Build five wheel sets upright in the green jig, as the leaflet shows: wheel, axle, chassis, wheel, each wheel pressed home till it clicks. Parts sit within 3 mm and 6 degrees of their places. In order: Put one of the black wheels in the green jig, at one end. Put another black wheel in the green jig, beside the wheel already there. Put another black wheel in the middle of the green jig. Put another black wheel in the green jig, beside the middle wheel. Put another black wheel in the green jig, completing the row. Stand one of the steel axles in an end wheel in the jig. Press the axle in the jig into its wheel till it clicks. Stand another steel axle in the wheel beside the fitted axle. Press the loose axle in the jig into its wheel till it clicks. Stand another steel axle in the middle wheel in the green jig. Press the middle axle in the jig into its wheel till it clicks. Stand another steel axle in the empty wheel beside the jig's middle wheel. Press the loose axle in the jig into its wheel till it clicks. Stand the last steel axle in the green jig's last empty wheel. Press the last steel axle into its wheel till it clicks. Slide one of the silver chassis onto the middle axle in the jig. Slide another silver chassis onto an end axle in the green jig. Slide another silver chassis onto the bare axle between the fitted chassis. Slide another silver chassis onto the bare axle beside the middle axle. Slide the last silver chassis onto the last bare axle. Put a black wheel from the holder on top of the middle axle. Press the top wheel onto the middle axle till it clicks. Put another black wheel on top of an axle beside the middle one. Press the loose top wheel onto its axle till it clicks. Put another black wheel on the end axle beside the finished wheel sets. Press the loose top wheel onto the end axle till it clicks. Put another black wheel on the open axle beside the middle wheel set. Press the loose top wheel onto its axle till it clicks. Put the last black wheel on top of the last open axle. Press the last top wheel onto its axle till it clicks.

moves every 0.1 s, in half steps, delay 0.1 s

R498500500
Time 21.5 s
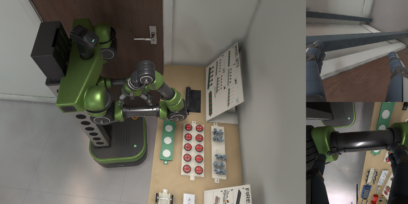C559 R466727386500600500600500506126t500425646i512574647m488574647e516751388 L489878499584554505446584497126t500575645i512426647m488426647e366823493

L485508499500500502500
L467522497500500508500
L436542496500500516500
L407562494499500523500
L381572492498500527500
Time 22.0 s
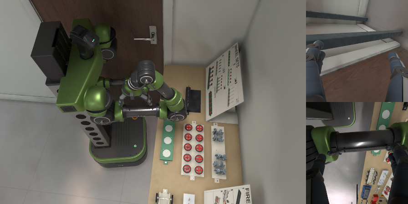C559 R466728386500600500600500506126t500425646i512574647m488574647e516751388 L483882499581559505441581497126t500575645i512426647m488426647e364821493

L369574490496500530500
L362570490497500531500
L359566490497500531500
L356558489499500531500
L352554490499500531500
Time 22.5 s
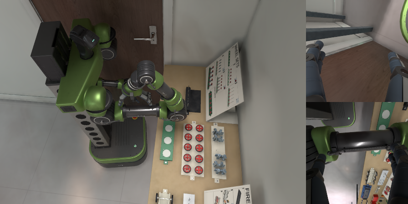C559 R466728386500600500600500506126t500425646i512574647m488574647e516751388 L455897498567574504426567496126t500575645i512426647m488426647e352812492

L352546490499500531500e452448496
L350540490497500531500e454448488
L362532490498500527500
L386524493499500523500
L421514495500500516500
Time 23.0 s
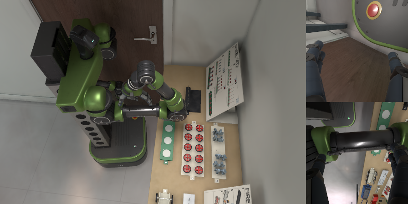C559 R466728386500600500600500506126t500425646i512574647m488574647e516751388 L425907496550587503413550495126t500575645i512426647m488426647e342802491

hold
hold
hold
L498500500
hold
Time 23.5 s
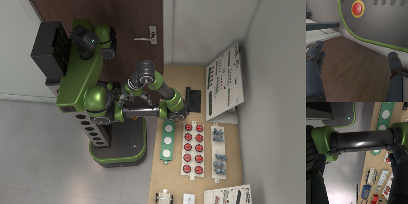C559 R466728386500600500600500506126t500425646i512574647m488574647e516751388 L417908496545589503411545495126t500575645i512426647m488426647e340798490

hold
R498498500
R498494498 L500496500
R498488498e500488500 L500490500e501490506
R498480500e500482500 L500482500e501480506
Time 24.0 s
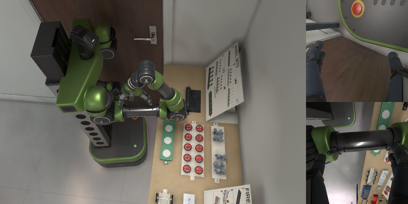C559 R466727386500600500600500506126t500425646i512574647m488574647e516750388 L417907496545589503411545495126t500575645i512426647m488426647e340798491

R498472500e500474500 L500472500e501472506
R498466500e500466500 L500464500e500464502
R498456500e500458500 L500456500e500456500
R498448500e500448500 L498448498e500448500
R498440500e500440500 L498442498e498444500
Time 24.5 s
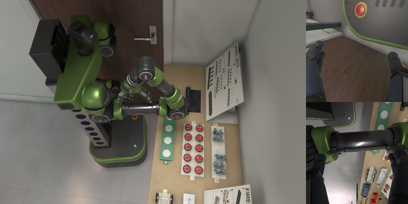C559 R466719386500600500600500505126t500425646i512574647m488574647e516743388 L417900496545589503411545495126t500575645i512426647m488426647e340790491

R498434500e502434500 L500434500e496440501
R498434500e500434500 L500434500e496440501
R498438498e500438500 L500438500e498442500
R498442498e500442500 L498444500e500444500
R498444498e500444500 L498446500e500444500
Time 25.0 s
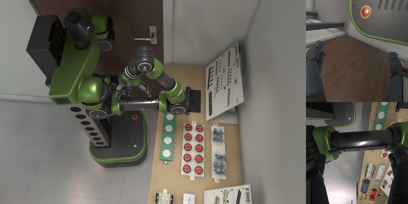C559 R466707386500600500600500506126t500425646i512574647m488574647e516732388 L417888496545589503411545495126t500575645i512426647m488426647e339780491

R498444500e500446500 L498446500e500444500
R498444500e500444500 L500444500e500444500
R498444500e500444500 L500442498e500444500
R498446500e500446500 L500444498e500446500
R498448500e500448500 L498448498e500448500
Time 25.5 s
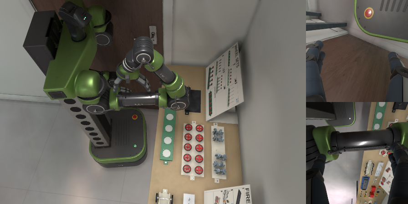C559 R466696386500600500600500506126t500425646i512574647m488574647e516721388 L417876496545589502411545495126t500575645i512426647m488426647e339768491

R498448500e500448500 L498450500e500450500
R498448500e500448500 L500450500e500450500
R498448500e500448500 L500448500e500448500
R498448500e500448500 L500448500e500448500
R498448498e500448500 L498448500e500448500
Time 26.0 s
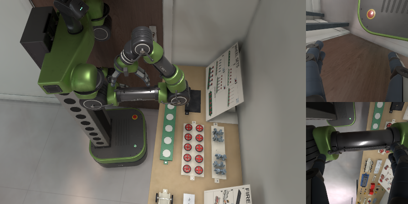C559 R466685386500600500600500505126t500425646i512574647m488574647e516710388 L417866496545589502411545495126t500575645i512426647m488426647e339758491

R498448498e500448500 L498448500e500448500
R498448498e500448500 L498448500e500448500
R498448500e500448500 L500448500e500448500
R498448500e500448500 L500448500e500448500
R498448500e500448500 L500448500e500448502
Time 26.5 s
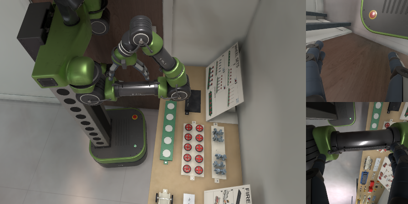C559 R466674386500600500600500506126t500425646i512574647m488574647e516699388 L417855496545589503411545495126t500575645i512426647m488426647e339747491

R498448500e500448500 L500448498e500448502
R498444500e500446500 L498446498e500446500
R498446500e500446500 L498446500e500446500
R496444501e500444500 L498444500e500444500
R496444501e500444500 L500444500e500444500
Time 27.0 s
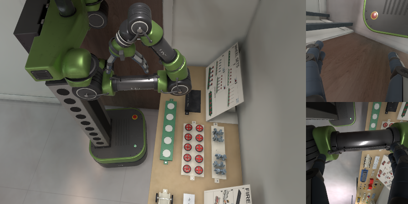C559 R466662386500600500600500505126t500425646i512574647m488574647e516686388 L417843496545589503411545495126t500575645i512426647m488426647e339734491

R498442500e500442500 L500444500e500444500
R498444498e500444500 L500444500e500444500
R498444498e500446500 L498446500e500444500
R498444498e500444500 L498444498e500444500
R498444500e500444500 L498444498e500444500
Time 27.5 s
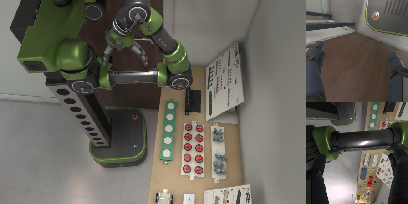C559 R466651386500600500600500506126t500425646i512574647m488574647e516674388 L417832496545589503411545495126t500575645i512426647m488426647e339722491

R498444500e500444500 L498444500e500444500
R498444500e500444500 L500444500e500444500
R498442500e500444500 L500442500e500444500
R498444500e500444500 L500444500e500444500
R496446501e500446500 L498446500e500444500
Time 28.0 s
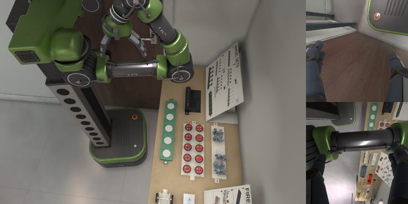C559 R466640386500600500600500506126t500425646i512574647m488574647e516665388 L417821496545589503411545495126t500575645i512426647m488426647e339713491

R496450499e500450500 L498450500e502448502
R496456499e500456500 L498456500e504452501
R498464500e500464500 L500464498e504460501
R498472500 L500474498e502470500
R498482500 L500482500e502482500
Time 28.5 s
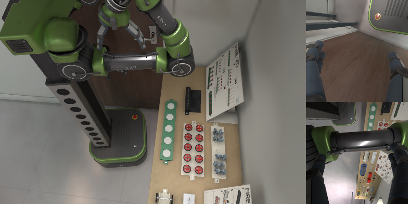C559 R466631386500600500600500506126t500425646i512574647m488574647e516654388 L417811496545589502411545495126t500575645i512426647m488426647e340701491

hold
hold
hold
hold
B505496500
B516487500
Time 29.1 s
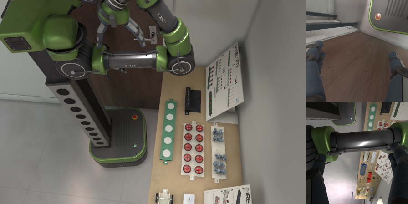C559 R466630386500600500600500506126t500425646i512574647m488574647e516653388 L417810496545589503411545495126t500575645i512426647m488426647e340700491

B527478500
B532474500
B529476500
B520483500
L492500502
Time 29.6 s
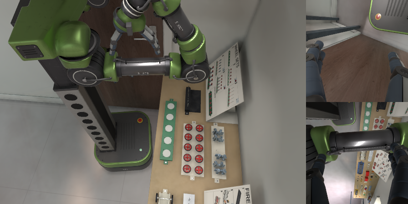C559 R480630375499600500600501505126t500425646i512574647m488574647e529654378 L432810486544590503411545495126t500575645i512426647m488426647e353700481

hold
hold
hold
hold
hold
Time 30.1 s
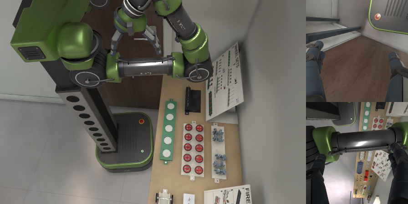C559 R478629377501600500600499506126t500425646i512574647m488574647e531653377 L431810485545589502411545495126t500575645i512426647m488426647e355700479

hold
hold
hold
hold
hold
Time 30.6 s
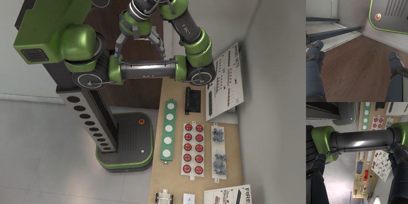C559 R481630374500600500600500505126t500425646i512574647m488574647e531653377 L433810484545590503411545495126t500575645i512426647m488426647e355700478

hold
hold
R500508518508504510500t500506500i500494500m500494500
R497514542519510522500t500512500i500488500m500488500
R500522576534518535500t500511500i500489500m500489500
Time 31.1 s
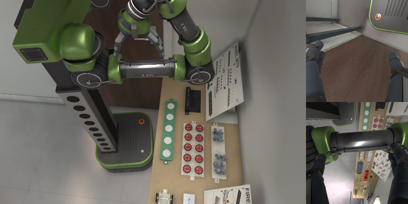C559 R481630376497600502600503504124t500429646i512570647m488570647e531656377 L433810484545589503411545495126t500575645i512426647m488426647e355700478

R508528603547526547500t500511499i500490499m500490499
R524530620556534551500t500511500i500489500m500489500
R540530626558542551500t500511500i500489500m500489500
R559530626559548546500t500512500i500488500m500488500
R577532624559554542500t500511500i500489500m500489500
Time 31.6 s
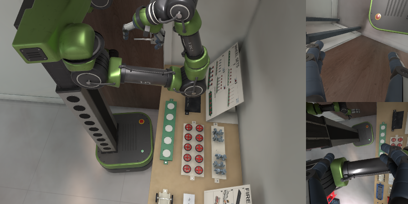C559 R485636399471588538593535490088t500447646i512552647m488552647e524682376 L433810484545589503411545495126t500575645i512426647m488426647e355700478

R593538617553560537500t500511500i500489500m500489500
R607548605548564532500t500512500i500488500m500488500
R618560589541566526500t500512500i500488500m500488500
R623570573535566521500t500507499i500495499m500495499
R625582554526566515500t500502500i500498500m500498500
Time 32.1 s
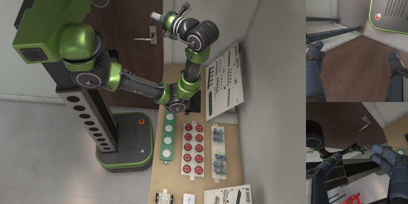C559 R503643420474563574575561474056t500463646i512536647m488536647e512703374 L433810484545589503411545495126t500575645i512426647m488426647e355700478

R624594540519566512500t500506499i500495499m500495499
R619604527512564510500t500515497i500488498m500488498
R612614514506562507500t500503500i500498500m500498500
R603622502499560504500t500496501
R594630491494558501500
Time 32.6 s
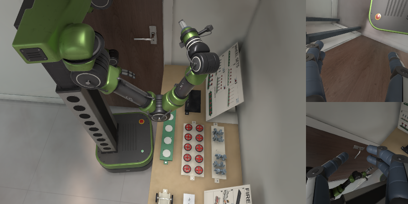C559 R532665429509550586550572453037t500473644i512528646m488528646e489724373 L433810484545589503411545495126t500575645i512426647m488426647e355700478

R584636479488556501500
R574640471484554500500
R561644462480550500500
R552646456477546499500
R538648449473544498500
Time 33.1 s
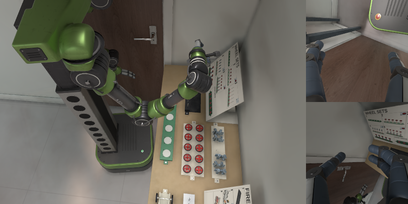C559 R548690425536557574529569433047t500467646i512531646m488531646e473732373 L433810484545589503411545495126t500575645i512426647m488426647e355700478

R526648443469540499500
R515646437465538500500
R503646432463534500500
R492644428461530500500
R481642424457526499500
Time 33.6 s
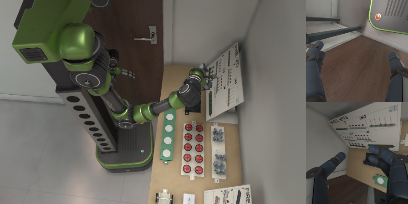C559 R554721412554569548508552415047t500467646i512531646m488531646e453738373 L433810484545589503411545495126t500575645i512426647m488426647e355700478

R471638423455524500500
R460634421453520500500
R449628419451518503500
R441620419451514503500
R443600429456510504500
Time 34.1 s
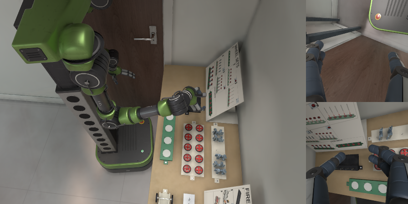C559 R548750395559580515493523403047t500467646i512531646m488531646e433739374 L433810484545589503411545495126t500575645i512426647m488426647e355700478

R453576443464506504500
R469544464
R484522483488502503500
hold
hold
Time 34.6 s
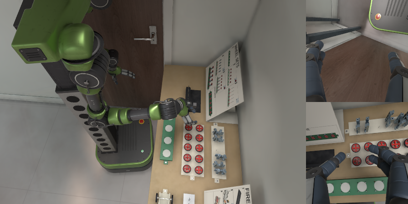C559 R539765384557582494488501401047t500467646i512531646m488531646e421738375 L433810484545589503411545495126t500575645i512426647m488426647e355700478

R500500500
hold
R500496500 L500496500
R500484500e500484500 L500484500e500484500
R500472500e500472500 L500472500e500472500
R502468500e500466500 L500468500e500466500
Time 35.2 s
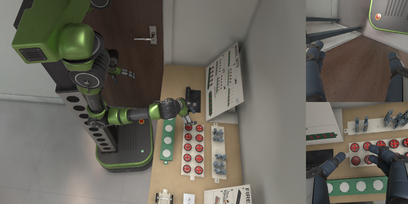C559 R538764384557582493488500401047t500467646i512531646m488531646e421737375 L433809484545589503411545495126t500575645i512426647m488426647e355700478

R500478500e500474500 L500478500e502476500
hold
R500496500
hold
hold
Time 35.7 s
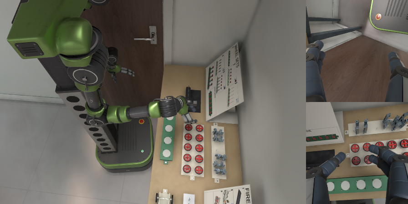C559 R538760384557582493488500401047t500467646i512531646m488531646e421733375 L433805484545589503411545495126t500575645i512426647m488426647e355695478

R499524504
R497552507500500502500
R496576511501500514500
R496584511502498526500
R499582513504498536500
R500576510506500544500
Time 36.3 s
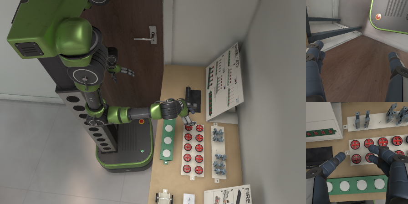C559 R538770386552585494488500401047t500467646i512531646m488531646e422733374 L432805484545589503411545495126t500575645i512426647m488426647e355695478

R500570510504500546500
R502566508505500548500
R500568508505500548500
R500568508504500546500
R499570506505500542500
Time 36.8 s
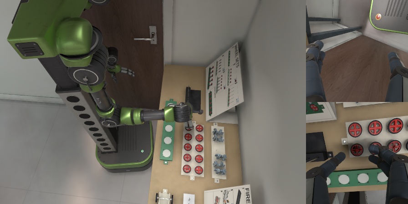C559 R537786388522597497488500401047t500467646i512531646m488531646e437734374 L433805484545589503411545495126t500575645i512426647m488426647e355695478

R501566504503500534500
R500548502
hold
hold
hold
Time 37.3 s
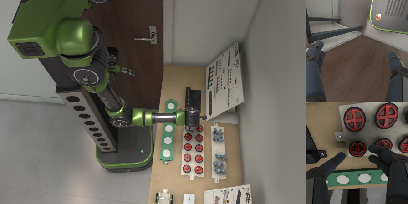C559 R537798389501600500488500401047t500467646i512531646m488531646e448733374 L433805484545589503411545495126t500575645i512426647m488426647e355695478

hold
hold
R500518500500500502500
R498532500
R498538500
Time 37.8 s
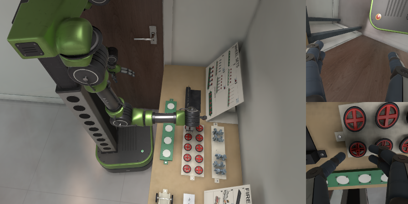C559 R537799389501600500488500401047t500467646i512531646m488531646e449733374 L433805484545589503411545495126t500575645i512426647m488426647e355695478

R498532500
hold
R498510500
hold
Rt500504500i500496500m500496500
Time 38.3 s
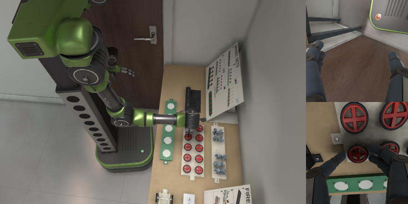C559 R537805389500600500488500401047t500467646i512531646m488531646e450733374 L433805484545589503411545495126t500575645i512426647m488426647e355695478

Rt500505500
Rt500505500i500495500m500495500
Rt500505500i500495500m500495500
Rt500502500i500499500m500499500
Rt500505498i500498499m500498499
hold
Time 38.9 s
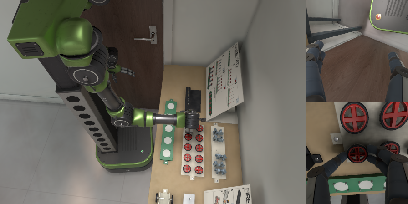C559 R537805389500600500488500401039t500471646i512528647m488528647e450733374 L433805484545589503411545495126t500575645i512426647m488426647e355695478

Ri500496499m500496499
Rt500504499
hold
hold
R495474507
R488452519
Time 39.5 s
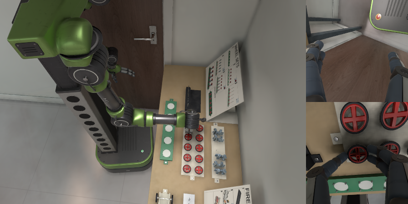C559 R536805389500600500488500401038t500472645i512528646m488528646e449733374 L433805484545589503411545495126t500575645i512426647m488426647e355695478

R468448548
R447464577
R432482599498500502500
R426492609
R424498611
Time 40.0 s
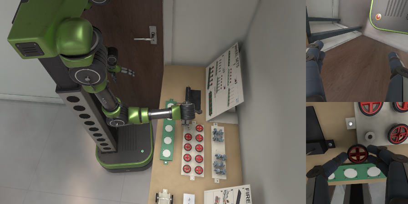C559 R530797399500600499488499401038t500472645i512528646m488528646e442734374 L433805484545589503411545495126t500575645i512426647m488426647e355695478

R424502609500498502500
R430506602
R438510590500500502500
R454522568
R469532546500500502500
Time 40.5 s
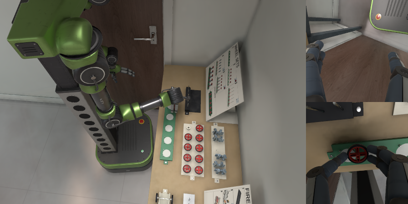C559 R515798421498600498489498401038t500472645i512528646m488528646e435734373 L433805484545589503411545495126t500575645i512426647m488426647e355695478

R483530524
hold
hold
hold
hold
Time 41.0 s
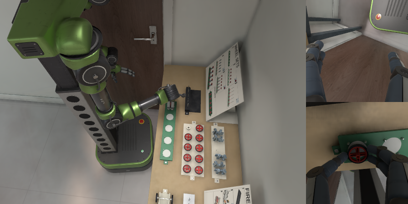C559 R511802427498600498489498401038t500472645i512528646m488528646e434734372 L433805484545589503411545495126t500575645i512426647m488426647e355695478

R502506500
R502512500
R502514500
R502514500
hold
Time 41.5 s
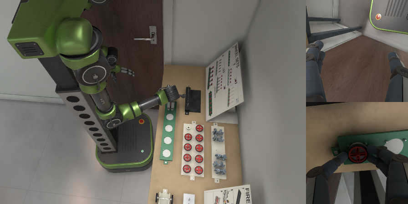C559 R511804427498600498489498401038t500472645i512528646m488528646e435734373 L433805484545589503411545495126t500575645i512426647m488426647e355695478

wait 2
Rt500503500
Rt500501500i500499500m500499500
Rt500499500i500501500m500501500
Rt500498500i500502500m500502500
Rt500498500i500502500m500502500
hold
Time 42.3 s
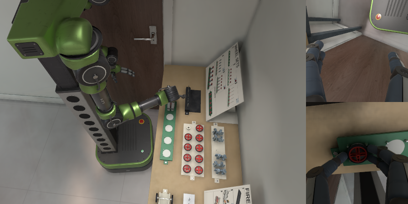C559 R511805427498600498489498401041t500471645i512529646m488529646e435734373 L433805484545589503411545495126t500575645i512426647m488426647e355695478

hold
Rt500498500
hold
hold
R501476496t500498500i500501500m500501500
R505452485t500498500
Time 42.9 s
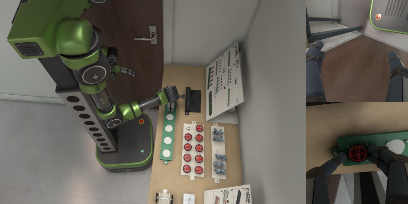C559 R511805427498600498489498401044t500470645i512530646m488530646e435734373 L433805484545589503411545495126t500575645i512426647m488426647e355695478

R519444457
R535452425
R547468397502502500500t500499501
R554482382502500498500
R557490377
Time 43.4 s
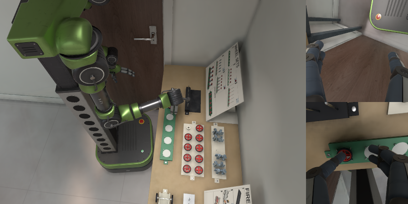C559 R518796412498600499488499401047t500467645i512531646m488531646e434734373 L433805484545589503411545495126t500575645i512426647m488426647e355695478

R556494375500500498500
R556494375500500498500
R556496375
R554498382500500498500
R548504393
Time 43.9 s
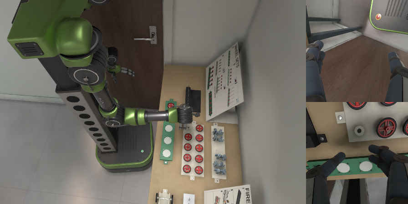C559 R529794387500600501488501401047t500467646i512531646m488531646e442734374 L433805484545589503411545495126t500575645i512426647m488426647e355695478

R538516412
R530524432
R518522459
hold
R503504493
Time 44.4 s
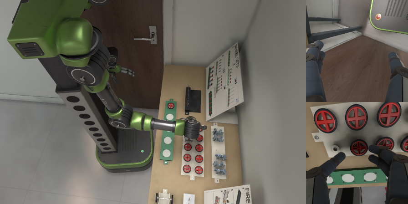C559 R535798373500600500488500401047t500467646i512531646m488531646e449733372 L433805484545589503411545495126t500575645i512426647m488426647e355695478

hold
R500500500
hold
R500508500
R498524500
R498534500
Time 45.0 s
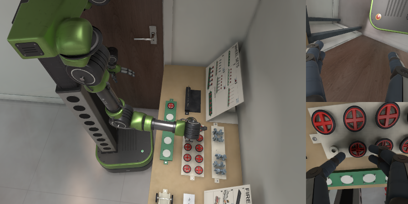C559 R535799373500600500488500401047t500467646i512531646m488531646e449733372 L433805484545589503411545495126t500575645i512426647m488426647e355695478

R500534500
R500526500
R500514500500500498500
hold
hold
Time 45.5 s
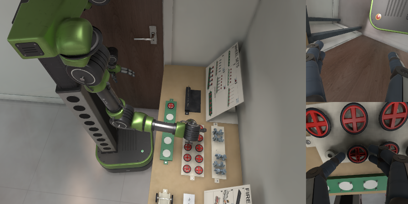C559 R535805373500600500488500401047t500467646i512531646m488531646e449733372 L433805484545589503411545495126t500575645i512426647m488426647e355695478

R498500502t500505500i500495500m500495500
hold
Rt500505500i500495500m500495500
Rt500501500i500495500m500495500
Rt500503499i500498500m500498500
Rt500506498i500498499m500497499
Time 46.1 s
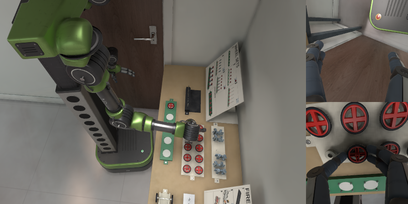C559 R535805373501600500488500401039t500470646i512527647m488527647e449733372 L433805484545589503411545495126t500575645i512426647m488426647e355695478

Rm500498499
Rt500506499i500497499m500497499
Ri500496499m500496499
hold
hold
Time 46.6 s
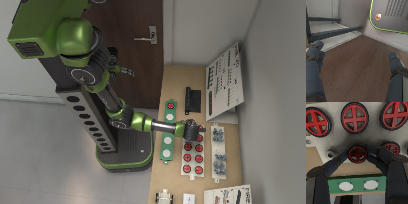C559 R535805373500600500488500401038t500472645i512528646m488528647e449733372 L433805484545589503411545495126t500575645i512426647m488426647e355695478

R495476505
R489454515
R468450540
R447462567
R428480590
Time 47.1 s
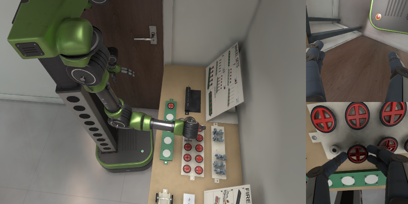C559 R533799376501600500488500401038t500472645i512528646m488528647e446734372 L433805484545589503411545495126t500575645i512426647m488426647e355695478

R422492601
R421500604
R424502599
R430506589
R438512579
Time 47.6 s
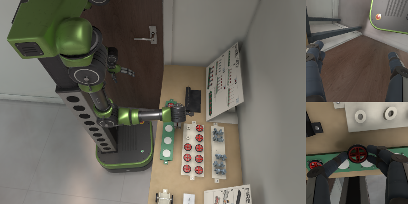C559 R518797396501600499488499401038t500472645i512528646m488528647e430734373 L433805484545589503411545495126t500575645i512426647m488426647e355695478

R454524559
R468532540
R484528520
hold
hold
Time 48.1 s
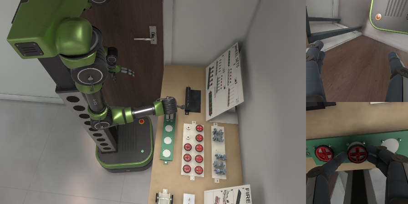C559 R509802408501600499488499401038t500472645i512528646m488528647e424733371 L433805484545589503411545495126t500575645i512426647m488426647e355695478

hold
hold
R500508500
R500514500
R500516500
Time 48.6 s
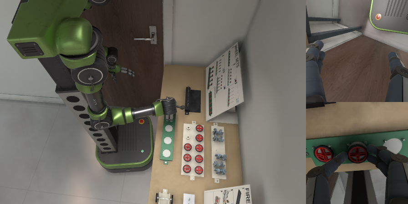C559 R509803408500600500488500401038t500472645i512528646m488528647e424733371 L433805484545589503411545495126t500575645i512426647m488426647e355695478

R500512500
R500508500
hold
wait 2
Rt500502500i500498500m500498500
Rt500501500i500499500m500500501
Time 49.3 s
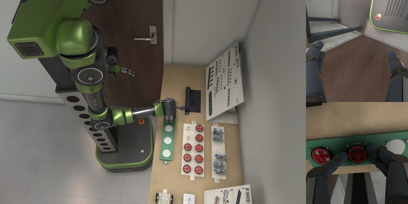C559 R509805408501600500488500401038t500472645i512528646m488528647e424733371 L433805484545589503411545495126t500575645i512426647m488426647e355695478

Rt500498500i500502500m500502500
Rt500497500i500503500m500503500
hold
hold
Rm500502500
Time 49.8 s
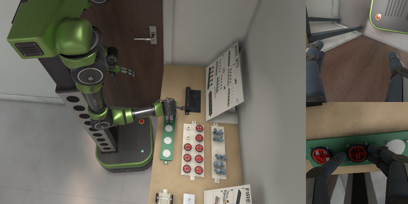C559 R509805408501600500488500401043t500469646i512530647m488530647e424733371 L433805484545589503411545495126t500575645i512426647m488426647e355695478

Rt500499500m500502500
Rm500502500
Rt500499500m500502500
hold
Rt500499500
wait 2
R502478498t500498500m500502500
R506456489
R520446463t500499500i500501500m500500501
R534452433m500499500
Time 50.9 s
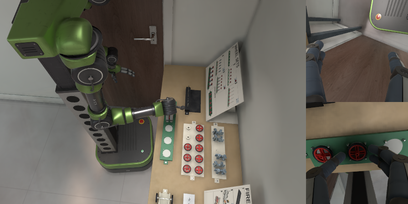C559 R509802407501600500489500401047t500467645i512531647m488533646e424733371 L433805484545589503411545495126t500575645i512426647m488426647e355695478

R547466406
R554480392
R558488385
R560494382
R559494380
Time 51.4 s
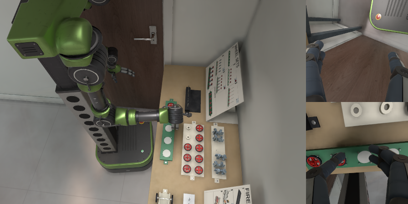C559 R518795390501600501488501401047t500467645i512531647m488532647e430734374 L433805484545589503411545495126t500575645i512426647m488426647e355695478

R558496383
R553498390
R550504401
R540514420
R532524440
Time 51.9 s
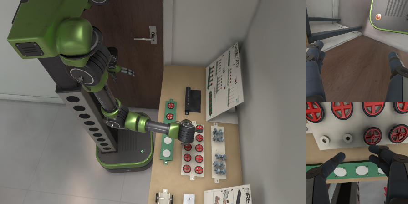C559 R529795366501600501488501401047t500467645i512531647m488532647e444734372 L433805484545589503411545495126t500575645i512426647m488426647e355695478

R518522463
hold
hold
hold
hold
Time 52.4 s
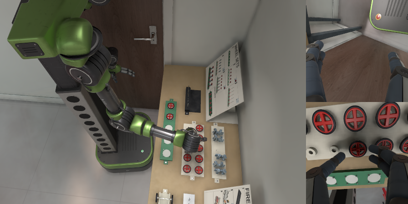C559 R533798358500600500488500401047t500467645i512531647m488532647e450733369 L433805484545589503411545495126t500575645i512426647m488426647e355695478

R498516500
R498530500
R498536500
R500530500
R500520500
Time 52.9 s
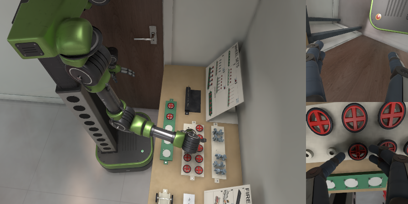C559 R533803358500600500488500401047t500467645i512531647m488532647e451733369 L433805484545589503411545495126t500575645i512426647m488426647e355695478

R500510500500500500500
hold
Rt500504500i500496500m500496500
Rt500505500i500495500m500495500
Rt500505500i500495500m500495500
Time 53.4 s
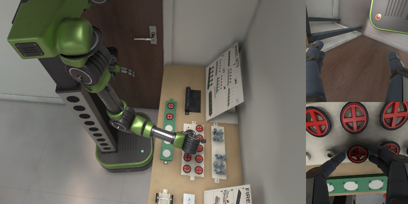C559 R533805358500600500488500401044t500469645i512530647m488530647e451733369 L433805484545589503411545495126t500575645i512426647m488426647e355695478

Rt500505500i500495500m500495500
Rt500501500i500499500m500499500
Rt500504499i500497499m500498499
Rt500505499m500497499
Ri500496499m500496499
Rt500505499
hold
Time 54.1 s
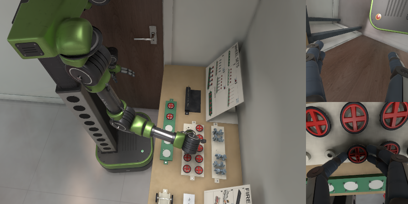C559 R533805358500600500488500401038t500472646i512527647m488528646e451733369 L433805484545589503411545495126t500575645i512426647m488426647e355695478

hold
R497474505
R488454513
R469450536
R446462559
R428480582
R419492590
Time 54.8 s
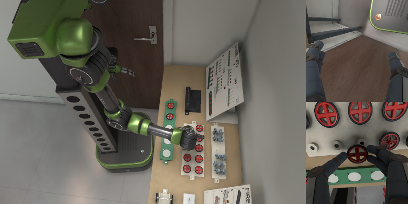C559 R527797364500600500488500401038t500472646i512527647m488528646e441734373 L433805484545589503411545495126t500575645i512426647m488426647e355695478

R418498592
R421502589
R428506582
R438512569
R452524552
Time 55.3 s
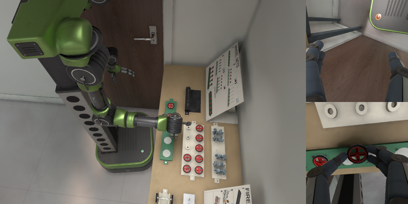C559 R513797381500600499488499401038t500472646i512527647m488528646e426733375 L433805484545589503411545495126t500575645i512426647m488426647e355695478

R469532534
R484528518
hold
hold
hold
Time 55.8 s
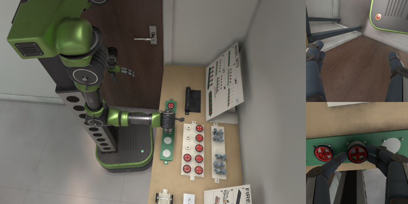C559 R507802388500600500488500401038t500472646i512527647m488528646e420732375 L433805484545589503411545495126t500575645i512426647m488426647e355695478

hold
R500508500
R502514502
R502516502
R502514500
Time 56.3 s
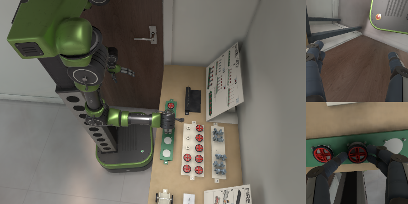C559 R507804389500600500488500401038t500472646i512527647m488528646e420733375 L433805484545589503411545495126t500575645i512426647m488426647e355695478

R500508500
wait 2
Rt500503499i500497499m500497499
Rt500501500i500499500m500499500
Rt500499500i500501500m500501500
Rt500498500i500502500m500502500
Rt500497500i500503500m500503500
hold
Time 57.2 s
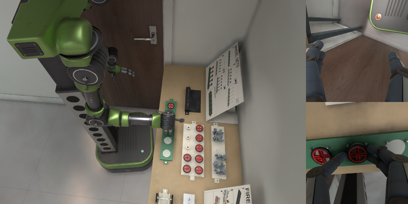C559 R507805389500600500488500401042t500470646i512529647m488530646e420733375 L433805484545589503411545495126t500575645i512426647m488426647e355695478

Rm500501500
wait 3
R502478498t500499500i500501500m500501500
R506456490
R519446465t500499500
R534452439
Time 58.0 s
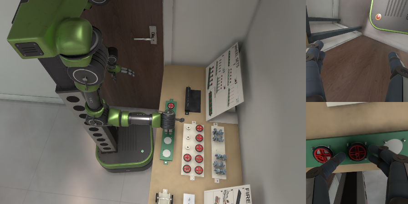C559 R507802388500600500488500401046t500468646i512531647m488531646e420732375 L433805484545589503411545495126t500575645i512426647m488426647e355695478

R548466413
R556480400
R560490392
R562492390
R560494390
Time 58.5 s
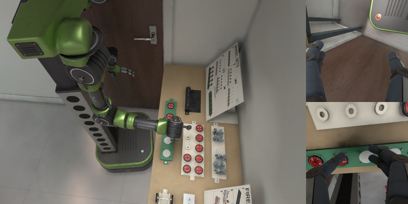C559 R517795369500600501488501401046t500468645i512531647m488531646e434734375 L433805484545589503411545495126t500575645i512426647m488426647e355695478

R558494393
R554498400
R549502409
R539516426
R529524444
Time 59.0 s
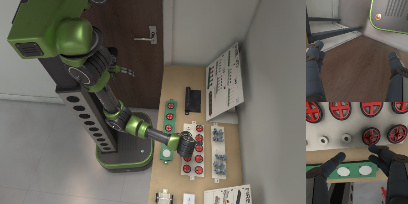C559 R527795350500600501488501401046t500468645i512531647m488531646e447733369 L433805484545589503411545495126t500575645i512426647m488426647e355695478

R517522467
hold
hold
hold
hold
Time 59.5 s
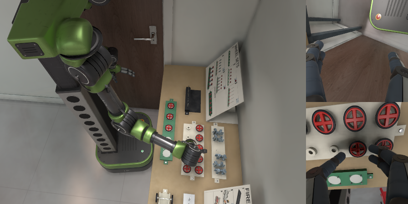C559 R531798342500600500488500401046t500468645i512531647m488531646e454732365 L433805484545589503411545495126t500575645i512426647m488426647e355695478

hold
R498516500
R498530500
R498536500
R500530500
R500520500
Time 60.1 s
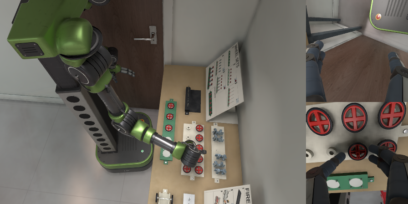C559 R531803342500600500488500401046t500468645i512531647m488531646e454732365 L433805484545589503411545495126t500575645i512426647m488426647e355695478

hold
hold
Rt500504500i500496500m500496500
Rt500505500i500495500m500495500
Rt500505500i500495500
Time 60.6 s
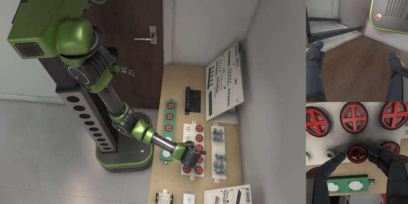C559 R531805342500600500488500401043t500469646i512530647m488530646e454732365 L433805484545589503411545495126t500575645i512426647m488426647e355695478

Rt500505500i500495500m500495500
Rt500502500i500499500m500499500
Rt500505499i500497499m500497499
hold
Rt500506498i500495499m500496499
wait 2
R497476505
R490456510
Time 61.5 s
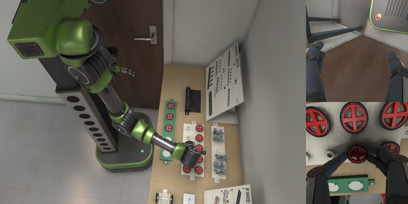C559 R531805342500600500488500401038t500472645i512528647m488528646e454732365 L433805484545589503411545495126t500575645i512426647m488426647e355695478

R468450532
R444462553
R426478572
R417490580
R415498580
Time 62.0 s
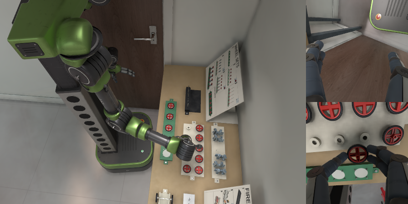C559 R524797350501600500488500401038t500472645i512528647m488528646e445734370 L433805484545589503411545495126t500575645i512426647m488426647e355695478

R419502577
R427506569
R438512561
R453524545
R470532529
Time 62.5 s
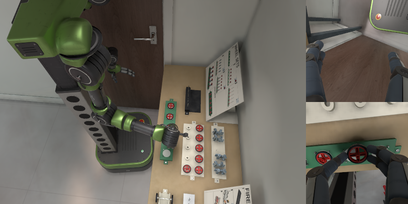C559 R508798365500600500488500401038t500472645i512528647m488528646e426733378 L433805484545589503411545495126t500575645i512426647m488426647e355695478

R483528516
hold
R498506502
hold
hold
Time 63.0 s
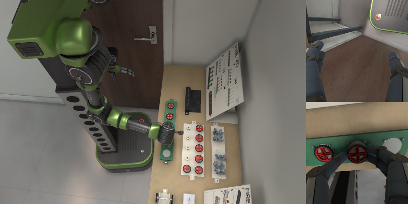C559 R504802369500600500488500401038t500472645i512528647m488528646e422733379 L433805484545589503411545495126t500575645i512426647m488426647e355695478

R500506500
R500514500
R500516500
R500514500
hold
hold
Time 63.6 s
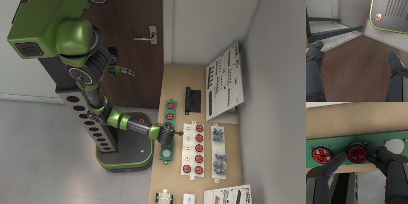C559 R504804369500600500488500401038t500472645i512528647m488528646e422733379 L433805484545589503411545495126t500575645i512426647m488426647e355695478

hold
Rt500503499i500496499
Rt500501500i500499500m500499500
Rt500499500i500501500m500501500
Rt500498500i500503500m500502500
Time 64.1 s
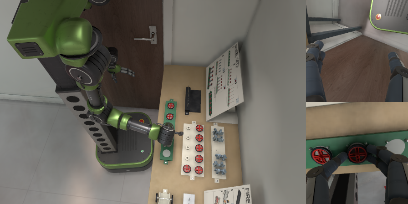C559 R504805369500600500488500401039t500471645i512528647m488528647e422733379 L433805484545589503411545495126t500575645i512426647m488426647e355695478

Rt500498500i500503500m500503500
hold
Rt500499500
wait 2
R503476495t500499500i500501500m500501500
R509452486
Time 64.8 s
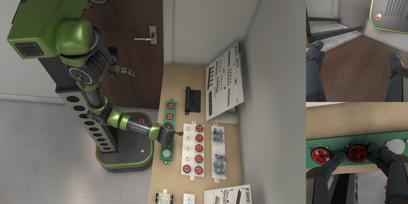C559 R504805369500600500488500401044t500469645i512530647m488531647e422733379 L433805484545589503411545495126t500575645i512426647m488426647e355695478

R528444459t500499500i500501500
R546452428t500499500
R562468402t500499500
R569480386
R572488382
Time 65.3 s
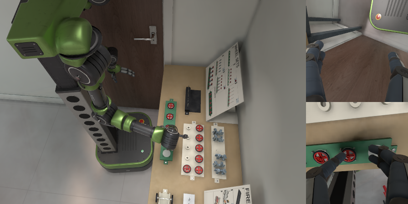C559 R510796359501600500488500401046t500468645i512531647m488531647e430734377 L432805484545589503411545495126t500575645i512426647m488426647e355695478

R572492382
R567496389
R561500398
R549512417
R539524436
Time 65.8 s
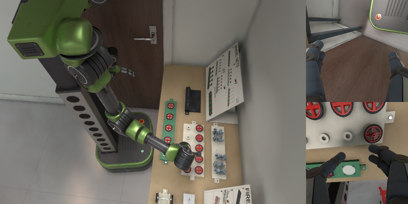C559 R524795336500600501488501401047t500468645i512531647m488531647e450733365 L433805484545589503411545495126t500575645i512426647m488426647e355695478

R522522460
R510512481
hold
hold
hold
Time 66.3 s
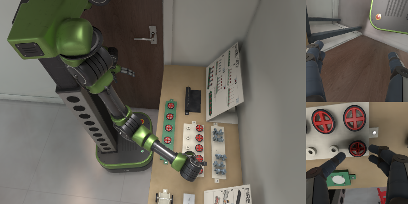C559 R529798327500600500488500401047t500468645i512531647m488531647e458731359 L433805484545589503411545495126t500575645i512426647m488426647e355695478

hold
hold
R500516502
R500530502
R500536502
R500530500
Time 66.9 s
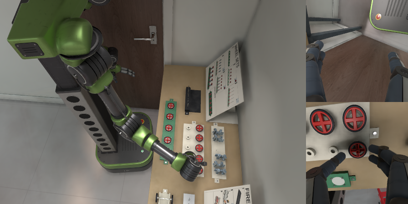C559 R529800327500600500488500401047t500468645i512531647m488531647e458731359 L433805484545589503411545495126t500575645i512426647m488426647e355695478

R500520500
hold
hold
Rt500504500i500496500m500496500
Ri500495500m500495500
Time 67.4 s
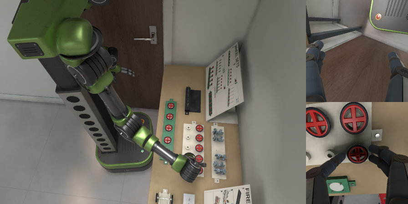C559 R529805327500600500488500401045t500468645i512531647m488531647e459730359 L433805484545589503411545495126t500575645i512426647m488426647e355695478

Rt500505500i500495500m500495500
Rt500505500i500495500m500495500
Rt500501500i500499500m500499500
Rt500504499i500497499m500497499
hold
Rt500505499i500496499m500496499
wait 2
R493474506i500496499
R483452516
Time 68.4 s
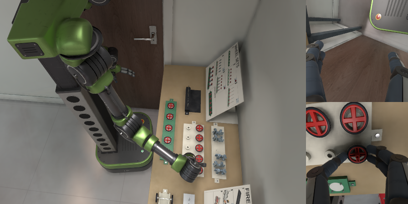C559 R529805327500600500488500401038t500472645i512527647m488528647e459730359 L433805484545589503411545495126t500575645i512426647m488426647e355695478

R455448539
R426464562
R405482579
R398494584
R403502579
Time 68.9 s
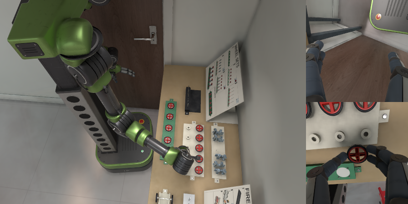C559 R520797335501600500488500401038t500472645i512527647m488528647e447733367 L433805484545589503411545495126t500575645i512426647m488426647e355695478

R415510568
R436522551
R456534534500500502500
R476530520
hold
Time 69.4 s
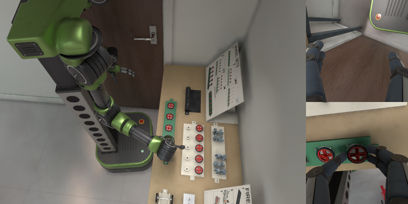C559 R504800349500600500488500401038t500472645i512527647m488528647e430734379 L432805484545589503411545495126t500575645i512426647m488426647e355695478

hold
hold
hold
R500506500
R500512500
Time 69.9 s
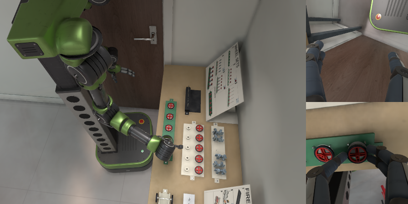C559 R502803350500600500488500401038t500472645i512527647m488528647e429734379 L433805484545589503411545495126t500575645i512426647m488426647e355695478

R500516500
R502514500
hold
hold
hold
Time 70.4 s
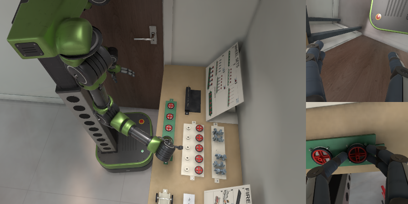C559 R502805350500600500488500401039t500471646i512527647m488528647e430734379 L433805484545589503411545495126t500575645i512426647m488426647e355695478

hold
Rt500502500i500498500m500498500
Rt500499500i500499500m500499500
Rt500498500i500502500m500502500
Rt500497500i500503500m500503500
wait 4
R502478510t500509500i500491500m500491500
R505456523t500512500i500488500m500488500
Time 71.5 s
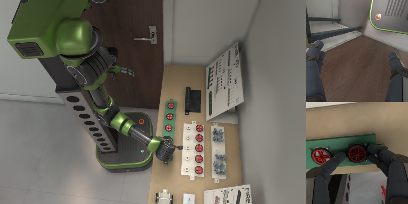C559 R502805350500600500488500401044t500468646i512530647m488530647e430734379 L433805484545589503411545495126t500575645i512426647m488426647e355695478

R512446553t500512500i500488500m500488500
R520452582t500502499i500498499m500498499
R526468609t500505499i500496499m500496499
R529480623t500501500i500499500m500499500
R533488628t500504500i500496500m500496500
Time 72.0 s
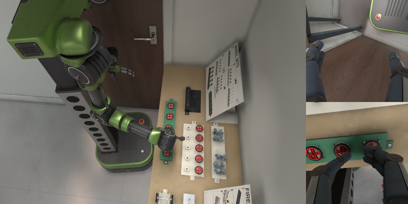C559 R505796361500600499488499401023t500479645i512519646m488520646e425733379 L433805484545589503411545495126t500575645i512426647m488426647e355695478

R530494625t500503499
R522496591t500502500i500498500
R513498557503502495500t500501500
R510498545500500484500t500503499i500498499m500498499
R510498555499500467500t500500501i500499500m500499500
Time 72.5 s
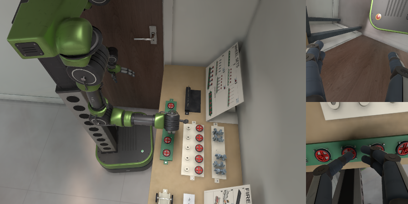C559 R511795383501600499488499401015t500484645i512515646m488516646e423733375 L433805484545589503411545495126t500575645i512426647m488426647e355695478

R513500575497498448500t500502499i500497499m500498499
R515498587496498435500m500498500
R513498587496496427500t500501500i500501500m500501500
R513498585496496427500t500502500i500499500m500499500
R511500579498494427500
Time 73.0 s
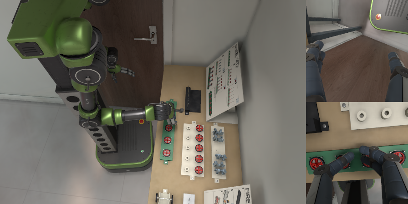C559 R515795399538592496489500401011t500486644i512513646m488514646e408729367 L432805484545589503411545495126t500575645i512426647m488426647e355695478

R513500577498492427500
R515500575498492427500t500497501i500502501m500501501
R513502577498492427500
R514502583500492424500
R516502589499494422500
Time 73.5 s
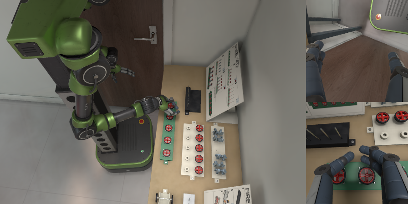C559 R519794413575566496494501400012t500485645i512514646m488514646e408727355 L432805484545589503411545495126t500575645i512426647m488426647e355695478

R518504588500500424500
R521506585499506429500
R526508582498510435500
R534512580495512442500
R541516567495512458500
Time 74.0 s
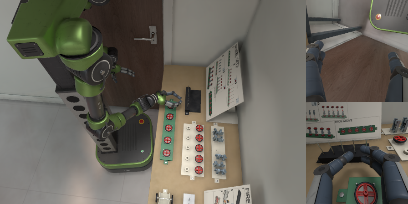C559 R525795432599516493493501400013t500484645i512515646m488515646e432734366 L433805484545589503411545495126t500575645i512426647m488426647e355695478

R545518547494510475500
R534514525
hold
hold
R502500500500500500500
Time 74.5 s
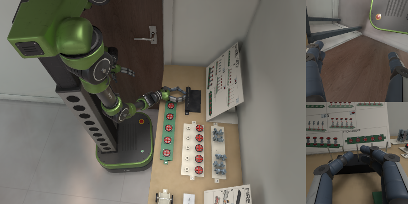C559 R532797440599500488488500401013t500484645i512515646m488515646e442734380 L433805484545589503411545495126t500575645i512426647m488426647e355695478

hold
hold
hold
R515502495
R527502492
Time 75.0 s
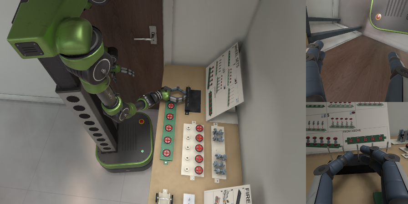C559 R532797440599500488488500401013t500484645i512515646m488515646e442734381 L433805484545589503411545495126t500575645i512426647m488426647e355695478

R531500493
R527500494
hold
R508500498
hold
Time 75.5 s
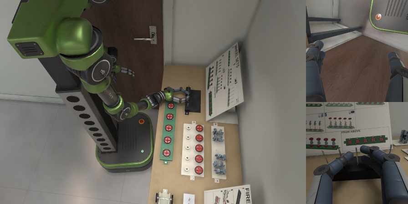C559 R537797439599500488488500401013t500484645i512515646m488515646e444734382 L433805484545589503411545495126t500575645i512426647m488426647e355695478

Rt500503500i500496500m500496500
Rt500504500i500495500m500495500
Rt500504500m500495500
Rt500504500i500495500m500495500
Rt500504500i500495500m500495500
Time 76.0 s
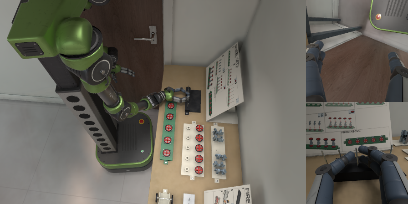C559 R538797439599500488488500401005t500488645i512510646m488510647e444734382 L433805484545589503411545495126t500575645i512426647m488426647e355695478

Rt500504500i500495500m500495500
R500496500t500501500i500498500m500498500
R500476500t500502499i500499499m500499499
R500454500
R500432498
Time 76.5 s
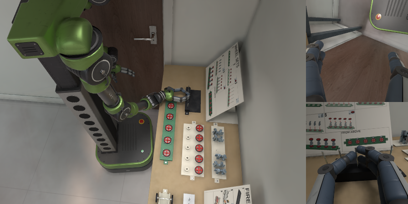C559 R538795439599500488488500401001t500490646i512507647m488508647e442734380 L433805484545589503411545495126t500575645i512426647m488426647e355695478

R500424498m500498499
R500442498
R500466500
hold
hold
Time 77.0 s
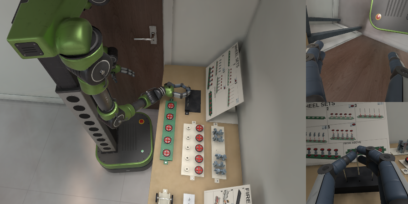C559 R538784439599500488488500401001t500490645i512508647m488508647e437734373 L432805484545589503411545495126t500575645i512426647m488426647e355695478

hold
hold
R486500472500504500500
R472500447500510500500
R455500418500518500500
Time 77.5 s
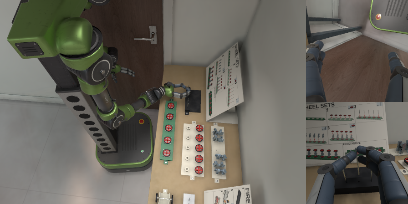C559 R537784437599500487487500401001t500490645i512508647m488508647e436734372 L433805484545589503411545495126t500575645i512426647m488426647e355695478

R445498401502524500500
R438498389500530498500
R438498385500532498500
R437498383500536500500
R439498382500538500500
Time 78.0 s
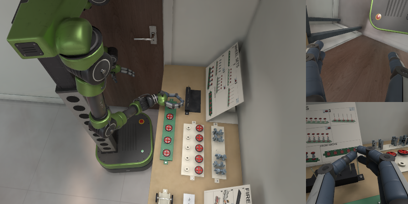C559 R525784416595500470470500405001t500490645i512508647m488508647e428733360 L432805484545589503411545495126t500575645i512426647m488426647e355695478

R443500382500540500500
R446502379500540498500
R452504377500540498500
R458504374500540500500
R462506375500540500500
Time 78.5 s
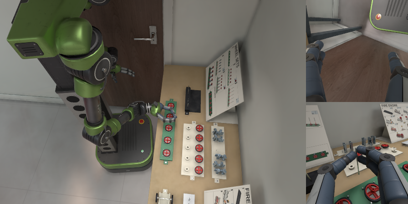C559 R513784390584500445445500416000t500490645i512508647m488508647e423730349 L432805484545589503411545495126t500575645i512426647m488426647e355695478

R464506373500538500500
R466508374500534500500
R469508378500530500500
R471510390500526500500
R476514403500520500500
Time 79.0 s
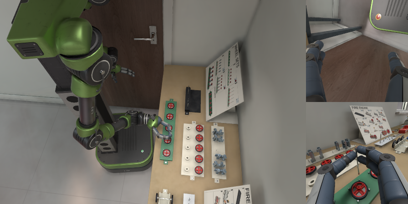C559 R505785364568500426426500432000t500490645i512508647m488508647e415727345 L432805484545589503411545495126t500575645i512426647m488426647e355695478

R481524424500514500500
R486532446
R491526469
R497516486
hold
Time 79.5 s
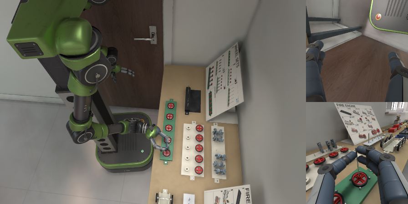C559 R501790351562500421421500438000t500490645i512508647m488508647e405726352 L432805484545589503411545495126t500575645i512426647m488426647e355695478

hold
R502500500
hold
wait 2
R502504500
R504506501
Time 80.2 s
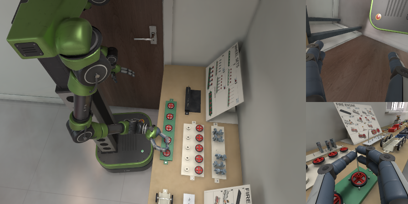C559 R501790351562500421421500438000t500490645i512508647m488508647e405726353 L432805484545589503411545495126t500575645i512426647m488426647e355695478

R504510501
R504510501
R502512500
R502510500
hold
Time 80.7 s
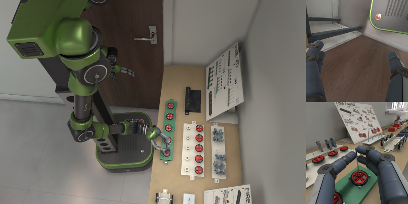C559 R501792351562500421421500438000t500490645i512508647m488508647e406726354 L432805484545589503411545495126t500575645i512426647m488426647e355695478

R500504500
hold
hold
hold
Rm500499500
Rt500501500i500499500
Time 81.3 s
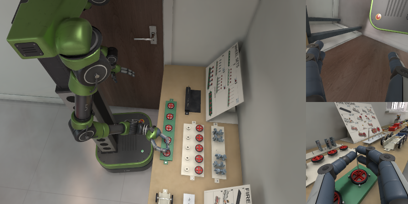C559 R501793351562500421421500438000t500490645i512508647m488508647e406727354 L432805484545589503411545495126t500575645i512426647m488426647e355695478

Rt500499500i500501500m500501500
Rt500498500i500502500m500502500
Rt500496500i500504500m500504500
Rt500495500i500505500m500505500
Ri500505500m500505500
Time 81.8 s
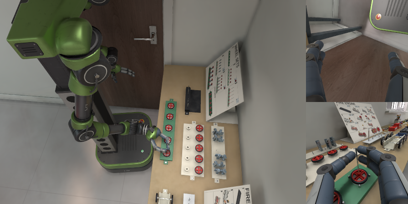C559 R501793351562500421421500438006t500487645i512510647m488511647e406727354 L432805484545589503411545495126t500575645i512426647m488426647e355695478

Rt500498500
R502496500
R502478498
R500456498
R500440500
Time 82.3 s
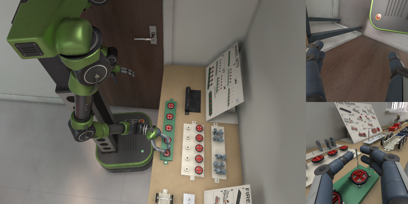C559 R501792350562500421421500438013t500484645i512514647m488515647e406726354 L432805484545589503411545495126t500575645i512426647m488426647e355695478

R501436504
R503452505
R504472509
R513490520
R516502527
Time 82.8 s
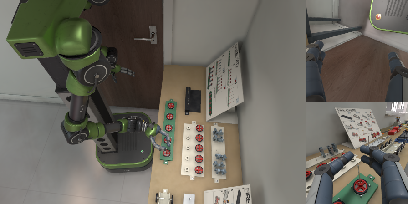C559 R501781351562500421421500438013t500484645i512514647m488515647e401723349 L432805484545589503411545495126t500575645i512426647m488426647e355695478

R516510525
R509514514
R505518505498500500500
R502522500
R502524498
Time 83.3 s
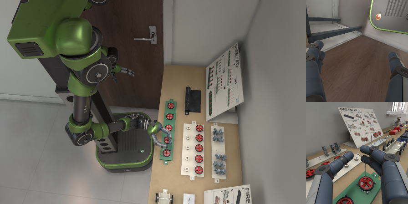C559 R504784355562500421421500438013t500484645i512514647m488515647e406725350 L432805484545589503411545495126t500575645i512426647m488426647e355695478

R500526498
R500520498
hold
hold
hold
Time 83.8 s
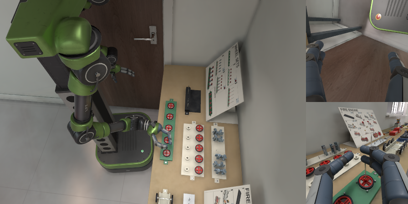C559 R503786355562498421421499438013t500484645i512514647m488515647e407726351 L432805484545589503411545495126t500575645i512426647m488426647e355695478

R502496498
R503480503
R508478527504498501500
R514486554502494500500
R519500586502488500500
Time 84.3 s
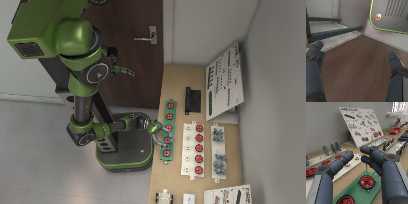C559 R504783357562499422422500438013t500484645i512514647m488515647e407725349 L432805484545589503411545495126t500575645i512426647m488426647e355695478

R524510607500482500500
R527514621500474500500
R529516629500468500500
R529516631500464500500
R529514631500462500500
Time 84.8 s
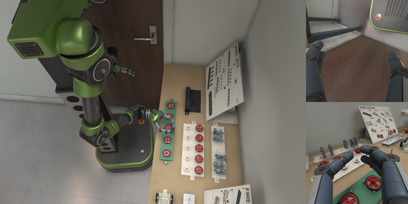C559 R510785379574499433433500426013t500484645i512514647m488515647e421729349 L433805484545589503411545495126t500575645i512426647m488426647e355695478

R529514631500460500500
R529516633500458502500
R529516633500458502500
R531516632500458502500
R531516630500458500500
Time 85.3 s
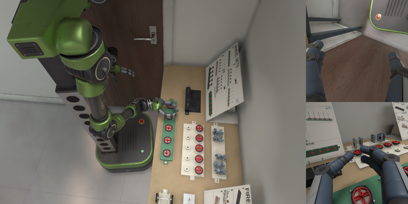C559 R517789407590499456456500410013t500484645i512514647m488515647e429732357 L432805484545589503411545495126t500575645i512426647m488426647e355695478

R531516630500458500500
R531516630500460502500
R531516628500464502500
R534518617500468502500
R539522604500474500500
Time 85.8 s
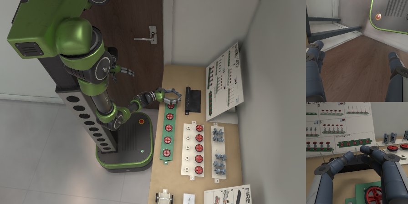C559 R524792437599499484484500401013t500484645i512514647m488515647e437734373 L433805484545589503411545495126t500575645i512426647m488426647e355695478

R547528576500480502500
R551530546500488502500
R540522522
hold
hold
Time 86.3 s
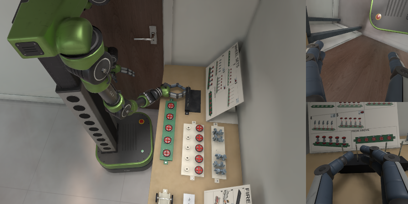C559 R533797448600500493493500400013t500484645i512514647m488515647e444733385 L433805484545589503411545495126t500575645i512426647m488426647e355695478

hold
R500500500
hold
hold
R514500499
R526500496
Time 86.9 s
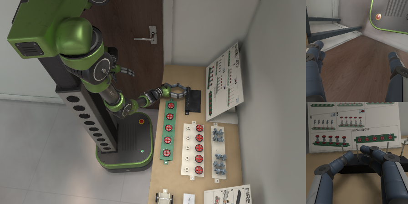C559 R533797448600500493493500400013t500484645i512514647m488515647e445733386 L433805484545589503411545495126t500575645i512426647m488426647e355695478

R530500495
R526500496
R516500498
hold
hold
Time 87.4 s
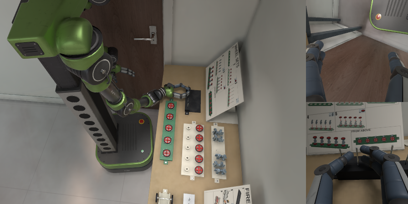C559 R538797447600500493493500400013t500484645i512514647m488515647e447733387 L433805484545589503411545495126t500575645i512426647m488426647e355695478

Rt500504500i500496500m500495500
Rt500505500i500495500
Rt500505500i500495500m500494500
Rt500505500i500495500m500494500
Rt500505500i500495500m500494500
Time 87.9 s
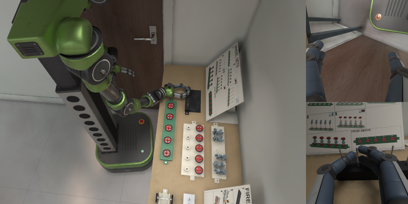C559 R538797447600500493493500400003t500489646i512510647m488509647e448733388 L433805484545589503411545495126t500575645i512426647m488426647e355695478

Rt500505500i500495500m500499500
Rt500502499i500499499m500497498
hold
R502496498
R502478498
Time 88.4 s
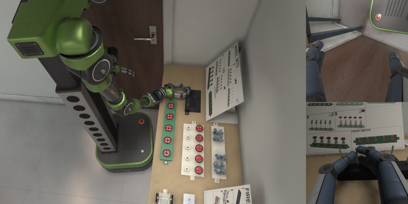C559 R538797447600500493493500400000t500491646i512508647m488508647e448733388 L433805484545589503411545495126t500575645i512426647m488426647e355695478

R500454500
R498432500
R498422498
R498440498500498498500
hold
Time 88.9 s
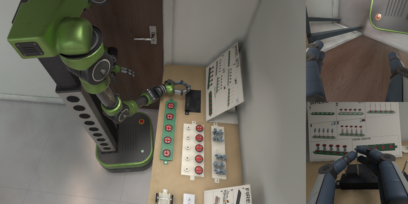C559 R538787447600500493493500400000t500491646i512509647m488508647e442734380 L433805484545589503411545495126t500575645i512426647m488426647e355695478

R500488500t500502499m500499500
hold
hold
hold
R484500473500504500500
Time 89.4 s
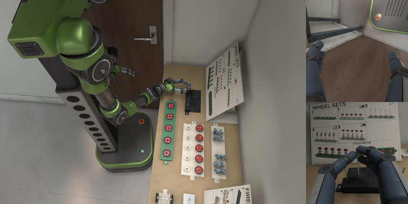C559 R538784447600499494494500400000t500491645i512509647m488508647e440734377 L433805484545589503411545495126t500575645i512426647m488426647e355695478

R467500446500508500500
R451500417500512500500
R441498398500514500500
R434496388500518500500
R431496382500520500500
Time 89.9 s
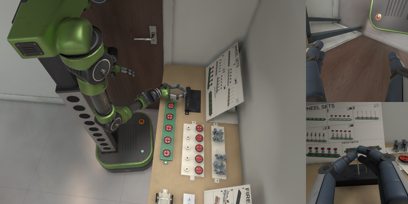C559 R529784431599500486486500401000t500491645i512509647m488508647e431733364 L433805484545589503411545495126t500575645i512426647m488426647e355695478

R431498382500522500500
R434500379500524498500
R440502378500526498500
R446504375500526498500
R451506372500524500500
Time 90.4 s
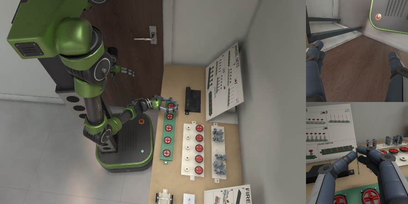C559 R515784406595500470470500405000t500491645i512509647m488508647e423729348 L432805484545589503411545495126t500575645i512426647m488426647e355695478

R455506371500524500500
R459506372500522500500
R464506377500520498500
R469510388500516498500
R472516402500512498500
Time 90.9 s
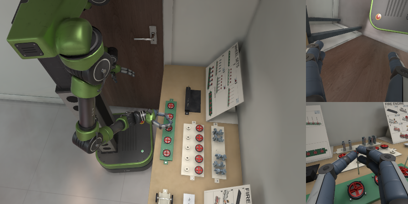C559 R506785380590500457457500410000t500491645i512509647m488508647e413724339 L432805484545589503411545495126t500575645i512426647m488426647e355695478

R478526427500508500500
R485532450
R492526473
R497516486
hold
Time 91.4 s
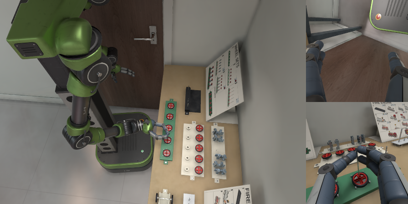C559 R502790370588499453453500412000t500491645i512509647m488508647e404723344 L432805484545589503411545495126t500575645i512426647m488426647e355695478

hold
hold
hold
R504504501
R506506501
R506510501
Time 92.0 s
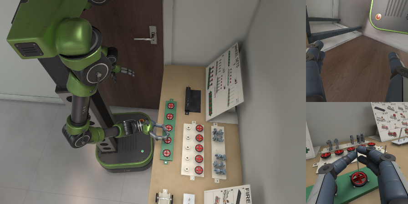C559 R503791369588500453453500412000t500491645i512509647m488508647e403723347 L432805484545589503411545495126t500575645i512426647m488426647e355695478

R504512501
R502512502
R502510502m500497499
hold
hold
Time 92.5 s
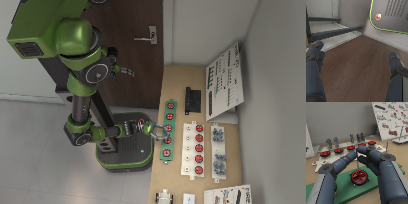C559 R503793369588500453453500412000t500491645i512509647m488508647e404724348 L432805484545589503411545495126t500575645i512426647m488426647e355695478

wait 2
Ri500499500m500499499
Rt500501500m500499500
Rt500499500i500501500m500501500
Rt500498500i500502500m500502500
Rt500496500i500504500m500504500
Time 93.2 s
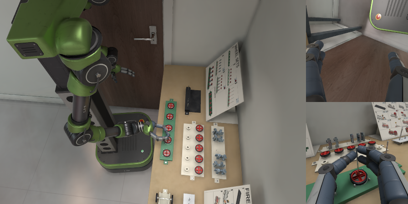C559 R503793369588500453453500412001t500490646i512509647m488508647e404724349 L432805484545589503411545495126t500575645i512426647m488426647e355695478

Rt500495500i500505500m500505500
Rm500505500
hold
hold
hold
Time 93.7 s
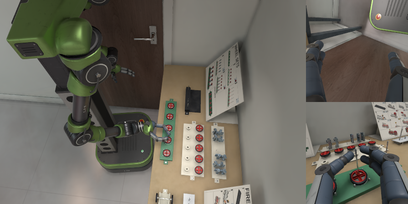C559 R503793369588500453453500412012t500485646i512514647m488515647e404724349 L432805484545589503411545495126t500575645i512426647m488426647e355695478

R500498500
R502480498
R502460498
R500442500
R501438504
R499452506
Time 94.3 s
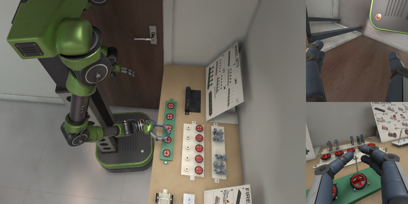C559 R503788369588500453453500412013t500485646i512514647m488515647e400722347 L432805484545589503411545495126t500575645i512426647m488426647e355695478

R502472510
R505490523
R507502533
R506508529
R506514517
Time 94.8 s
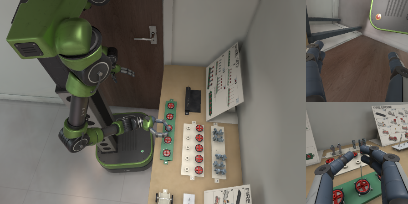C559 R503782372589500454454500411013t500485646i512514647m488515647e404721339 L432805484545589503411545495126t500575645i512426647m488426647e355695478

R503518505
R502522502
R502526500
R502526498
R501522496
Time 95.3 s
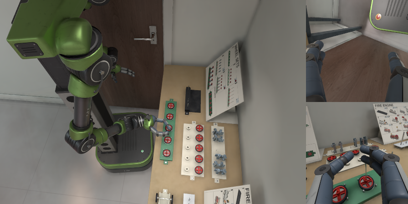C559 R504785374588499453453500412012t500485646i512514647m488515647e409723340 L432805484545589503411545495126t500575645i512426647m488426647e355695478

hold
hold
hold
hold
R500496498
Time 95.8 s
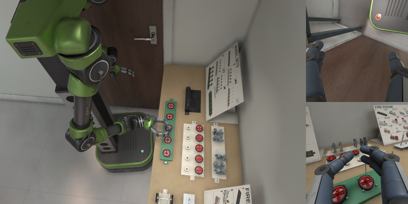C559 R504786374588497453453499412012t500485646i512514647m488514647e409723341 L432805484545589503411545495126t500575645i512426647m488426647e355695478

R501480504t500499500m500501500
R508480525
R516486554502496502500
R523500585502492500500
R528510607500488500500
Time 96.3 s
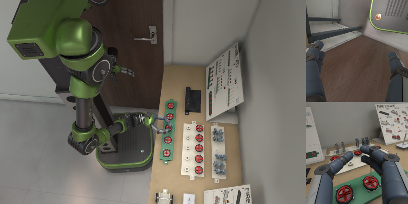C559 R506783379589500454454500411014t500484646i512514647m488515647e412723338 L432805484545589503411545495126t500575645i512426647m488426647e355695478

R533516622500484500500
R535518630500480500500
R537518631500476502500
R537516631500474502500
R537518631500472502500
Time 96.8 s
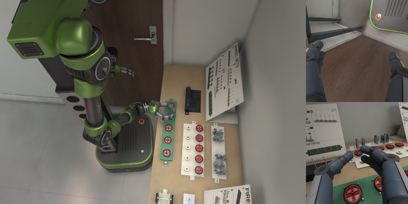C559 R513787404594499466466500406014t500484646i512514647m488515647e424730348 L433805484545589503411545495126t500575645i512426647m488426647e355695478

R537518631500472500500
R537518631500472500500
R537518631500472502500
R537518631500474502500
R537518629500476502500
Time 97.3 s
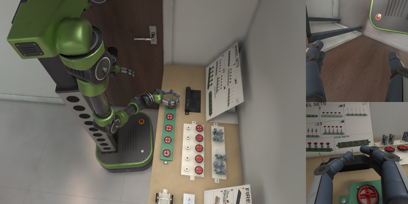C559 R521790432599499485485500401014t500484646i512514647m488515647e432733364 L433805484545589503411545495126t500575645i512426647m488426647e355695478

R539520620500480502500
R543522603500482502500
R549526575
R554528548500492502500
R540522524
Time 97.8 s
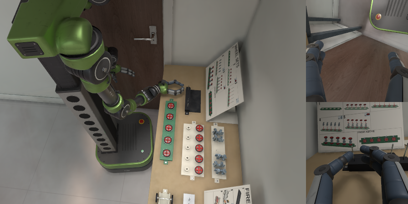C559 R531795454600500497497500400014t500484646i512514647m488515647e445733387 L433805484545589503411545495126t500575645i512426647m488426647e355695478

hold
R508506500500498500500
R502500500
hold
hold
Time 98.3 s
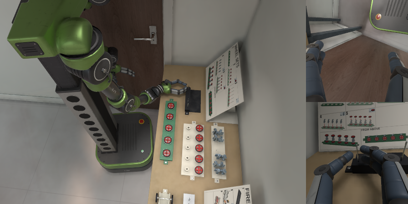C559 R534797456600500499499500400014t500484646i512514647m488515647e448732391 L433805484545589503411545495126t500575645i512426647m488426647e355695478

R514500499
R526500498
R530500497
R526500498
hold
hold
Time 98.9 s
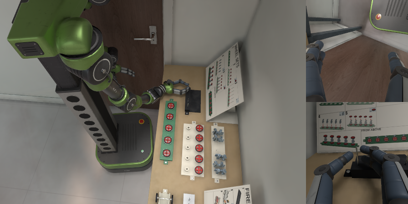C559 R538797456600500499499500400014t500484646i512514647m488515647e451731393 L433805484545589503411545495126t500575645i512426647m488426647e355695478

hold
R502500498t500505500i500495500m500496500
Rt500506500m500495500
Rt500506500i500494500m500495500
R500500500t500506500i500494500m500495500
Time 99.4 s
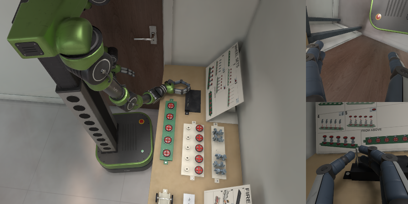C559 R539797455600500499499500400004t500489646i512510647m488511647e452731394 L433805484545589503411545495126t500575645i512426647m488426647e355695478

Rt500506500i500494500m500495500
Rt500501500i500499500m500495500
Rt500503498i500497498m500498499
Rt500504498i500496498
R500496498
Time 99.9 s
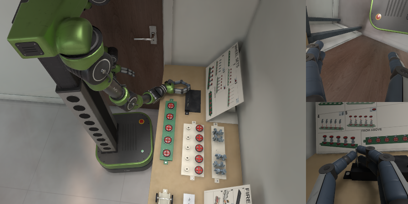C559 R539797456600500499499500400000t500491646i512508647m488508647e452731394 L433805484545589503411545495126t500575645i512426647m488426647e355695478

R500476498i500497499
R500454498
R500432498
R498424498
R498440498
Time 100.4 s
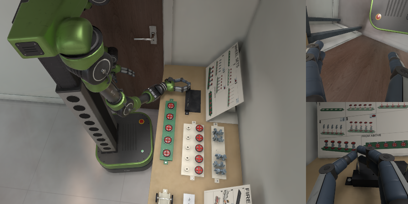C559 R539788455600500498498500400000t500492646i512508647m488509647e445733384 L433805484545589503411545495126t500575645i512426647m488426647e355695478

hold
hold
hold
hold
hold
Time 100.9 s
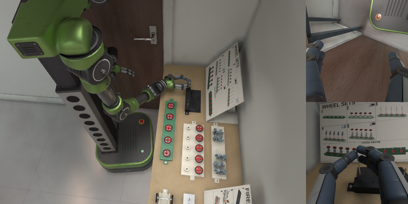C559 R539784456600500499499500400000t500492646i512508647m488509647e443734381 L433805484545589503411545495126t500575645i512426647m488426647e355695478

R484500475500502500500
R466498448500504500500
R445498420500506500500
R433496402500508500500
R427496391500512500500
R425498385500514498500
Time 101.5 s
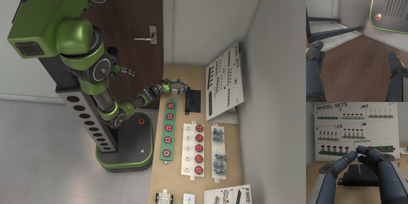C559 R532784445600500496496500400000t500492646i512508647m488509647e436734371 L433805484545589503411545495126t500575645i512426647m488426647e355695478

R429500383500514498500
R432502380500514498500
R438502377500514500500
R444504375500514500500
R451506374500514498500
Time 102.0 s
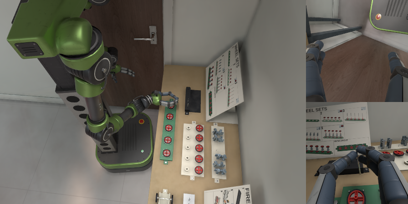C559 R517784421599500487487500401000t500492646i512508647m488509647e425731352 L433805484545589503411545495126t500575645i512426647m488426647e355695478

R456508377500512498500
R463512387500510498500
R468516401500508500500
R475526424
R484532444
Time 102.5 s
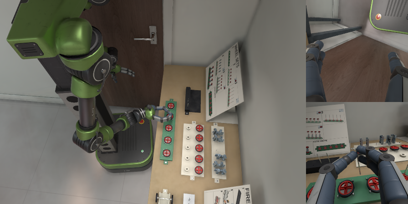C559 R507786396598500479479500402000t500492646i512508647m488509647e415725340 L432805484545589503411545495126t500575645i512426647m488426647e355695478

R491526467
R497516484
hold
hold
hold
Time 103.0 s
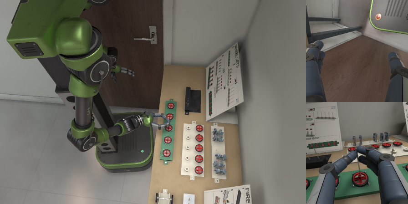C559 R505790389598500478478500402000t500492646i512508647m488509647e410724342 L432805484545589503411545495126t500575645i512426647m488426647e355695478

R504504499506502499500
R504508499510502498500
R504512499510500498500
R504512499
R502512500
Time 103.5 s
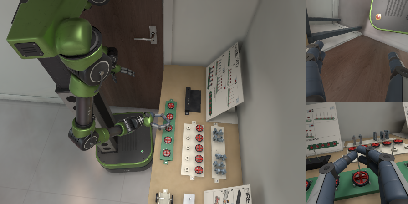C559 R505791389597500478478504403000t500492646i512508647m488509647e410725344 L432805484545589503411545495126t500575645i512426647m488426647e355695478

R502510500
hold
hold
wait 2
R500500502t500501499i500499499m500499499
Rt500501500i500499500m500499500
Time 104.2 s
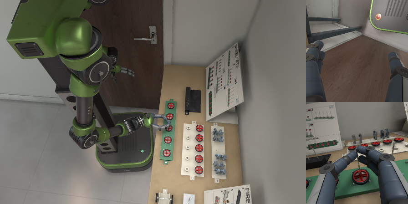C559 R505793388597500478478505403000t500492646i512508647m488509647e411726345 L432805484545589503411545495126t500575645i512426647m488426647e355695478

Rt500498500i500502500m500502500
Rt500497500i500503500m500503500
Rt500496500i500504500m500504500
Rt500494500i500506500m500505500
Rm500503500
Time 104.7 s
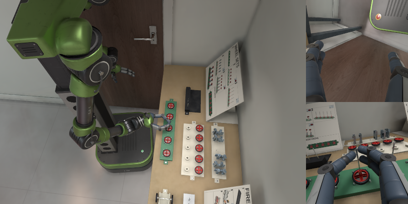C559 R505793389597500478478505403005t500489646i512511647m488512647e411726345 L432805484545589503411545495126t500575645i512426647m488426647e355695478

Ri500503500
hold
hold
R502490500496500501500
R502470498492500502500
R502450498490500502500
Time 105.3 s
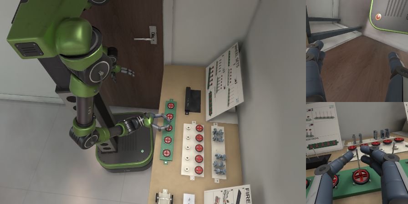C559 R505792389598500478478504403014t500484646i512515647m488515647e409725344 L432805484545589503411545495126t500575645i512426647m488426647e355695478

R500438500
R499444504
R499462506
R499480515
R499496525
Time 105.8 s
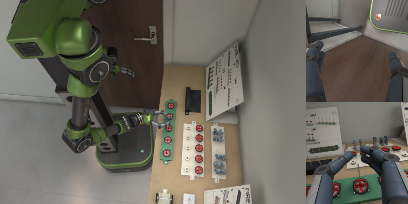C559 R505782389598500478478500402014t500484646i512515647m488515647e406721339 L432805484545589503411545495126t500575645i512426647m488426647e355695478

R498506529
R498512521
R500516510
R501520504
R502524500
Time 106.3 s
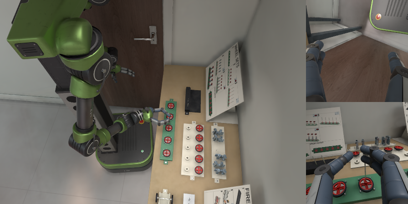C559 R505783393598500478478500402014t500484646i512515647m488515647e414723336 L433805484545589503411545495126t500575645i512426647m488426647e355695478

R502526498
R503522497
Ri500499499
hold
hold
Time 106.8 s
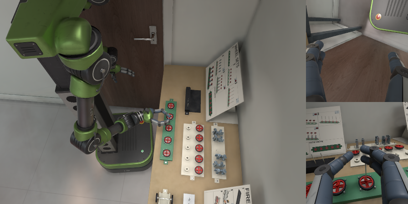C559 R505786393597498478478500403013t500484646i512514647m488514646e414724339 L432805484545589503411545495126t500575645i512426647m488426647e355695478

hold
R500496498
R501480504i500501500m500501500
R509482523
R523492546502502500500
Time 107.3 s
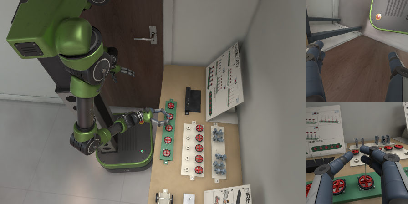C559 R505784394597500478478500403013t500484646i512514646m488515646e414724337 L433805484545589503411545495126t500575645i512426647m488426647e355695478

R535510574500504500500
R543520593500506500500
R551526608500508500500
R554528615500508502500
R557530617500510502500
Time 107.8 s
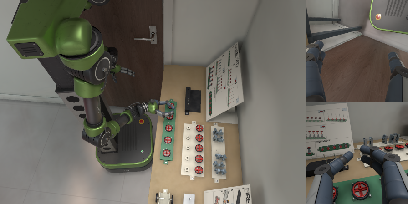C559 R514788412596499474474500404014t500484646i512515646m488515646e426731352 L432805484545589503411545495126t500575645i512426647m488426647e355695478

R556530615500510502500
R558530604500508502500
R558532587500506502500
R560534556500504502500
R557534528
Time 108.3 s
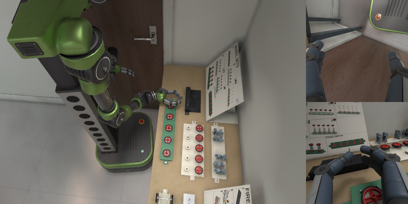C559 R525793430595499468468500405014t500484646i512515646m488515646e437734373 L433805484545589503411545495126t500575645i512426647m488426647e355695478

R541524509
R523512501
hold
hold
hold
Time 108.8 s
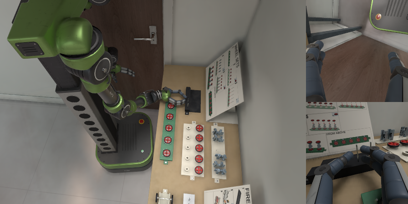C559 R532797433595500468468500405014t500484646i512515646m488515646e443733384 L433805484545589503411545495126t500575645i512426647m488426647e355695478

R513502495
R525502490
R530502489
R526500490
hold
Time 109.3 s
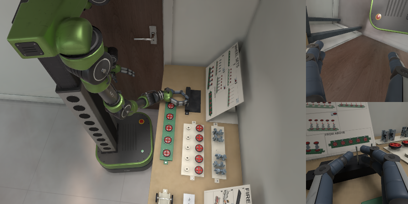C559 R535797431595500468468500405014t500484646i512515646m488515646e444733384 L433805484545589503411545495126t500575645i512426647m488426647e355695478

R507500496
hold
Rt500506499i500496500m500496500
Rm500495500
Rt500506499i500496500
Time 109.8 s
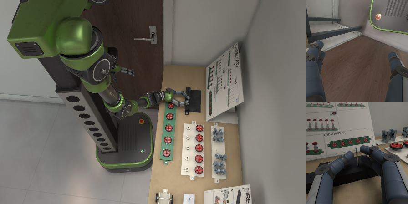C559 R536797431595500468468500405010t500487646i512513646m488513647e445733385 L433805484545589503411545495126t500575645i512426647m488426647e355695478

Rt500505500i500495500m500495500
Rt500504500m500495500
Rt500504500i500495500m500495500
Rt500501499i500499499m500499499
Rt500502499i500499499m500499499
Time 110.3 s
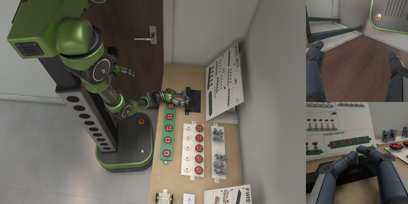C559 R537797431595500468468500405000t500492646i512509647m488508647e445733385 L433805484545589503411545495126t500575645i512426647m488426647e355695478

R500496500
R500476500
R500454500
R500432498
R500424498
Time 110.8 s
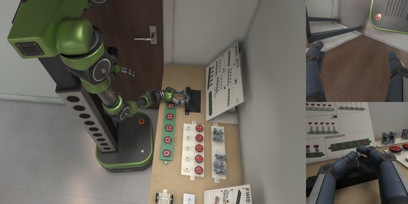C559 R537791431595500468468500405000t500492645i512509647m488509647e441734379 L433805484545589503411545495126t500575645i512426647m488426647e355695478

R500440498
R500466500500500498500
hold
hold
hold
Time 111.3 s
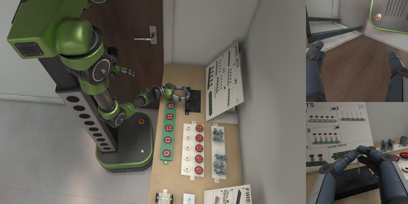C559 R537784431595500468468500405000t500492645i512509647m488509647e438734374 L433805484545589503411545495126t500575645i512426647m488426647e355695478

R474500485
R448498470
R420498454
R405498443
R399500434
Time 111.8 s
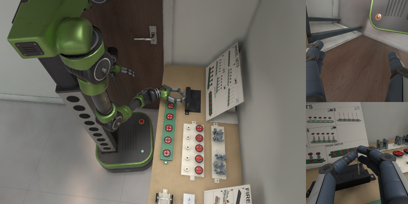C559 R528784426595500468468500405000t500492645i512509647m488509647e434734369 L433805484545589503411545495126t500575645i512426647m488426647e355695478

R404504427
R420510426
R437518428
R454530443
R471536459
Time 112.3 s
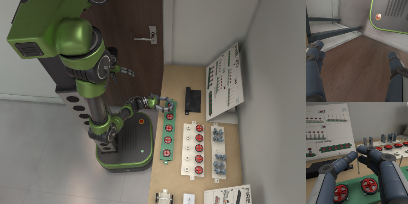C559 R510786412595500468468500405000t500492645i512509647m488509647e429731352 L432805484545589503411545495126t500575645i512426647m488426647e355695478

R485530479
hold
hold
R500502500
hold
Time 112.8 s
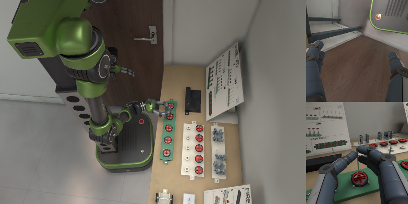C559 R507790408595499468468500405000t500492645i512509647m488509647e430731350 L432805484545589503411545495126t500575645i512426647m488426647e355695478

hold
R502504500
R504506501
R504510501
R502512500
R502512500
R500510500
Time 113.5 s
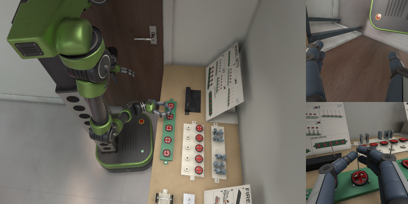C559 R507792408595499468468500405000t500492645i512509647m488509647e430731352 L432805484545589503411545495126t500575645i512426647m488426647e355695478

hold
R500504500
hold
hold
hold
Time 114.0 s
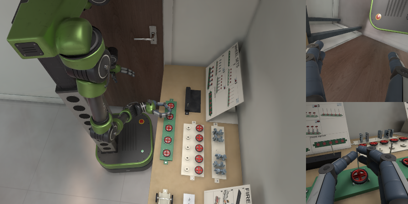C559 R507793408595499468468500405000t500492645i512509647m488509647e431731353 L432805484545589503411545495126t500575645i512426647m488426647e355695478

Rt500501499
Rt500501500i500499500m500499500
Rt500499500i500501500m500501500
Rt500498500i500502500m500502500
Rt500496500i500504500m500504500
Rt500495500i500505500m500505500
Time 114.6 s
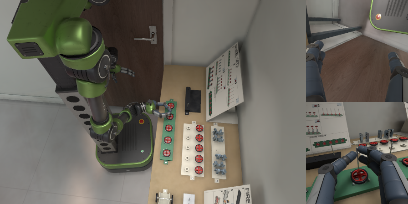C559 R507793408595500468468500405003t500490645i512511647m488510647e431731353 L432805484545589503411545495126t500575645i512426647m488426647e355695478

Rt500495500i500503500
hold
R502496500
R502478498
R502458498
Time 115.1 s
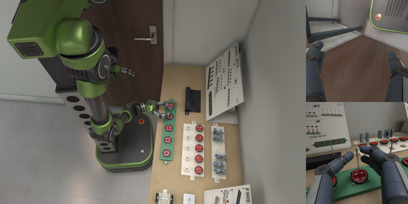C559 R507793408595500468468500405012t500485645i512514647m488515647e431731352 L432805484545589503411545495126t500575645i512426647m488426647e355695478

R502442498
R500436502
R499452504
R500470510
R500490520
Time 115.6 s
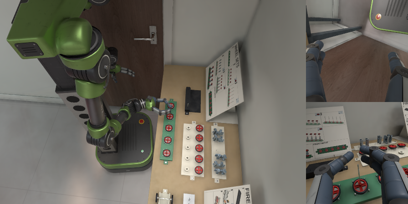C559 R507782408595500468468500405013t500485645i512514647m488515647e428729346 L432805484545589503411545495126t500575645i512426647m488426647e355695478

R501500531
R500508527
R502514516
R501520506
R502522500
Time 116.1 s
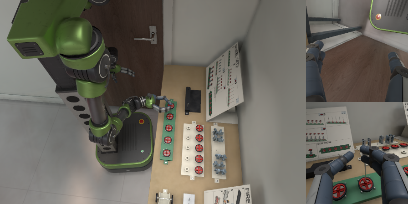C559 R508783413595499468468500405013t500485645i512514647m488515647e430730348 L433805484545589503411545495126t500575645i512426647m488426647e355695478

R502526498
R501524496
R502522498
hold
R503518495
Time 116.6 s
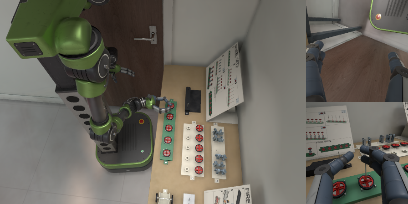C559 R507786413595497468468500405013t500485645i512514647m488515647e431731351 L432805484545589503411545495126t500575645i512426647m488426647e355695478

hold
hold
R503496495
R504482499t500499500i500501500
R517488513
R535502529502498502500m500501500
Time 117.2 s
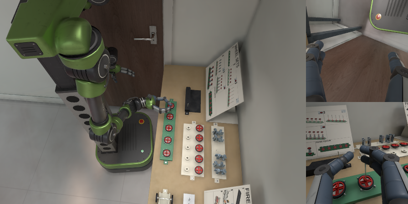C559 R508785413595499468468499405013t500484645i512514647m488514647e430731350 L432805484545589503411545495126t500575645i512426647m488426647e355695478

R555526543502492500500
R569542550500488500500
R576550549500486502500
R576552538500486502500
R573548523500488502500
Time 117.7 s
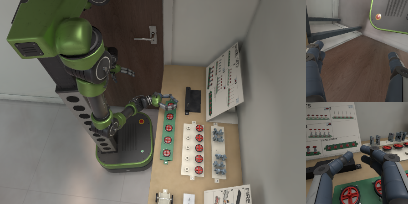C559 R518790420596499472472500404014t500484645i512515647m488515647e431733361 L432805484545589503411545495126t500575645i512426647m488426647e355695478

R564542510
R542528503
R522514499
hold
hold
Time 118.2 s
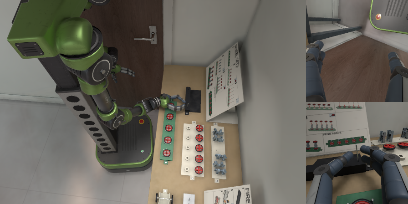C559 R530797423597500477477500403014t500484645i512515647m488515647e436734372 L433805484545589503411545495126t500575645i512426647m488426647e355695478

hold
hold
R514500497
R525500494
R531500493
R527500494
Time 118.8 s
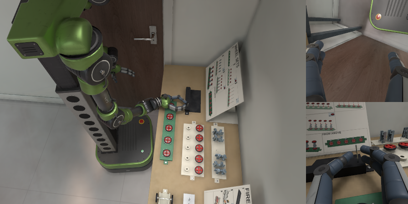C559 R533797423597500477477500403014t500484645i512515647m488515647e437734373 L433805484545589503411545495126t500575645i512426647m488426647e355695478

hold
R508500498
hold
Rt500504500i500495500m500495500
Rt500505500
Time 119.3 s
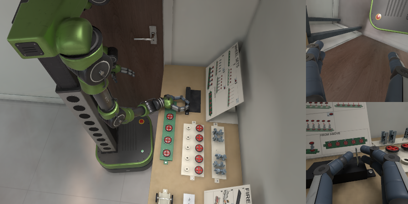C559 R535797422597500477477500403014t500484645i512515647m488515647e438734374 L433805484545589503411545495126t500575645i512426647m488426647e355695478

Rt500505500i500495500m500495500
Rt500505500i500494500m500494500
Rt500505500i500494500m500495500
Rt500505500i500495500m500494500
Rt500502499i500498499m500498499
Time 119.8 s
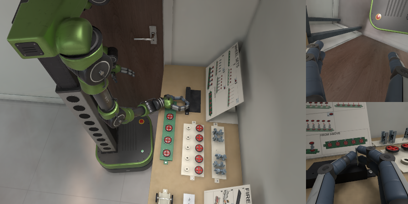C559 R535797422597500477477500403001t500490646i512508647m488508647e438734374 L433805484545589503411545495126t500575645i512426647m488426647e355695478

hold
R502496500
R502476500
R500454500
R500432500
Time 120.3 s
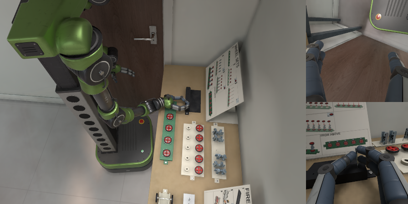C559 R535795422597500477477500403000t500490645i512507647m488508647e436734372 L433805484545589503411545495126t500575645i512426647m488426647e355695478

R498424500
R500440500
R500466500
hold
hold
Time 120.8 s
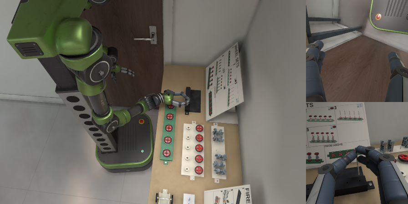C559 R535784422597500477477500403000t500491645i512507647m488508647e430734366 L432805484545589503411545495126t500575645i512426647m488426647e355695478

hold
R472500504
R441498509
R411498514
R397500515
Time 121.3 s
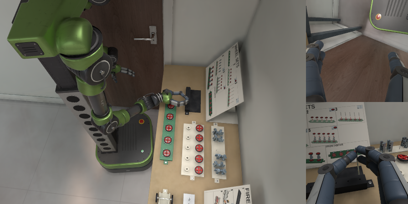C559 R532784423597500477477500403000t500491645i512507647m488508647e429733364 L433805484545589503411545495126t500575645i512426647m488426647e355695478

R397508517
R407516516
R433530513
R457540508
R479534505
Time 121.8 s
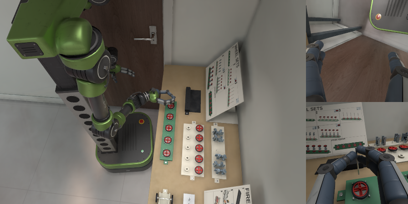C559 R511787427597500478478500403000t500491645i512507647m488508647e433733359 L432805484545589503411545495126t500575645i512426647m488426647e355695478

hold
hold
hold
hold
R502504500
R504508499
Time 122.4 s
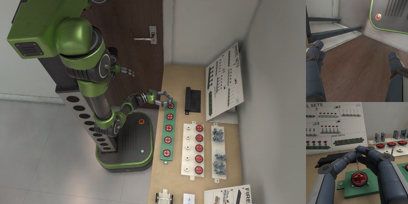C559 R509790427597500477477500403000t500491645i512507647m488508647e434733360 L432805484545589503411545495126t500575645i512426647m488426647e355695478

R504512499
R502512500
R502512500
R500510500
hold
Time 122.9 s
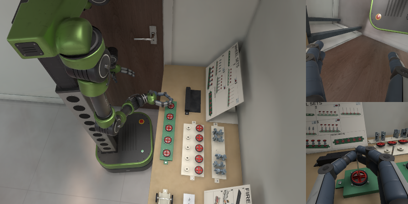C559 R510792427597500478478500403000t500491645i512507647m488508647e434733362 L433805484545589503411545495126t500575645i512426647m488426647e355695478

hold
hold
R502500500500498500500
Rt500501500i500499500m500499500
Rt500499500i500501500m500501500
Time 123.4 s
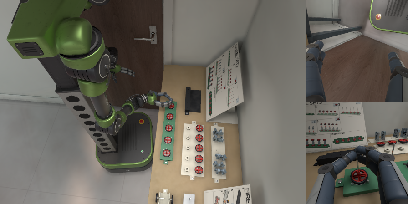C559 R510793427597500478478500403000t500491645i512507647m488508647e434733363 L432805484545589503411545495126t500575645i512426647m488426647e355695478

Rt500498500i500502500m500502500
Rt500496500i500504500m500504500
Rt500495500i500505500m500505500
Ri500506500m500505500
Ri500504500
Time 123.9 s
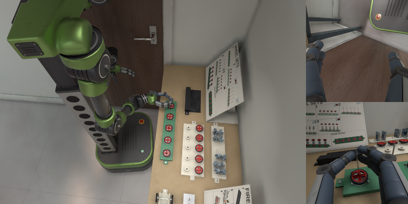C559 R510793427598500478478500402007t500487646i512511647m488511647e434733362 L433805484545589503411545495126t500575645i512426647m488426647e355695478

hold
hold
R500498500
R502480498
R501458496
R502442498
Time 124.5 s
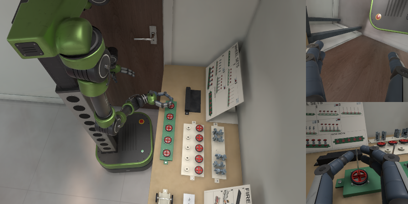C559 R510791427598500478478500402013t500485646i512515647m488514647e433733360 L433805484545589503411545495126t500575645i512426647m488426647e355695478

R498438500
R499452504
R498472509
R498490521
R497502531
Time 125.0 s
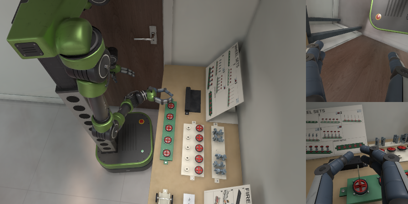C559 R510782428598500478478500402013t500485646i512515647m488514647e432732355 L432805484545589503411545495126t500575645i512426647m488426647e355695478

R498508529
R500512518
R501518506
R502522500
R502526498
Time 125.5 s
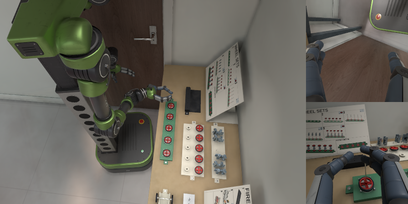C559 R509784432598500478478500402013t500485646i512515647m488514647e434733360 L433805484545589503411545495126t500575645i512426647m488426647e355695478

R501526496
hold
hold
R503518495
hold
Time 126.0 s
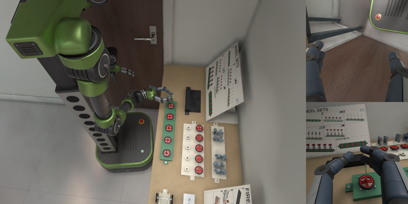C559 R509785432598498478478500402012t500485646i512515647m488514647e434733362 L432805484545589503411545495126t500575645i512426647m488426647e355695478

Rm500501500
hold
R501506496
R502486498
R510476488t500492500i500508500m500510500
R524474470t500483500i500516500m500521500
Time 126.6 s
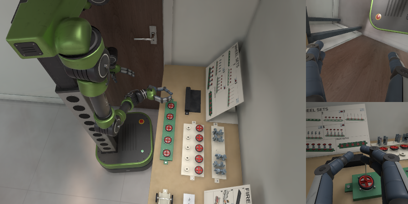C559 R509785432598499478478499402012t500485646i512515647m488514646e434733361 L432805484545589503411545495126t500575645i512426647m488426647e355695478

R540480448505508503500t500481500i500518500m500520500
R552484431510522506500t500487500m500512500
R566486420517536511500
R578486409526550517500
R587484401533560521500
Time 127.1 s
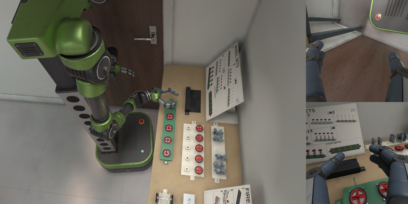C559 R517781421595504469469503405051t500465646i512533647m488534647e430732356 L432805484545589503411545495126t500575645i512426647m488426647e355695478

R590482396542566521500
R591484394546568523500
R593486391552568521500
R592490389554568521500
R592494389558566520500
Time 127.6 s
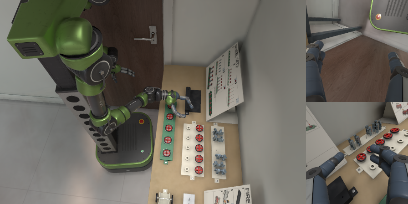C559 R535779399571530436430519431052t500465646i512534647m488534647e428733364 L433805484545589503411545495126t500575645i512426647m488426647e355695478

R594498389557564518500
R594502389559562516500
R594506387558558514500
R593510385556554512500
R591512385554548513500
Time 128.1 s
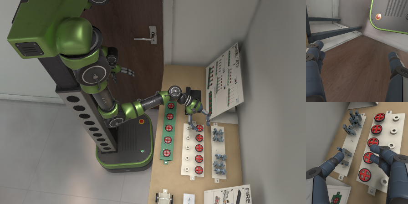C559 R553780375534565432406528480052t500465646i512534647m488534647e440734375 L433805484545589503411545495126t500575645i512426647m488426647e355695478

R591514385550544512500
R588516390546540512500
R582520398539534512500
R569528413532528515500
R553540433524520517500
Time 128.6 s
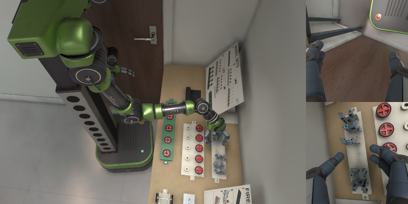C559 R572784351507589454404518522052t500465646i512534647m488534647e468729375 L433805484545589503411545495126t500575645i512426647m488426647e355695478

R535536455516512515500
R517524476508506510500
hold
hold
hold
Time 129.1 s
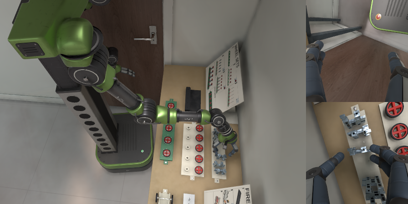C559 R577790343496593463405508530052t500465646i512534647m488534647e478725372 L433805484545589503411545495126t500575645i512426647m488426647e355695478

hold
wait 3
R498498500
hold
hold
R498510500
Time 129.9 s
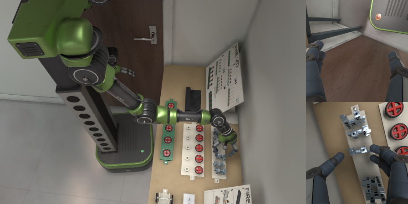C559 R577790343496593463405508530052t500465646i512534647m488534647e478725372 L433805484545589503411545495126t500575645i512426647m488426647e355695478

R498522500
R498530500
R498528500
R498522500
R498516500
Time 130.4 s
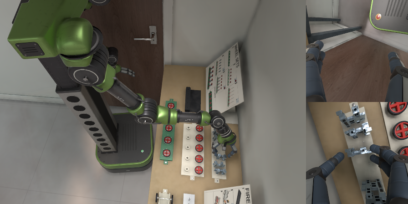C559 R577795343496593463405508530052t500465646i512534647m488534647e479725372 L433805484545589503411545495126t500575645i512426647m488426647e355695478

R498510500
hold
hold
Rt500505500i500495500m500496500
Rt500512500i500488500m500488500
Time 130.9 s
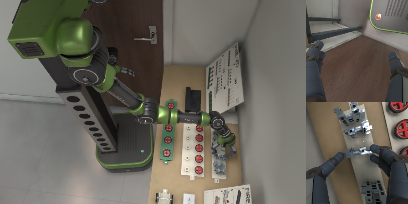C559 R577797343496593463405508530052t500465646i512534647m488534647e479724372 L433805484545589503411545495126t500575645i512426647m488426647e355695478

Rt500509500i500492500m500492500
Rt500504499i500496499m500497500
Rt500506498i500494498m500497499
Rt500508497i500492497m500495498
Ri500492498
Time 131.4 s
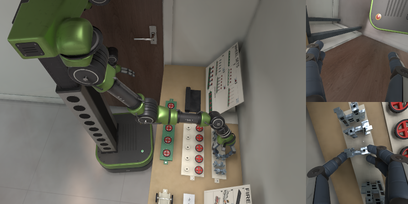C559 R577797343496593463405508530036t500473645i512527647m488525646e479724372 L433805484545589503411545495126t500575645i512426647m488426647e355695478

Rt500508498i500490498m500496499
Rt500507499
hold
hold
hold
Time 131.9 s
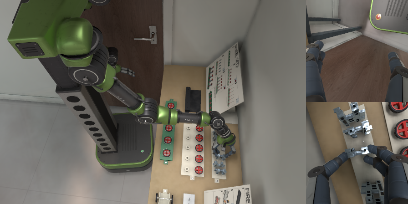C559 R577797343496593463405508530032t500475645i512528647m488520645e479724372 L433805484545589503411545495126t500575645i512426647m488426647e355695478

R500474500
R500446500
R498414500
R495396503
R478392513500498500500
R459398528
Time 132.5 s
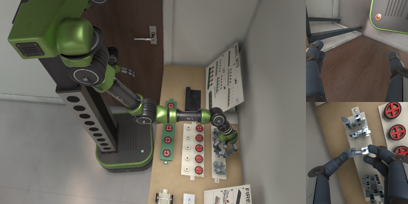C559 R577783344496593463405508530032t500475645i512528647m488520645e476726373 L433805484545589503411545495126t500575645i512426647m488426647e355695478

R430426546500496502500
R409452561498496502500
R395476570499494504500
R389488574498494502500
R388494576499494504500
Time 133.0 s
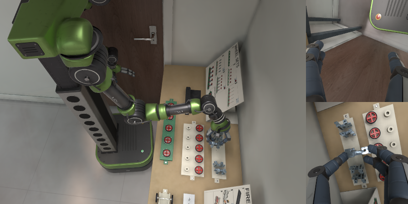C559 R564771353497593462404508527032t500475645i512528647m488520645e463731375 L433805484545589503411545495126t500575645i512426647m488426647e355695478

R388498576499494504500
R388498576
R388498576500494502500
R388498576500494502500
R387498574501494504500
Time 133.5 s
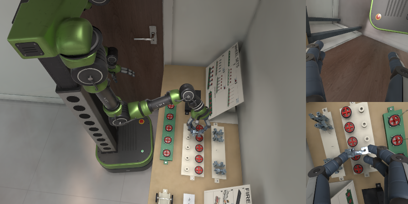C559 R541770369497592462403507523032t500475645i512528647m488520645e443734375 L433805484545589503411545495126t500575645i512426647m488426647e355695478

R391498573
R397498570501496504500
R406502564498496502500
R416508556
R438522543500498502500
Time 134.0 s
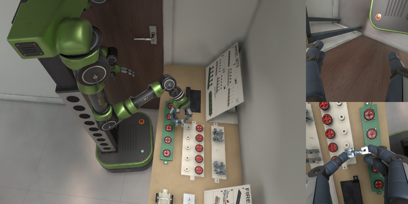C559 R518769385498592461402506518032t500475645i512528647m488520645e427733368 L433805484545589503411545495126t500575645i512426647m488426647e355695478

R457534530
R477530515
hold
hold
hold
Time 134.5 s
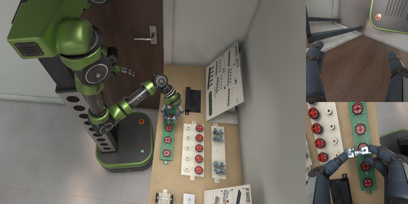C559 R511774390498592461402505518032t500475645i512528647m488520645e425733365 L433805484545589503411545495126t500575645i512426647m488426647e355695478

Ri500488497
hold
hold
hold
R502500502
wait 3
R502502498
R502504498498498500500
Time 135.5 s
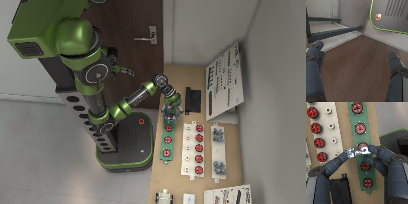C559 R511774391497592462402505518032t500475645i512528647m488520645e426733365 L433805484545589503411545495126t500575645i512426647m488426647e355695478

R502510498
R500514498
R500516500
R500514500
hold
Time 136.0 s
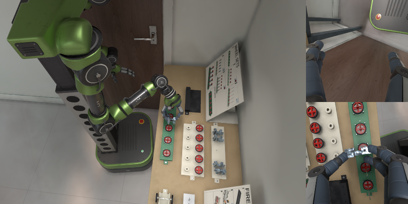C559 R511776390497592461402505517032t500475645i512528647m488520645e425733365 L433805484545589503411545495126t500575645i512426647m488426647e355695478

Ri500490498
hold
hold
R500494498
R500484498
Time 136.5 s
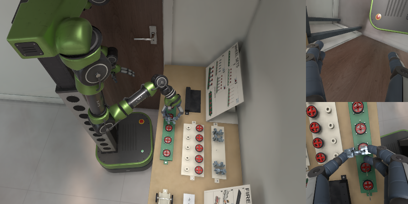C559 R511776390497592461402505517032t500474645i512527646m488520645e426733365 L432805484545589503411545495126t500575645i512426647m488426647e355695478

R500482498
Rt500505499m500501501
hold
hold
Rm500499500
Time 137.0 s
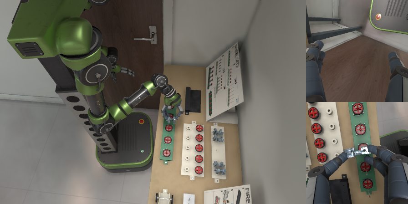C559 R511774390497592461402505517033t500474645i512528647m488521646e426733365 L433805484545589503411545495126t500575645i512426647m488426647e355695478

hold
Rt500507498i500488497m500498499
R500502500498498502500
R500506500
R500510500
R500512500
R500514500
R500512500
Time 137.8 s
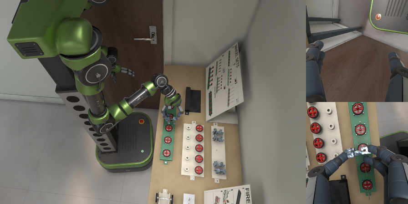C559 R511775390497592460401504516032t500474645i512528647m488519645e426733365 L433805484545589503411545495126t500575645i512426647m488426647e355695478

R500510500
hold
hold
hold
R500494498t500508498i500490498
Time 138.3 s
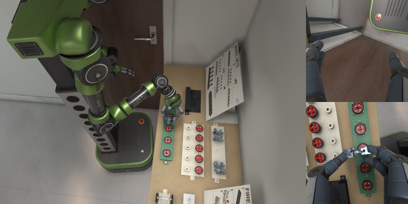C559 R511776390497592460401504516032t500474645i512527646m488519645e426733366 L432805484545589503411545495126t500575645i512426647m488426647e355695478

R500482498
R500482498
Rt500506499m500501501
R500494500
hold
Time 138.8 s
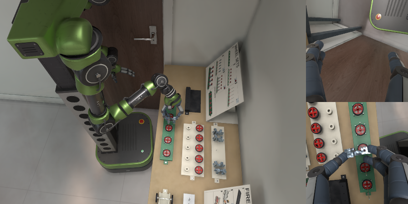C559 R511774390497592460401504516032t500474645i512527646m488520645e426733365 L433805484545589503411545495126t500575645i512426647m488426647e355695478

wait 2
Rt500508498m500499499
R500504498
R500510498
R500516498
R500516500
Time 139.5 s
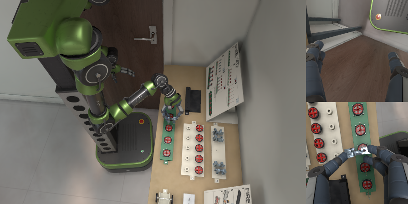C559 R511775390497592460401504516032t500474645i512527646m488519645e426733365 L433805484545589503411545495126t500575645i512426647m488426647e355695478

R500514500
hold
hold
hold
R500492498
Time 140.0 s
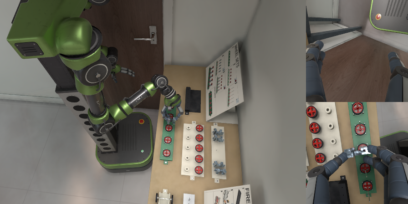C559 R511776390497592460401504516032t500474645i512527646m488519645e426733365 L432805484545589503411545495126t500575645i512426647m488426647e355695478

R500482498
R500482498
hold
R500494500
hold
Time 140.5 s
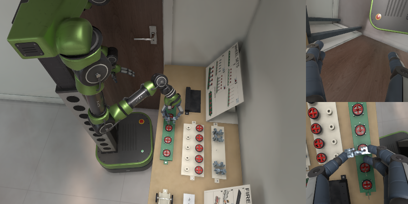C559 R511774390497592460401504516032t500474645i512528646m488519645e425733365 L433805484545589503411545495126t500575645i512426647m488426647e355695478

hold
hold
R501500504
R501504506
R501508506
R502512502
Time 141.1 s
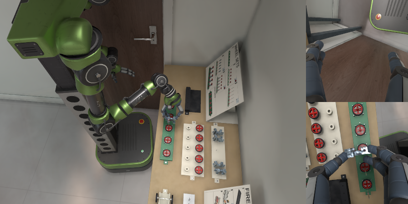C559 R511774390497592460401504516032t500474645i512528646m488519645e426733365 L433805484545589503411545495126t500575645i512426647m488426647e355695478

R502514500
R500514500
R500512500
R500510500
hold
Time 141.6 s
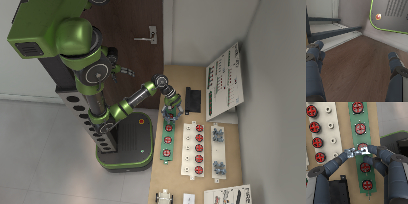C559 R511776391497592460401504516032t500474645i512527646m488519645e426733366 L433805484545589503411545495126t500575645i512426647m488426647e355695478

hold
hold
R500494498
R500482498
R500482498
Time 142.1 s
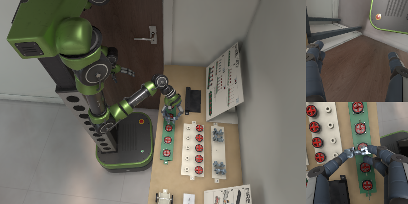C559 R511776391497592460401504516032t500474645i512527646m488519645e426733366 L432805484545589503411545495126t500575645i512426647m488426647e355695478

hold
hold
hold
hold
R500500498
R497502497502500500500
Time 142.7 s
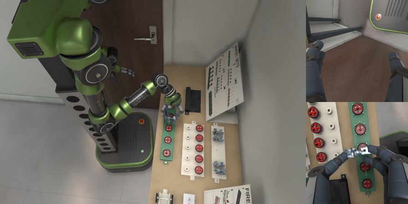C559 R511774391497592460401504516032t500474645i512528646m488519645e426733366 L433805484545589503411545495126t500575645i512426647m488426647e355695478

R497508497
R498514498
R500516500
R500514500
R500510500
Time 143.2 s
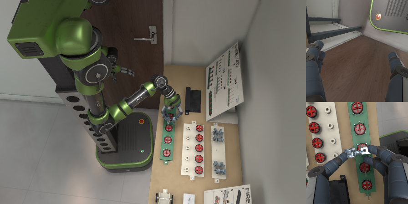C559 R511776390497592461401504516032t500474645i512528646m488519645e425733365 L433805484545589503411545495126t500575645i512426647m488426647e355695478

hold
hold
hold
R500494500
R500482500
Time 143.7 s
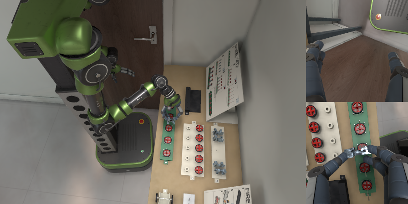C559 R511776390497592461401504516032t500474645i512527646m488519645e425733365 L432805484545589503411545495126t500575645i512426647m488426647e355695478

R500482500
hold
R500494500
hold
hold
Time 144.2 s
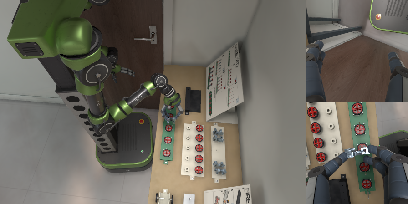C559 R511774390497592461401504516032t500474645i512528646m488519645e425733365 L433805484545589503411545495126t500575645i512426647m488426647e355695478

hold
R504502499
R506504499500502500500
R506508499
R504510499
R502512498
R500512498
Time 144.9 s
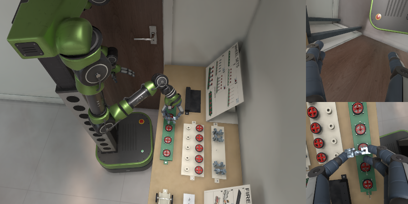C559 R511775390497592461402504517032t500474645i512528646m488519645e426733366 L433805484545589503411545495126t500575645i512426647m488426647e355695478

R500512500
R500510500
hold
hold
hold
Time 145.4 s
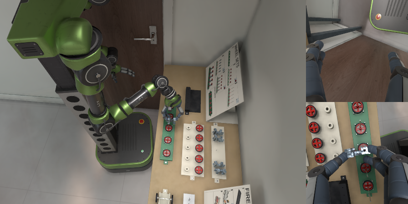C559 R511777390497592461402504517032t500474645i512528646m488519645e426733366 L433805484545589503411545495126t500575645i512426647m488426647e355695478

hold
R498526500
R498552500
R498568500
R500566500
R500554500
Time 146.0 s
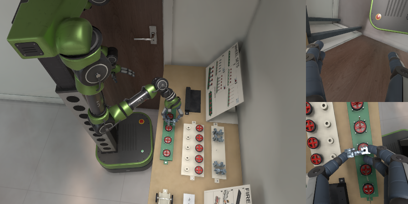C559 R511783390497592461402504517032t500474645i512528646m488519645e425733365 L433805484545589503411545495126t500575645i512426647m488426647e355695478

R500542500
R500526500
hold
hold
hold
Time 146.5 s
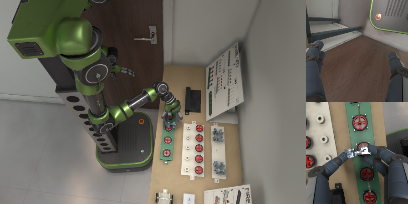C559 R511792390497592461402504517032t500474645i512528647m488519645e426733365 L433805484545589503411545495126t500575645i512426647m488426647e355695478

hold
Rt500503499i500494499
Rt500501500i500499500
Rt500498500i500501500m500502500
Rt500497500i500503500m500503500
Rt500496500i500504500m500505500
Rt500493500i500506500m500510501
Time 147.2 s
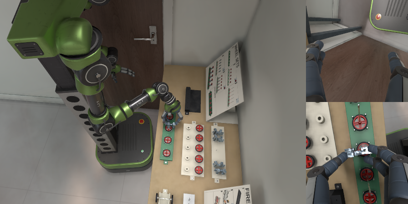C559 R511792390497592461402504517036t500472645i512530647m488521645e426733365 L433805484545589503411545495126t500575645i512426647m488426647e355695478

R500500500i500504500m500510501
Ri500501499m500508501
Rm500505501
hold
hold
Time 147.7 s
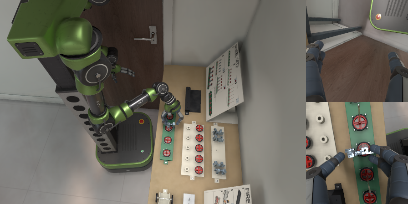C559 R511792390497592461402504517050t500466645i512533646m488532646e426733365 L433805484545589503411545495126t500575645i512426647m488426647e355695478

hold
R500474500t500498500i500502500m500503500
R503450497500504500500
R520432481504524501500
R542432460509550502500
R566452436515578503500
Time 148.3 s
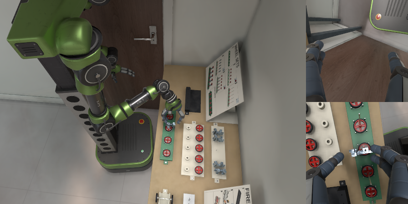C559 R513783387492593464404503528054t500464645i512535646m488535646e428733368 L432805484545589503411545495126t500575645i512426647m488426647e355695478

R583476422519596504500
R588496415521606502500
R586504415520610500500
R580508419519612494500
R574508420518612490500
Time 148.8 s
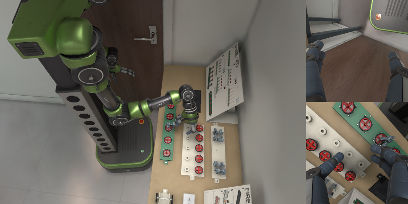C559 R528781373475596488441494580054t500464645i512535646m488535646e445734376 L433805484545589503411545495126t500575645i512426647m488426647e355695478

R571508423517612486500
R569508423515612484500
R569508425513612483500
R567508426510612481500
R568508428505612478500
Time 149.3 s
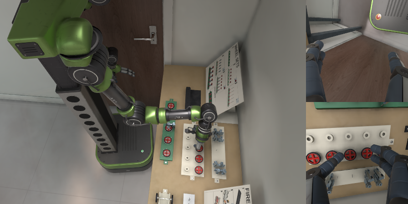C559 R543783358488598517516485598054t500464645i512535646m488535646e465730373 L433805484545589503411545495126t500575645i512426647m488426647e355695478

R567508426501612477500
R571508425499610478500
R575510422497608478500
R575514424494602481500
R570522429492592483500
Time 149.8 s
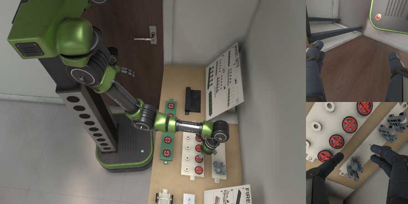C559 R558785343518597516577476559054t500464645i512535646m488535646e477725365 L433805484545589503411545495126t500575645i512426647m488426647e355695478

R557532442491574488500
R542538458493554489500
R523528476494532493500
R510514488
hold
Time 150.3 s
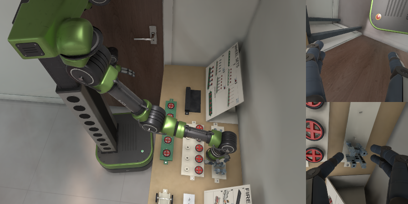C559 R569792332529596501593472522054t500464645i512535646m488535646e487719360 L433805484545589503411545495126t500575645i512426647m488426647e355695478

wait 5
R498498502
hold
hold
R503510503502502500500
R505522505
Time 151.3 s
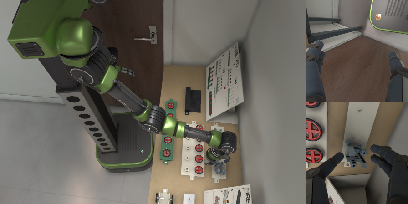C559 R569792332529596500594471521054t500464645i512535646m488535646e487719360 L433805484545589503411545495126t500575645i512426647m488426647e355695478

R507530505
R507528503
R504524501
R504516501
R502508500
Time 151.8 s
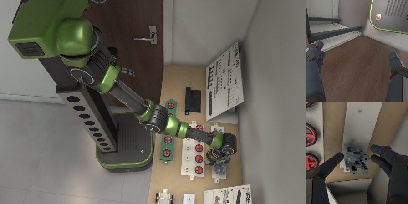C559 R570798333529596500594471520054t500464645i512535646m488535646e490717359 L433805484545589503411545495126t500575645i512426647m488426647e355695478

R500504500
hold
Rt500504500i500497500m500496500
Rt500512500i500489500m500488500
hold
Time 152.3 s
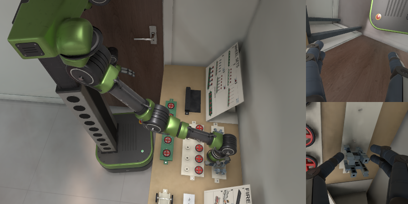C559 R571799333529596500594471520051t500466645i512534646m488534646e491716359 L433805484545589503411545495126t500575645i512426647m488426647e355695478

Rt500502500i500498500m500498500
Rt500503499i500499500m500497499
Rt500507498i500497499m500494498
hold
Rt500508498i500495499m500492498
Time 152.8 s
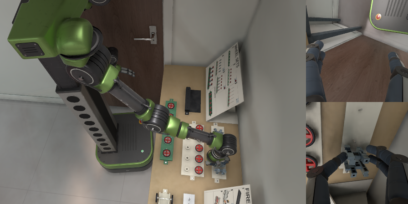C559 R571799333529596500594471520037t500473645i512526646m488529646e491716359 L433805484545589503411545495126t500575645i512426647m488426647e355695478

Rm500491499
Ri500497500m500490498
hold
Rm500489498
hold
R498482500
R498456500
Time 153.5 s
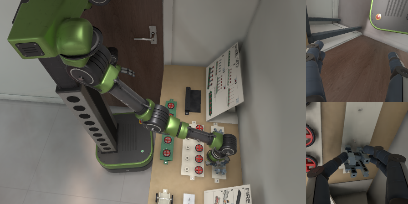C559 R571799333529596500594471520034t500474645i512521645m488529647e491716359 L433805484545589503411545495126t500575645i512426647m488426647e355695478

R498430500499500494500
R498414502495498487500
R493410504494510475500
R487412505494530462500
R475424508496552456500
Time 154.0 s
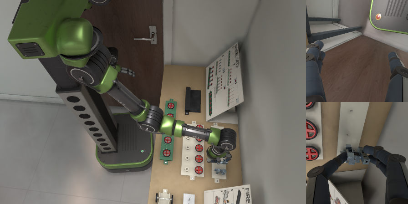C559 R570782333540591496591461516033t500474645i512521645m488529647e481723362 L433805484545589503411545495126t500575645i512426647m488426647e355695478

R459440511503566458500
R448458516511574467500
R442472517517576476500
R442484517521578483500
R444490515524578489500
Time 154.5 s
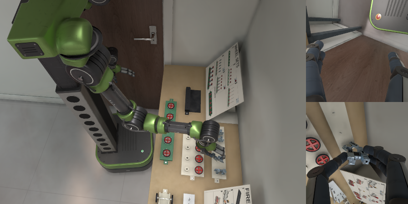C559 R561773335553581476576442470033t500474645i512521645m488529647e463730367 L433805484545589503411545495126t500575645i512426647m488426647e355695478

R448494514527576494500
R450496513528576496500
R450496513528576498500
R452496513527578500500
R452496513528578504500
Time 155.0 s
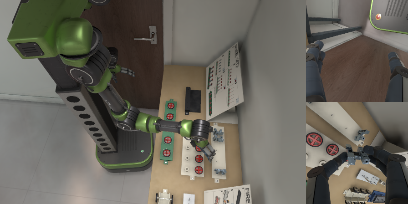C559 R552773337541585466548449429033t500474645i512521645m488529647e457732368 L433805484545589503411545495126t500575645i512426647m488426647e355695478

R452496513526578508500
R450498513527578512500
R449496511524578515500
R447496512522578518500
R445496512521578522500
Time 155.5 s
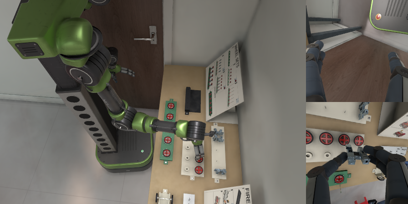C559 R541772340515593466503466406033t500474645i512521645m488529647e453733369 L433805484545589503411545495126t500575645i512426647m488426647e355695478

R443496513518578525500
R441498513516580525500
R439498513511582522500
R436496514507586515500
R434496515504588507500
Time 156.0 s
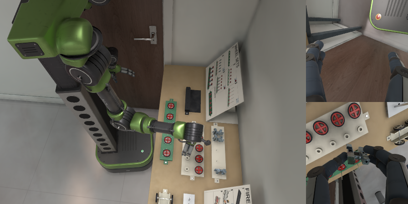C559 R528772343484596478455473415033t500474645i512521645m488528647e451733369 L433805484545589503411545495126t500575645i512426647m488426647e355695478

R430496516503590503500
R426498516502590502500
R422500517500590500500
R428510516500580500500
R441526513500566500500
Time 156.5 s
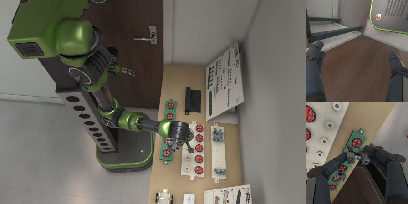C559 R513771347473596495413473458033t500474645i512521645m488528647e438734374 L433805484545589503411545495126t500575645i512426647m488426647e355695478

R461530509500546500500
R480522504
hold
R498504500
hold
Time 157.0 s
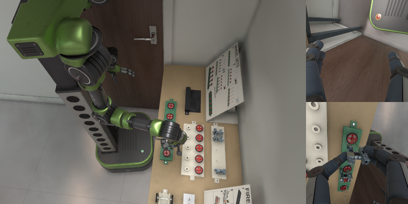C559 R507776348472596502405473482033t500474645i512521645m488528647e428734378 L433805484545589503411545495126t500575645i512426647m488426647e355695478

hold
R500500500503498493500
R500500498503496485500
R497502497504496481500
R497502497503494479500
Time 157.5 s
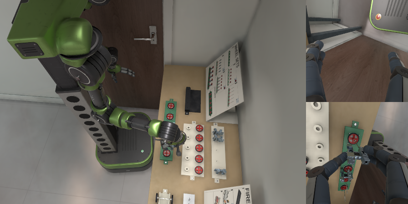C559 R507776348478598503404479480033t500474645i512521645m488528647e426733379 L433805484545589503411545495126t500575645i512426647m488426647e355695478

R498506498503496485500
R500510500502498491500
R500514500
R502514500
R500510500
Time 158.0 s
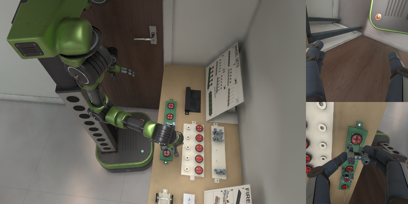C559 R507778348485599504403486478033t500474645i512521645m488528647e423733382 L433805484545589503411545495126t500575645i512426647m488426647e355695478

R500508500t500506499i500499500m500489497
hold
hold
hold
hold
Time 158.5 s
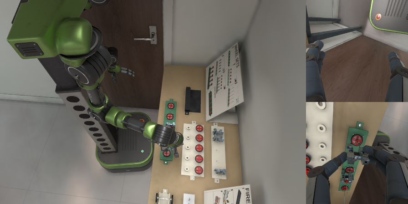C559 R507779348485599504403486478033t500474645i512520645m488528646e423733382 L433805484545589503411545495126t500575645i512426647m488426647e355695478

hold
hold
R502500500
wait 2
R500528500
R500554500
R498568502
R500566502
R500554500
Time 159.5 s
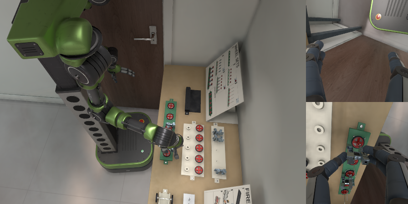C559 R507786347485599504403486478033t500474645i512520645m488528646e423733382 L433805484545589503411545495126t500575645i512426647m488426647e355695478

R500542500
R500526500
hold
hold
hold
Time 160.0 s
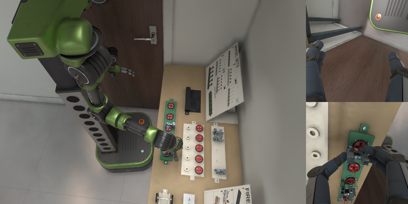C559 R507794347485599504403486478033t500474645i512520645m488528646e422733382 L433805484545589503411545495126t500575645i512426647m488426647e355695478

Rt500505499m500492498
Rt500502500m500497500
Rt500499500i500501500m500501500
Rt500498500i500502500m500502500
Rt500496500i500504500m500503500
Rt500496500i500505500m500504500
Rt500493500i500512501m500507500
Rt500494500i500511501m500504500
Ri500509501
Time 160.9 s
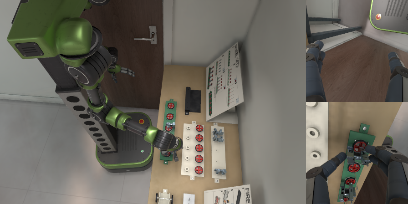C559 R507794348485599504403486478044t500468645i512526645m488533647e422733382 L433805484545589503411545495126t500575645i512426647m488426647e355695478

hold
hold
hold
R508476500
R518454498
R539436493
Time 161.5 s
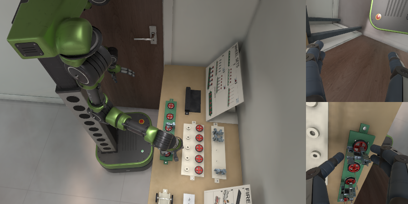C559 R507793348485599504403486478053t500464645i512535646m488535646e422733382 L433805484545589503411545495126t500575645i512426647m488426647e355695478

R560434485
R586450473
R604472461498500500500
R615490454
R619500453
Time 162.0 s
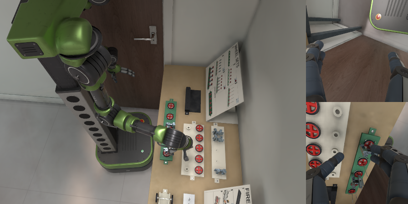C559 R520782343485599503403486478053t500464645i512535646m488535646e435734375 L432805484545589503411545495126t500575645i512426647m488426647e355695478

R621504453498502498500
R621506453
R620506451496502499500
R620506451
R618506451
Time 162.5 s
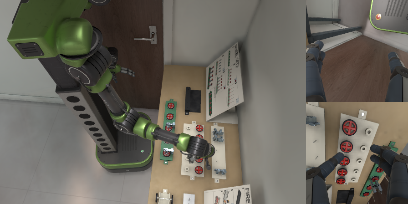C559 R545783333484599502403485479053t500464645i512535646m488535646e458731364 L433805484545589503411545495126t500575645i512426647m488426647e355695478

R615508454498500498500
R605512458498500498500
R594518463
R575526469498500498500
R554534478
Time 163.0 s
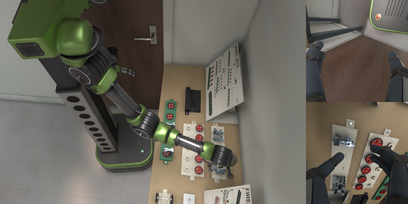C559 R570787322484599501403484480053t500464645i512535646m488535646e485719353 L433805484545589503411545495126t500575645i512426647m488426647e355695478

R530528487
R513516495
hold
hold
hold
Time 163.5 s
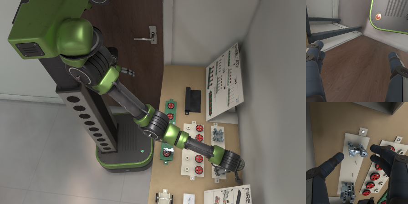C559 R575791320484599500403485480053t500464645i512535646m488535646e490715351 L433805484545589503411545495126t500575645i512426647m488426647e355695478

hold
hold
hold
R497496503
hold
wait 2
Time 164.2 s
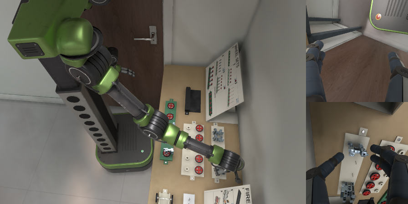C559 R575791320485599500403485480053t500464645i512535646m488535646e489715351 L433805484545589503411545495126t500575645i512426647m488426647e355695478

hold
R496510501
R493522504500502500500
R493528504
R492526502
R494522501
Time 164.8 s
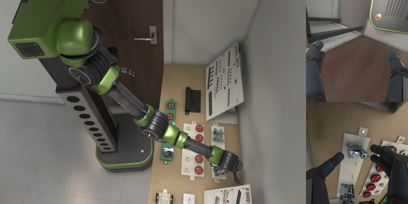C559 R574795320484599501403485481053t500464645i512535646m488535646e489715351 L433805484545589503411545495126t500575645i512426647m488426647e355695478

R496516501
hold
hold
R498500500
Rt500504500i500496500m500496500
Rt500512500i500488500m500488500
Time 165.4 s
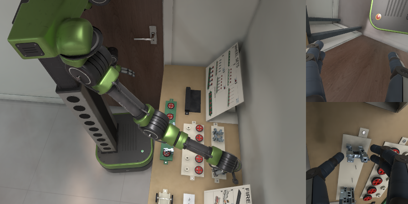C559 R574797320484599500403485481053t500464645i512535646m488535646e490715351 L433805484545589503411545495126t500575645i512426647m488426647e355695478

Rm500488500
Rt500502500i500499500m500498500
Rt500503499i500499500m500497499
Rt500507498i500497499m500493498
hold
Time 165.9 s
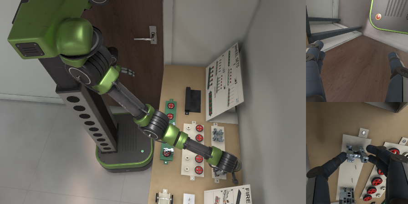C559 R574797320484599500403485481037t500473645i512526646m488528647e490715350 L433805484545589503411545495126t500575645i512426647m488426647e355695478

Rt500508498i500495499m500492498
Ri500496499m500491498
hold
Rm500490498
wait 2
R498472500
R498446500
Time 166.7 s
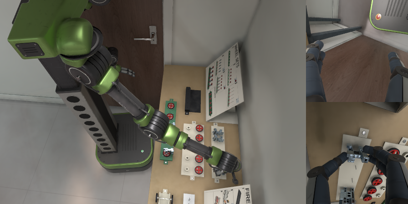C559 R574797320484599500403485481033t500474645i512520645m488528647e490715351 L433805484545589503411545495126t500575645i512426647m488426647e355695478

R498414500
R493396504
R481392515
R463398527
R435426547
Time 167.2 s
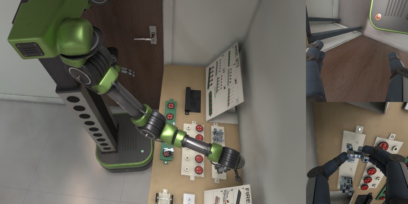C559 R572780321485599500403485481033t500474645i512520645m488528647e484719353 L433805484545589503411545495126t500575645i512426647m488426647e355695478

R413452562
R396474574
R390486578
R388492578500498502500
R388496578
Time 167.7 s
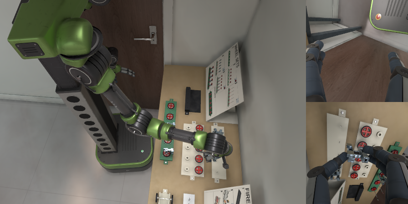C559 R557771333485599500403485481033t500474645i512520645m488528647e469728361 L433805484545589503411545495126t500575645i512426647m488426647e355695478

R390496578
R391498580
R390496578
R390496578500500502500
R394496575
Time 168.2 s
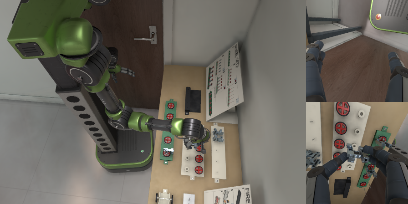C559 R532770351485599500403485480033t500474645i512520645m488528647e441734373 L433805484545589503411545495126t500575645i512426647m488426647e355695478

R397496572
R406500566
R418506557
R440520542
R459530529500498502500
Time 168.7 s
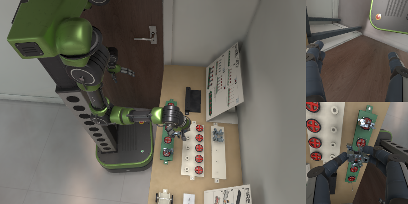C559 R513770365485599499403485480033t500474645i512520645m488528647e421733377 L433805484545589503411545495126t500575645i512426647m488426647e355695478

R479528517
hold
hold
hold
hold
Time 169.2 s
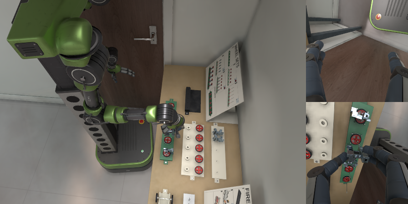C559 R509774368484599499404484479033t500474645i512520645m488528647e417732377 L433805484545589503411545495126t500575645i512426647m488426647e355695478

hold
hold
R502500500
R502502500
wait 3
R500500498
R501502496502500498500
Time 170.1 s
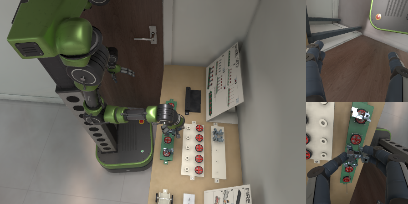C559 R509775368484599499404484479033t500474645i512520645m488528647e417732377 L433805484545589503411545495126t500575645i512426647m488426647e355695478

R501508496
R500514498
R500516500
R500514500
hold
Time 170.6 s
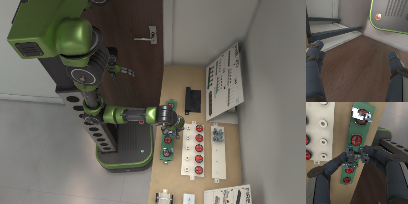C559 R509777367485599500403485479032t500474645i512520645m488528647e417732377 L433805484545589503411545495126t500575645i512426647m488426647e355695478

R500508500
hold
hold
R498494500
R498482500
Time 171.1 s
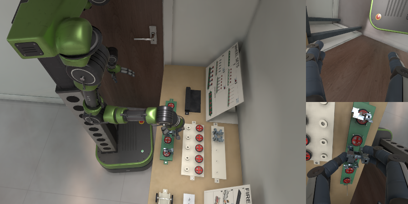C559 R509777367485599500403485479032t500474644i512520645m488528646e417732377 L433805484545589503411545495126t500575645i512426647m488426647e355695478

R500482500
Rt500503500i500502501m500491498
Rt500501500i500503501m500493498
hold
R500498502t500503500m500494499
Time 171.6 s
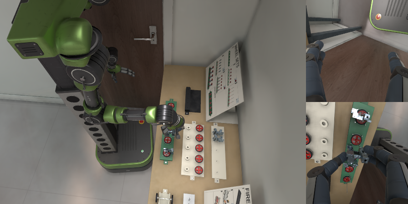C559 R509775367485599500403485479035t500473645i512522646m488527646e417732377 L433805484545589503411545495126t500575645i512426647m488426647e355695478

Rm500495499
R498500500499500496500
R496502501496500491500
R494506501495500489500
R497510503
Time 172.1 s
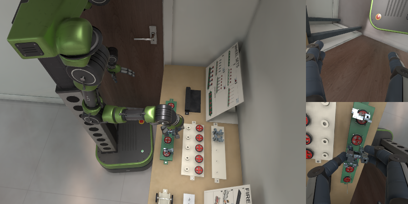C559 R509775367489599499403489479035t500473646i512522646m488527646e414731377 L433805484545589503411545495126t500575645i512426647m488426647e355695478

R498514500
R500514500500500498500
R500512500
R500510500
hold
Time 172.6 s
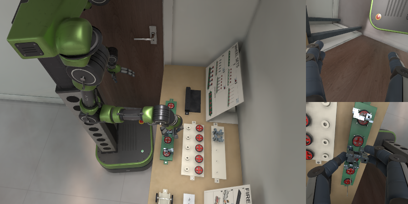C559 R509777368490600498403490479035t500473646i512522646m488527646e413731378 L433805484545589503411545495126t500575645i512426647m488426647e355695478

R500504500
hold
hold
hold
R500526500
R500552500
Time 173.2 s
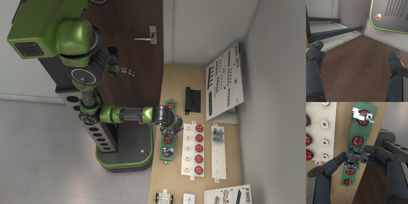C559 R509778368490600498403490479035t500473646i512522646m488527646e412731378 L433805484545589503411545495126t500575645i512426647m488426647e355695478

R500568500
R500566500
R500556500
R500542500
R500526500
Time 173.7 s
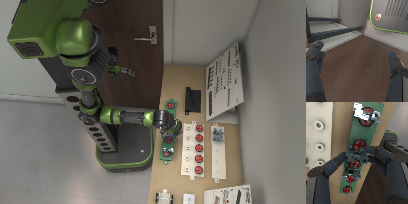C559 R509789367490600498403490479035t500473646i512522646m488527646e412731378 L433805484545589503411545495126t500575645i512426647m488426647e355695478

hold
hold
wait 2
Rt500502500m500498500
Rt500500501m500499500
Rt500498500i500502500m500502500
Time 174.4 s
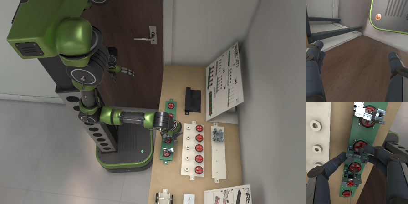C559 R509793367491600498403490479036t500472646i512522646m488528646e412730378 L433805484545589503411545495126t500575645i512426647m488426647e355695478

Rt500497500i500503500m500503500
Rt500496499i500505500m500504500
Rt500494499i500509500m500507500
Ri500508501m500504500
Rt500497500i500506501
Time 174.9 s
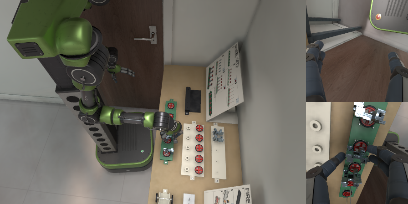C559 R509793367491600498403490479049t500466645i512531646m488534646e412730378 L433805484545589503411545495126t500575645i512426647m488426647e355695478

hold
Ri500502500
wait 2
R504476501t500499500i500502500m500502500
R513450501500496500500
R535434500500474502500
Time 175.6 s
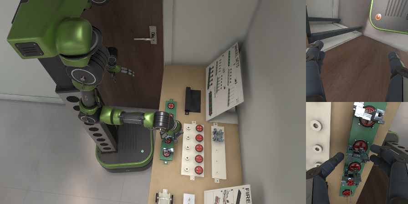C559 R509791368491600498403490479053t500464645i512535647m488534646e412731378 L433805484545589503411545495126t500575645i512426647m488426647e355695478

R558434502501446506500t500499500
R582454500500420510500
R597476501499404513500
R601494502499394513500
R599502503498390511500
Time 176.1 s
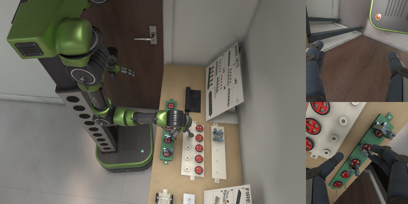C559 R522781367487599492423485439055t500463645i512535647m488535646e429734375 L432805484545589503411545495126t500575645i512426647m488426647e355695478

R593506502496390511500
R589506503494390510500
R587506503493390508500
R585508504491390506500
R585508504487392497500
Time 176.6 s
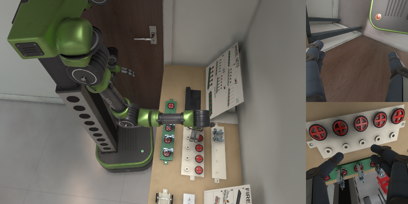C559 R543783367493597477498477403055t500463645i512535647m488535646e462731371 L433805484545589503411545495126t500575645i512426647m488426647e355695478

R585508504485392489500
R585510504484394485500
R587510503483394487500
R589516503482398494500
R586522501484404500500
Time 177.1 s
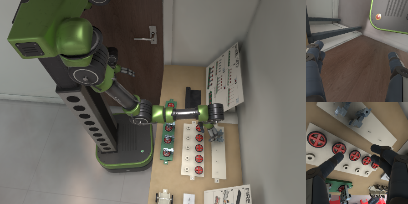C559 R560785367518594470558466426055t500463645i512535647m488535646e473727373 L433805484545589503411545495126t500575645i512426647m488426647e355695478

R574532502488420509500
R558538502491440516500
R535528500495464513500
hold
hold
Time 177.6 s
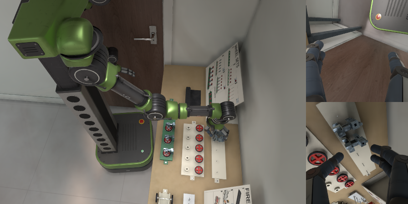C559 R573792367524594474587467463055t500463645i512535647m488535646e489719374 L433805484545589503411545495126t500575645i512426647m488426647e355695478

R498498500500498500500
hold
R498500500
hold
R498502500500498500500
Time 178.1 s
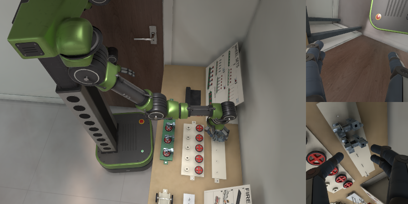C559 R574792367524594474587467464055t500463645i512535647m488535646e491718374 L433805484545589503411545495126t500575645i512426647m488426647e355695478

R498504500500494500500
R498510502500492500500
R502518502
R504522501
R506524499
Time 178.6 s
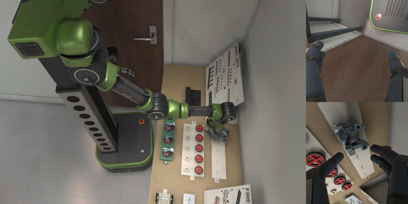C559 R574794367525594475589468467055t500463645i512535647m488535646e491717374 L433805484545589503411545495126t500575645i512426647m488426647e355695478

R506522499
R506518499
hold
R500506500
hold
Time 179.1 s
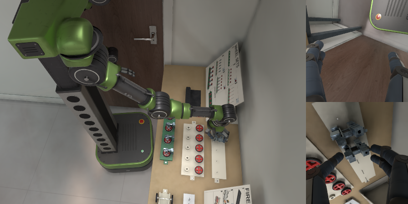C559 R575798367525594475589468467055t500463645i512535647m488535646e494715374 L433805484545589503411545495126t500575645i512426647m488426647e355695478

hold
Rt500508500i500492500m500492500
Rt500512500i500488500m500488500
Rt500505500i500496500m500496500
Rt500503499i500497499m500498499
Rt500506498i500493498m500498499
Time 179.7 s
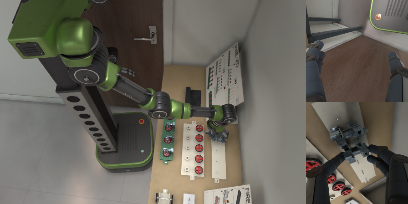C559 R575798367525594475589468467042t500470646i512531647m488528646e494715374 L433805484545589503411545495126t500575645i512426647m488426647e355695478

Rt500508498i500492498m500495499
hold
Rt500507499i500490498m500496500
Rt500507499i500490499m500497500
Rm500497500
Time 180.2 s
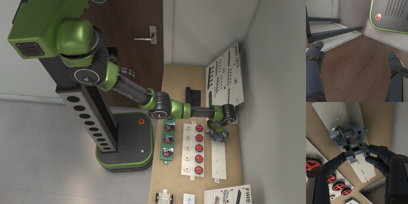C559 R575798367525594475589468467036t500473645i512529646m488524645e494715374 L433805484545589503411545495126t500575645i512426647m488426647e355695478

Ri500490498
Rt500507499i500489498m500498500
hold
hold
R498498498
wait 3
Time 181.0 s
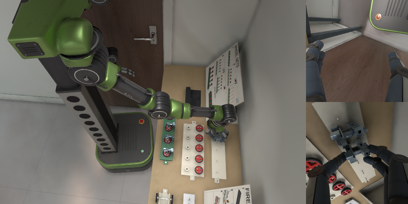C559 R575798367525594475589468467034t500474645i512529647m488520645e494715374 L433805484545589503411545495126t500575645i512426647m488426647e355695478

R498470500500500498500
R498444500499500494500
R498424500500500484500
R494418501500498471500
R488416501498480466500
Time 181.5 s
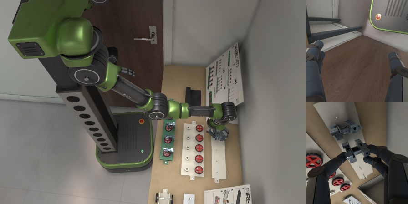C559 R575790367530592475587463467033t500474645i512529647m488520645e487720374 L433805484545589503411545495126t500575645i512426647m488426647e355695478

R482414504494458462500
R470426513488436472500
R454442525484424481500
R444462533480418492500
R440478536480416500500
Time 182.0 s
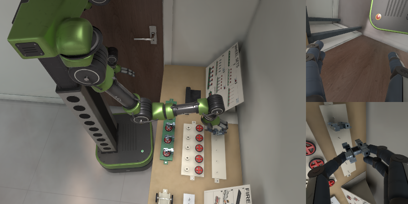C559 R572776369553583484584446495033t500474645i512529647m488520645e471728375 L433805484545589503411545495126t500575645i512426647m488426647e355695478

R442488533479416505500
R444492533479418509500
R444496533480418511500
R446496533481418515500
R446498534483418516500
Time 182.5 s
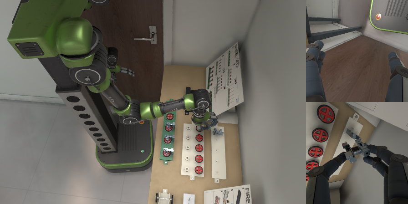C559 R560772377554584505571451551033t500474645i512529647m488520645e458732376 L433805484545589503411545495126t500575645i512426647m488426647e355695478

R448496534486418520500
R446498534488418521500
R448496534491418523500
R446496534494416520500
R446496534495414515500
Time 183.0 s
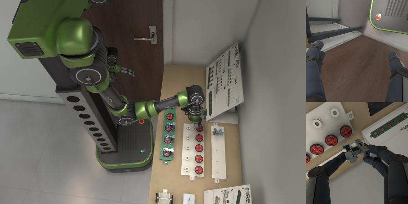C559 R549772384533591523535465587033t500474645i512529647m488520645e453733376 L433805484545589503411545495126t500575645i512426647m488426647e355695478

R446498534498412509500
R446498534498410502500
R447496536500410500500
R445496537500410500500
R443496537500410500500
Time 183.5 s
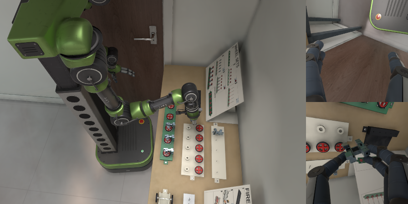C559 R537771393506594535473468591033t500474645i512529647m488520645e445734375 L433805484545589503411545495126t500575645i512426647m488426647e355695478

R441498540500410498500
R439498540500410498500
R438498544502410500500
R432500546502410500500
R433504548502414500500
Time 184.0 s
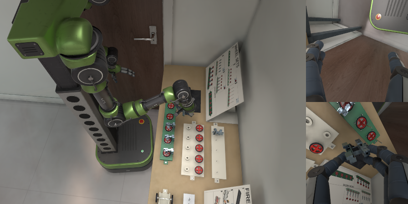C559 R525771401486594532427469561033t500474645i512529647m488520645e439734374 L433805484545589503411545495126t500575645i512426647m488426647e355695478

R441518540502428500500
R457530530502446500500
R475528516502468500500
hold
hold
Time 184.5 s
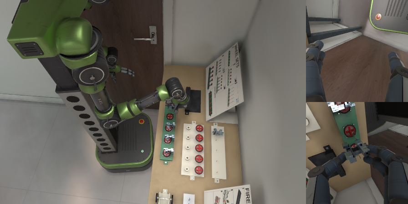C559 R514775408473594523407469520033t500474645i512529647m488520645e433734372 L433805484545589503411545495126t500575645i512426647m488426647e355695478

hold
hold
R500502500496500501500i500488497
R500504500494500499500
R500508500
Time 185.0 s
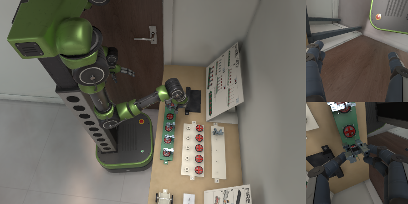C559 R514776408473594521407469518033t500474645i512529647m488520645e433734372 L433805484545589503411545495126t500575645i512426647m488426647e355695478

R500510500
R500512500
R500512500
R500510498
R500508500
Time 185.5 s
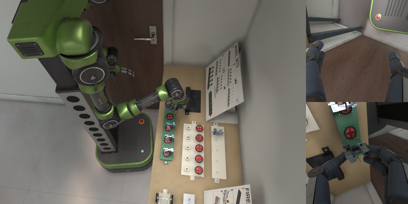C559 R514778408473594520407469518033t500474645i512529647m488520645e432734372 L433805484545589503411545495126t500575645i512426647m488426647e355695478

hold
hold
hold
hold
R500528498
R500554498
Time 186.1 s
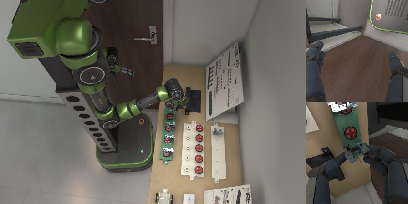C559 R514780409473594520407469518033t500474645i512528647m488520645e432734372 L433805484545589503411545495126t500575645i512426647m488426647e355695478

R498570498
R500566500
R500554500
R500540500
R500524500
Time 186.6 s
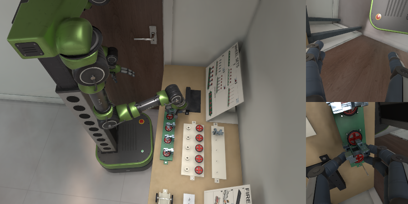C559 R514791408473594520407469518033t500474645i512528647m488520645e431734372 L433805484545589503411545495126t500575645i512426647m488426647e355695478

R500512500
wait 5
R500502500
hold
hold
Rt500504499i500494499
Rt500500501i500500501
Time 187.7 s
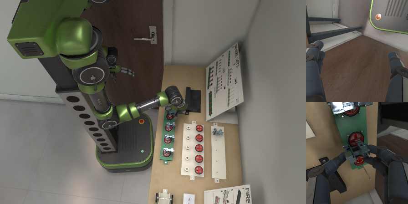C559 R514794408473594520407469518033t500474645i512529647m488520645e431734372 L433805484545589503411545495126t500575645i512426647m488426647e355695478

Rt500498500i500501500m500502500
Rt500497500i500503500m500503500
Rt500496499i500504499m500505500
Rt500492500i500508500m500511501
Ri500506500m500511501
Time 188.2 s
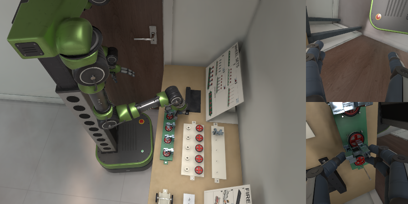C559 R514794408473594520407469518041t500470645i512532647m488524646e431734372 L433805484545589503411545495126t500575645i512426647m488426647e355695478

Ri500502500m500509501
Rm500505500
Rm500503500
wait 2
R508474500m500501500
R520450498498504500500
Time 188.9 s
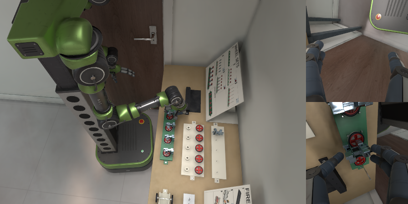C559 R514794408473594520407469518054t500464646i512536647m488535646e431734372 L433805484545589503411545495126t500575645i512426647m488426647e355695478

R543434489496530501500
R563436478495562503500
R580456466493590506500
R589476460491606506500
R589494458492614508500
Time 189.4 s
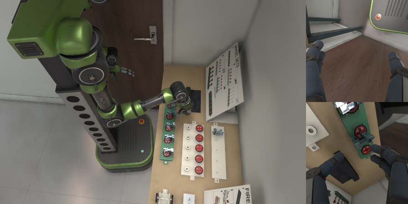C559 R523783405478594525416469544054t500464646i512536647m488535646e439734374 L433805484545589503411545495126t500575645i512426647m488426647e355695478

R585502457492616510500
R579506458494616511500
R577508460494616511500
R575508461496616511500
R575508461500616508500
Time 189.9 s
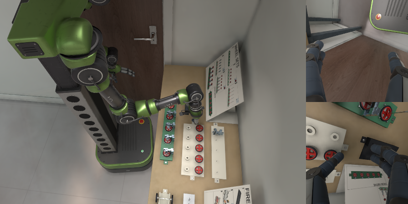C559 R540783397495594533478467592054t500464646i512536647m488535646e455732378 L433805484545589503411545495126t500575645i512426647m488426647e355695478

R575506459505616503500
R575508459509616496500
R577508458513616493500
R579510458515616495500
R583512457516612500500
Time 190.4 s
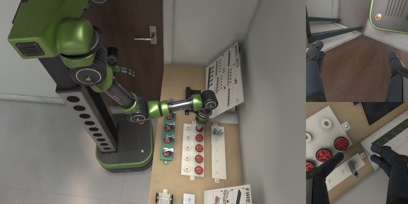C559 R557785389521593531553463577054t500464646i512536647m488535646e469729377 L433805484545589503411545495126t500575645i512426647m488426647e355695478

R583520459516606509500
R572530464514588517500
R557538471509568523500
R533530482504542520500
hold
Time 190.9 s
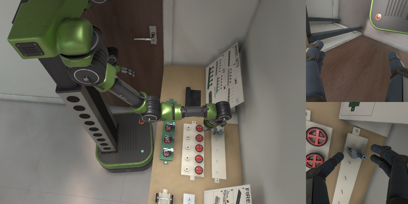C559 R574791380532593519592465517054t500464646i512536647m488535646e488719373 L433805484545589503411545495126t500575645i512426647m488426647e355695478

hold
hold
hold
hold
hold
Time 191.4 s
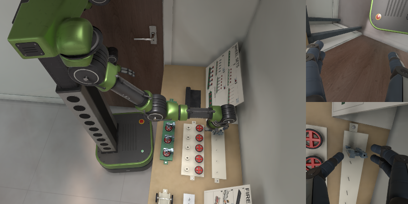C559 R575792379530594518594468512054t500464646i512536647m488535646e490718373 L433805484545589503411545495126t500575645i512426647m488426647e355695478

hold
R498498500
hold
hold
R502514500
R506528501502502498500
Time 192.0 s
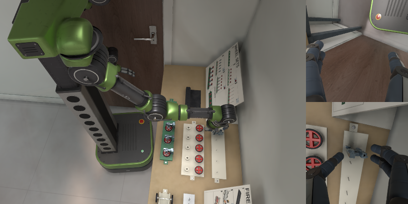C559 R575792379530594518594468512054t500464646i512536647m488535646e490718373 L433805484545589503411545495126t500575645i512426647m488426647e355695478

R508534500
R506528501
R504516499500500500500
hold
hold
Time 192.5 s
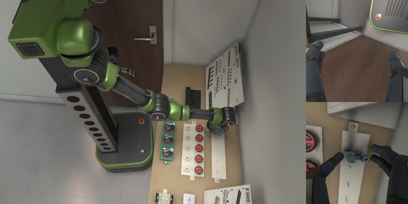C559 R576798379530594518594467511054t500464646i512536647m488535646e493716373 L433805484545589503411545495126t500575645i512426647m488426647e355695478

Rt500504500i500495500m500496500
Rt500512500i500488500m500488500
Rt500505500i500495500m500496500
Rt500505499i500496499m500497500
Rt500507498i500495499m500495499
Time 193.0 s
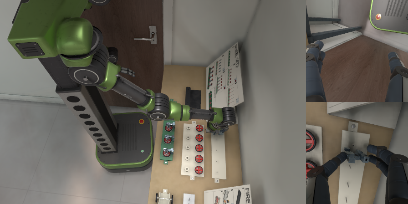C559 R576798379530594518594468511041t500471646i512528647m488530647e493716373 L433805484545589503411545495126t500575645i512426647m488426647e355695478

Rt500509497i500494498m500492498
Rt500507498
Rt500507498i500496499m500490498
Rt500506499
hold
hold
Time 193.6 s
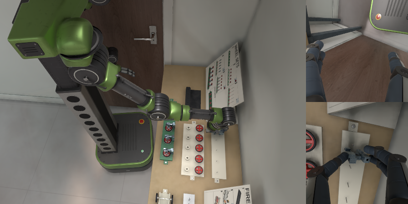C559 R576798379530594518594468511034t500474645i512521645m488529646e493716373 L433805484545589503411545495126t500575645i512426647m488426647e355695478

R498474500t500507499i500499500
R498448500499500496500
R498426500499500486500
R496418501501498475500
R492412502498482466500
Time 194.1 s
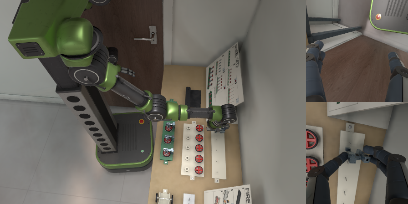C559 R577790379534592518593464511034t500474645i512520645m488529646e490718373 L433805484545589503411545495126t500575645i512426647m488426647e355695478

R487410505494460464500t500507498i500499500m500489498
R472422514489440470500
R459440528485426479500
R449460536483420487500
R444476541480418494500
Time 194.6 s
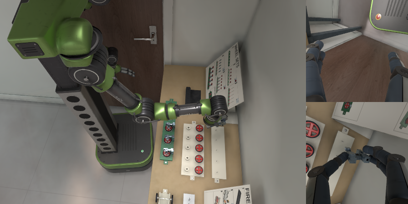C559 R572774382545585527574448543033t500474645i512520645m488530647e476726374 L433805484545589503411545495126t500575645i512426647m488426647e355695478

R444486541482416500500
R444492541480416504500
R446494541481416508500
R447496540482416510500
R448496542483416514500
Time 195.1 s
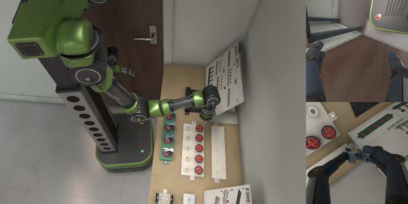C559 R559772392521591537531458586033t500474645i512519645m488530647e469729377 L433805484545589503411545495126t500575645i512426647m488426647e355695478

R450496542485418516500
R448496542486418520500
R448498542488418521500
R448498542488418521500
R448498542492418520500
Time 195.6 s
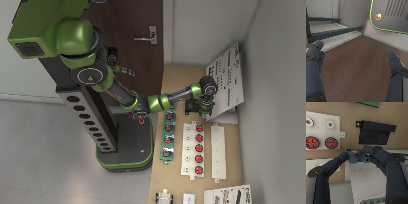C559 R548772401488595530481468593033t500474645i512519645m488530647e469728381 L433805484545589503411545495126t500575645i512426647m488426647e355695478

R448496542495416513500
R446496543497414507500
R444496543498414502500
R442496544500414500500
R442496544500414500500
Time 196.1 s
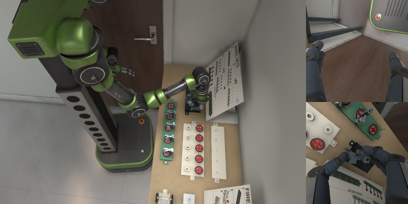C559 R538771409469594515437468571033t500474645i512519645m488530647e466729384 L433805484545589503411545495126t500575645i512426647m488426647e355695478

R441498546500414500500
R437498547500414500500
R433498550502416500500
R430500552502418500500
R432506552502422500500
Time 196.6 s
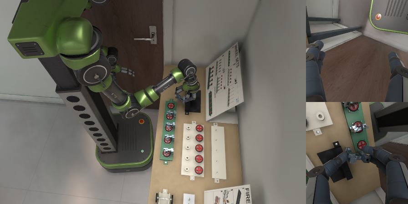C559 R526771419467594494407469521033t500474645i512519645m488530647e456732384 L433805484545589503411545495126t500575645i512426647m488426647e355695478

R444518543502434500500
R457530530502452502500
R477526515502472502500
R489518507
R496506501500496500500
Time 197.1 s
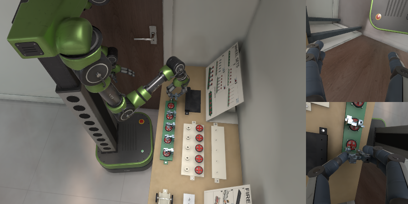C559 R516775426471594483406468484033t500474645i512519645m488530647e448733382 L433805484545589503411545495126t500575645i512426647m488426647e355695478

hold
R500500500
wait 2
R502500498502498498500
R502504498
R502510498
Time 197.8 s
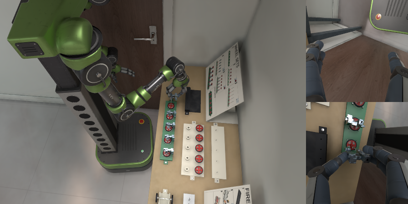C559 R516775426472594482406469483033t500474645i512519645m488530647e448733382 L433805484545589503411545495126t500575645i512426647m488426647e355695478

R500514498
R500514498
R500512500
R500510500
hold
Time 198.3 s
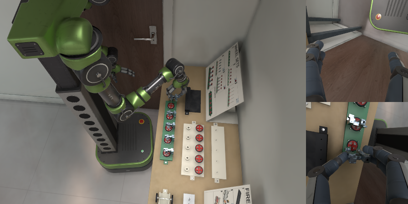C559 R517778426472594483406469483033t500474645i512519645m488530647e447733381 L433805484545589503411545495126t500575645i512426647m488426647e355695478

hold
hold
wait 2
R500528498
R500554498
R500570498
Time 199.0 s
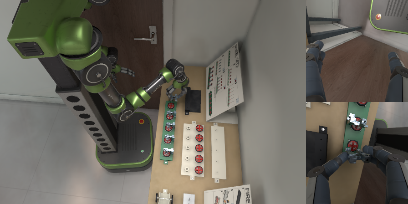C559 R517779426472594483406469483033t500474645i512519645m488530647e447733381 L433805484545589503411545495126t500575645i512426647m488426647e355695478

R500566500
R500554500
R500540500
R498524498
R500512498
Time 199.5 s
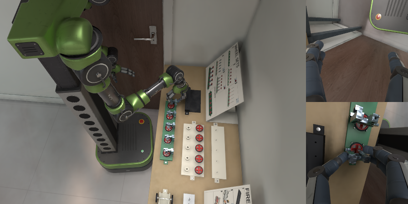C559 R517792426472594482406469483033t500474645i512519645m488530647e447733381 L433805484545589503411545495126t500575645i512426647m488426647e355695478

hold
R500500500
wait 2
R500500500t500503499m500494499
Rt500501500m500499500
Rt500499500i500502500m500502500
Rt500497500i500503500m500503500
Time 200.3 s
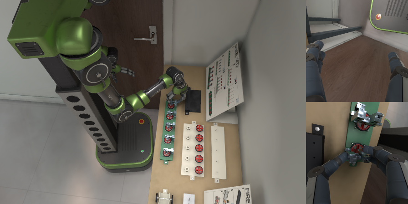C559 R516793426472594483406469483034t500474645i512519645m488530647e446733381 L433805484545589503411545495126t500575645i512426647m488426647e355695478

Rt500496500i500505500m500504500
Rt500492500i500511501m500507500
Rt500493500i500511501m500504500
Ri500510501m500501500
hold
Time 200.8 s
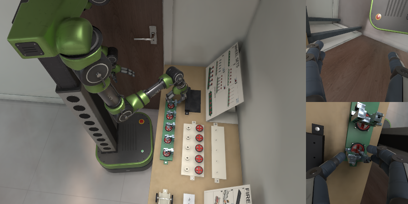C559 R516793426472594483406469483049t500466645i512529646m488536647e446733381 L433805484545589503411545495126t500575645i512426647m488426647e355695478

Ri500503501
hold
hold
R508472500t500501500i500499500m500499500
R518448496t500505499i500496499m500496499
R537434473503510495500t500501500i500499500m500499500
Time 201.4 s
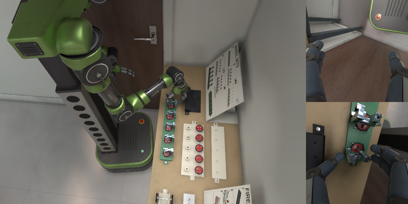C559 R517791426472595483406470483053t500465645i512534647m488536647e447733381 L433805484545589503411545495126t500575645i512426647m488426647e355695478

R551442446504520491500t500504500i500497500m500496500
R561470415506532489500t500500501i500499500m500498500
R565496395507540484500t500503500i500498500
R563516388506544482500t500499500i500499500
R561522388506546480500t500499500
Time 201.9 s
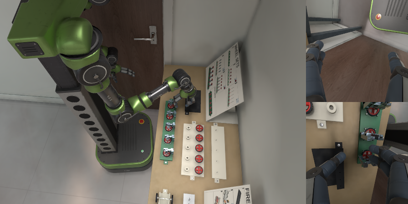C559 R529784410478597492403478503046t500469645i512531646m488532646e447734378 L433805484545589503411545495126t500575645i512426647m488426647e355695478

R558524393504546481500
R557526395503546479500i500501500
R558528393502546479500
R560528390500544480500
R558530393498540480500
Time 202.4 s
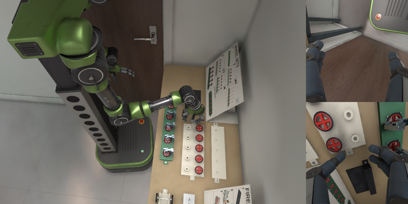C559 R540789390489599500406489531047t500467645i512532646m488532646e446734376 L433805484545589503411545495126t500575645i512426647m488426647e355695478

R556532402498536482500
R545540418497528486500
R536544439497522488500
R520534463
hold
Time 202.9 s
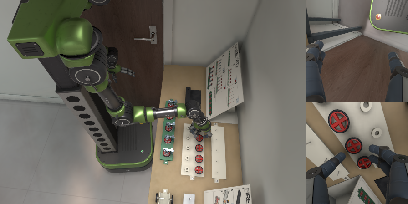C559 R550797372499600500414499551047t500467645i512532646m488532646e450733375 L433805484545589503411545495126t500575645i512426647m488426647e355695478

hold
hold
hold
R500512500
R500524500
R500530500
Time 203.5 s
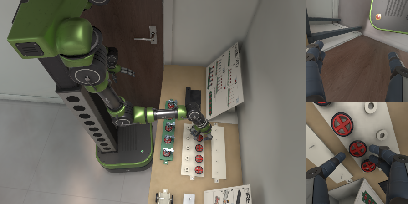C559 R551799371500600500415500552047t500467645i512532646m488532646e451733375 L433805484545589503411545495126t500575645i512426647m488426647e355695478

R500530500
R500524500
R500518500
hold
hold
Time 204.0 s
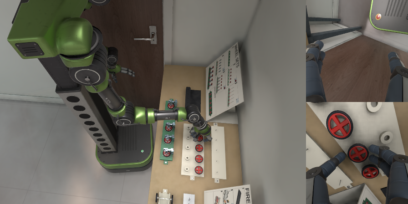C559 R551804371500600500415500552047t500467645i512532646m488532646e451733375 L433805484545589503411545495126t500575645i512426647m488426647e355695478

hold
Rt500504500i500496500m500496500
Ri500495500m500495500
Rt500504500
Rt500504500i500495500m500495500
Rt500500501i500500501m500500501
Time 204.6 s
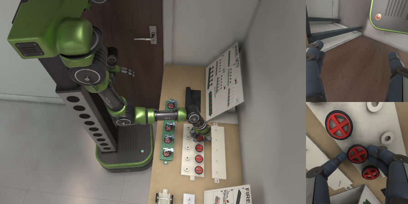C559 R551805371500600500415500552040t500471646i512528647m488528647e451733375 L433805484545589503411545495126t500575645i512426647m488426647e355695478

Rt500503499i500498499m500498499
Rt500506498i500495498m500495498
Rt500509497i500493498m500493498
Rt500508498
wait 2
R498468500
R498436500
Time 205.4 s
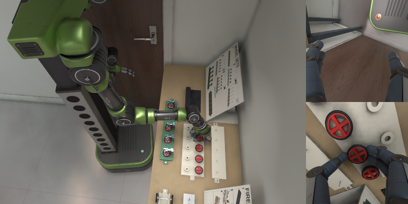C559 R551805371500600500415500552038t500473645i512527646m488527646e451733375 L433805484545589503411545495126t500575645i512426647m488426647e355695478

R493402504
R479388509
R445398520
R413422532
R384450542
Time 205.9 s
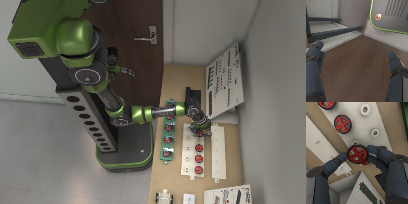C559 R548787372501600500415501552038t500473645i512527646m488527646e447734375 L433805484545589503411545495126t500575645i512426647m488426647e355695478

R373468547
R368482550
R371488547
R380494543
R396500537
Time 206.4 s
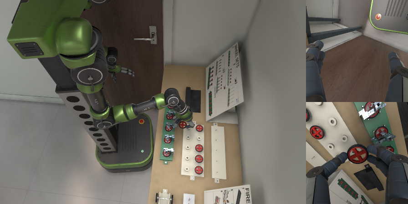C559 R523780382501600499415501552038t500473645i512527646m488527646e425733371 L433805484545589503411545495126t500575645i512426647m488426647e355695478

R421516530
R443528521
R468526511
R485516505
hold
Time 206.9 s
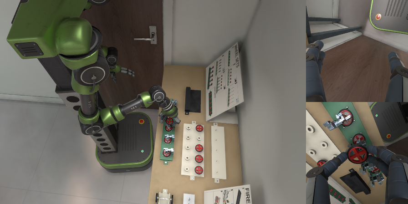C559 R507783388501600500415501552038t500473645i512527646m488527646e413730363 L432805484545589503411545495126t500575645i512426647m488426647e355695478

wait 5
R502500500
hold
hold
hold
R500506502
R500512502
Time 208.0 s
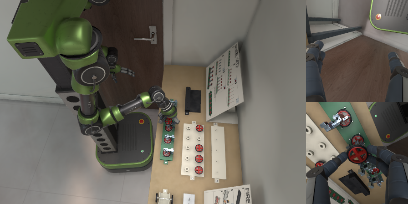C559 R507784388500600500415500552038t500473645i512527646m488527646e413730363 L433805484545589503411545495126t500575645i512426647m488426647e355695478

R500514502
R502512500
hold
hold
hold
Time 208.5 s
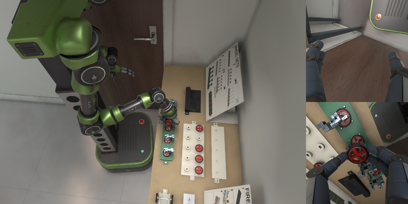C559 R507786388500600500415500552038t500473645i512527646m488527646e413730363 L433805484545589503411545495126t500575645i512426647m488426647e355695478

R500500500
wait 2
Rt500504499i500497499m500497499
Rt500501500i500499500m500499500
Rt500498500i500502500m500502500
Rt500498500i500502500m500502500
Ri500502500m500502500
Rt500499500
R500492500t500499500
R498476500t500498500
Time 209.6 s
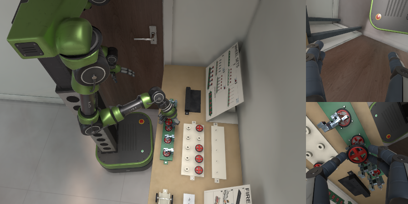C559 R507786388500600500415500552042t500470645i512530646m488530646e413730363 L433805484545589503411545495126t500575645i512426647m488426647e355695478

R496470501t500507500i500492500m500492500
R498476500t500511500i500489500m500489500
Ri500489500m500489500
Rt500507500i500492500m500493500
Rt500506499i500495499m500495499
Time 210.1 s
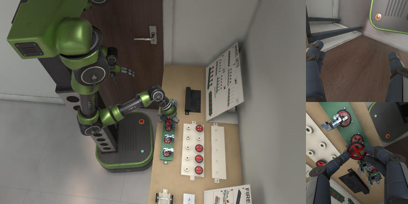C559 R506782388500600500415500552025t500479645i512521646m488521646e413730363 L432805484545589503411545495126t500575645i512426647m488426647e355695478

Rt500501500i500498500m500498500
Rt500502500i500499500m500498500
Rt500509497i500493498m500493498
Rt500501501i500498501m500498501
Rt500504499i500496499m500496499
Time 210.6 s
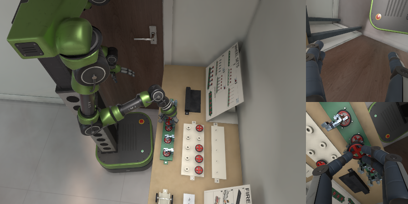C559 R507781388500600500415500552014t500485644i512516646m488515646e413730363 L433805484545589503411545495126t500575645i512426647m488426647e355695478

Rt500512495i500490496m500490496
Rt500501500i500498500m500498500
R500506500t500505498i500495499m500495499
R500518500t500491504i500506503m500506503
R500528500
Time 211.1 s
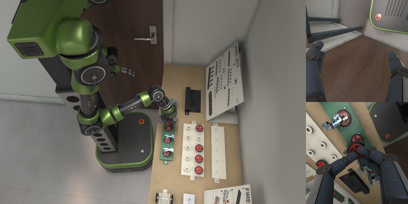C559 R506782388500600500415500552000t500492642i512509645m488508645e413730363 L433805484545589503411545495126t500575645i512426647m488426647e355695478

R500532500
R500530500
Rt500496502i500505502m500505502
R500528500t500495502m500506502
Rt500495503i500506503m500506503
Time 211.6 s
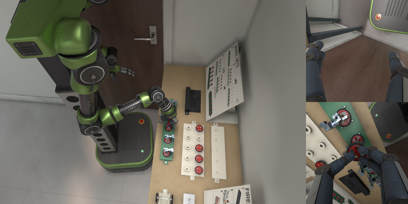C559 R507784388501600500415501552005t500488644i512510645m488510645e413730363 L432805484545589503411545495126t500575645i512426647m488426647e355695478

Rt500494503i500507503m500507503
Ri500508504m500508504
R498524498t500493504m500509504
R498510498t500492504i500509505
R499494496t500486504i500515505m500515504
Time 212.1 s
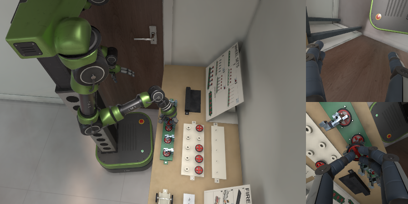C559 R507784388501600499415502552005t500488644i512511645m488511645e413730363 L432805484545589503411545495126t500575645i512426647m488426647e355695478

R506478490t500474503i500525503m500525503
R516468480t500468501i500531501m500531501
R536472457500502500500t500481498i500524498m500521498
R554490437500504500500t500498498i500504498m500503498
R569510421500508500500t500507499i500493499m500493499
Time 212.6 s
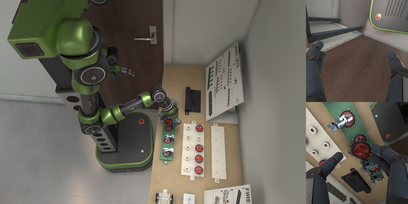C559 R509780385500600500415500553063t500459647i512540648m488540648e413731365 L433805484545589503411545495126t500575645i512426647m488426647e355695478

R577524413500510500500t500507500m500491500
R580530408500510500500t500504500i500494500
R582534406500510500500
R582534406498512498500
R580534407498512498500
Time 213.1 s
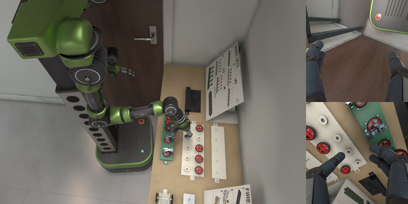C559 R526785366499600501419499558049t500466646i512532647m488532647e427734374 L433805484545589503411545495126t500575645i512426647m488426647e355695478

R578534407498512498500
R576534409500512498500
R572534417500510498500
R564536426498508498500
R551542442498506500500
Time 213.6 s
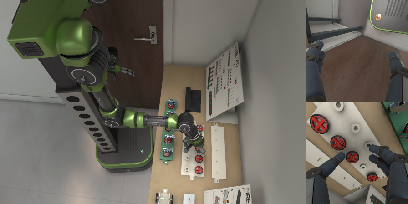C559 R541792347500600501424499565048t500467646i512532647m488532647e444734373 L433805484545589503411545495126t500575645i512426647m488426647e355695478

R536544457
R521532475
R510516490500502498500
hold
R500500500
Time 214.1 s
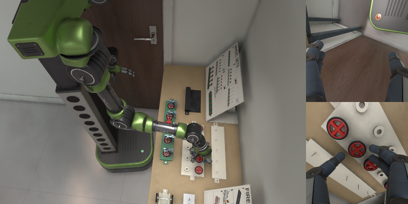C559 R547799340500600500425500567048t500467646i512532647m488532647e451733371 L433805484545589503411545495126t500575645i512426647m488426647e355695478

hold
hold
R500516500
R500530500
R500536502
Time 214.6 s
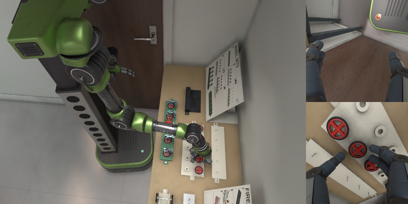C559 R547801340500600500426500567048t500467646i512532647m488532647e451733371 L433805484545589503411545495126t500575645i512426647m488426647e355695478

R500530502
R500520500
hold
R500502500
Rt500504500i500495500m500495500
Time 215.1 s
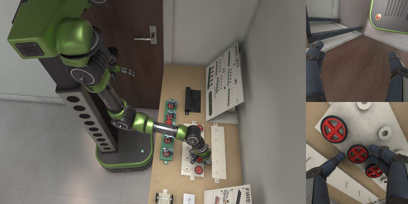C559 R547805340500600500426500567048t500467646i512532647m488532647e452733371 L433805484545589503411545495126t500575645i512426647m488426647e355695478

Rt500505500m500494500
Rt500505500i500494500
Rt500505500i500494500m500494500
Rt500501500i500499500m500498500
Rt500504499i500497499m500496499
Rt500508498i500494498m500494498
Rt500510497i500493498m500492498
hold
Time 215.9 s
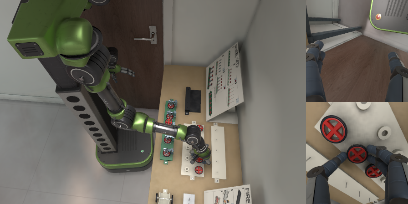C559 R547805340500600500426500567038t500472646i512527647m488527647e452733371 L433805484545589503411545495126t500575645i512426647m488426647e355695478

Ri500493498m500492498
Ri500492498
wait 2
R498472500
R498442500
R497410503
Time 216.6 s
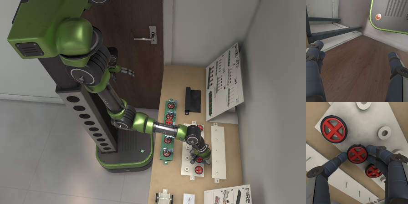C559 R547804340500600500426500567037t500472645i512527647m488527647e451733371 L433805484545589503411545495126t500575645i512426647m488426647e355695478

R489394507
R464400524
R435418541
R412442556
R398462566
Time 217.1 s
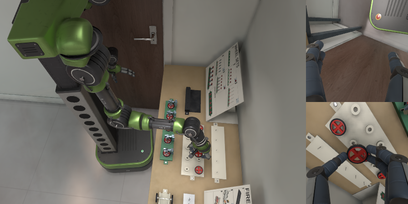C559 R541784344501600500426500567037t500472645i512527647m488527647e441734373 L433805484545589503411545495126t500575645i512426647m488426647e355695478

R393478571
R391488571
R392492569
R396494566
R407496560
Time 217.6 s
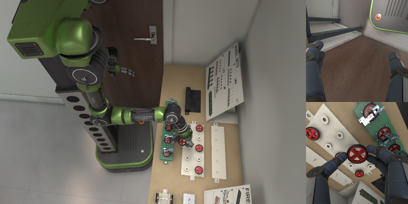C559 R519780359501600500426501567037t500472645i512527647m488527647e418732374 L433805484545589503411545495126t500575645i512426647m488426647e355695478

R418502553
R437516541
R457526528
R477524515
R489516507
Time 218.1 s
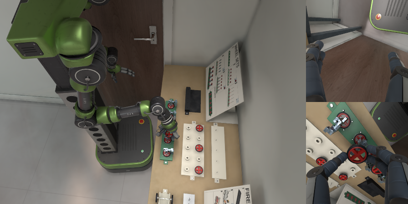C559 R505782368501600500426501567037t500472645i512527647m488527647e406729370 L432805484545589503411545495126t500575645i512426647m488426647e355695478

hold
hold
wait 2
R502500502
R503502503
R503506503
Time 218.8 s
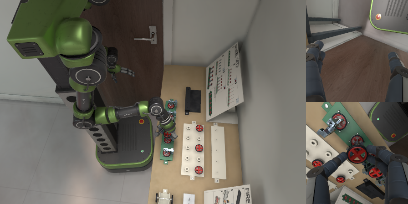C559 R504783369500600500426500567037t500472645i512527647m488527647e406729370 L432805484545589503411545495126t500575645i512426647m488426647e355695478

R502510502
R502512500
R502510500
hold
R500504500
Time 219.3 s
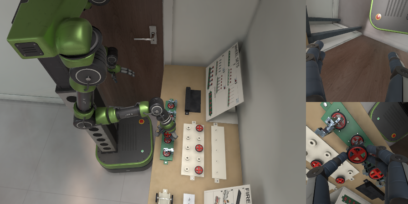C559 R505785369500600500426500567037t500472645i512527647m488527647e406729370 L432805484545589503411545495126t500575645i512426647m488426647e355695478

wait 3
Rt500506499i500494499m500493499
Rt500502500i500498500m500498500
Rt500499500i500501500m500501500
Rt500498500i500502500m500502500
Rt500497500i500503500m500503500
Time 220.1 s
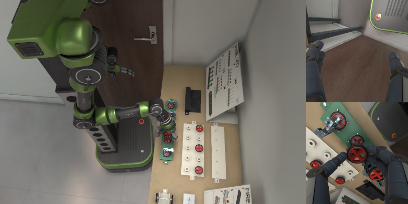C559 R505786369500600500426500567040t500471646i512528647m488528647e406729370 L432805484545589503411545495126t500575645i512426647m488426647e355695478

hold
Ri500502500m500503500
hold
R500496500
R500484500
R500470500m500500499
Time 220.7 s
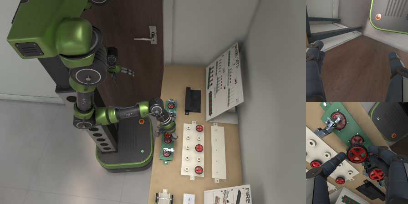C559 R504785369500600500426500567045t500468645i512531647m488531647e406729370 L432805484545589503411545495126t500575645i512426647m488426647e355695478

R500472502
hold
hold
R500498500t500504500i500495500m500496500
Rt500512500i500487500m500489500
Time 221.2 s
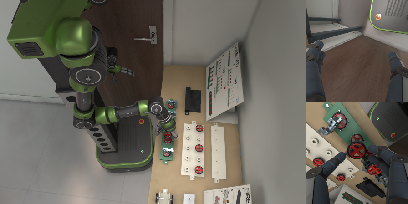C559 R504781369500600500426500567045t500468645i512530647m488531646e406729370 L432805484545589503411545495126t500575645i512426647m488426647e355695478

Rt500512500m500488500
Rt500512500i500488500m500488500
Rt500505500i500494500m500495500
Rt500504500i500496500m500495500
Rt500503499i500497499m500499500
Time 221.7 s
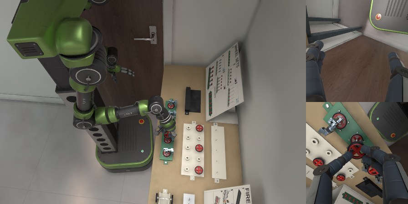C559 R504781369500600500426500567015t500483646i512515647m488517646e406729370 L432805484545589503411545495126t500575645i512426647m488426647e355695478

Rt500508497i500493497m500494498
R500502500t500502499i500498499m500499499
R500512500t500505499i500495499m500496499
R500524500t500497501i500503501m500500501
R500532500t500501500i500500501
R500532500t500496501i500504501
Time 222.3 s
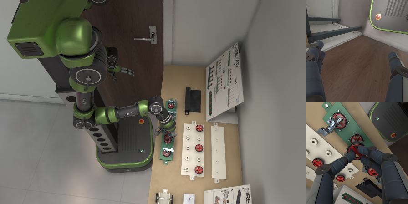C559 R504783369500600500426500567006t500489644i512510645m488513645e406729370 L432805484545589503411545495126t500575645i512426647m488426647e355695478

R500530500t500496502
Ri500505502m500501502
Rt500496502i500504502m500503502
Rt500501500i500501501m500500501
Rt500504499i500498500m500497500
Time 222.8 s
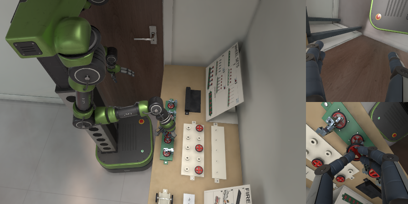C559 R505784369501600500426501567007t500488644i512510645m488513645e406729370 L432805484545589503411545495126t500575645i512426647m488426647e355695478

Rt500506498i500496499m500495499
R498518498t500508498i500495499m500494499
R498500498t500507497
R507482492t500502499i500499500m500499500
R516464482t500489502i500511502m500510502
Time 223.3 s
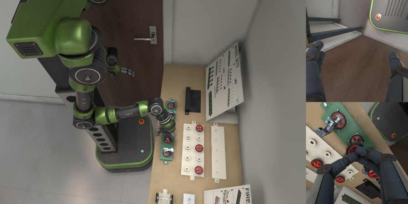C559 R504784369500600500426500567000t500494641i512506643m488507643e406729370 L432805484545589503411545495126t500575645i512426647m488426647e355695478

R535462464500508500500t500477504i500522503m500521503
R553480443500520500500t500475504i500524503m500522503
R566504430498534500500t500483502
R570518427498544500500m500508500
R568524430498548500500
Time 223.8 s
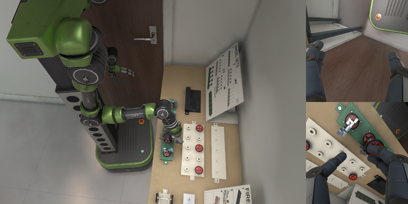C559 R513780360500600500434500575044t500469645i512530647m488530647e414731374 L432805484545589503411545495126t500575645i512426647m488426647e355695478

R563524433500550500500
R558524438500550500500
R554524441498550500500
R555522443498550498500
R555522443498550498500
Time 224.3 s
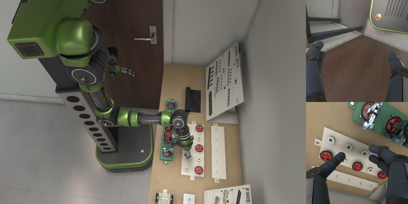C559 R527786345500600500468500595047t500467645i512532647m488532646e436734374 L433805484545589503411545495126t500575645i512426647m488426647e355695478

R556522440498550500500
R556524438500550500500
R558526436500548500500
R561530435500548500500
R558538438498544500500
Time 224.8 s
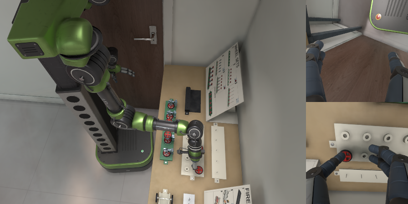C559 R538792332500600501503499600047t500467645i512532647m488532646e455732370 L433805484545589503411545495126t500575645i512426647m488426647e355695478

R548544448498536500500
R533540464498524500500
R518526480
hold
R500502498500502498500
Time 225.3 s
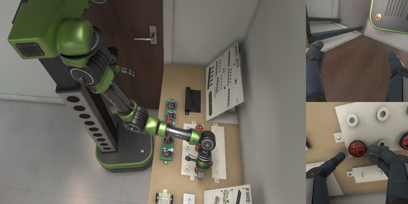C559 R545799324499600500520500598047t500467645i512532647m488532646e467729365 L433805484545589503411545495126t500575645i512426647m488426647e355695478

hold
hold
R500516502
R498532502
R498538502
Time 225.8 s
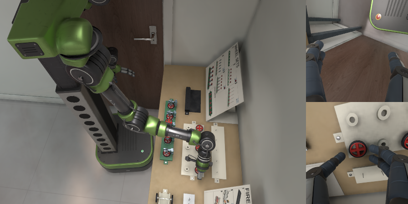C559 R545800324500600500520500598047t500467645i512532647m488532646e467729365 L433805484545589503411545495126t500575645i512426647m488426647e355695478

R498530502
R500518500
R498508500
hold
Rt500504500i500495500m500496500
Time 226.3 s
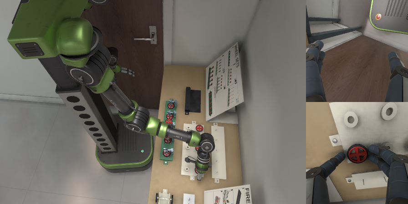C559 R545805324500600500520500598047t500467645i512532647m488532646e468729365 L433805484545589503411545495126t500575645i512426647m488426647e355695478

Rt500505500m500495500
Ri500495500
Rt500505500i500495500m500495500
Rt500501500i500499500m500499500
Rt500504499i500497499m500498499
Rt500507498i500495498m500495499
Rt500509497i500493498m500493498
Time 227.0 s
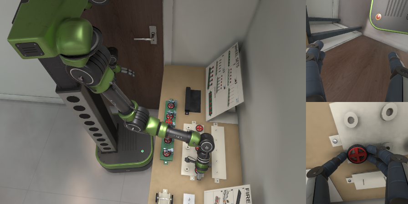C559 R545805324500600500520500598039t500472645i512527647m488528646e468729365 L433805484545589503411545495126t500575645i512426647m488426647e355695478

Rt500508498
Rt500508498i500493498
hold
Rm500493499
hold
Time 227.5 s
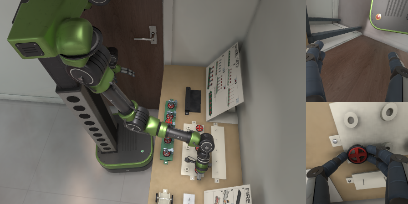C559 R545805324500600500520500598037t500473645i512527646m488527646e468729365 L433805484545589503411545495126t500575645i512426647m488426647e355695478

hold
hold
hold
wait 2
R498470500
R498442500
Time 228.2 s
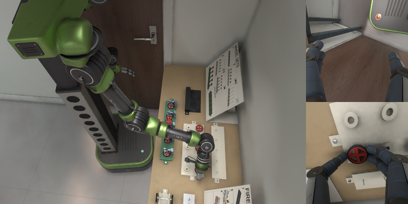C559 R545805324500600500520500598037t500473645i512527646m488527646e468729365 L433805484545589503411545495126t500575645i512426647m488426647e355695478

R497412503
R491396506
R466400520
R436416535500500500500
R410440549
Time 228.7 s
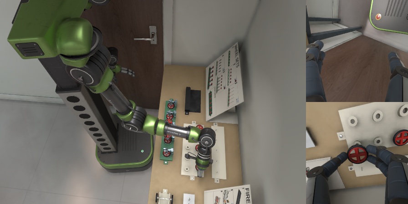C559 R543789325501600500520500598037t500473645i512527646m488527646e464730366 L433805484545589503411545495126t500575645i512426647m488426647e355695478

R396460558500500498500
R389476562
R387486562
R391492561502500500500
R396494558502500500500
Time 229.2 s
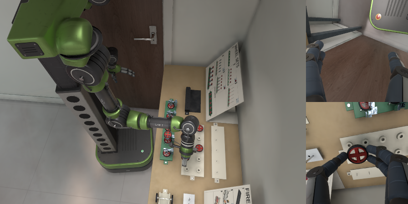C559 R524780337502600499520500598037t500473645i512527646m488527646e442734373 L433805484545589503411545495126t500575645i512426647m488426647e355695478

R405498552
R416502545
R436516535
R456526524
R476524513
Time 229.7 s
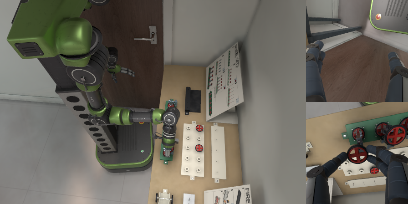C559 R505780347503600500520500598037t500473645i512527646m488527646e422733376 L432805484545589503411545495126t500575645i512426647m488426647e355695478

hold
hold
hold
hold
hold
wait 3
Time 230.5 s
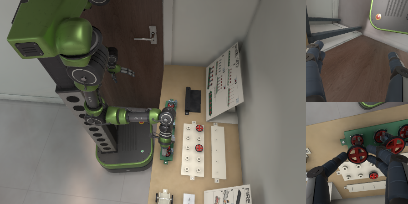C559 R502783349502600500520500598037t500473645i512527646m488527646e419732376 L433805484545589503411545495126t500575645i512426647m488426647e355695478

hold
R502508500
R502514500
R502516500
R502512500500500498500
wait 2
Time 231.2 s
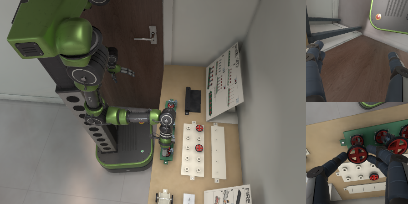C559 R502785349503600500520500598037t500473645i512527646m488527646e419732376 L433805484545589503411545495126t500575645i512426647m488426647e355695478

hold
Rt500506499i500495499m500494498
Rt500502500i500498500m500498500
Rt500499500i500501500m500501500
Rt500498500i500502500m500502500
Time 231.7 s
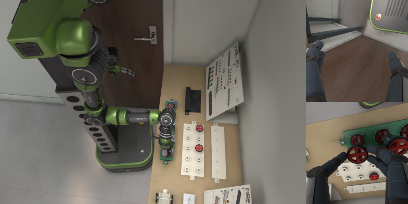C559 R502786349503600500520500598038t500472645i512527646m488528647e419732376 L433805484545589503411545495126t500575645i512426647m488426647e355695478

Rt500498500i500503500m500503500
hold
R500498502
R500484502t500499500
R500472502t500504500i500496500m500496500
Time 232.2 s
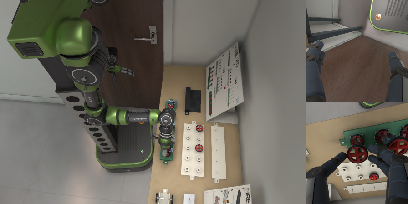C559 R502785349503600500520500598043t500470645i512530647m488531647e419732376 L433805484545589503411545495126t500575645i512426647m488426647e355695478

R500472502t500511500i500488500m500488500
Rt500511500m500488500
Rt500511500i500488500m500488500
Rt500503499i500497499m500497499
Rt500512496i500491497m500491497
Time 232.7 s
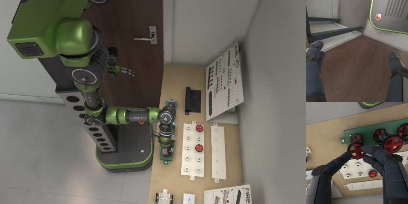C559 R502781349503600500520500598018t500482645i512517647m488518647e419732376 L433805484545589503411545495126t500575645i512426647m488426647e355695478

Rt500502499i500498499m500498499
Rt500510497i500491498m500491498
Rt500497503i500501502m500501502
Rt500503500i500498500m500498500
R500502500t500511495i500491497m500491497
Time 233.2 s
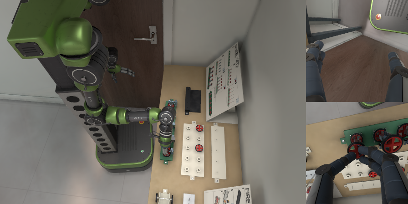C559 R502781349503600500520500598006t500488644i512512645m488512646e419732376 L433805484545589503411545495126t500575645i512426647m488426647e355695478

R500512500t500497501i500502501m500502501
R500524500m500504502
R500530500
R500530500
R500530500t500496502i500504502
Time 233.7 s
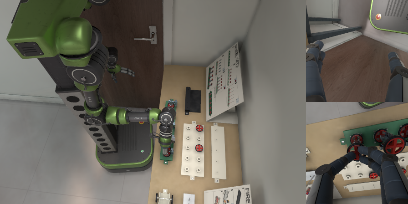C559 R502784349503600499520500598005t500488644i512510645m488511645e419732376 L432805484545589503411545495126t500575645i512426647m488426647e355695478

Rt500495502i500505502m500504501
Ri500506503m500504502
Rt500494503m500505502
Rt500493503i500507503m500505503
Rt500493504i500508504m500506503
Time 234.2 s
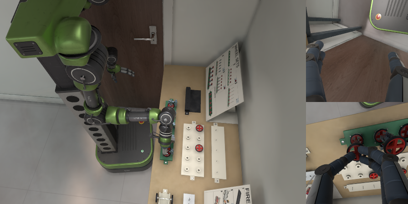C559 R502784349504600499520500598006t500488644i512510645m488511645e419732376 L432805484545589503411545495126t500575645i512426647m488426647e355695478

R500528500t500492504i500509504m500507503
R500530500i500510504
R500532500t500490504i500510504m500508503
Ri500511505m500508504
Rt500489505
Rt500488505i500512505m500509504
Ri500513505m500510504
Rt500487505i500514505
R500530500t500486505i500515505m500511504
R500514500t500485505
R502496500t500481505i500520505m500516504
R515480501t500470503i500530503m500526503
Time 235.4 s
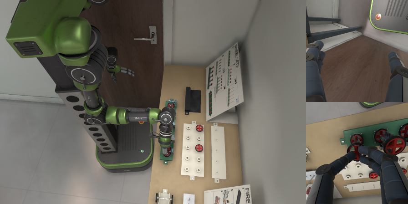C559 R502783350503600499520500598009t500487645i512513646m488513646e419732376 L432805484545589503411545495126t500575645i512426647m488426647e355695478

R533470503502498502500t500465500i500535500m500531500
R563480508500488500500t500484498i500523498m500516498
R587500513500476500500t500503498i500500498m500500498
R598520515500464502500t500511499i500488499m500492499
R600530515500458502500t500509499i500487499m500492499
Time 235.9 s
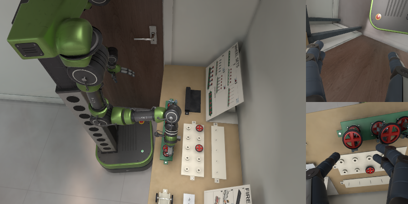C559 R513781351503600500512500599063t500460646i512542647m488538647e430734374 L432805484545589503411545495126t500575645i512426647m488426647e355695478

R595532514500454502500t500505499
R591534513500452500500
R589534513500452500500
R589534513498452498500
R589536513498454498500
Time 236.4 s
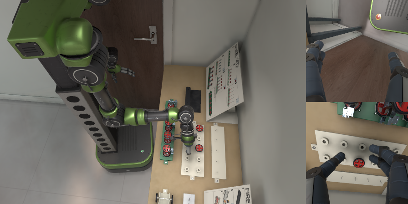C559 R530787353500600501483499599048t500467645i512532647m488532646e441734374 L433805484545589503411545495126t500575645i512426647m488426647e355695478

R587542513500456500500
R574548512500464500500
R557550508500474500500
R534538505500484498500
hold
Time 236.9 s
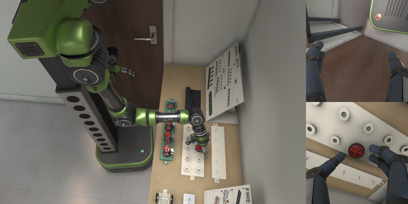C559 R548797355499600500454500589048t500467645i512532647m488532646e455733373 L433805484545589503411545495126t500575645i512426647m488426647e355695478

hold
hold
hold
hold
R500516500
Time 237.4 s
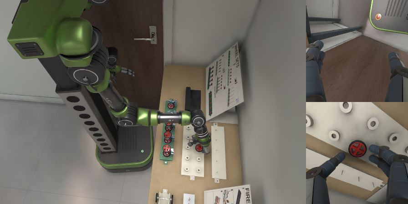C559 R549799355500600500452500588048t500467645i512532647m488532646e455732373 L433805484545589503411545495126t500575645i512426647m488426647e355695478

R498530500
R498536498
R498530498
R498520500
hold
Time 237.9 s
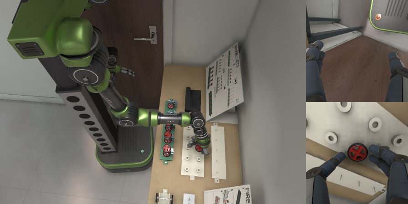C559 R549804355500600500452500588048t500467645i512532647m488532646e456732373 L433805484545589503411545495126t500575645i512426647m488426647e355695478

R498504500
Rt500504500i500496500m500496500
Rt500505500i500495500m500495500
Rt500505500i500495500m500495500
Rt500505500i500495500m500495500
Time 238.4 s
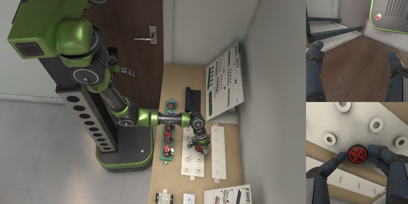C559 R549805355500600500452500588041t500470645i512529647m488529647e456732373 L433805484545589503411545495126t500575645i512426647m488426647e355695478

Rt500499500i500495500m500501500
Rt500502499i500498499m500498499
Rt500506498i500497499m500496499
Rt500509498i500496499m500494499
Rt500507499m500495499
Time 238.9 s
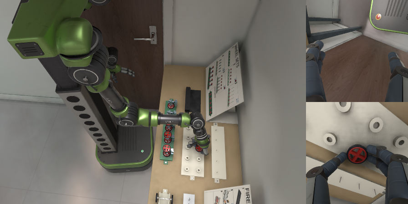C559 R549805355500600500453500588039t500472645i512527647m488528646e456732373 L433805484545589503411545495126t500575645i512426647m488426647e355695478

Ri500495499
hold
Rm500494499
Ri500494499
Rt500507499
Rt500507498
R500484500
R500456500t500508498
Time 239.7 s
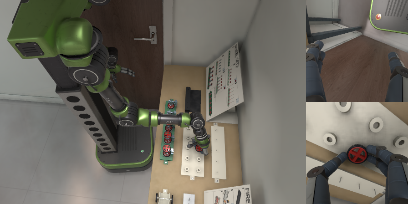C559 R549805355500600500452500588038t500472645i512527647m488527646e456732373 L433805484545589503411545495126t500575645i512426647m488426647e355695478

R498424502i500494498
R495398505i500493498m500493498
R480394523
R460408550
R437432577
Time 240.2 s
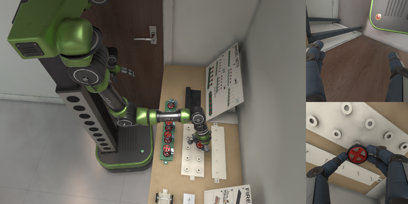C559 R548790356501600500453501588037t500472645i512527646m488527646e453733374 L433805484545589503411545495126t500575645i512426647m488426647e355695478

R425456595
R418474602
R417486605
R415492607
R415496607
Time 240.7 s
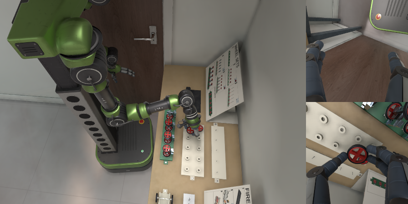C559 R532780377501600499452501588037t500472645i512527646m488527646e439734374 L433805484545589503411545495126t500575645i512426647m488426647e355695478

R417496605
R418496602
R423498597
R430502589
R442510572
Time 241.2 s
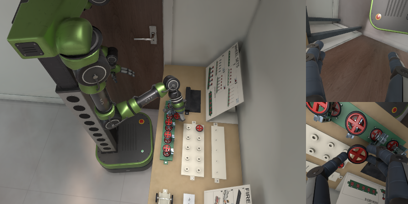C559 R516779398501600499452501588037t500472645i512527646m488527646e433734371 L433805484545589503411545495126t500575645i512426647m488426647e355695478

R456524553
R472528533
R485522518
hold
hold
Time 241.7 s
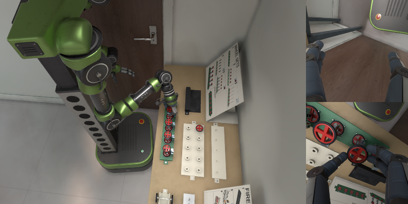C559 R509783407501600499453501588037t500472645i512527646m488527646e433734370 L433805484545589503411545495126t500575645i512426647m488426647e355695478

hold
hold
R500506500
R500512502
R500514502
R500512502
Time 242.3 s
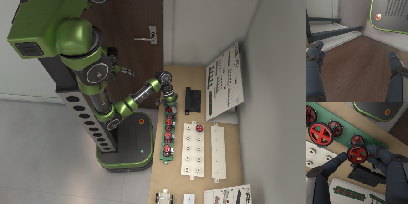C559 R509784407500600500452500588037t500472645i512527646m488527646e433734370 L433805484545589503411545495126t500575645i512426647m488426647e355695478

hold
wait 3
Rt500504499i500497499m500497499
Rt500499500i500499500m500499500
Rt500498500i500501500m500501500
Rt500497500i500503500m500503500
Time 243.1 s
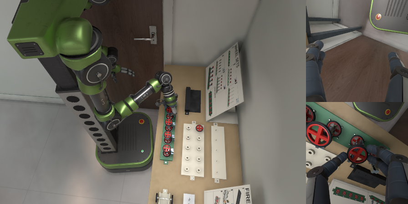C559 R509786408500600500452500588039t500471645i512527646m488528646e433734370 L433805484545589503411545495126t500575645i512426647m488426647e355695478

hold
Rt500499500
R500492500
R500476500i500501500
R500470500t500508500i500492500m500492500
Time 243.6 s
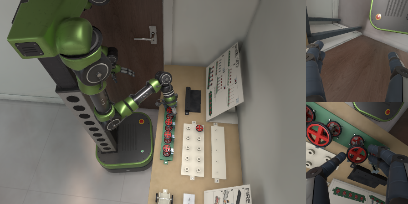C559 R509785408500600500452500588044t500469645i512530646m488531646e433734370 L433805484545589503411545495126t500575645i512426647m488426647e355695478

R498476500t500511500i500488500m500489500
Rt500511500i500488500m500489500
Rt500510500i500490500m500489500
R500500500t500506498i500495499m500495499
Rt500502500i500497500m500498500
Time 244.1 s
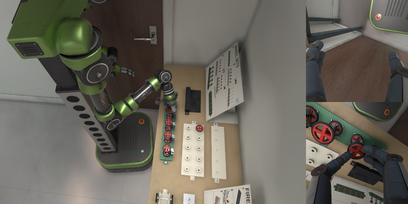C559 R509781408500600500452500588020t500481645i512518647m488519646e433734370 L433805484545589503411545495126t500575645i512426647m488426647e355695478

Rt500504499i500497499m500497499
Rt500512496i500490497m500490497
Rt500501500i500498500m500499500
Rt500508497i500492498m500493498
R500506500t500494503i500504502m500503502
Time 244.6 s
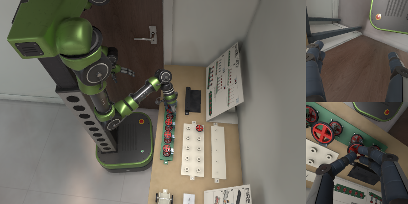C559 R509781408500600500452500588004t500490643i512511645m488512645e433734370 L433805484545589503411545495126t500575645i512426647m488426647e355695478

R500518500
R500528500
R500532500
R500530498
R500530498t500498501m500502501
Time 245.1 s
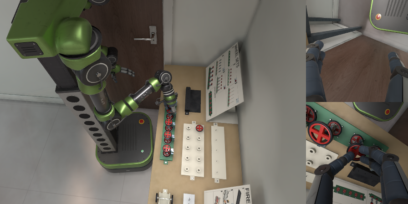C559 R509784408501600500453501588009t500486645i512512646m488513646e433734370 L432805484545589503411545495126t500575645i512426647m488426647e355695478

R500528498i500503501
Rt500500501i500501501m500501501
Rt500504499i500498500m500498500
Rt500508497i500495498m500494498
R500524498t500510496i500493498m500492498
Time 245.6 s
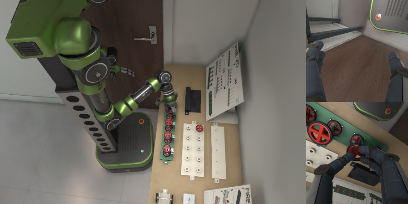C559 R509784408501600500453501588008t500487644i512511645m488512645e433734370 L432805484545589503411545495126t500575645i512426647m488426647e355695478

R500510498t500511496i500492498m500492498
R503490495
R516472488t500497501i500504502m500504502
R533462480t500482504i500517503m500517503
R561476470500498500500t500476504i500524503m500523503
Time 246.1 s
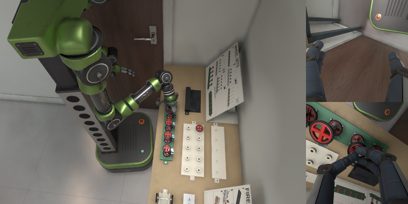C559 R510782407500600500452500588000t500493641i512507643m488507644e433734370 L433805484545589503411545495126t500575645i512426647m488426647e355695478

R585502459500494500500t500477503i500522502m500522502
R606526450500488500500
R617540443500486500500t500493501
R620546443500484498500
R620548443500484498500
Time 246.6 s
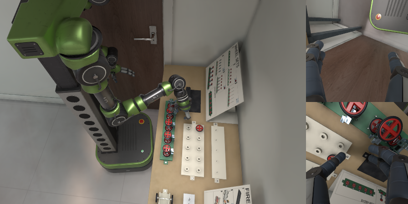C559 R529784398499600500447499585046t500468645i512531646m488531646e441734375 L433805484545589503411545495126t500575645i512426647m488426647e355695478

R611548445500484498500
R600548451500486498500
R579552460500490498500
R559552471500492498500
R535538482
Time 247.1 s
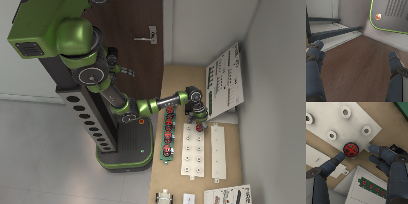C559 R550796387499600500439499579048t500467646i512532646m488532646e457732379 L433805484545589503411545495126t500575645i512426647m488426647e355695478

R517520492
hold
hold
hold
R500516500500500498500
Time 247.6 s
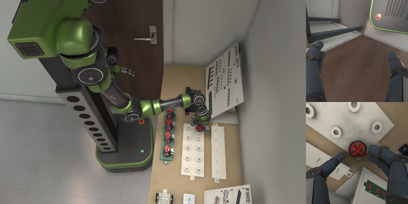C559 R553799386500600500438500579048t500467646i512532646m488532646e459732379 L433805484545589503411545495126t500575645i512426647m488426647e355695478

R500530500
R500536500
R498532500
hold
R498510500
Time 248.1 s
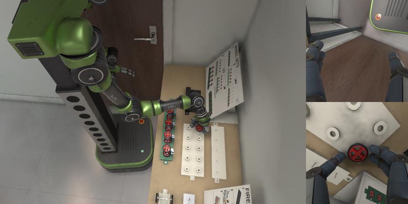C559 R553804386500600500438500579048t500467646i512532646m488532646e460731379 L433805484545589503411545495126t500575645i512426647m488426647e355695478

hold
Rt500504500i500496500m500496500
Rt500505500m500495500
Rt500505500i500496500
Rt500505500i500496500m500496500
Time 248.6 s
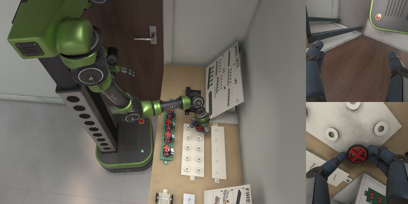C559 R553805386500600500438500579041t500470646i512529646m488529646e460731379 L433805484545589503411545495126t500575645i512426647m488426647e355695478

Rt500501500i500496500m500501500
Rt500502499i500499500m500499500
Rt500506498i500497499m500496499
Rt500509498i500496499m500494499
Rt500506499m500495499
hold
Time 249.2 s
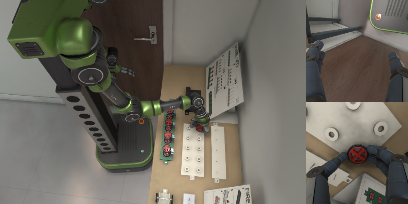C559 R553805386500600500438500579038t500473645i512528646m488528646e460731379 L433805484545589503411545495126t500575645i512426647m488426647e355695478

Ri500495499
Rt500506499m500495499
hold
Rm500494499
hold
R500482500t500507498i500494499
R500454500
R497420503
R491394506
R473392525t500507498m500493498
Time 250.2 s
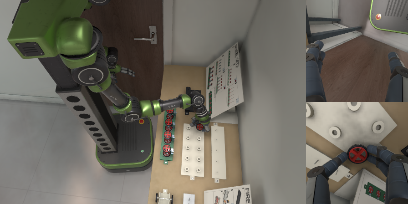C559 R553799386501600500438500579038t500473645i512528646m488528647e459732379 L433805484545589503411545495126t500575645i512426647m488426647e355695478

R447410549t500508498i500493498
R424436572
R408460586
R402476593
R398486594
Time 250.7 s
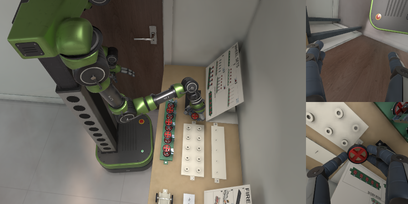C559 R542782396501600500438501579037t500473645i512527646m488528646e451733379 L433805484545589503411545495126t500575645i512426647m488426647e355695478

R398492594
R400494594
R405496589
R413500581
R429510567
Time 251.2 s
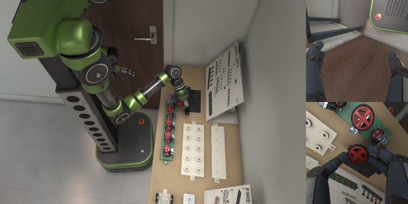C559 R522779416501600500438501579037t500473645i512527646m488528646e443734378 L433805484545589503411545495126t500575645i512426647m488426647e355695478

R448524551
R466528532
R481520516
hold
R498504500
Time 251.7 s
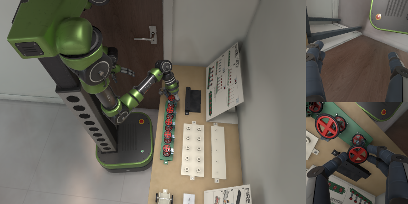C559 R512783426501600500438501579037t500473645i512527646m488528646e441734378 L433805484545589503411545495126t500575645i512426647m488426647e355695478

hold
hold
R500506500
R500512500
R500514500
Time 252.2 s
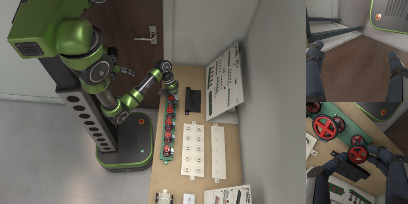C559 R512784427500600500438500579037t500473645i512527646m488528646e441734378 L433805484545589503411545495126t500575645i512426647m488426647e355695478

R502512500
hold
hold
hold
hold
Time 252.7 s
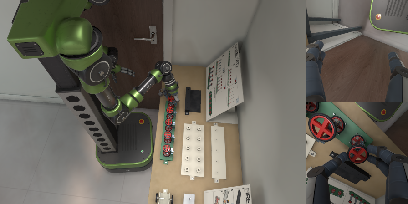C559 R512786427500600500438500579039t500472645i512528646m488528646e441734378 L433805484545589503411545495126t500575645i512426647m488426647e355695478

Rt500504499i500497499m500497499
Rt500499500i500499500m500499500
Rt500498500i500501500m500501500
Rt500497500i500503500m500503500
hold
Rt500499500
R498492498t500499500
R496476501t500499500
R496470501t500508500i500492500m500492500
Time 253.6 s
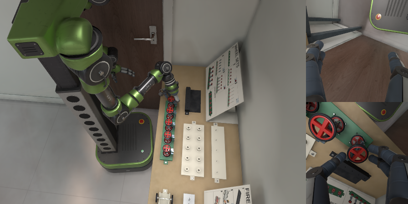C559 R512785427500600500438500579044t500469645i512531646m488531646e441734378 L433805484545589503411545495126t500575645i512426647m488426647e355695478

Rt500511500i500489500m500489500
R500488500t500511500i500489500m500489500
R500496500t500510500i500489500m500489500
Rt500506498i500496499m500496499
Rt500502500i500498500m500498500
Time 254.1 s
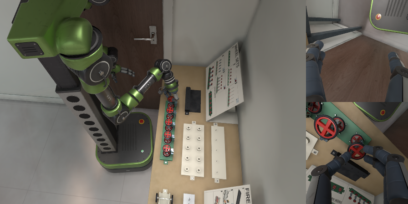C559 R511781427500600500438500579018t500482645i512518646m488518646e441734378 L433805484545589503411545495126t500575645i512426647m488426647e355695478

Rt500503499i500498499m500498499
Rt500512496i500490497m500490497
Rt500500501i500500501m500500501
Rt500507497i500494498m500494498
Rt500494503i500502502m500502502
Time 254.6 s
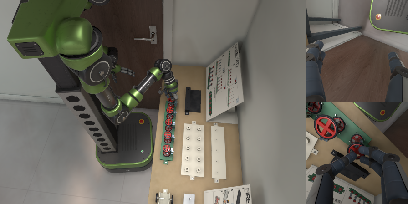C559 R511781427500600500438500579005t500490643i512512645m488512645e442734378 L433805484545589503411545495126t500575645i512426647m488426647e355695478

Rt500504499i500497499m500497499
R500506500t500509497i500493498m500493498
R500518498t500496501i500502501m500501501
R500528498
R500532498m500505502
R500528498t500495502m500504502
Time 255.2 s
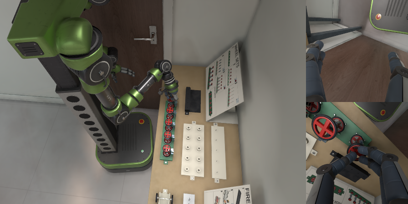C559 R511783427500600500438500579004t500490644i512511645m488510645e441734378 L433805484545589503411545495126t500575645i512426647m488426647e355695478

R500528498t500494502i500505502m500505502
Rt500494503i500506503m500506503
Rt500493504m500507503
Rt500493503m500506503
Rt500498501i500502501m500502501
R500524498t500502499i500499500m500499500
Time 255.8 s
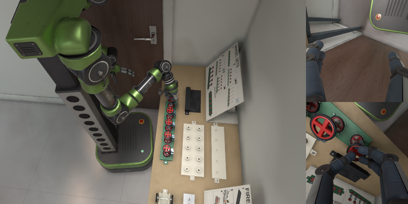C559 R511784427501600500438501579004t500489643i512510644m488510644e442734378 L432805484545589503411545495126t500575645i512426647m488426647e355695478

R500510498t500502500
R499492496
R498468490t500492503i500509503m500509503
R496444480t500472504i500528504m500524504
R486430454t500461503i500539502m500534503
R475430426t500465500m500535500
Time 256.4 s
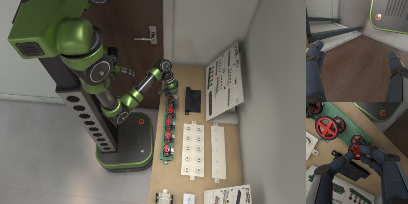C559 R511780426500600500438500579021t500480646i512519647m488518647e441734378 L433805484545589503411545495126t500575645i512426647m488426647e355695478

R466434401i500521498
R463438389m500513498
R462440383
R461442382i500502500
R462444385
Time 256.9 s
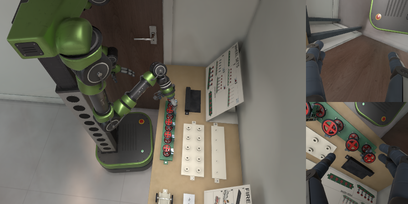C559 R504765405500600501438500579089t500446646i512553646m488553647e427733365 L433805484545589503411545495126t500575645i512426647m488426647e355695478

R464448391
R466452403
R471460416
R482472445
R492486471
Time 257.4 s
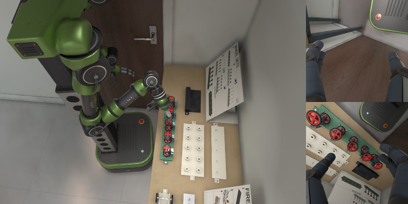C559 R497756386500600501438500579090t500446646i512553647m488553647e415731362 L432805484545589503411545495126t500575645i512426647m488426647e355695478

R498496490
hold
hold
hold
hold
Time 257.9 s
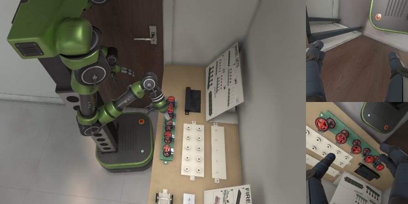C559 R496754382500600500438500579090t500446646i512553647m488553647e412730362 L433805484545589503411545495126t500575645i512426647m488426647e355695478

hold
hold
hold
hold
hold
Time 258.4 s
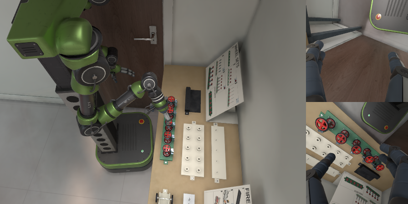C559 R496754382500600500438500579090t500446646i512553647m488553647e412730362 L432805484545589503411545495126t500575645i512426647m488426647e355695478

done
